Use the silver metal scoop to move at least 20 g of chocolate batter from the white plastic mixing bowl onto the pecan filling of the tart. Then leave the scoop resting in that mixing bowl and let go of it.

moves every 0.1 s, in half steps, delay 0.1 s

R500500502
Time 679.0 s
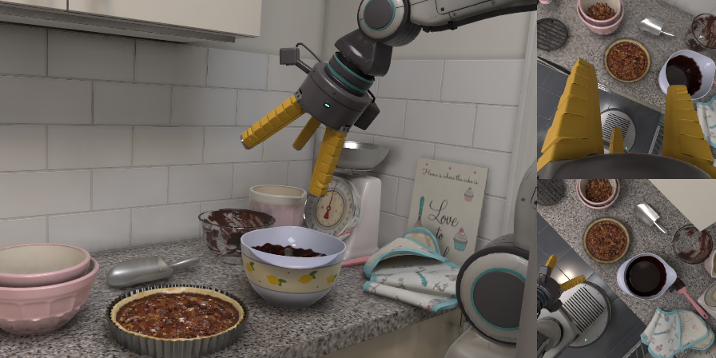C510 R510528440453581534526476594101e592470381

R499502506502498500500
R497504510504494498497
R494508521509488493500
R489512531515482491497
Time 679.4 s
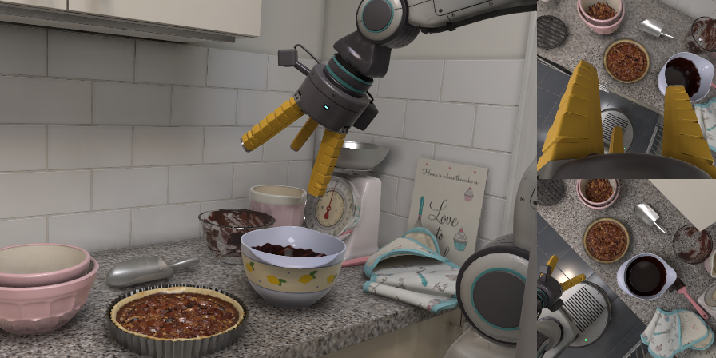C510 R510528441453581534522473594098e592470382

R483516538519476488500
R482516542523472486497
R482518546525470486500
R482520548525468484497
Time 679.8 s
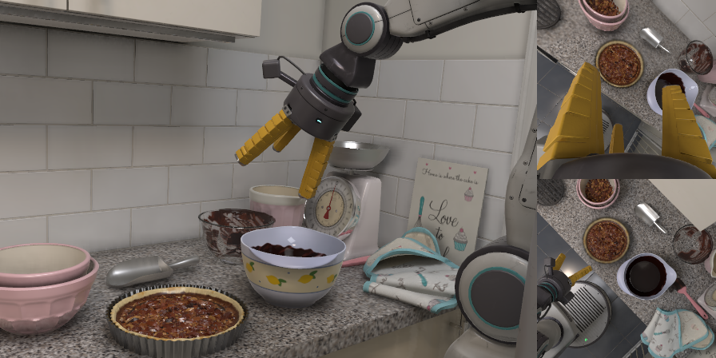C510 R505532450453580538498456590093e584468387

R482520548525468484500
R482518548525468484496
R482518548524466482500
R482520550526466482496
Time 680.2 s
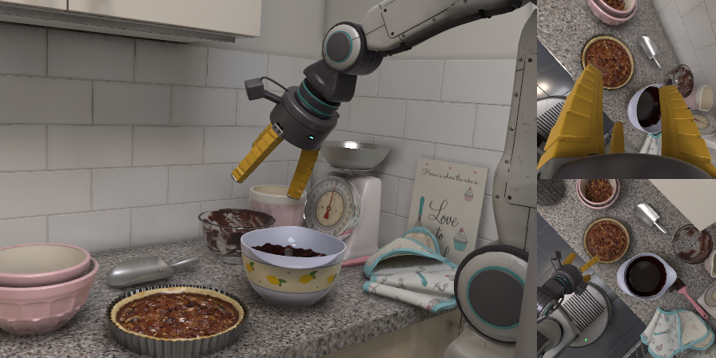C510 R501536459454579541473444578087e578467391

R481520552526466482500
R481520552528464479496
R481520552528464479500
R481522552528464479496
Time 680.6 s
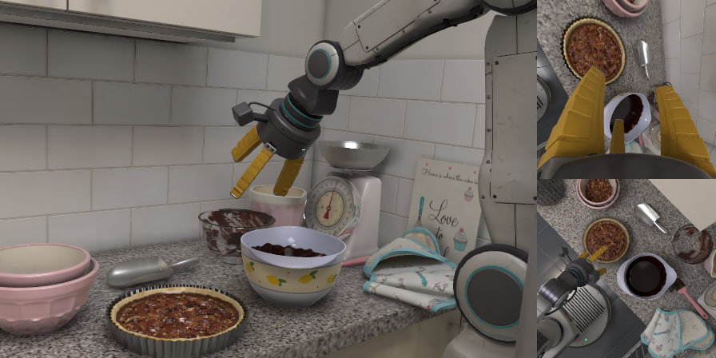C510 R497540469454577544446436555080e570468399

R479522554528462477500
R479522554530460475495
R479522556530460475500
R479524556532460473495
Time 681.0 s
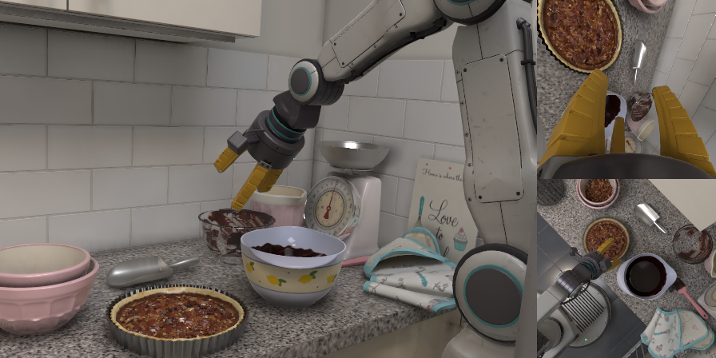C510 R492545480454575547423440521073e562469408

R477524556532458473500
R477524558531458471495
R477526558531458471500
R477528558533456471495
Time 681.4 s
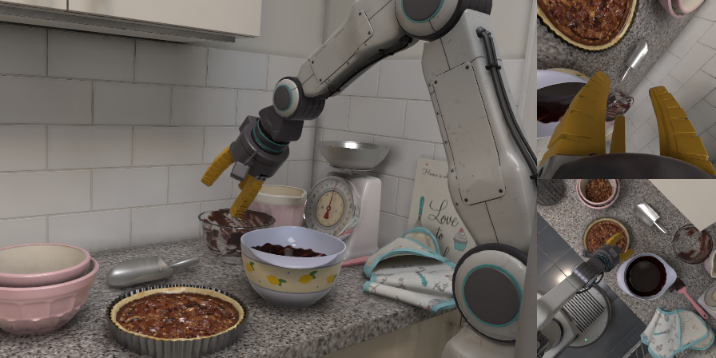C510 R486551493455574550411457482066e554473417

R477528558533456469500
R477528560533456467494
R475530561533454467500
R475530559535454465495
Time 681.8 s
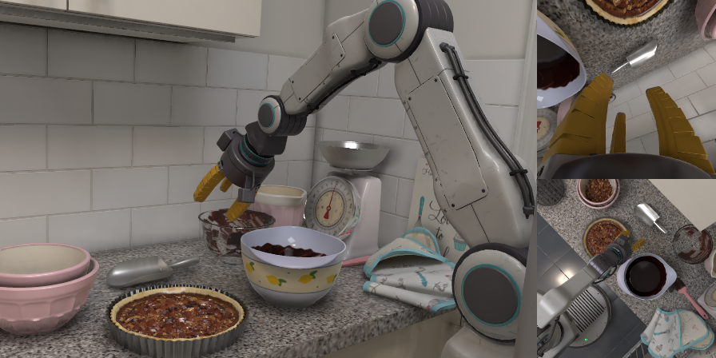C510 R479558507455571553419492442057e545482430

R475532559535454465500
R477534558535454463494
R477536558535454463500
R475536559533454461494
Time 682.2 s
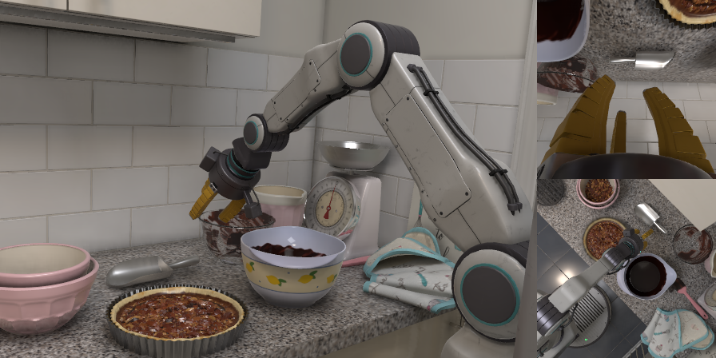C510 R474564518455570555443525422050e540489438

R475538557533452461500
R477540554533452461495
R479542552533452461500
R479546550531452461495
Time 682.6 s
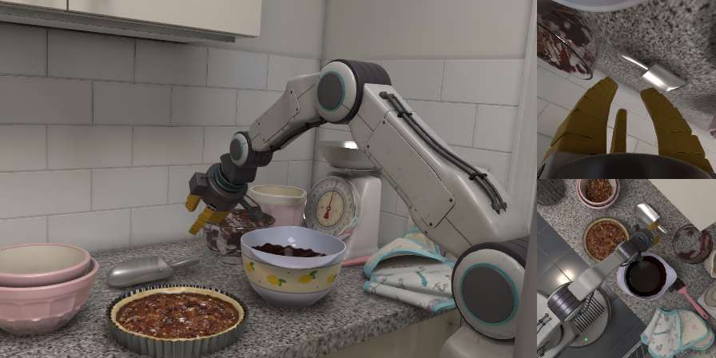C510 R468574531456570556491559420042e532505449

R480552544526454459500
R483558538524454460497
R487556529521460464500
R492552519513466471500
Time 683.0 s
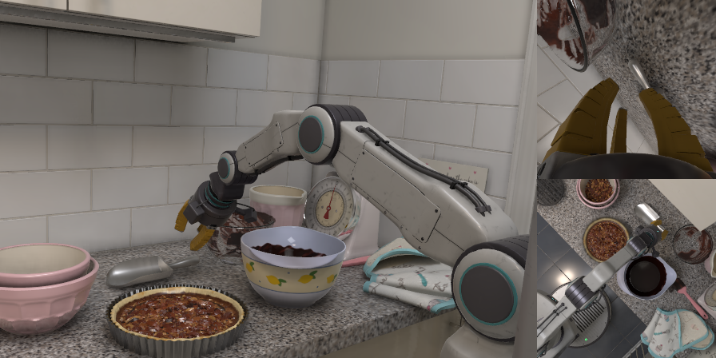C510 R464585539458572555531568434037e528517455

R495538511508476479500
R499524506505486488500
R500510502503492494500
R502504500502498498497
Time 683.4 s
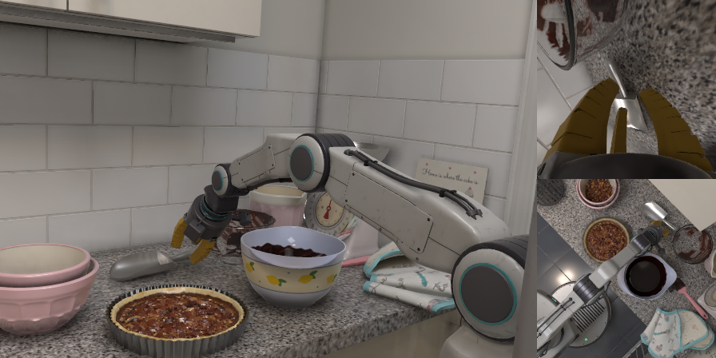C510 R462593541460575552550566444037e526529458

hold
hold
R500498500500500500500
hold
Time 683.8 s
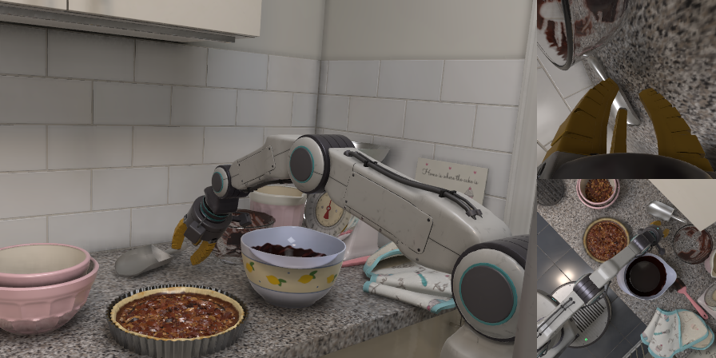C510 R462593541460575553551566445036e526529459

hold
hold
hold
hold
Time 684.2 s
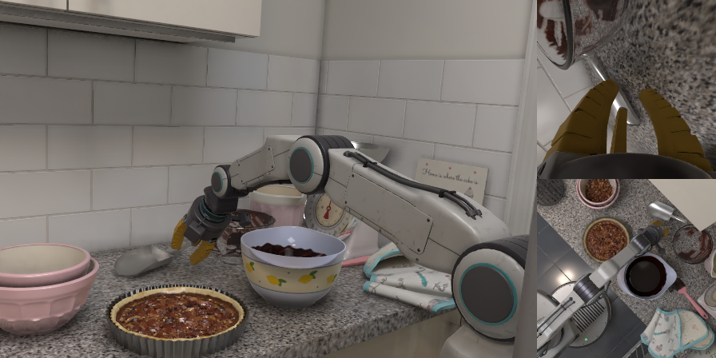C510 R462593541460575552551566445036e526530459

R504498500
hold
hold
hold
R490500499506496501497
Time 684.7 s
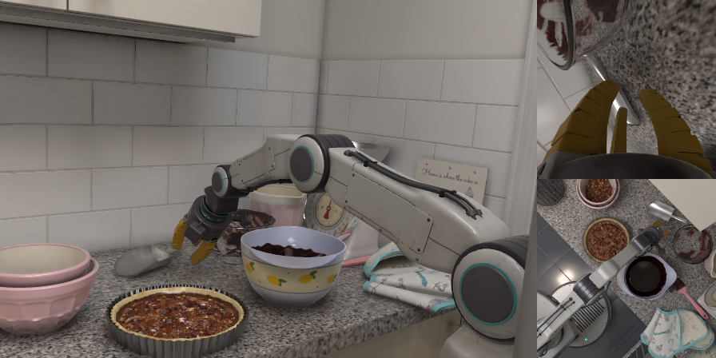C510 R462593541460575552551566445036e526529459

R476502496512492505493
R457508492519488508500
R443510491525484510490
R437516496525484510500
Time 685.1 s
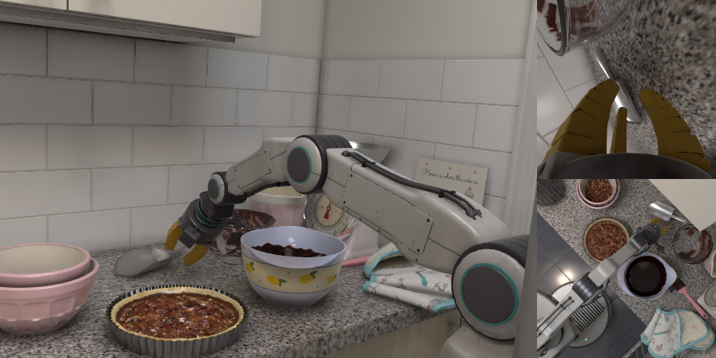C510 R457594541455569556551572453035e524530457

R442520505521488508500
R457522512512494505500
R473522517504498504500
R487514513
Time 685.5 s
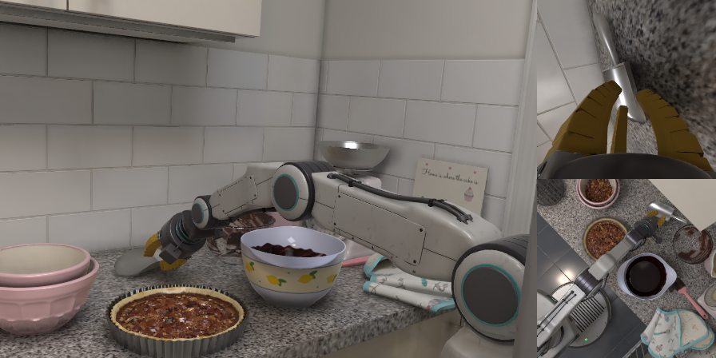C510 R445598541446558561551580469027e520542457

R495508507500500500472
R498502502
R502504500
R502506498
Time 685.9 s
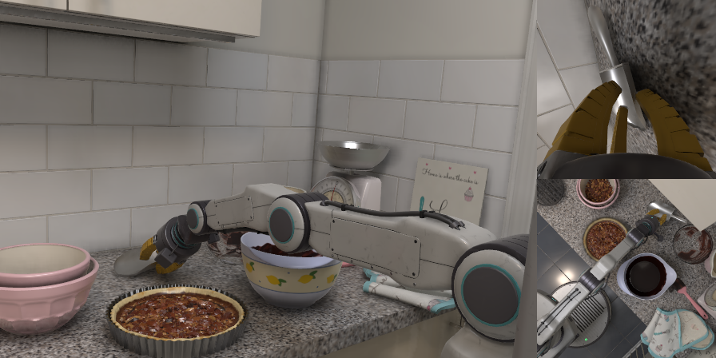C510 R443601543446558561551580469027e519553457

R504510498
R502508498
R502506498
R502502500502500502500
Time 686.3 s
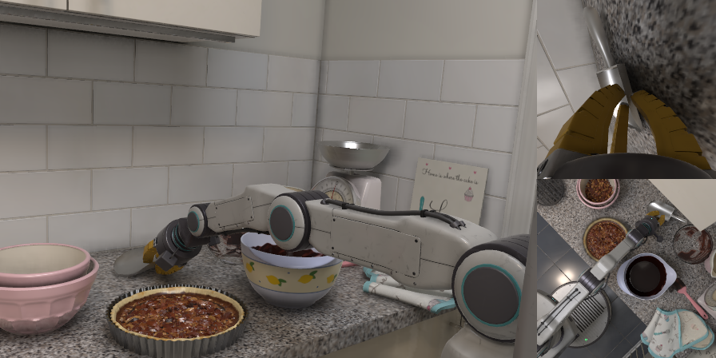C510 R443602543446558561551580469010e519552457

hold
hold
R502496500
hold
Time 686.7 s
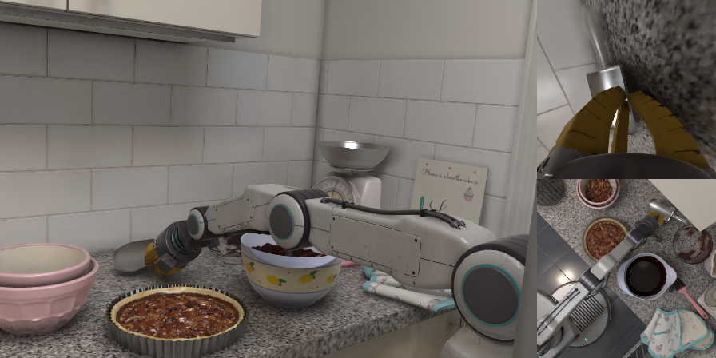C510 R443603543446557561551581470004e519552457

hold
hold
R505494489494500497500
R508490477487500493500
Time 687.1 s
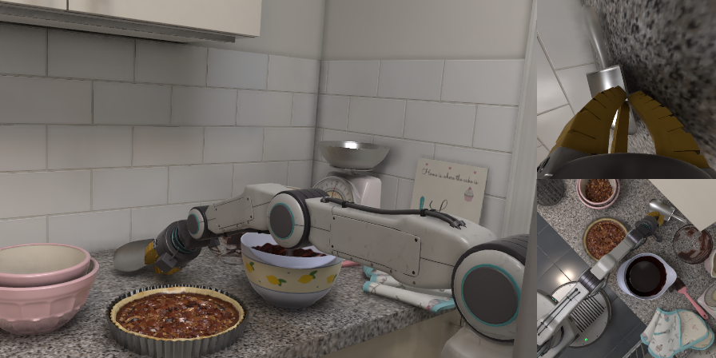C510 R443603543446557561551581470004e519551457

R512482461481502490500
R515480448475502486500
R517478440470502483500
R517482440470502481500
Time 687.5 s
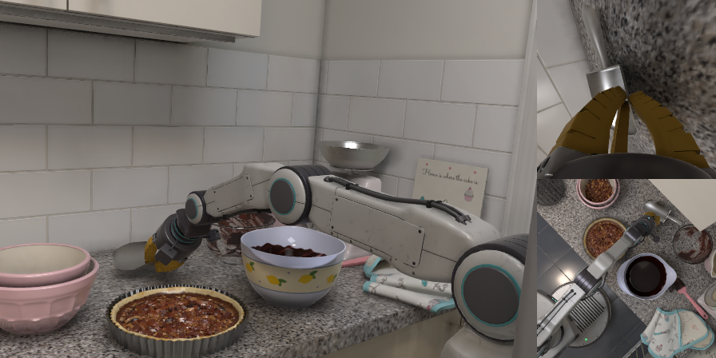C510 R445600535451569554556572459004e519540455

R517486440470502481500
R517492440470502481500
R515498444474502480500
R514506451476502482500
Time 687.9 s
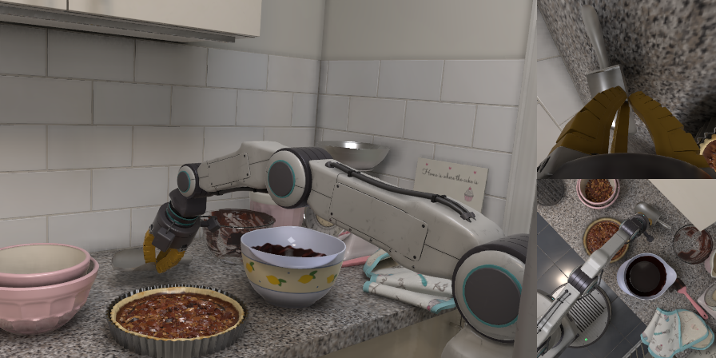C510 R449597521464586536565550443004e517535452

R511516465483502488500
R508522481491502493500
R505516489
R501510494498500498529
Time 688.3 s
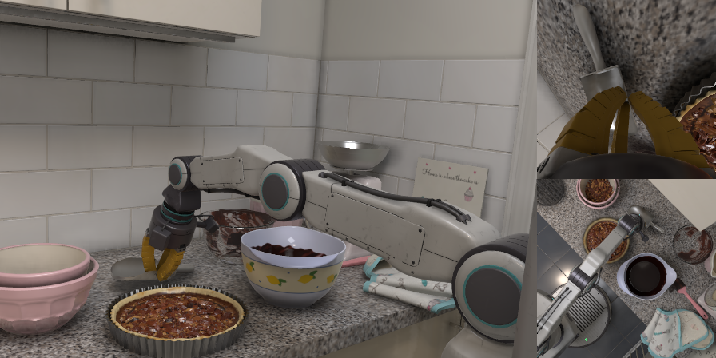C510 R451600515472592527568539437003e515539452

hold
hold
R502498500
hold
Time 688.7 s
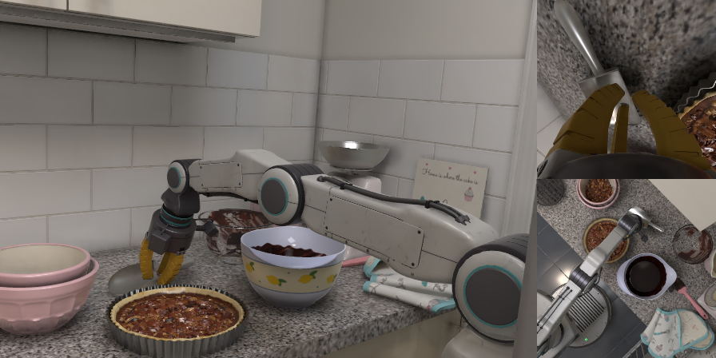C510 R450601514473592527568538437025e515541452

hold
hold
hold
R504480498502500502500
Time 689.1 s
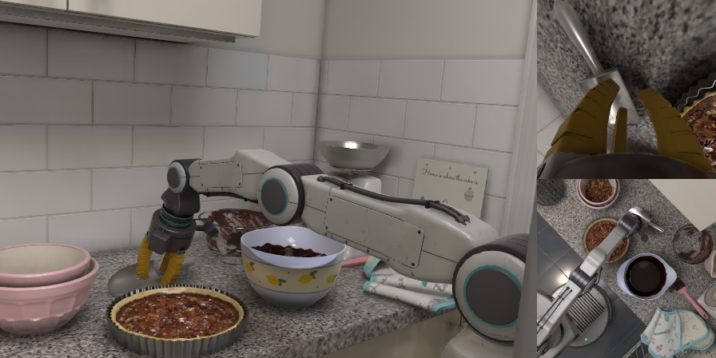C510 R450601514473592527568538437036e515541452

R508460497505500506500
R514444503507500507500
R521444514509502507500
R527458536513500507500
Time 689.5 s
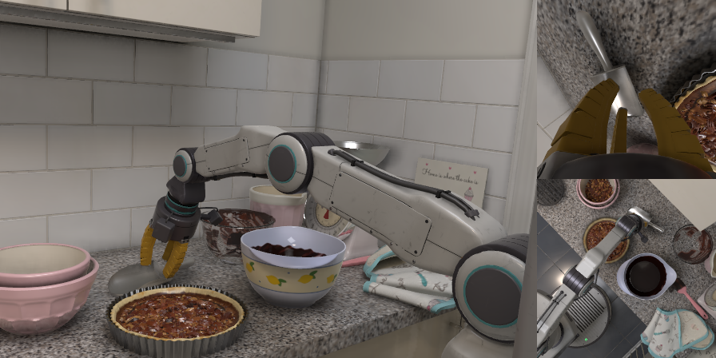C510 R453591515469590531566544439036e519525450

R531480555515500507500
R532498567515502507500
R532504567517502507500
R530514562517500507500
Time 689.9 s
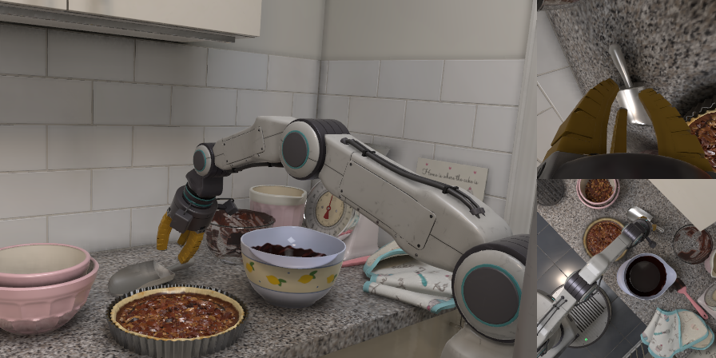C510 R459589528464584541563554444036e523524454

R527524552514500505500
R519524534
R512514519504500502500
R505504510
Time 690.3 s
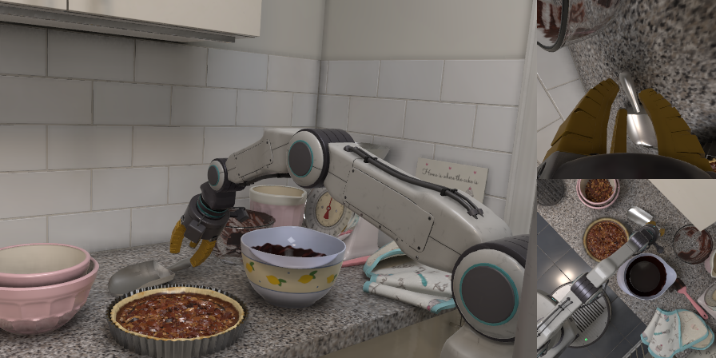C510 R462593536463580547562559448036e525527457

hold
hold
hold
R496506502502498500500
R488512505504496500500
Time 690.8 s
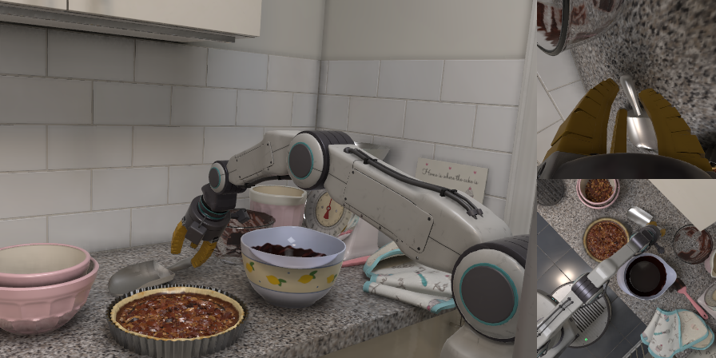C510 R463594537463580547562559449036e525528458

R482518506506492499500
R481520508508492499500
R483522510
R485522511502498500500
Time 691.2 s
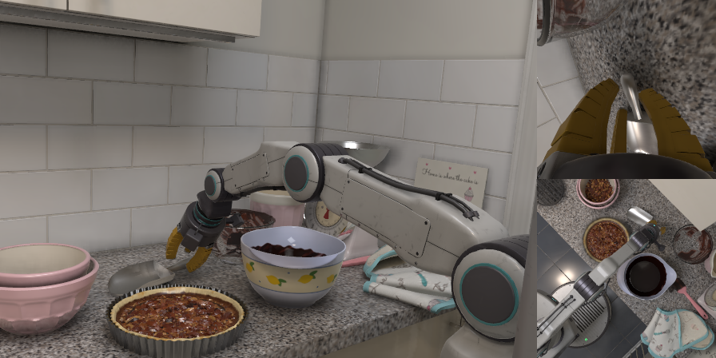C510 R459598538461578549564561454036e524534458

R489518511
R495512507500500502464
R498508504
R500510502
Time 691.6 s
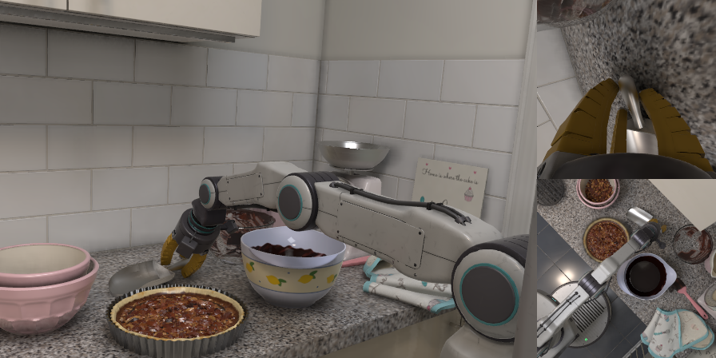C510 R457601540461578549565561455037e522545459

R500512502500500500500
R500514502
hold
R500512502
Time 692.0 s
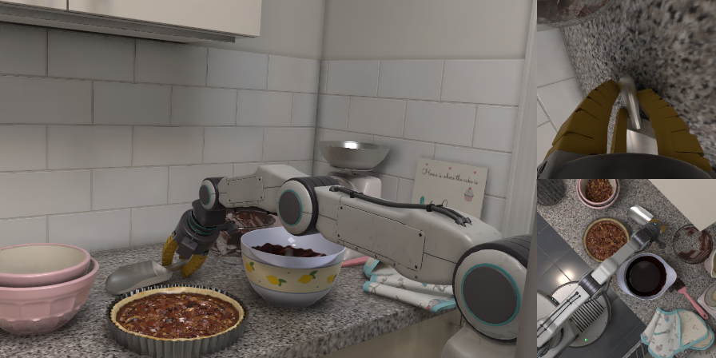C510 R457602540461578549565561455030e522547459

hold
hold
hold
R500494500
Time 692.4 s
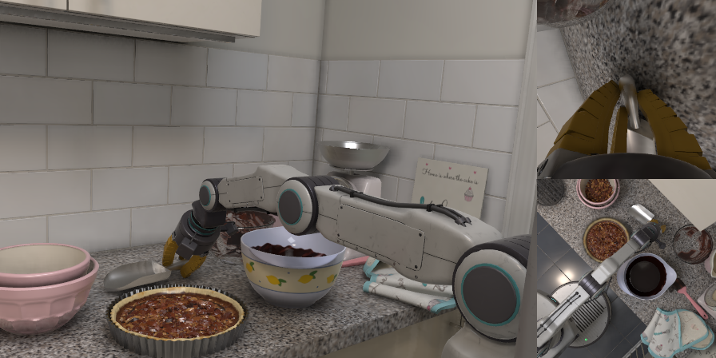C510 R457602540460578549564562455028e522546459

R502474500
R506442499
R512418497504500502500
R516410497
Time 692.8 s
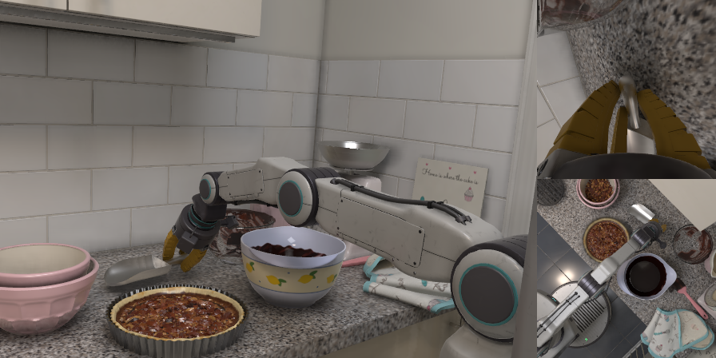C510 R457597540460578549565562455028e523541459

R520408498504500500500
R528408499504500500500
R542408500506500499500
R562416500506502497500
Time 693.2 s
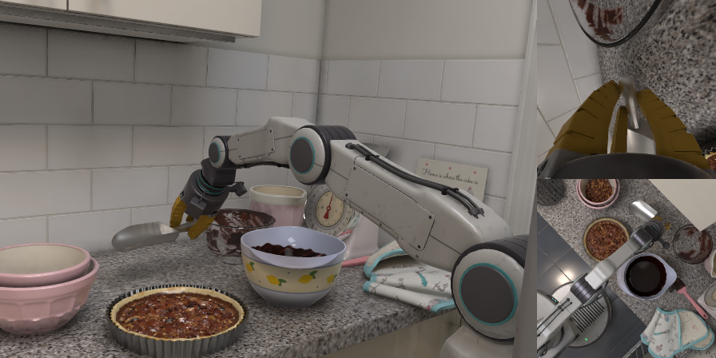C510 R461577540460576552565563458028e527523457

R582428498504504496500
R596444499503504494500
R608456500503506494500
R615468502501508492500
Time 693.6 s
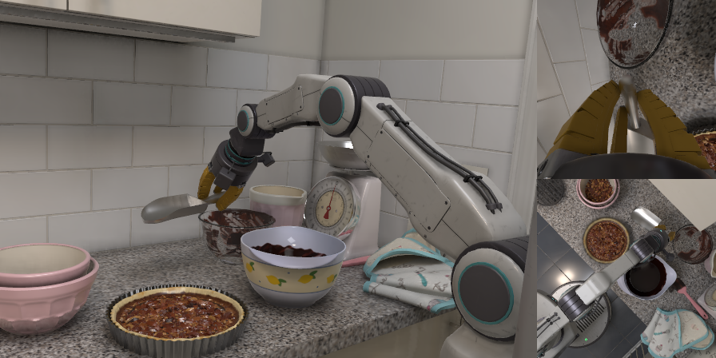C510 R477561540463574556566563459028e537504452

R619478501501508492500
R621486501501510492500
R625492501499510492500
R625496501499510490500
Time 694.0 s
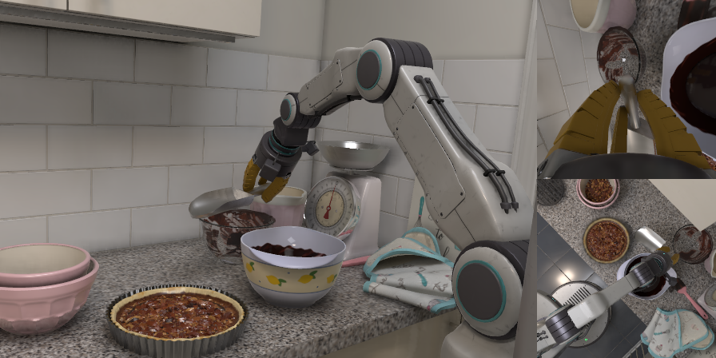C510 R506556541472575560567560456028e552490446

R621498503499512492500
R607500502497512492500
R589500502497508494500
R562500502500506496500
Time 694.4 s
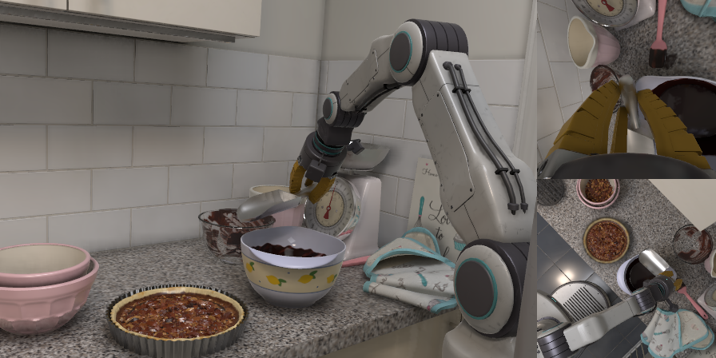C510 R527556541480577561567556451028e559486444

R538500501500504498500
R518500500
hold
hold
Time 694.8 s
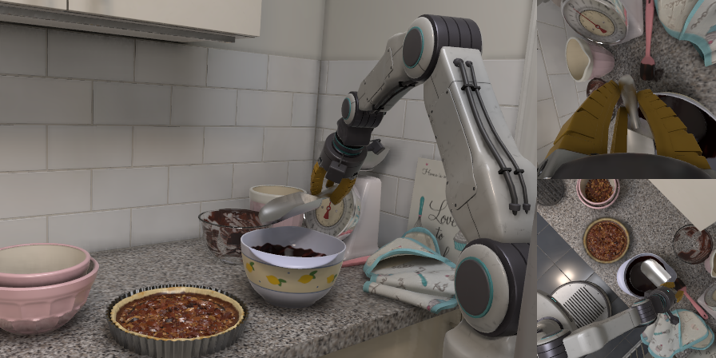C510 R537556541484577561566555449028e562485444

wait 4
R496500500
hold
hold
hold
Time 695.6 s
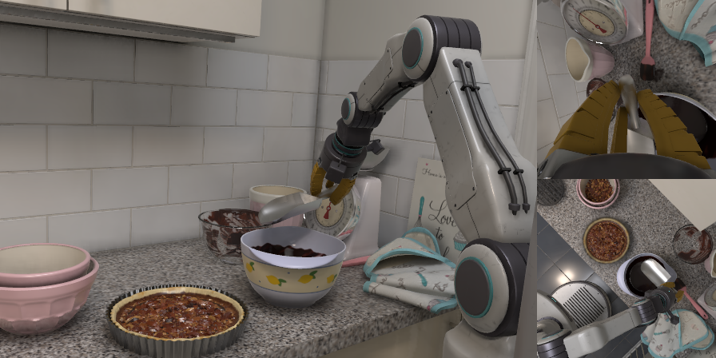C510 R536556541484577561566555449028e562485444

R500496498502498500500
R498492500506494497500
R498488502513488493500
R496484502521482490500
R496480502527480487500
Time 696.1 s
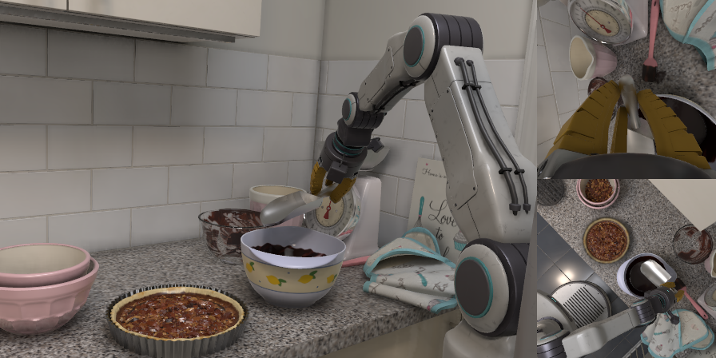C510 R536554542483573566572555458028e563483442

R494476503531478483500
R494474505534476481500
R494472505536476479500
R494474503538478476500
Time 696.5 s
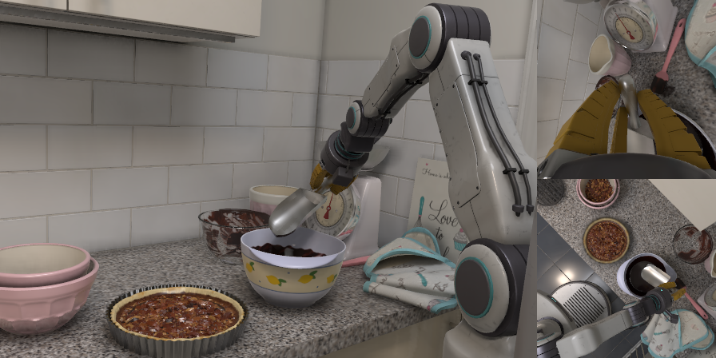C510 R536550542479560577583553481028e563481439

R494476503542478474500
R490482499544480472500
R485498491540482474500
R482538482527488483500
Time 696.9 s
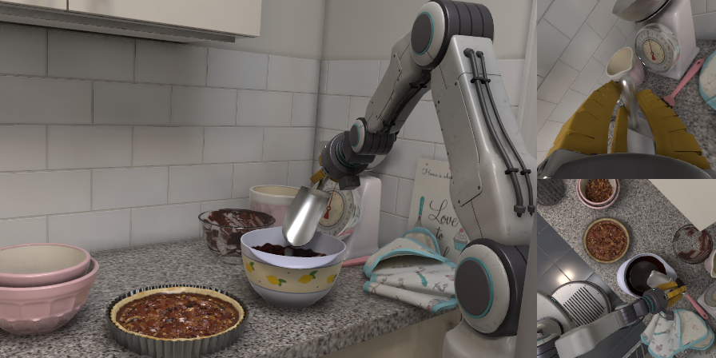C510 R534545543475539589592537510028e563481438

R482574476511492493500
R486578483504496498500
R493562493
R498542498
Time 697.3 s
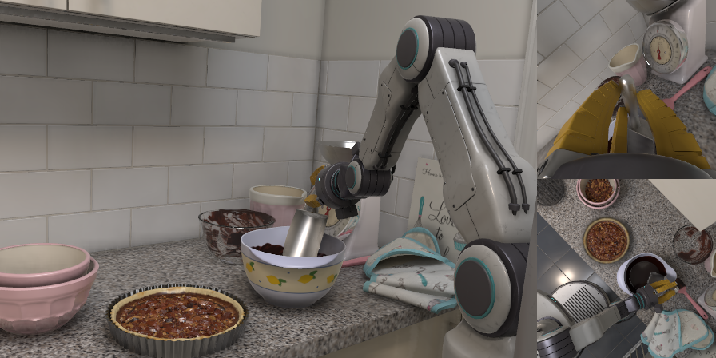C510 R531557539472529592594527520028e560486445

R500528498494500503500
R492538483469506515500
R487550467443516531500
R503538470428532543500
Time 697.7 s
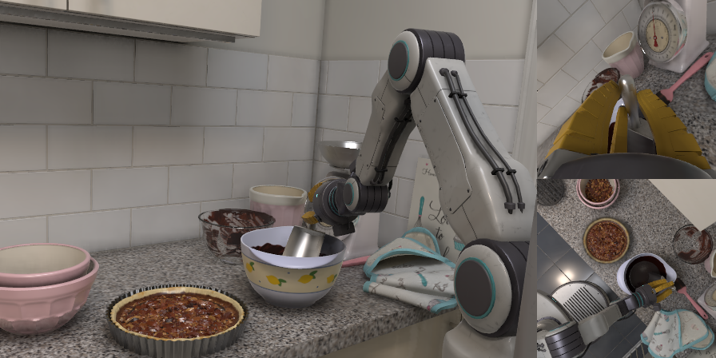C510 R530568536472541587592537512028e558488446

R522520480424548547500
R538502478428564551500
R547494470435576552500
R542488456451578553500
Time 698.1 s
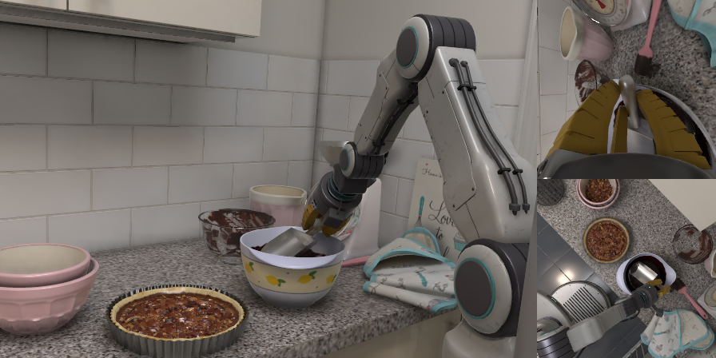C510 R534571531479571568572558461028e561484442

R533482449468576549500
R522480458481556538500
R514482473490534523500
R505490488497516512500
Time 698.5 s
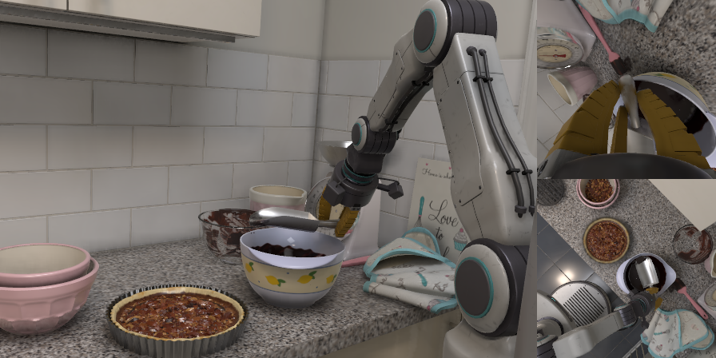C510 R541568522485581557518559421028e564479436

hold
hold
R498500500
hold
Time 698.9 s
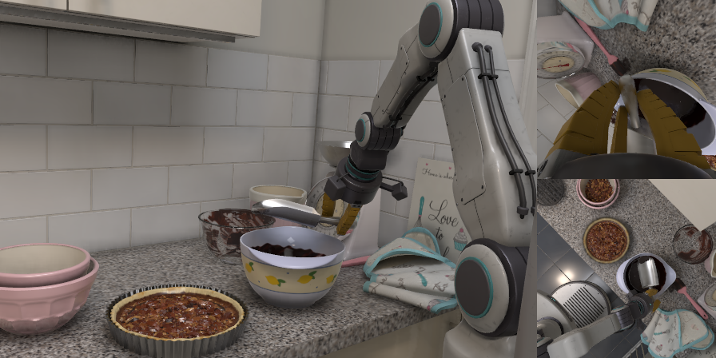C510 R542566520485581557509558419028e565478434

hold
hold
hold
hold
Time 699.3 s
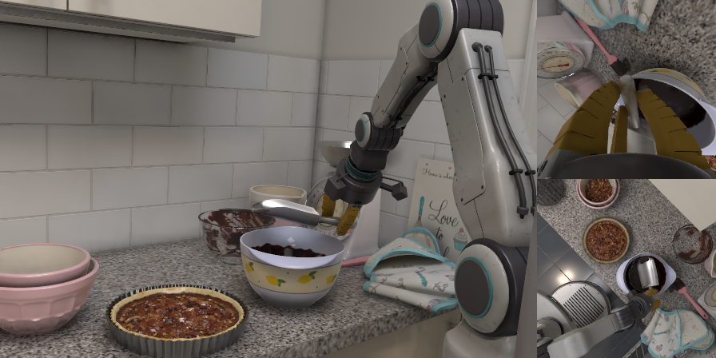C510 R542567520485581557509558419028e565478434

hold
R490492499500496500500
R480488496500490496500
R459488492501478492500
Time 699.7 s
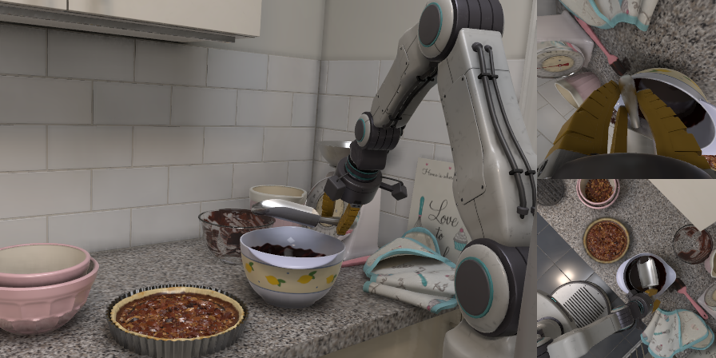C510 R541566520485581557510558419028e565478434

R439492490503468488500
R424502487505460484500
R414510486507454483500
R410510486508452483500
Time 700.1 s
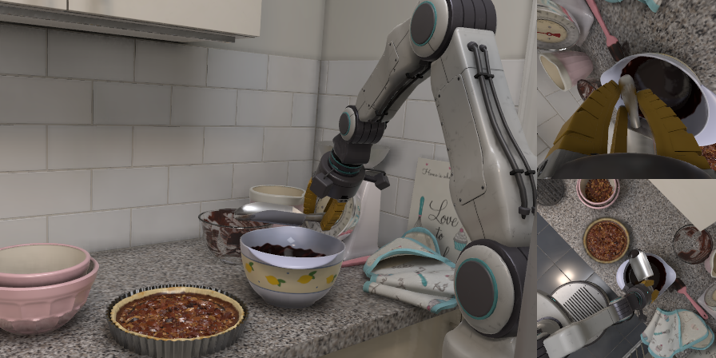C510 R530565518480582554534558425028e561478433

R410508484510454483500
R412502484517454486500
R416498484521456488500
R418494485523456490500
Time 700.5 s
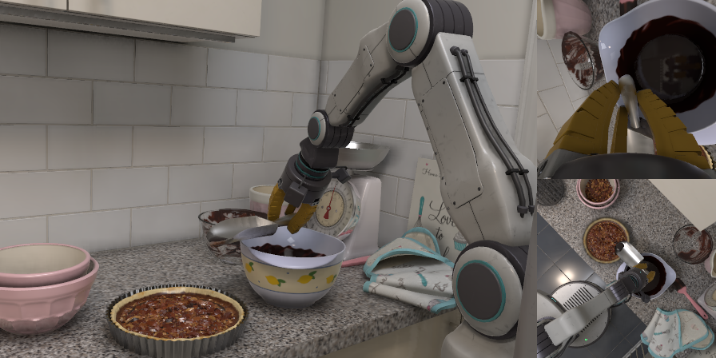C510 R509566515471579554567557452028e553481434

R418492485527458489500
R420490485529458491500
R424488481529460491500
R428486479531462491500
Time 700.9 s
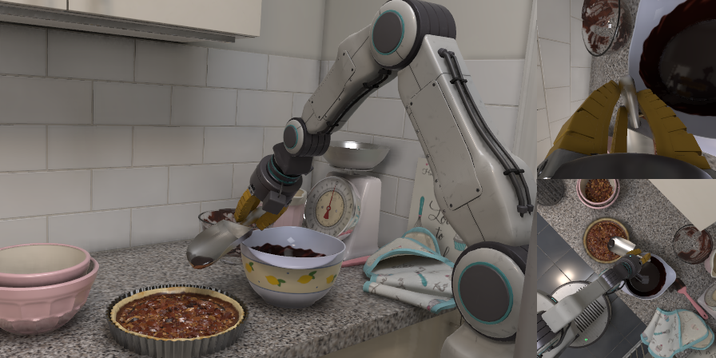C510 R495565513461572558580557484028e549482433

R431484474533462493500
R439480469536464495500
R447476465538468497500
R456472458540470498500
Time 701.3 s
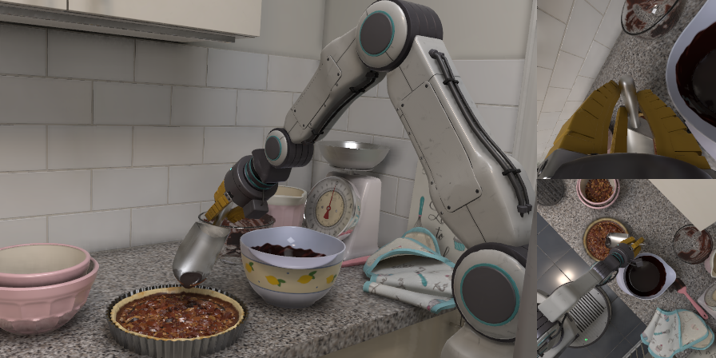C510 R480562508448559562583551521028e544483431

R462470453542472498500
R468474459536476501500
R475478466530482501500
R483484473522488500500
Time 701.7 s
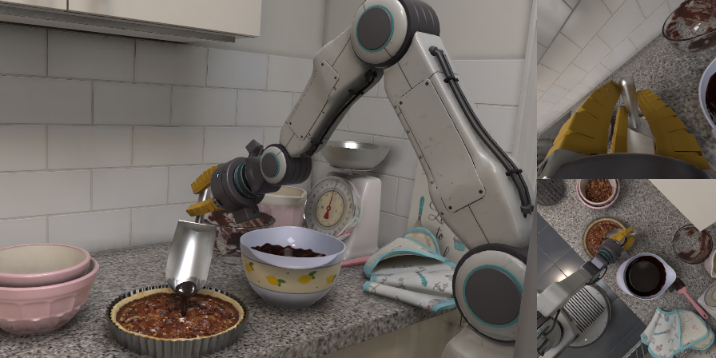C510 R472556499436540565577538552028e542482428

R492486479516492501500
R492488481512492501500
R495490484510494499500
R497490488508496499500
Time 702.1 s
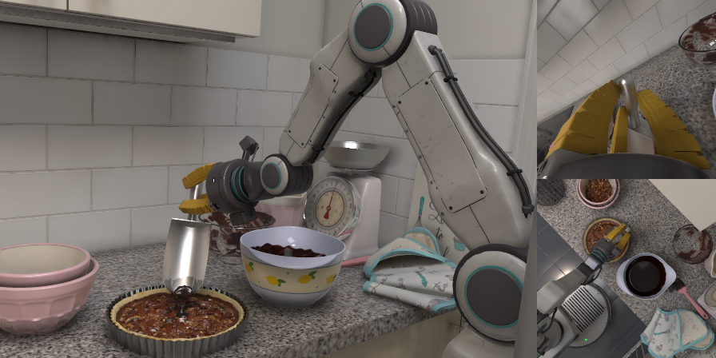C510 R469553493430530565572530563028e541481426

R499492490506496499500
R499494492506496499500
R497494494
R500496496502498500500
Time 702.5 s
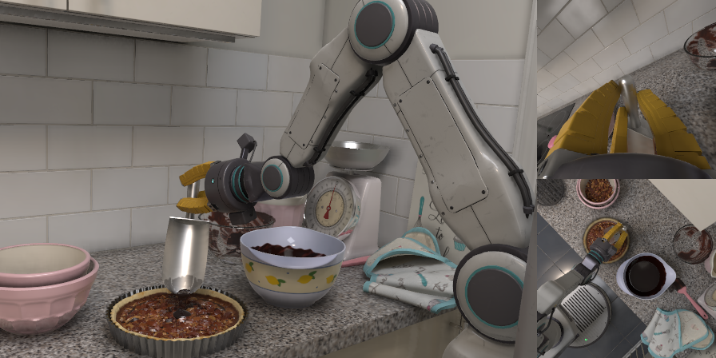C510 R469551491429527565570526566028e541481425

hold
hold
hold
hold
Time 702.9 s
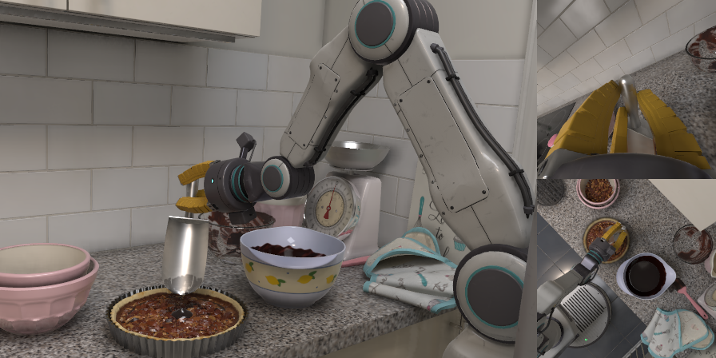C510 R468551490429527565570525567028e541481425

hold
R504500502
hold
hold
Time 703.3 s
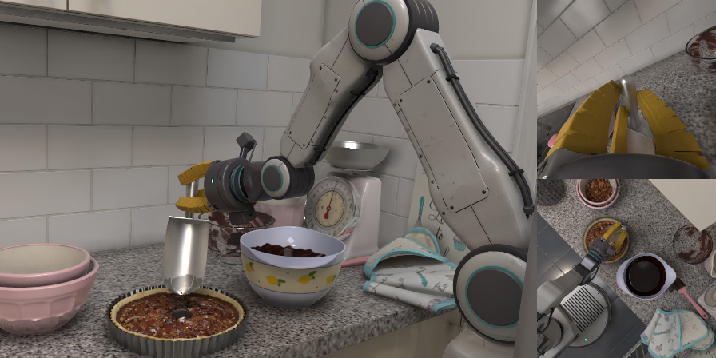C510 R469551490429527565570525567028e541481425

R502498502
hold
hold
R509500507494502501500
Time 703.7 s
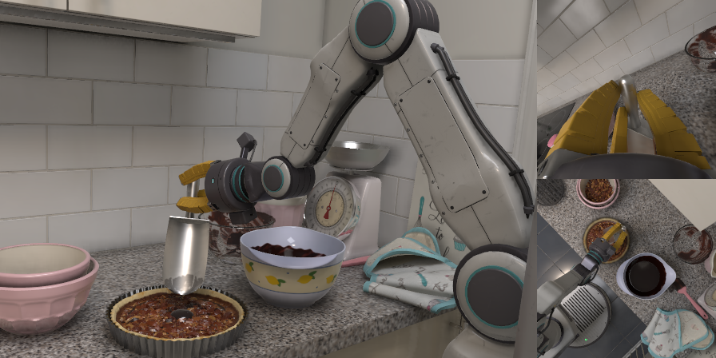C510 R469551490429527565570525567028e541481425

R515500515488506501500
R524500526476512500500
R534502537468518499500
R542502544462522499500
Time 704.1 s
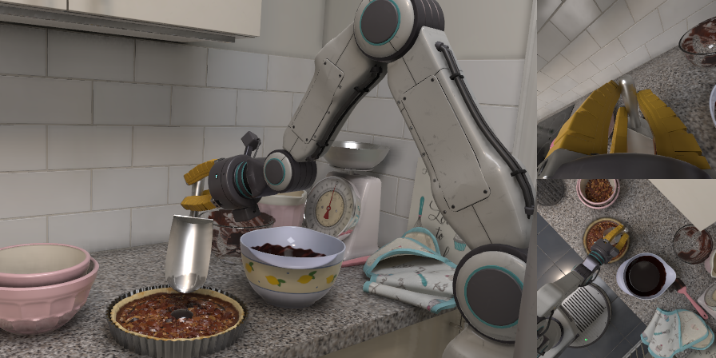C510 R471551493432533565573531560028e544480424

R545502548460526500500
R547502550456528498500
R553502555454532498500
R566502562456538500500
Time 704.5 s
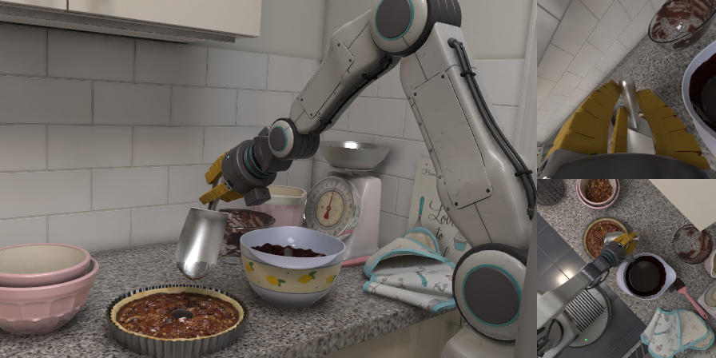C510 R480552503444554564582545534028e548478425

R576504567458542502500
R589502570466540501500
R601498571478536502500
R607494569488532503500
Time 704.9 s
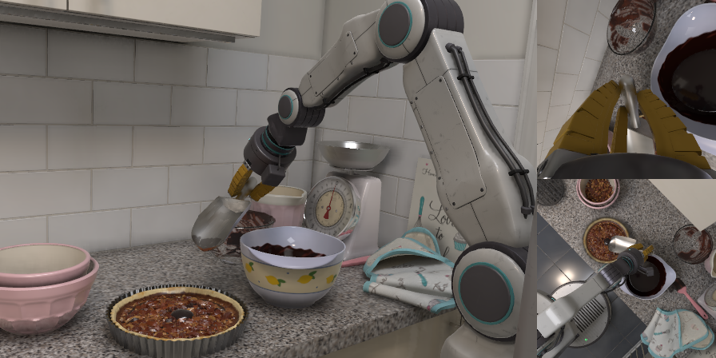C510 R495552517462572558586550494028e551480431

R611494566496528502500
R610494564500524500500
R606494561502522500500
R595494553502520500500
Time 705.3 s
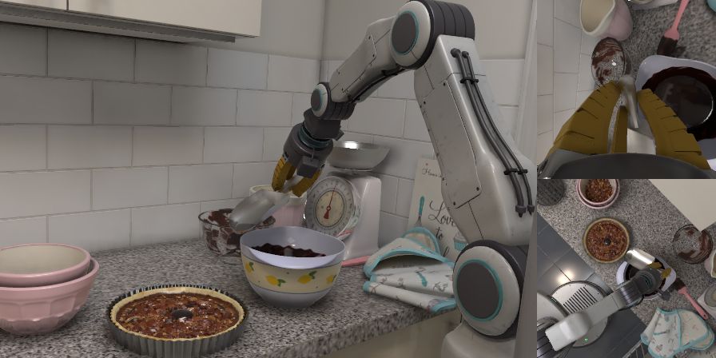C510 R517551531474575561582551473028e557481437

R578496543502516502500
R555496531502512500500
R534496519502506500500
R517498508
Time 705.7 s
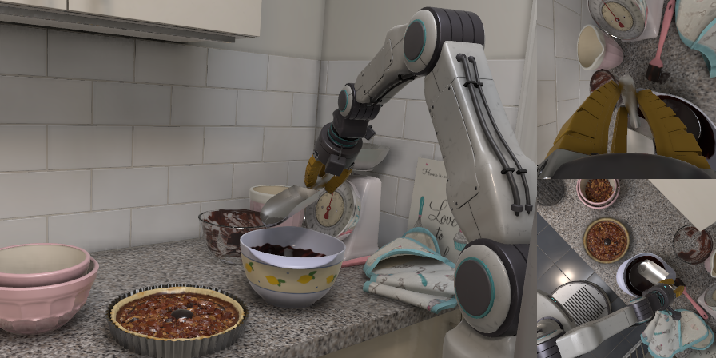C510 R534550541482574565578551463028e563483441

R506500501500502500500
hold
hold
hold
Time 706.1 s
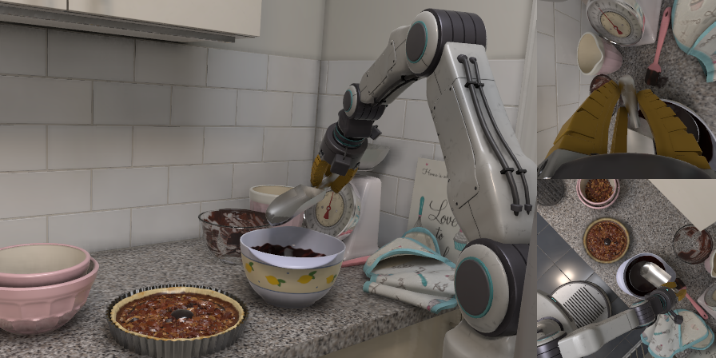C510 R536550542483573566577551463028e563483441

hold
R496498498
hold
hold
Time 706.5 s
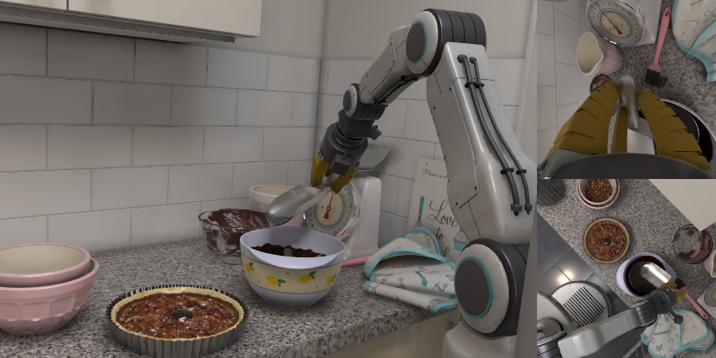C510 R536550542482574565577551463028e563483441

R498500498
hold
R498500500500500500500
R498498500502498500500
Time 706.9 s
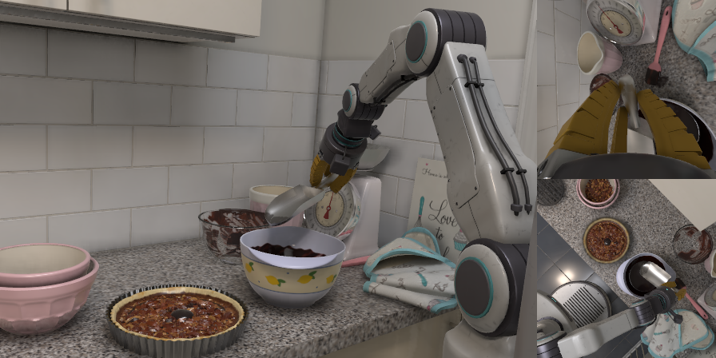C510 R536550542482573565577552463028e563483441

R498496500506496499500
R500492500512492497500
R500488500519488492500
R498484502527482487500
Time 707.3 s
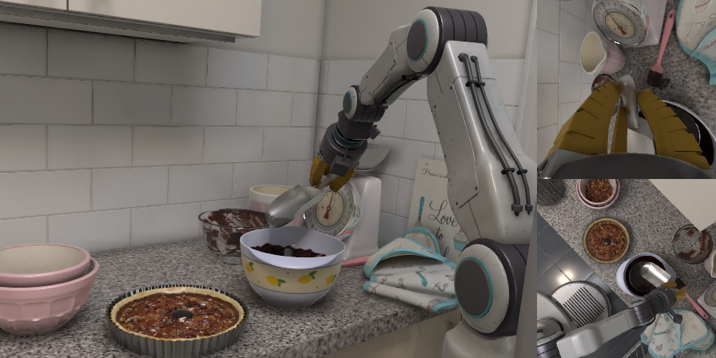C510 R535549542482570569579552468028e563482440

R498480502533480485500
R496480502539480482500
R496478502542480480500
R494484501544480476500
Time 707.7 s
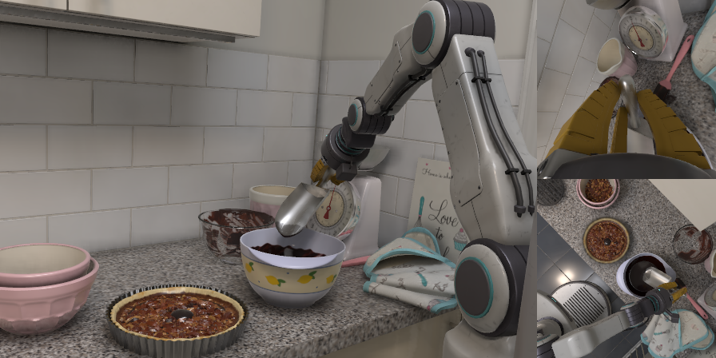C510 R535545543478554581588547492028e564480437

R491492495546482474500
R487520487536486481500
R482560476521490490500
R484580477508494497500
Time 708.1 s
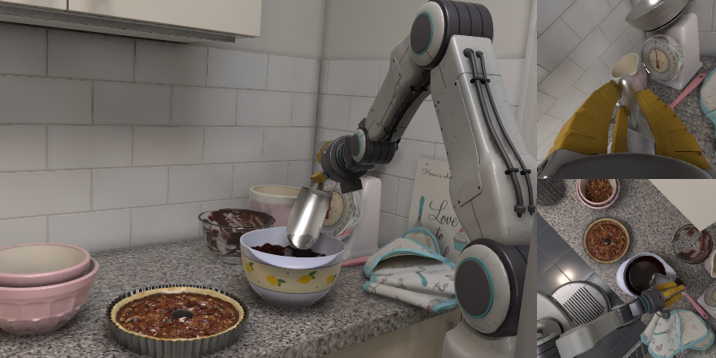C510 R534545541474531591594530517028e563481438

R491574489
R496552496500498500500
R498532500
R497534490483504510500
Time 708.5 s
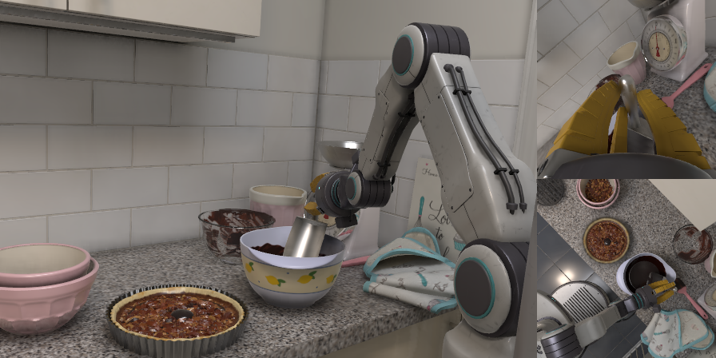C510 R531560538472528592594528520028e559488447

R493556470457512530500
R497556466439522540500
R506534479431532540500
R515510489429542539500
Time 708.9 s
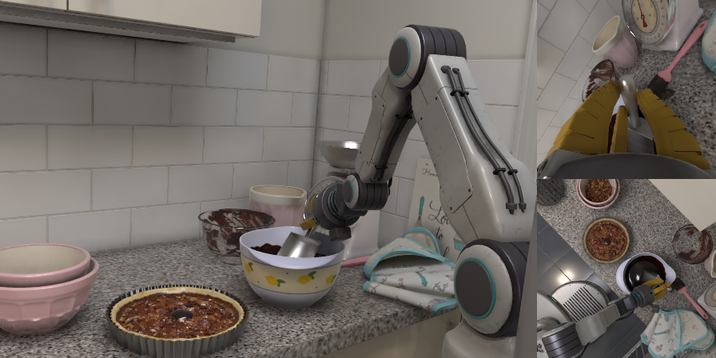C510 R530571533473547584588547502028e559488446

R532498481434556544500
R543492468440572550500
R542484454453578553500
R534478451468572549500
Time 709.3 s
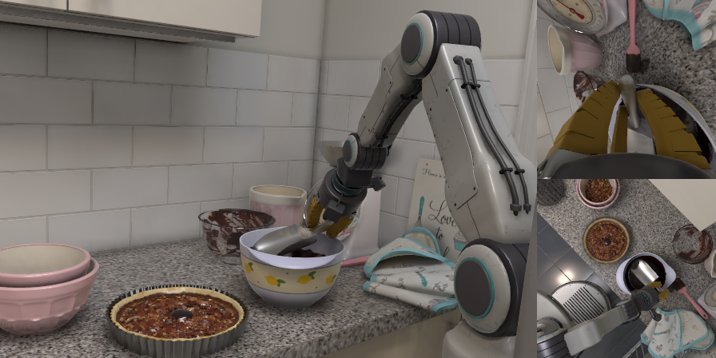C510 R536571529482576563557560444028e562483441

R522480460483554536500
R512482475492532523500
R503490490497514510500
hold
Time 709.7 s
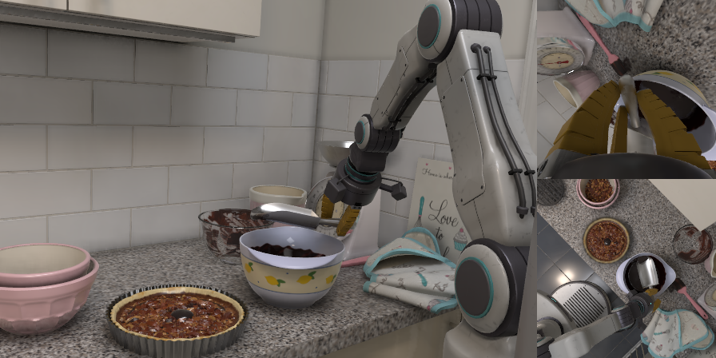C510 R542566520485581557510559420028e565478434

hold
R498500500500500502500
hold
R498498500
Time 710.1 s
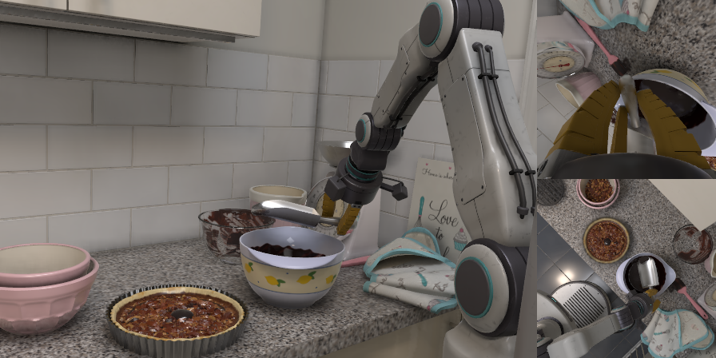C510 R542567520485581557509559420028e565478434

hold
hold
hold
hold
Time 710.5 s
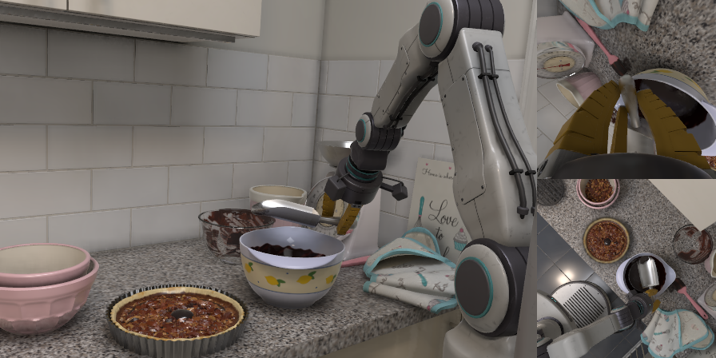C510 R542566520485581557509559420028e565478434

hold
hold
hold
R490494499502496500500
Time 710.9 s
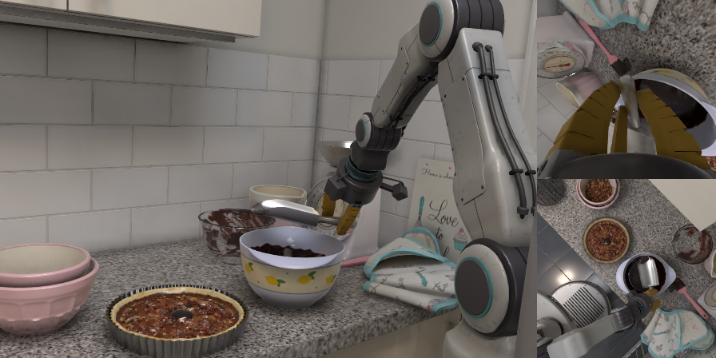C510 R542566520485581557509559420028e565478434

R480488496502490496500
R459488492501478492500
R439494488503468488500
R424502485505460484500
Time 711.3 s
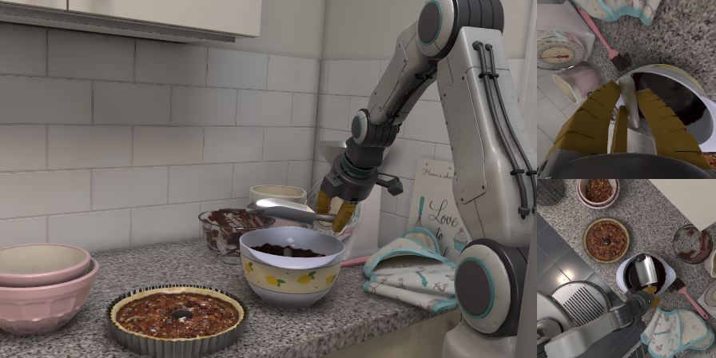C510 R538564520483580557518559422028e564478433

R414508484506454481500
R410510484510454483500
R412508484513454485500
R414502484517454486500
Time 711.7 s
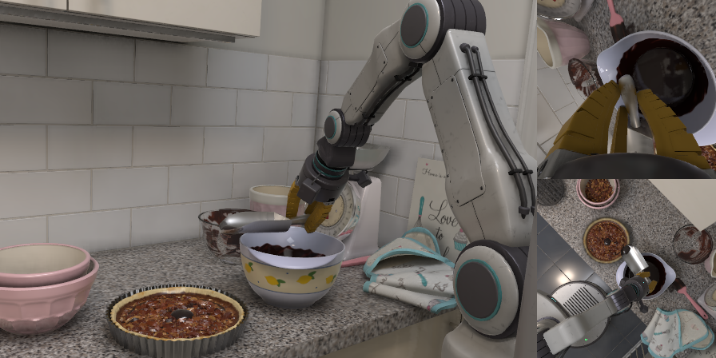C510 R521566517476580554550558436028e558479433

R416496484521456488500
R420494483523458488500
R422492485525458490500
R422490485529460489500
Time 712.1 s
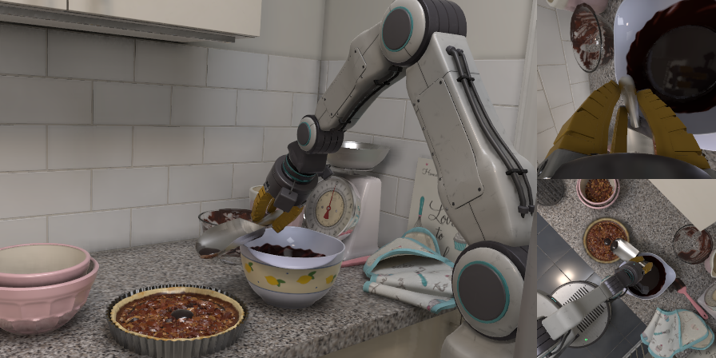C510 R503566513466575557573559466028e552481433

R424488483529460491500
R428486479531462491500
R431484474533464493500
R439480469536466495500
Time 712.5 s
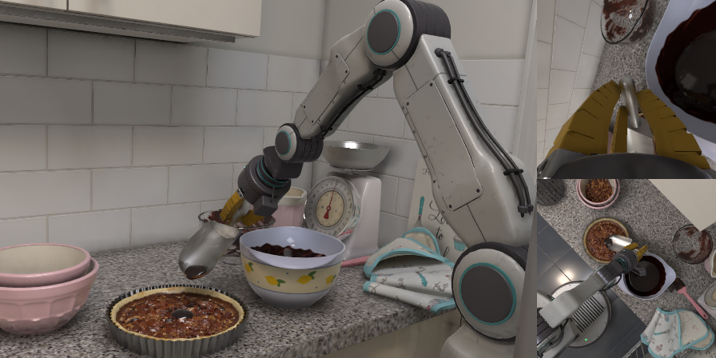C510 R488563510454565561583556503028e547482432

R449476465538468495500
R456472458542470496500
R462470453542472498500
R468474459536478501500
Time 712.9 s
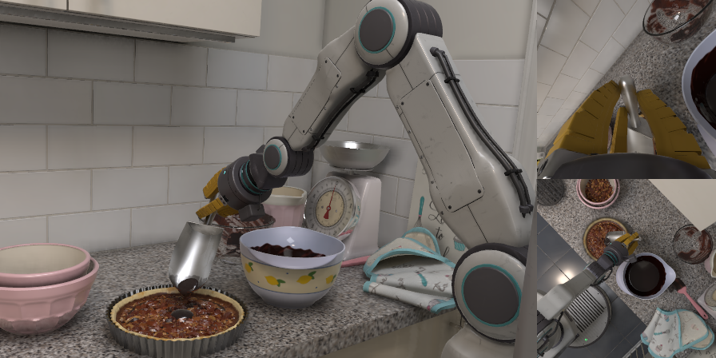C510 R476559503441548565580546538028e544482429

R475478466528484501500
R482484474522488500500
R490488479516490499500
R492490483512492499500
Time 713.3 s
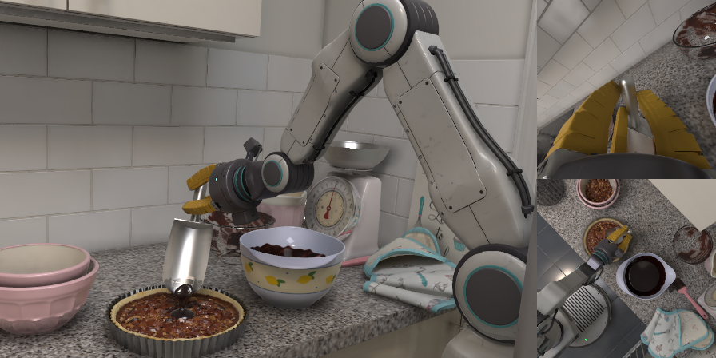C510 R471554495432533566574534558028e542481426

R495488484510494499500
R497490486508496499500
R499492490508496499500
R497492492506496499500
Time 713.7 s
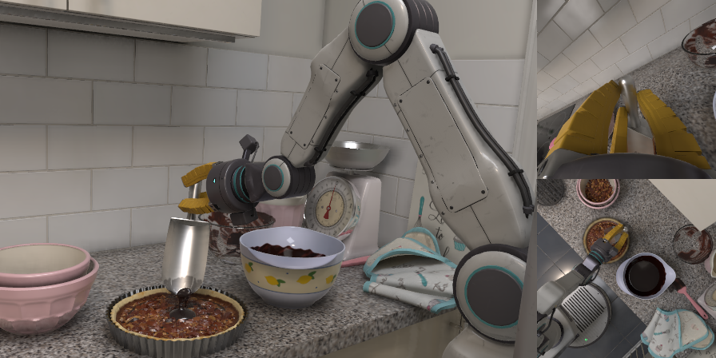C510 R469552492430528565571528564028e542481425

R497494494504498500500
hold
R502498500
hold
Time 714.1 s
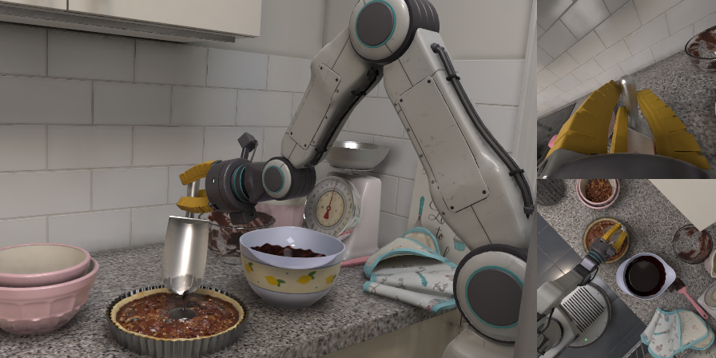C510 R469551490429526565570526567028e542481425

hold
hold
hold
R502500502
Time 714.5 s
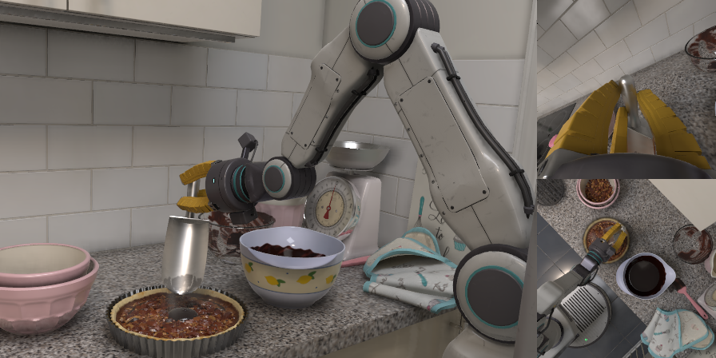C510 R469550490429526565570526567028e542481424

R504500502
hold
hold
hold
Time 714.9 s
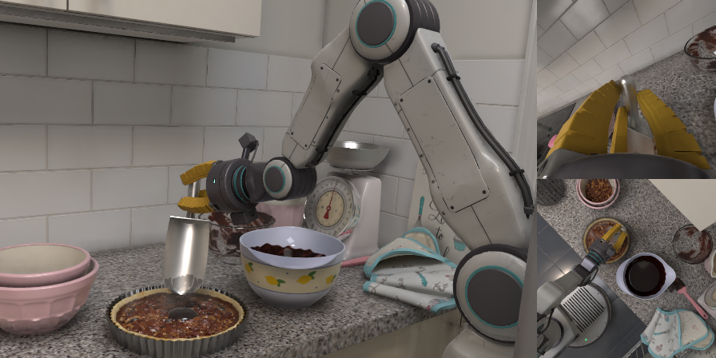C510 R469551490429526565570526566028e542481425

hold
hold
R507500507494502501500
R515500515488506501500
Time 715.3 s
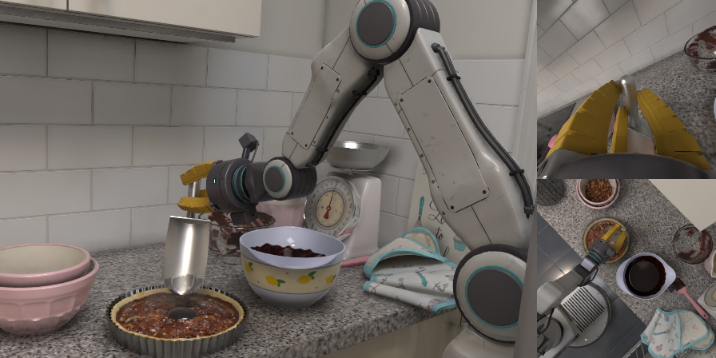C510 R469551490429526565570526566028e542481425

R525500528478512500500
R534502537468518499500
R540502543462522499500
R546502546460526500500
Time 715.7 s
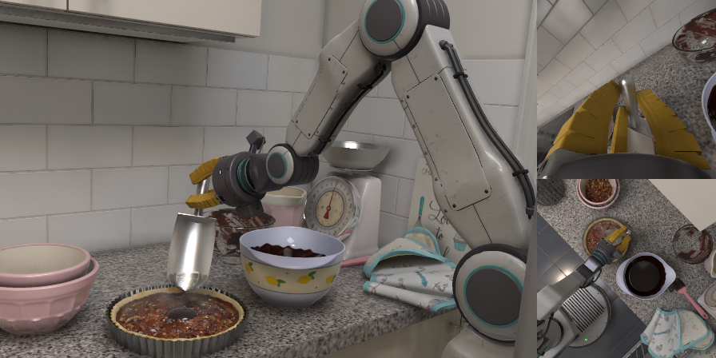C510 R473551495434537566575536555028e545479424

R549502550456528500500
R553502553456532500500
R564502560456538502500
R574502565458542502500
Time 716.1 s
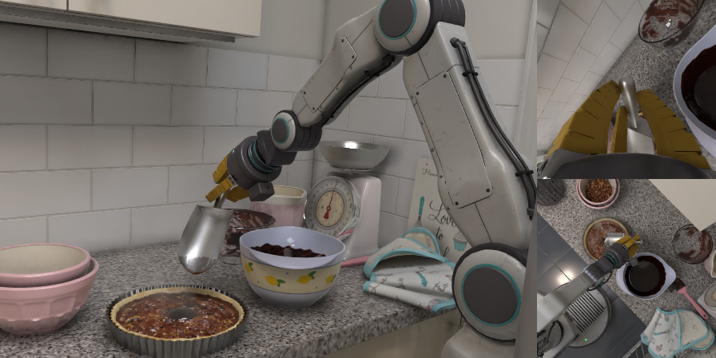C510 R485552507450560562585550519028e550478427

R589500570466540501500
R601498571476538502500
R605496567488532503500
R608494564496526502500
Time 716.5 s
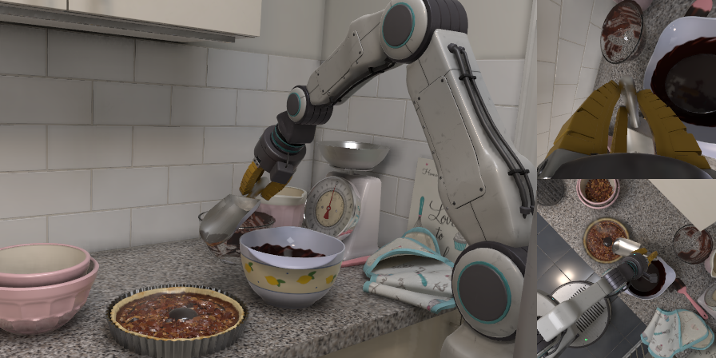C510 R501552520465573559584552486028e553480432

R608494562500524500500
R606494561502522500500
R593494554502520500500
R578494543502516502500
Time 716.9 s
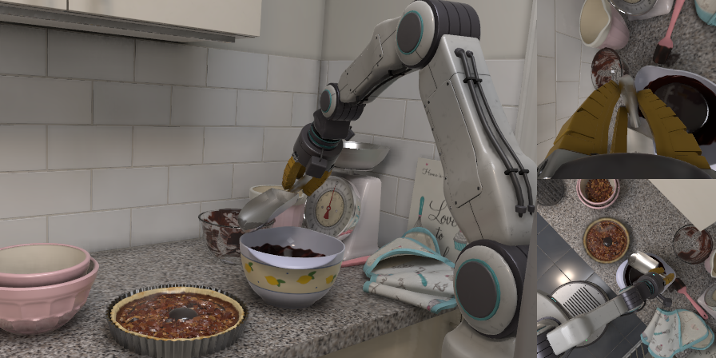C510 R523550534476573564580552470028e559481437

R555496531502512500500
R534498519502508500500
R517498508
hold
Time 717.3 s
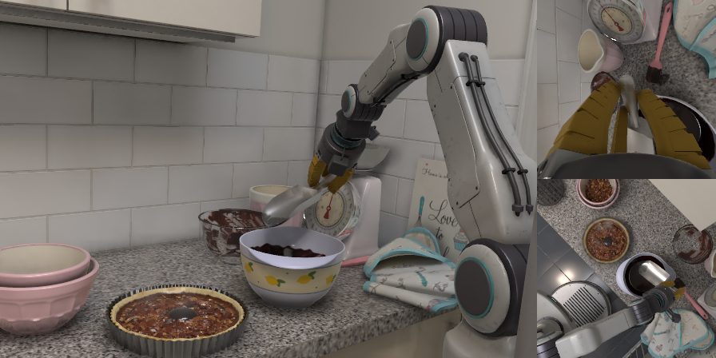C510 R535550541482573566576553463028e563482440

hold
hold
hold
hold
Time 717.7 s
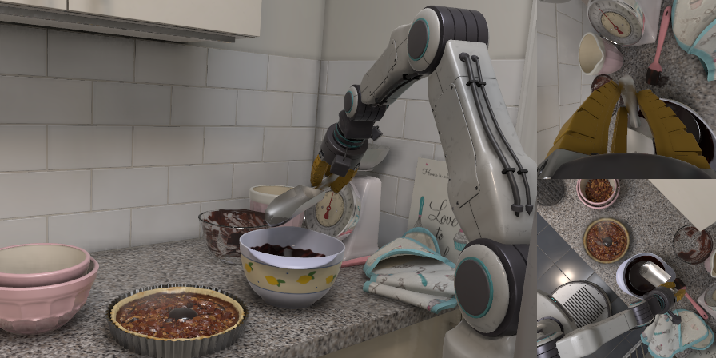C510 R536550541482572567576553463028e563482440

R496498498
hold
hold
hold
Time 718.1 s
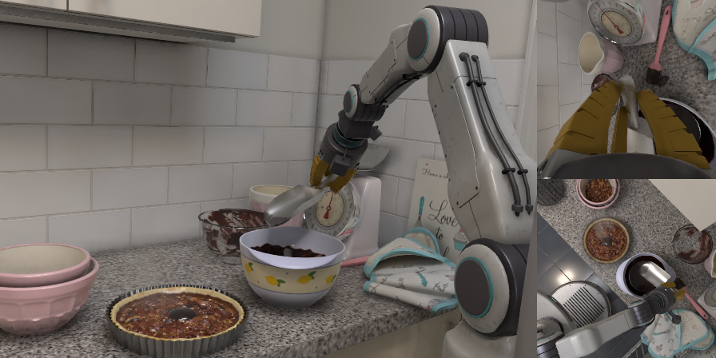C510 R536549541482572567576553463028e563482440

R498498500502498500500
R498496500508494497500
R498492500515488493500
R498488502523484490500
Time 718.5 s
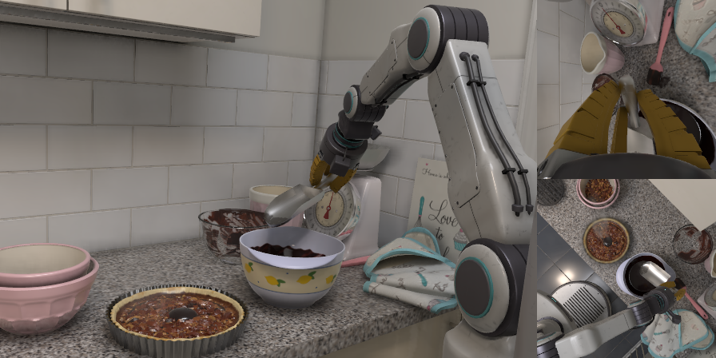C510 R535549541481571568578553466028e563482440

R498484502529482485500
R496482502533480483500
R496482502538480480500
R496484502540480478500
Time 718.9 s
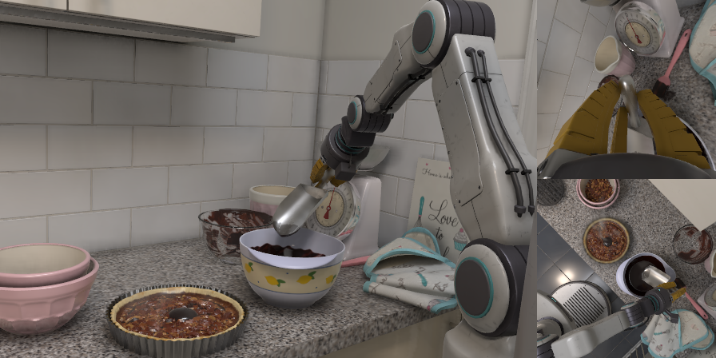C510 R535546542478557579586549488028e564480437

R492492497542480476500
R487506491542482476500
R484544481529486483500
R482576476511492493500
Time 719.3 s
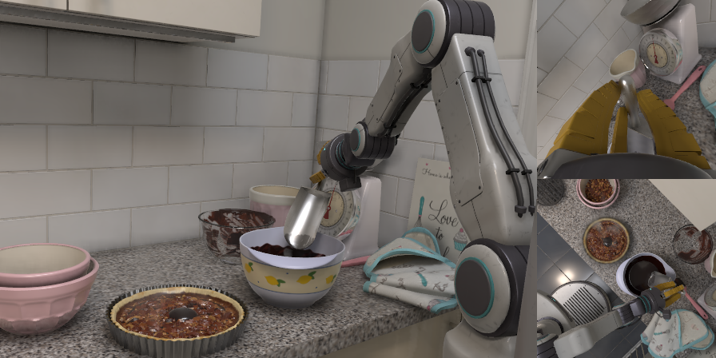C510 R534545541474534590594532514028e563480437

R486578483
R493562493
R498542498
R498528496494500503500
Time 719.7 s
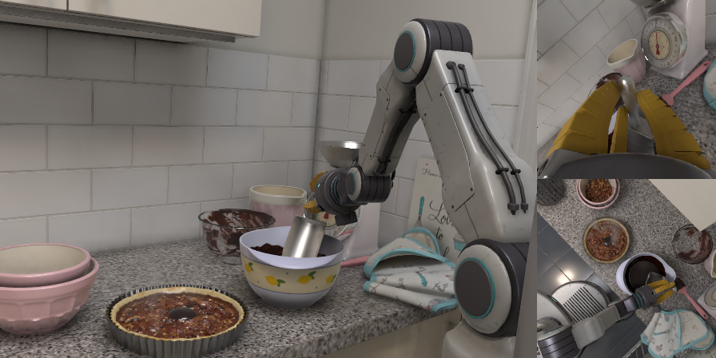C510 R531560537472530591594529519028e560487445

R492538483469506517500
R489552469445516531500
R503540472430532543500
R520518480424550549500
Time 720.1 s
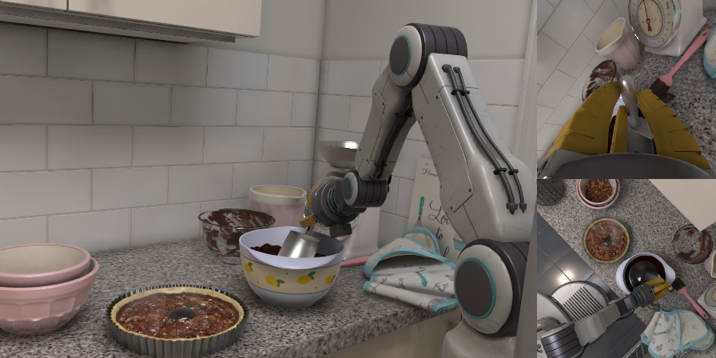C510 R529569534472546584590542506028e559487446

R538502476429566553500
R547494468437576554500
R542488454453578553500
R531482447468574549500
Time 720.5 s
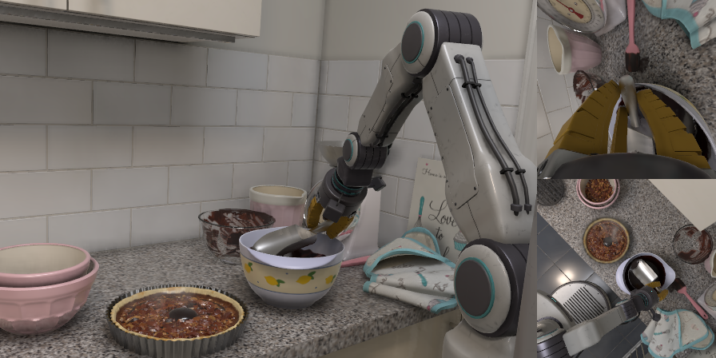C510 R536571528482576562556560443028e562483441

R520480456483556538500
R512480473492534525500
R505488489497516512500
R500496498
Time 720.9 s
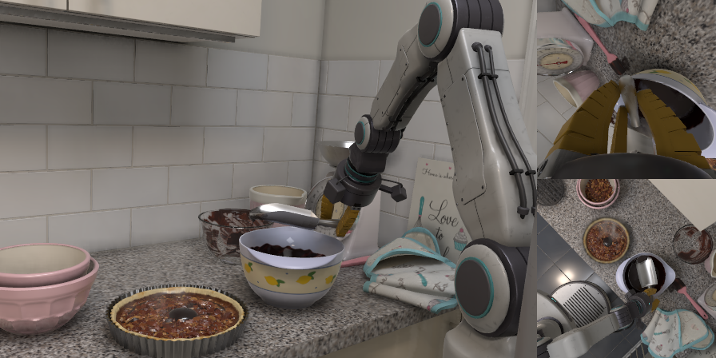C510 R541567519485580557509559420028e565478433

hold
hold
hold
hold
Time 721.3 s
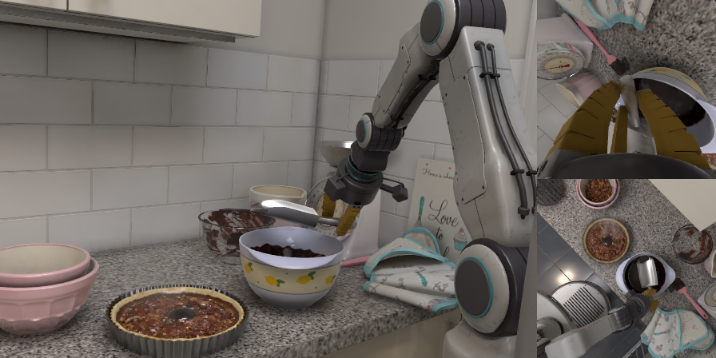C510 R542566519485580557507559419028e565477433

hold
hold
hold
R490494499500496500500
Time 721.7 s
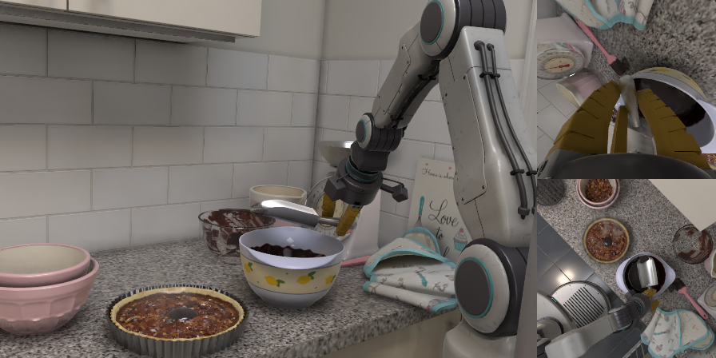C510 R542566519485580557507559419028e565477433

R480488496500490496500
R459486494501478492500
R439492490505468488500
R424502487507460483500
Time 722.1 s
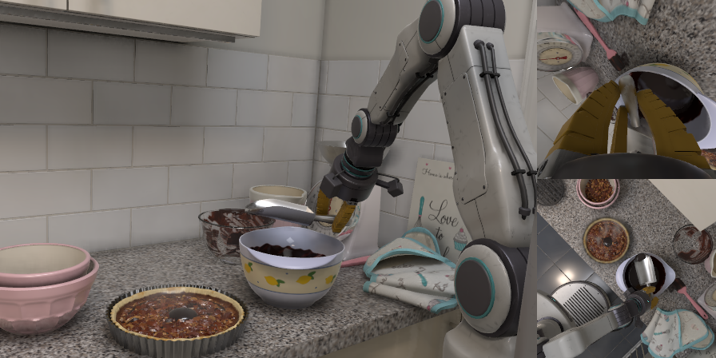C510 R537564518483581556516559421028e564477432

R416510486506454481500
R412510486508452481500
R412506484512454483500
R414500486517454486500
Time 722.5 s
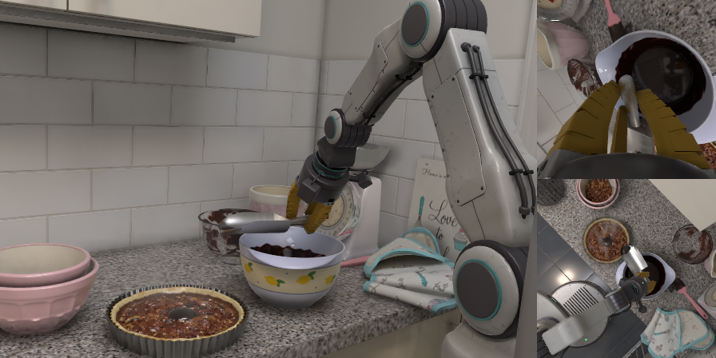C510 R521566516476581554549558435028e558479433

R417496488521456486500
R419494487523456488500
R419492487525456488500
R419490487527458487500
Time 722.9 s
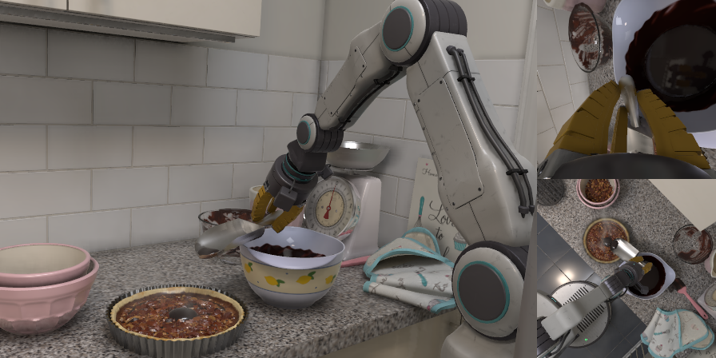C510 R503566513466576556573558465028e552481433

R422488485527460489500
R426486481529460489500
R430482476533462491500
R437480470535464493500
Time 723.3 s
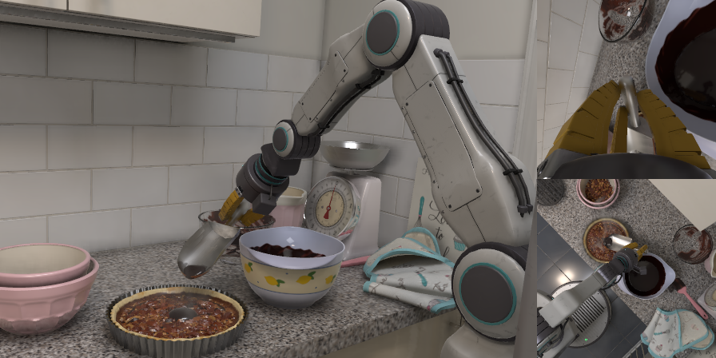C510 R487563510455567559584554502028e546482432

R444476463538466495500
R452472458540468496500
R458470456540470498500
R466474459536476499500
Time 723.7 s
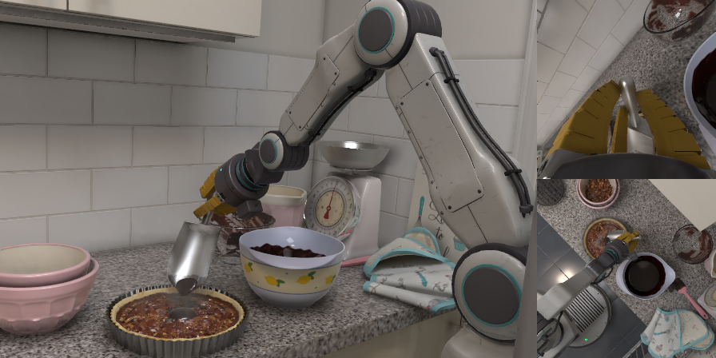C510 R475558503442552563581544538028e543482429

R475480466530482499500
R482484474522486500500
R488486477514490501500
R494488480512492501500
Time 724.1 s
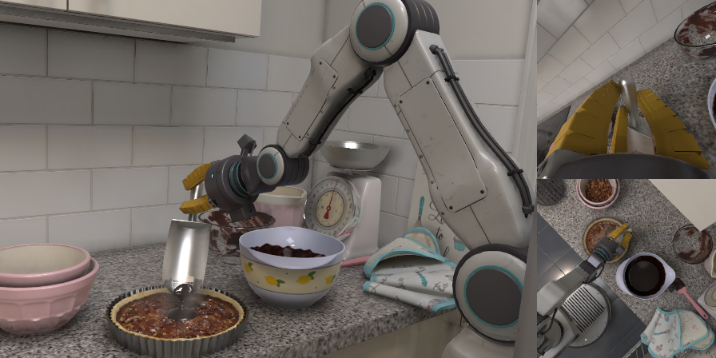C510 R469554496433537564574532559028e542481426

R497490484510494501500
R497490488508494501500
R499492490506496499500
R499492492506496499500
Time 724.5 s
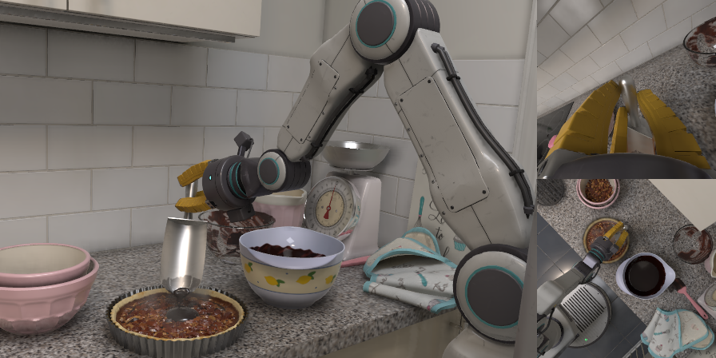C510 R468551491430531564571526565028e542480424

R499494494
R500496496502498500500
hold
hold
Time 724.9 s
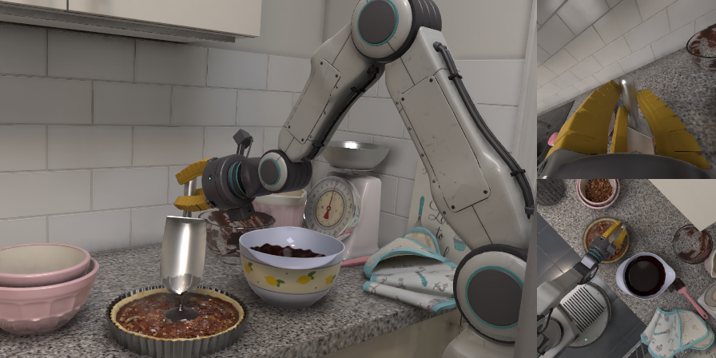C510 R467550490429530564570524567028e542480424

hold
hold
hold
R504502504
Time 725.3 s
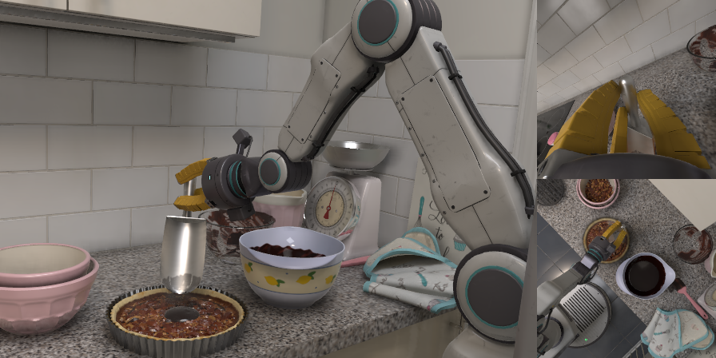C510 R467550490429530564570524567028e542480424

R506502503
R504500502
hold
hold
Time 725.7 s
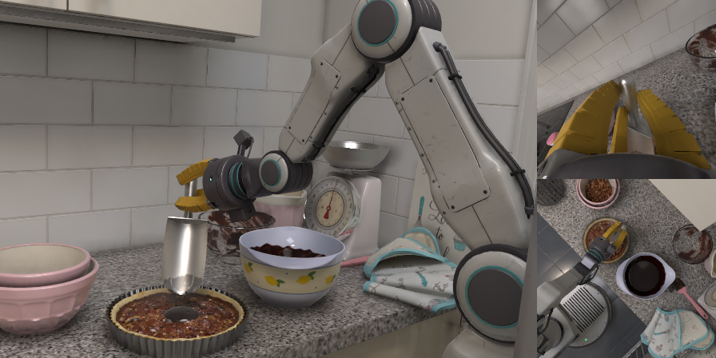C510 R468551490429530564570524567028e542480424

R509498507494504501500
R517500514488508501500
R526500524478512502500
R535500535468518501500
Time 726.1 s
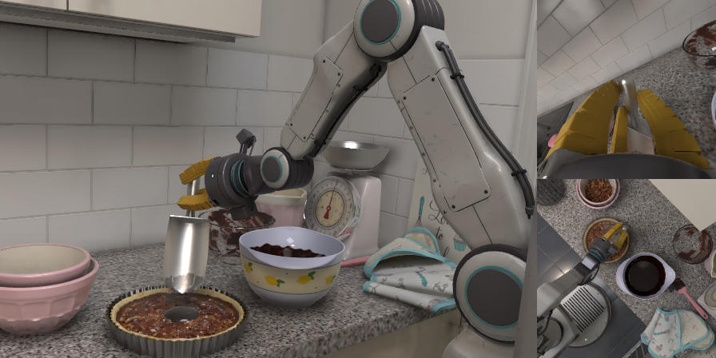C510 R469551492431533564572527564028e543480424

R544500542462524501500
R548502544460526502500
R553502547460530502500
R557502553458534502500
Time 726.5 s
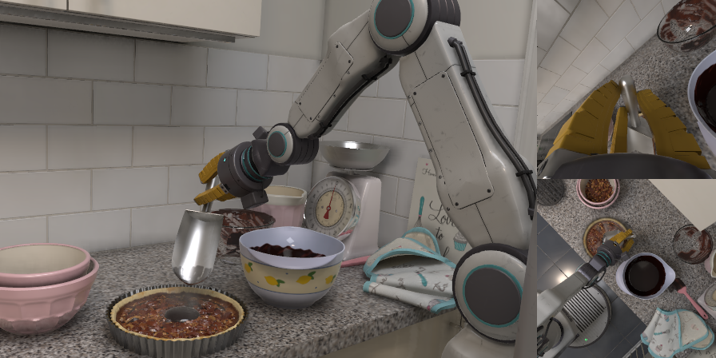C510 R479551501443552564582544538028e549478424

R566504560456540504500
R576504565456544504500
R591500568466542503500
R601496569476538502500
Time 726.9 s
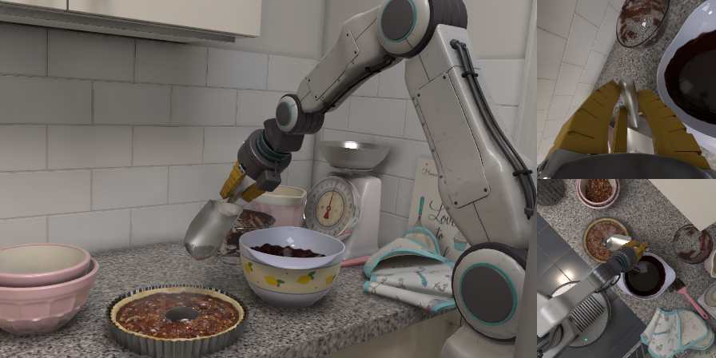C510 R493552514460570559585552497028e552479430

R607496569488532503500
R609494566496528502500
R608494564500526502500
R606494561502524500500
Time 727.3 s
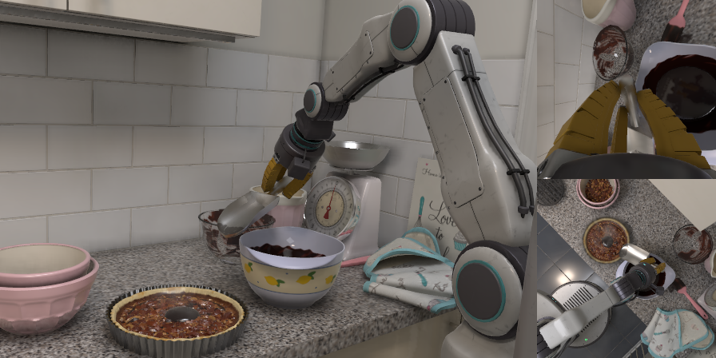C510 R512551526471574560581552475028e556480434

R595494553502520500500
R578494545502516500500
R555496531502512500500
R534498519
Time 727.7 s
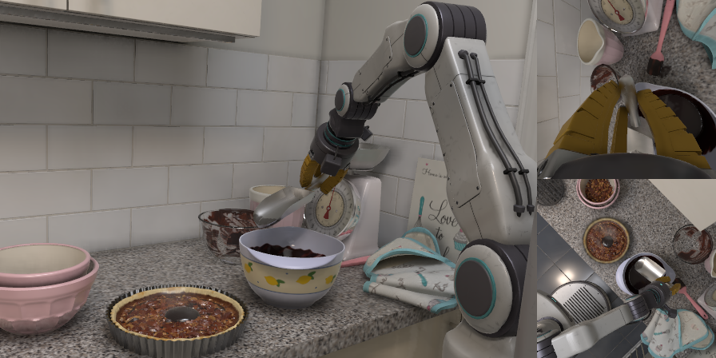C510 R532550538480574565576553463028e562482439

R517498508502504500500
hold
hold
hold
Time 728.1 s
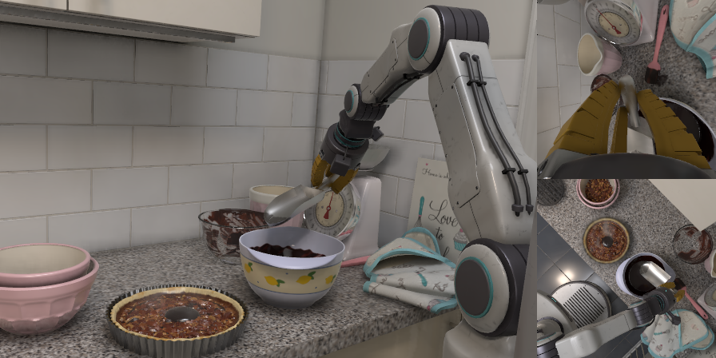C510 R536550540482573566575553461028e563482440

hold
hold
hold
R496498498
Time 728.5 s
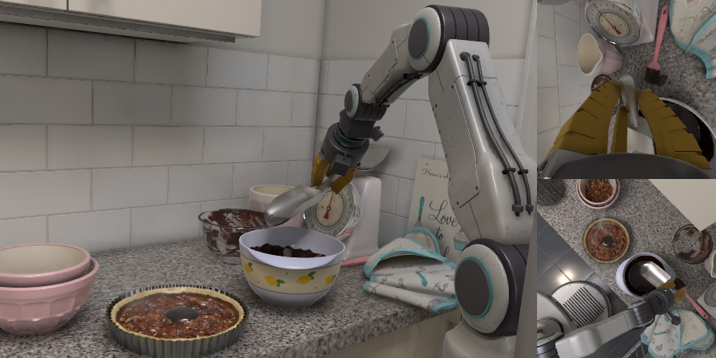C510 R536550540482573566575553461028e563482440

hold
R498498498500500500500
hold
hold
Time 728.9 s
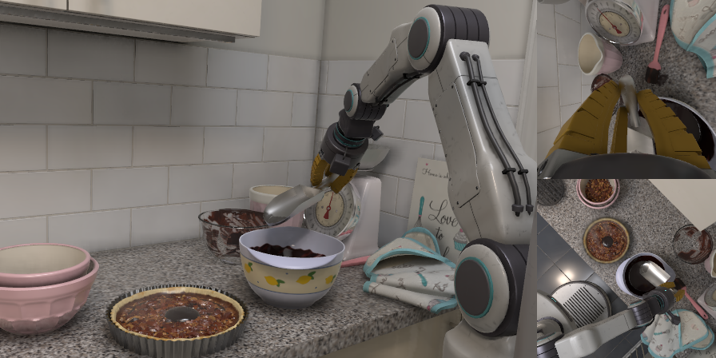C510 R536549540482573566575553461028e563482440

R498498500502498500500
R498496502508494497500
R498492502515488493500
R496488502523484490500
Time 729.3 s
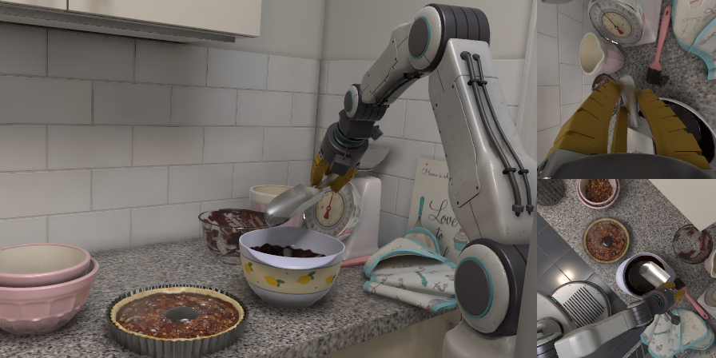C510 R536549541482571568576554464028e563482439

R494484505529480485500
R494484505535478483500
R494482505538478480500
R494484503542478476500
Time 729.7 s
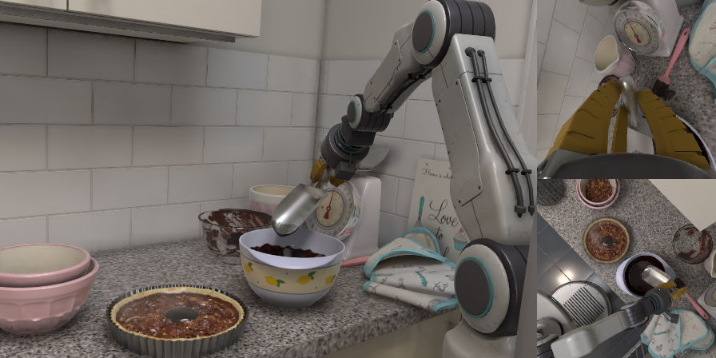C510 R535546542478558579586550487028e564480437

R490490499544480474500
R485506493542482476500
R482544482529486483500
R480578474513492493500
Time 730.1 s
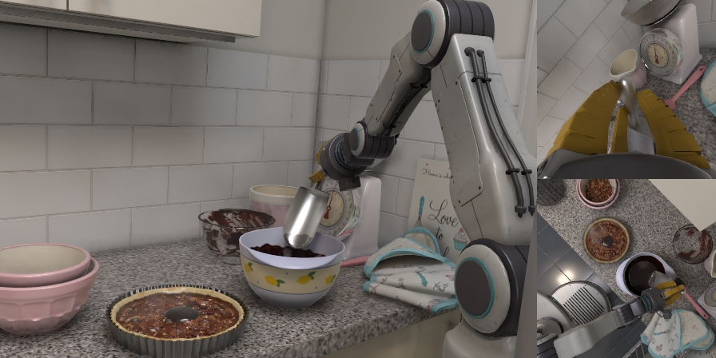C510 R533545541474535590593533514028e563481437

R486578483
R493564495500498500500
R498542498
R498528496494500503500
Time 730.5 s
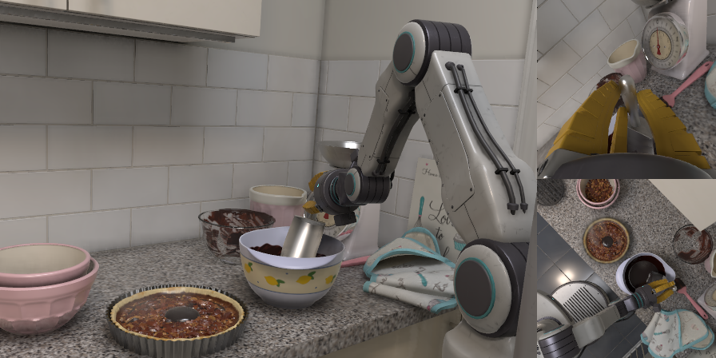C510 R530562537471530591594528520028e559488447

R492538483469506515500
R489552467442516529500
R503538470429532541500
R520518480426546545500
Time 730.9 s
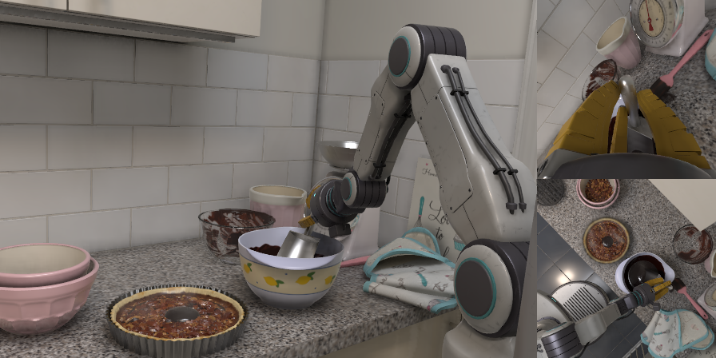C510 R529569534472546584591542507028e558487446

R536502481428562549500
R546496472436576552500
R542488456451580553500
R533482447466576549500
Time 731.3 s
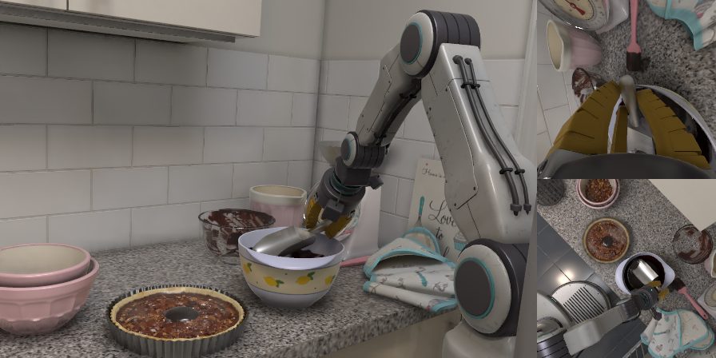C510 R535571529482576562559559445028e562483441

R524478454481558538500
R513480471490538525500
R505488488495520512500
R500498496498506504500
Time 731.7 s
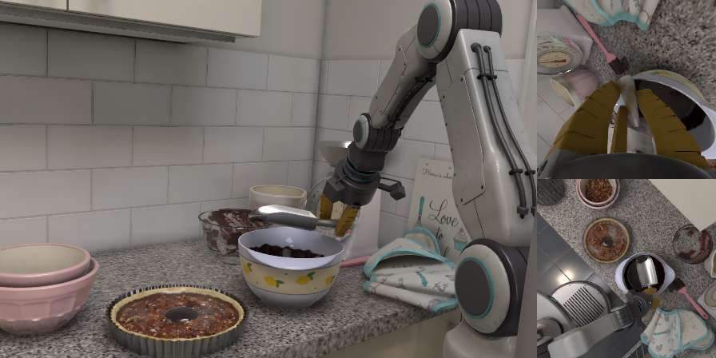C510 R541567519485581556511558419028e565478434

R498500500
hold
hold
hold
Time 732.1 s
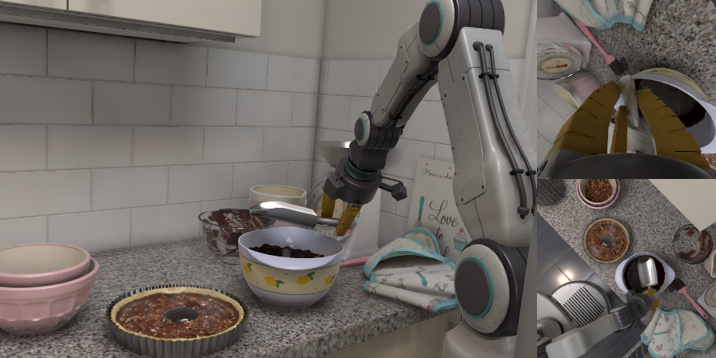C510 R541566519485582556508557418028e565478433

hold
hold
R498500500500500502500
hold
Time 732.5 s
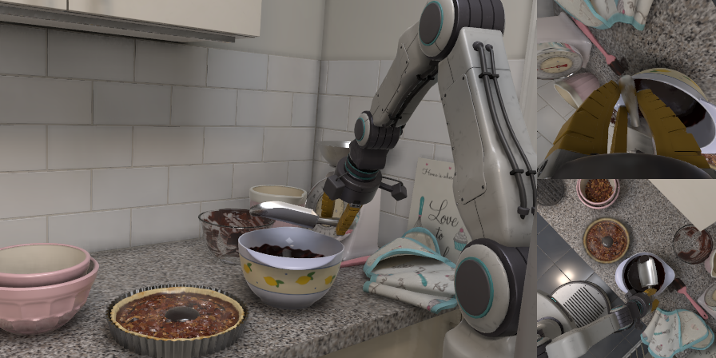C510 R541566519485582556508557418028e565478433

R494496499500498500500
R488490497502494498500
R471486495503484494500
R449490489505472489500
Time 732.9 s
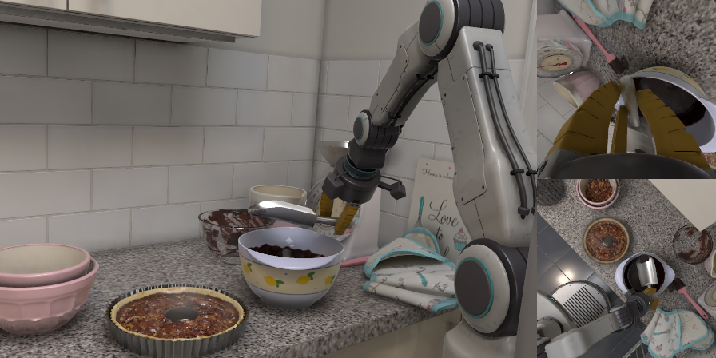C510 R540566519484581556510558419028e565477433

R430498486505462486500
R418506483507456483500
R414510484510454483500
R414508484513454485500
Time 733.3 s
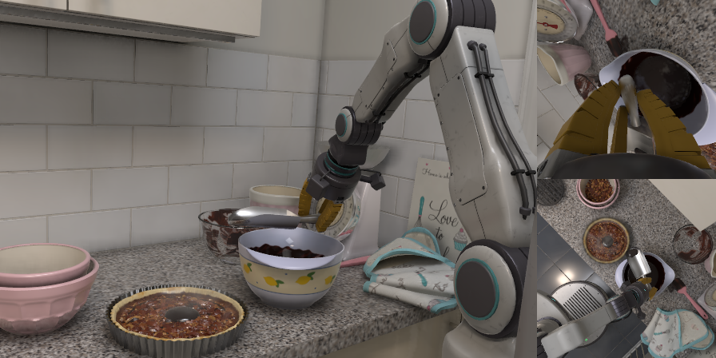C510 R527565516479581554537558428028e560478432

R414502484515454485500
R416498486519456486500
R417494488523456488500
R419492489525456488500
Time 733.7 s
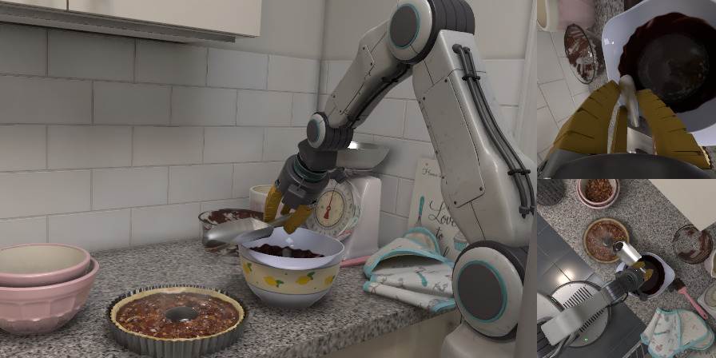C510 R508566513469577556568559457028e553480432

R421490489525458488500
R420488487527460489500
R424486483529460489500
R430486478531462489500
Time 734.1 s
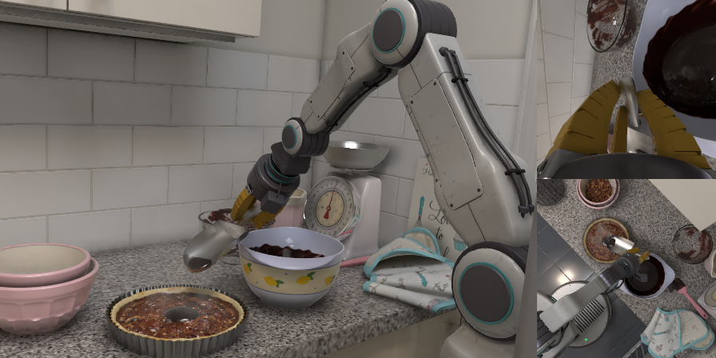C510 R493564511459570558581557488028e549481432

R437482474533464491500
R443478467535464493500
R448474461540466494500
R454472456540470498500
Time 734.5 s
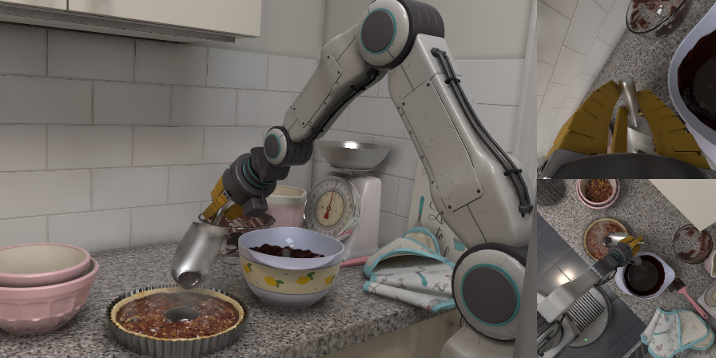C510 R479560506447558562584549526028e545482430

R462472457538474499500
R470476463532478499500
R477482470524484500500
R486486477518490500500
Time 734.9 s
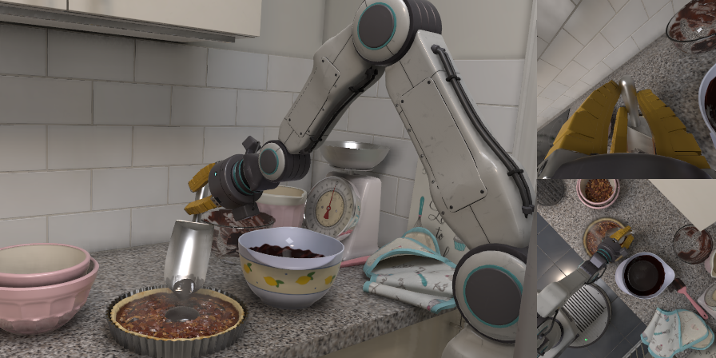C510 R471555497435541564576535554028e543481426

R492488481514492501500
R494488482512494501500
R497488486510494499500
R497492488508496499500
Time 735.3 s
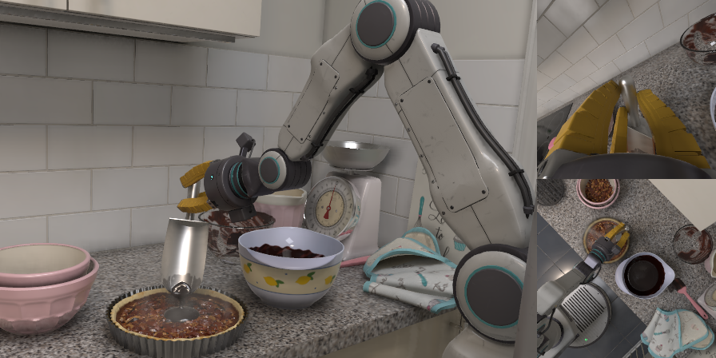C510 R468552493431533564572528563028e542481425

R497492490506496499500
R499494492504498500500
R501496494502498500500
hold
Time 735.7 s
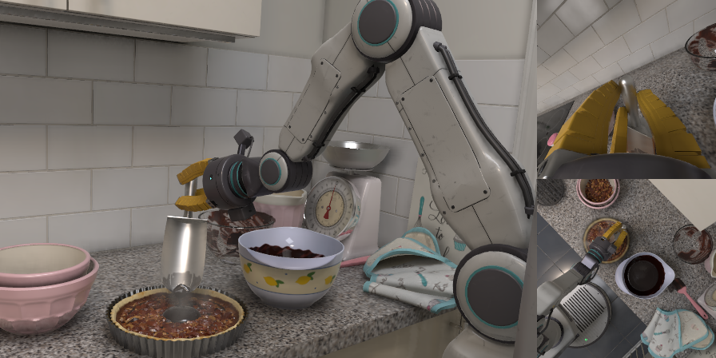C510 R468550490429530564571525566028e542480424

hold
hold
hold
hold
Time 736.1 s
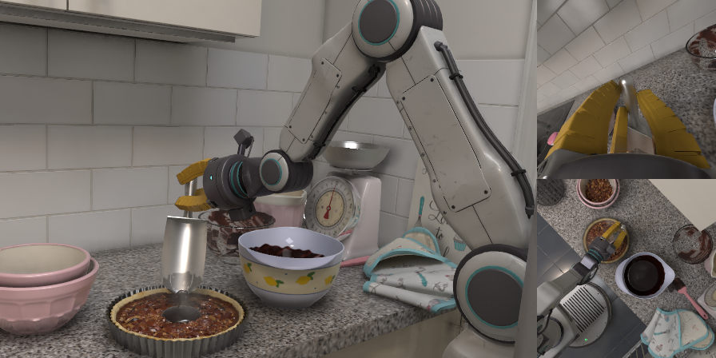C510 R468550490429530564570524567028e542480424

R504500504
hold
hold
hold
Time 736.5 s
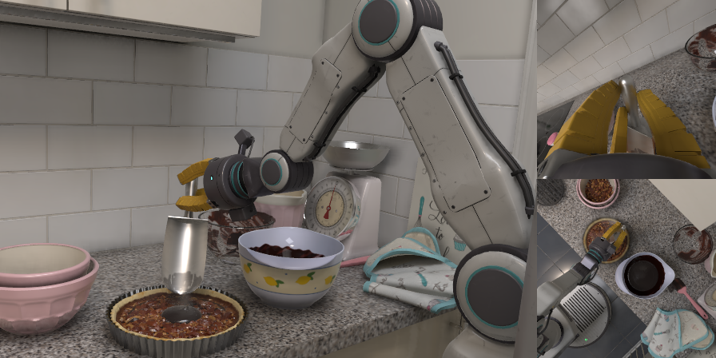C510 R468550490429530564571524567028e542480424

hold
hold
R509500507494502501500
R515500515488506501500
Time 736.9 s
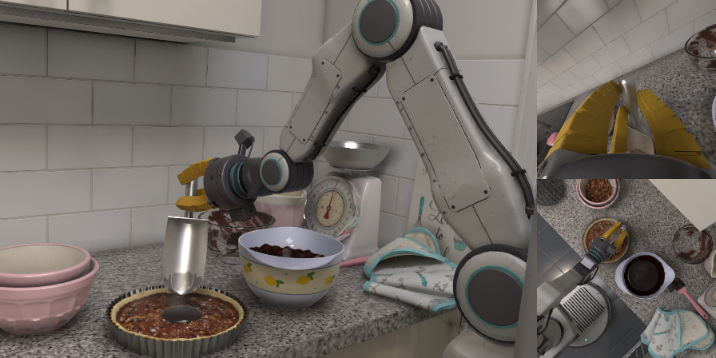C510 R468550490429530564571524567028e542480424

R526500524478512502500
R537502533468518501500
R544500540464524501500
R548502544462526501500
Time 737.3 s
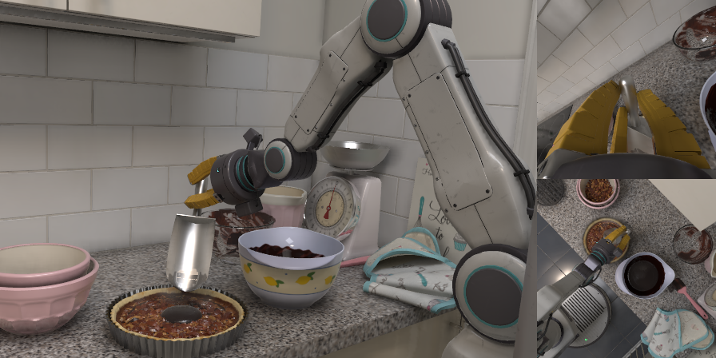C510 R474551496436542565577536552028e547478423

R553502547458530504500
R557502551456534504500
R565502556456538504500
R576502563458542504500
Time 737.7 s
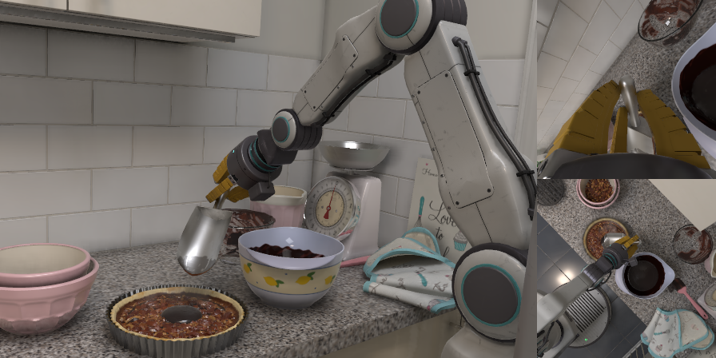C510 R483551504448558563584549524028e550477425

R588500566466542503500
R599498569476540504500
R605496569486534503500
R607494567494528503500
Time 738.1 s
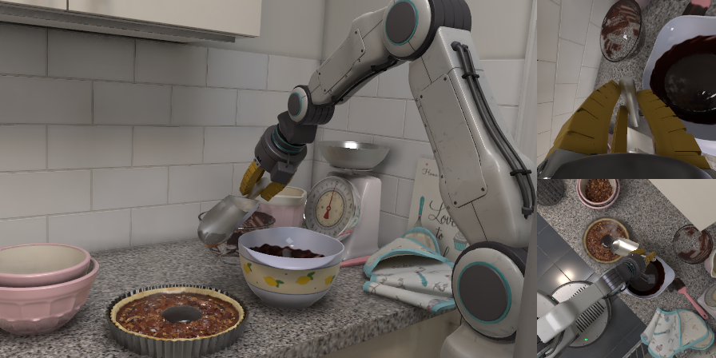C510 R501551518465573559584553485028e553479431

R608492562500526502500
R606494561502524502500
R593494554502520500500
R578496543502516500500
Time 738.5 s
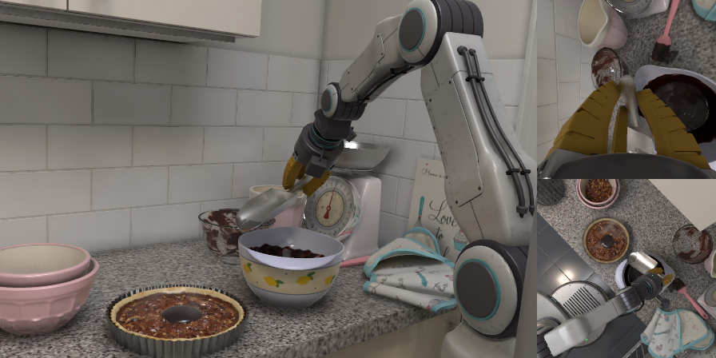C510 R523550532476574563578554467028e560480436

R555496531502510500500
R534496519502506500500
R517498508
hold
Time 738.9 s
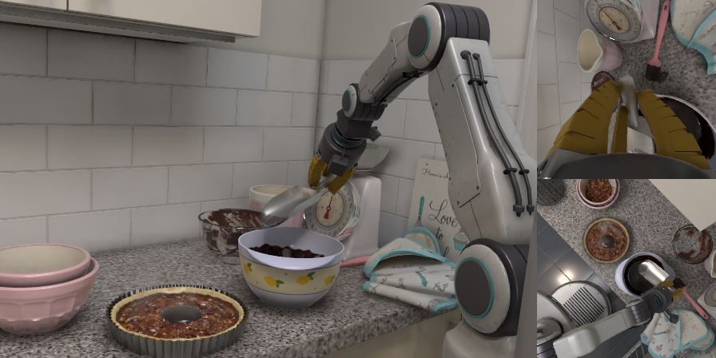C510 R535549539482573566575554461028e563481439

hold
hold
hold
hold
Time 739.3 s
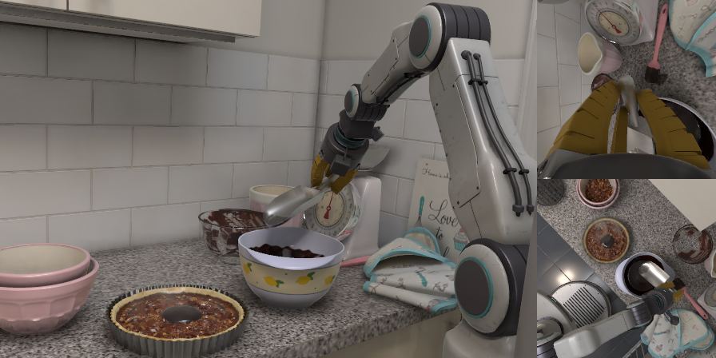C510 R536550539482573566575554461028e563481439

R496498498
hold
hold
hold
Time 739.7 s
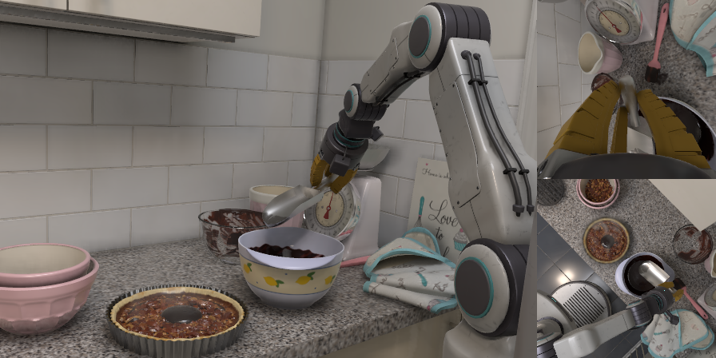C510 R536549539482573566575554461028e563481439

R496502500502498498500
R494506499504492496500
R490512499507486489500
R484514501511480485500
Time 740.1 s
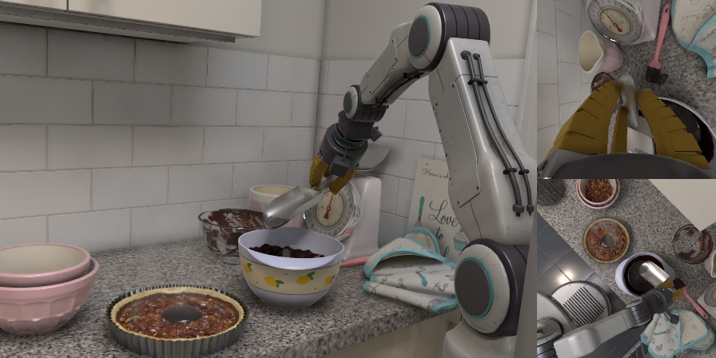C510 R535550539482572567577553464028e563481439

R480520502512474481500
R478524502514470479500
R476530500516470476500
R476536498518470476500
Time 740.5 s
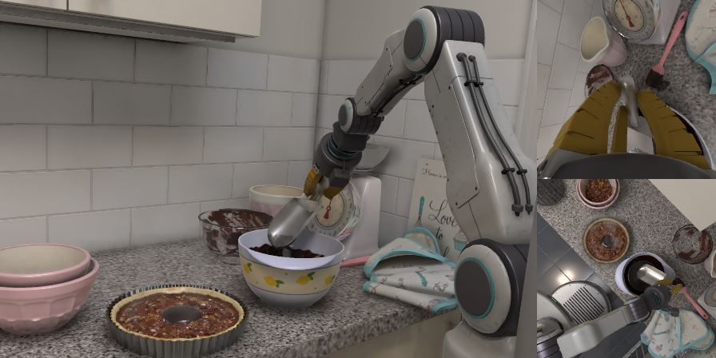C510 R531554540479569570589543484028e561483440

R480554496514476481500
R484568495509482487500
R490562497503490494500
R496544496
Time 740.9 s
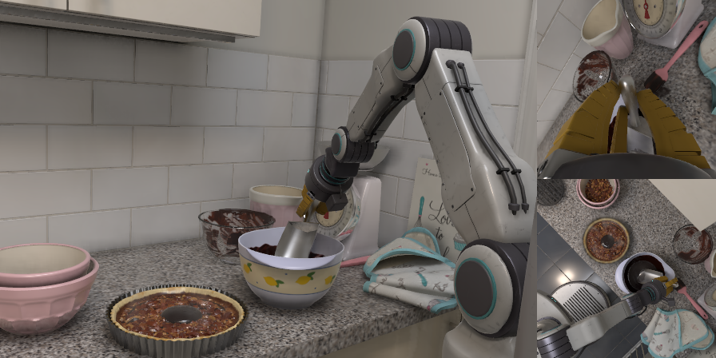C510 R527568539476564573595529506028e558488446

R500524498
R500512498500500500500
hold
hold
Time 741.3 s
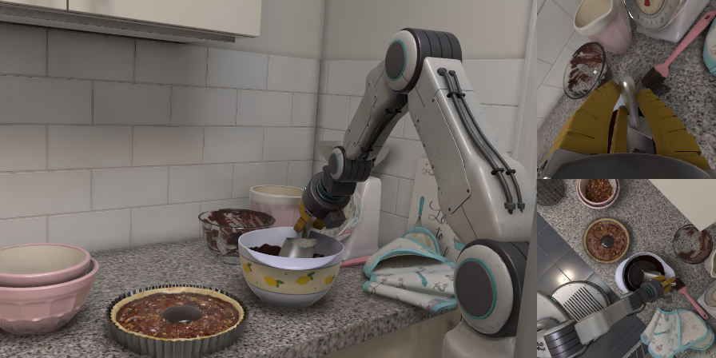C510 R527573539475564573595529506028e557489448

hold
hold
hold
R502498500
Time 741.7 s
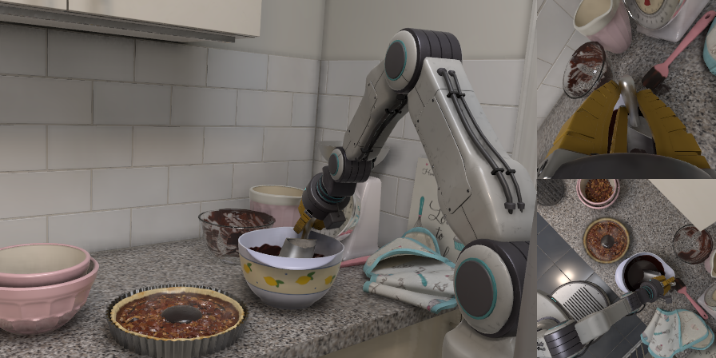C510 R526573539475564573595529507028e557489448

hold
hold
hold
R500500500500500500525
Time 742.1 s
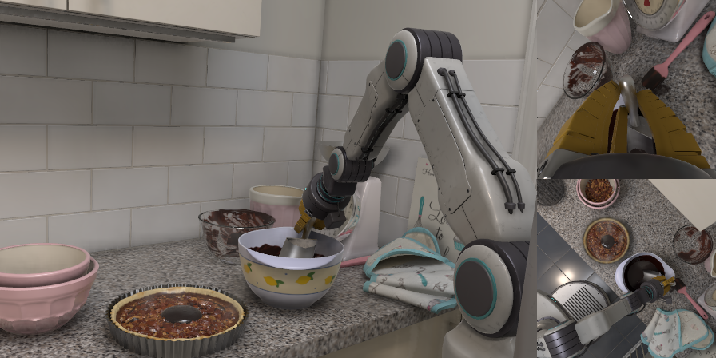C510 R527572539476564573595529506028e558489448

hold
hold
hold
hold
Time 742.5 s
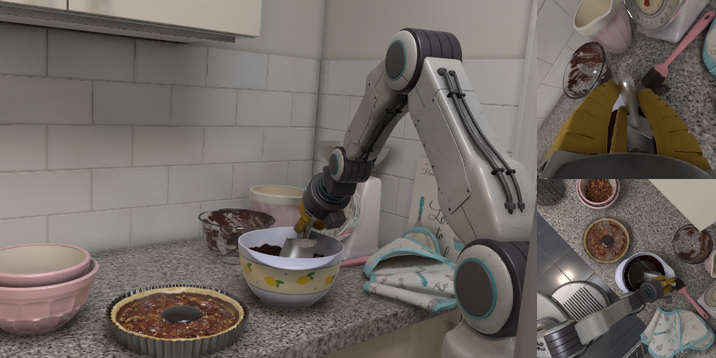C510 R527573539476564573595529506032e558489448

hold
hold
R502494498
R503482492500500500503
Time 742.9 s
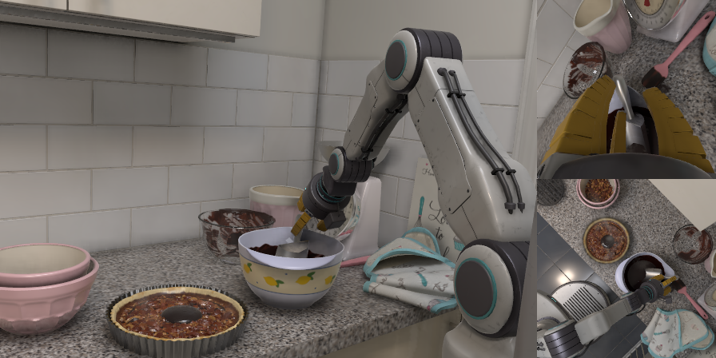C510 R527572539476564573595529506049e557489448

R507464483
R510448475500500500508
R510436473
R508428477500500500510
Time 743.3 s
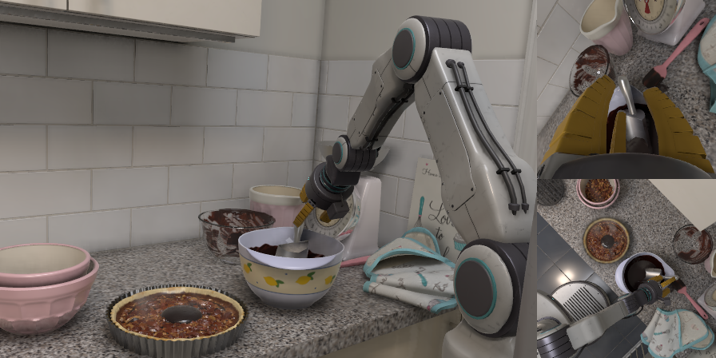C510 R528565536475564573595529507054e559484442

R506424481
R506420481498500500504
R507422483
R505428486
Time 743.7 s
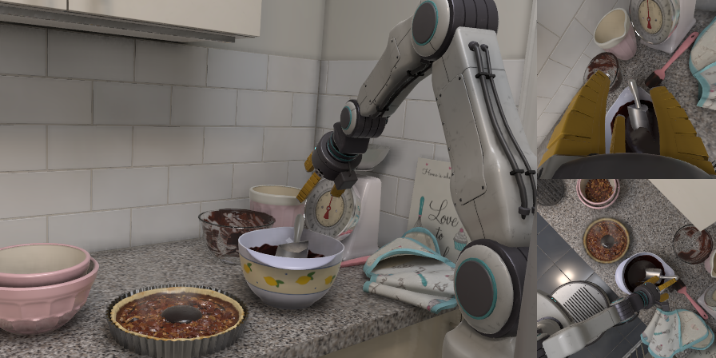C510 R530546530476564573595529506069e564476429

R503446490
R503464494
R502480498
hold
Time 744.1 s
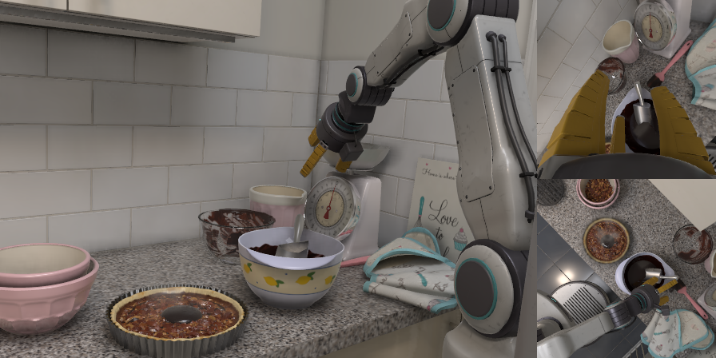C510 R530536528476564573595529506069e565474424

hold
hold
hold
hold
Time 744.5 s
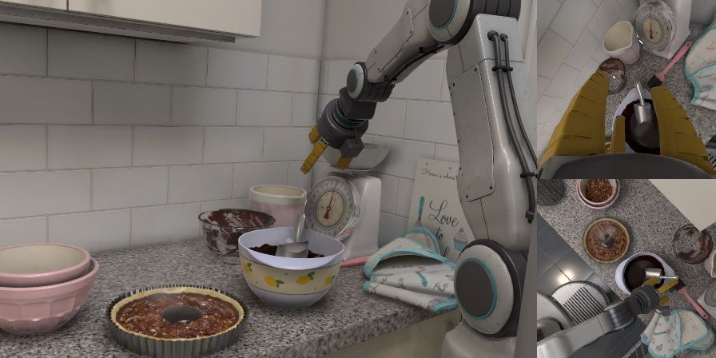C510 R530535528476564573595529506069e565474424

R500502502
hold
hold
hold
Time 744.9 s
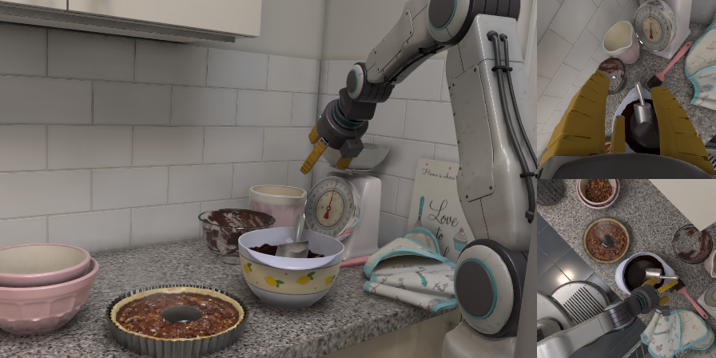C510 R530536528476564573595529506069e565474425

hold
hold
hold
hold
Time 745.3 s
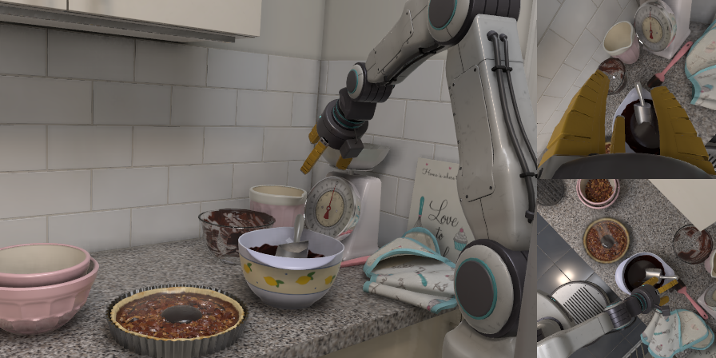C510 R530536528476564573595529506069e565474425

hold
hold
hold
hold
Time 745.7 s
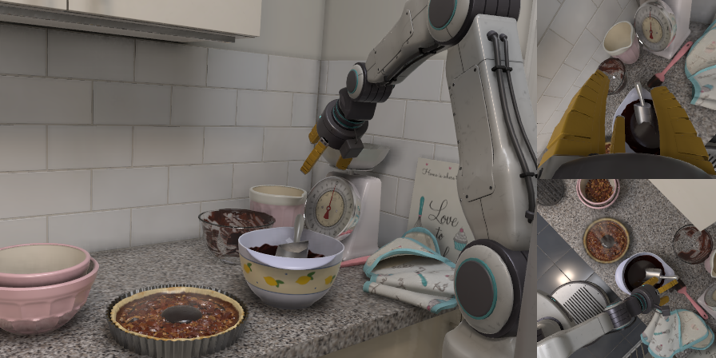C510 R530536528476564573595529506069e565474425

hold
hold
hold
hold
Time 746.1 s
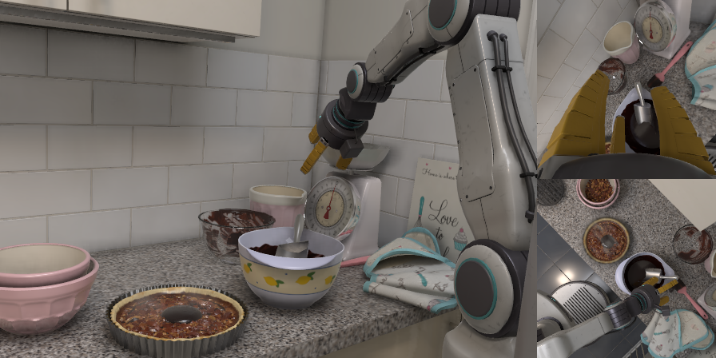C510 R530536528476564573595529506069e565474425

done
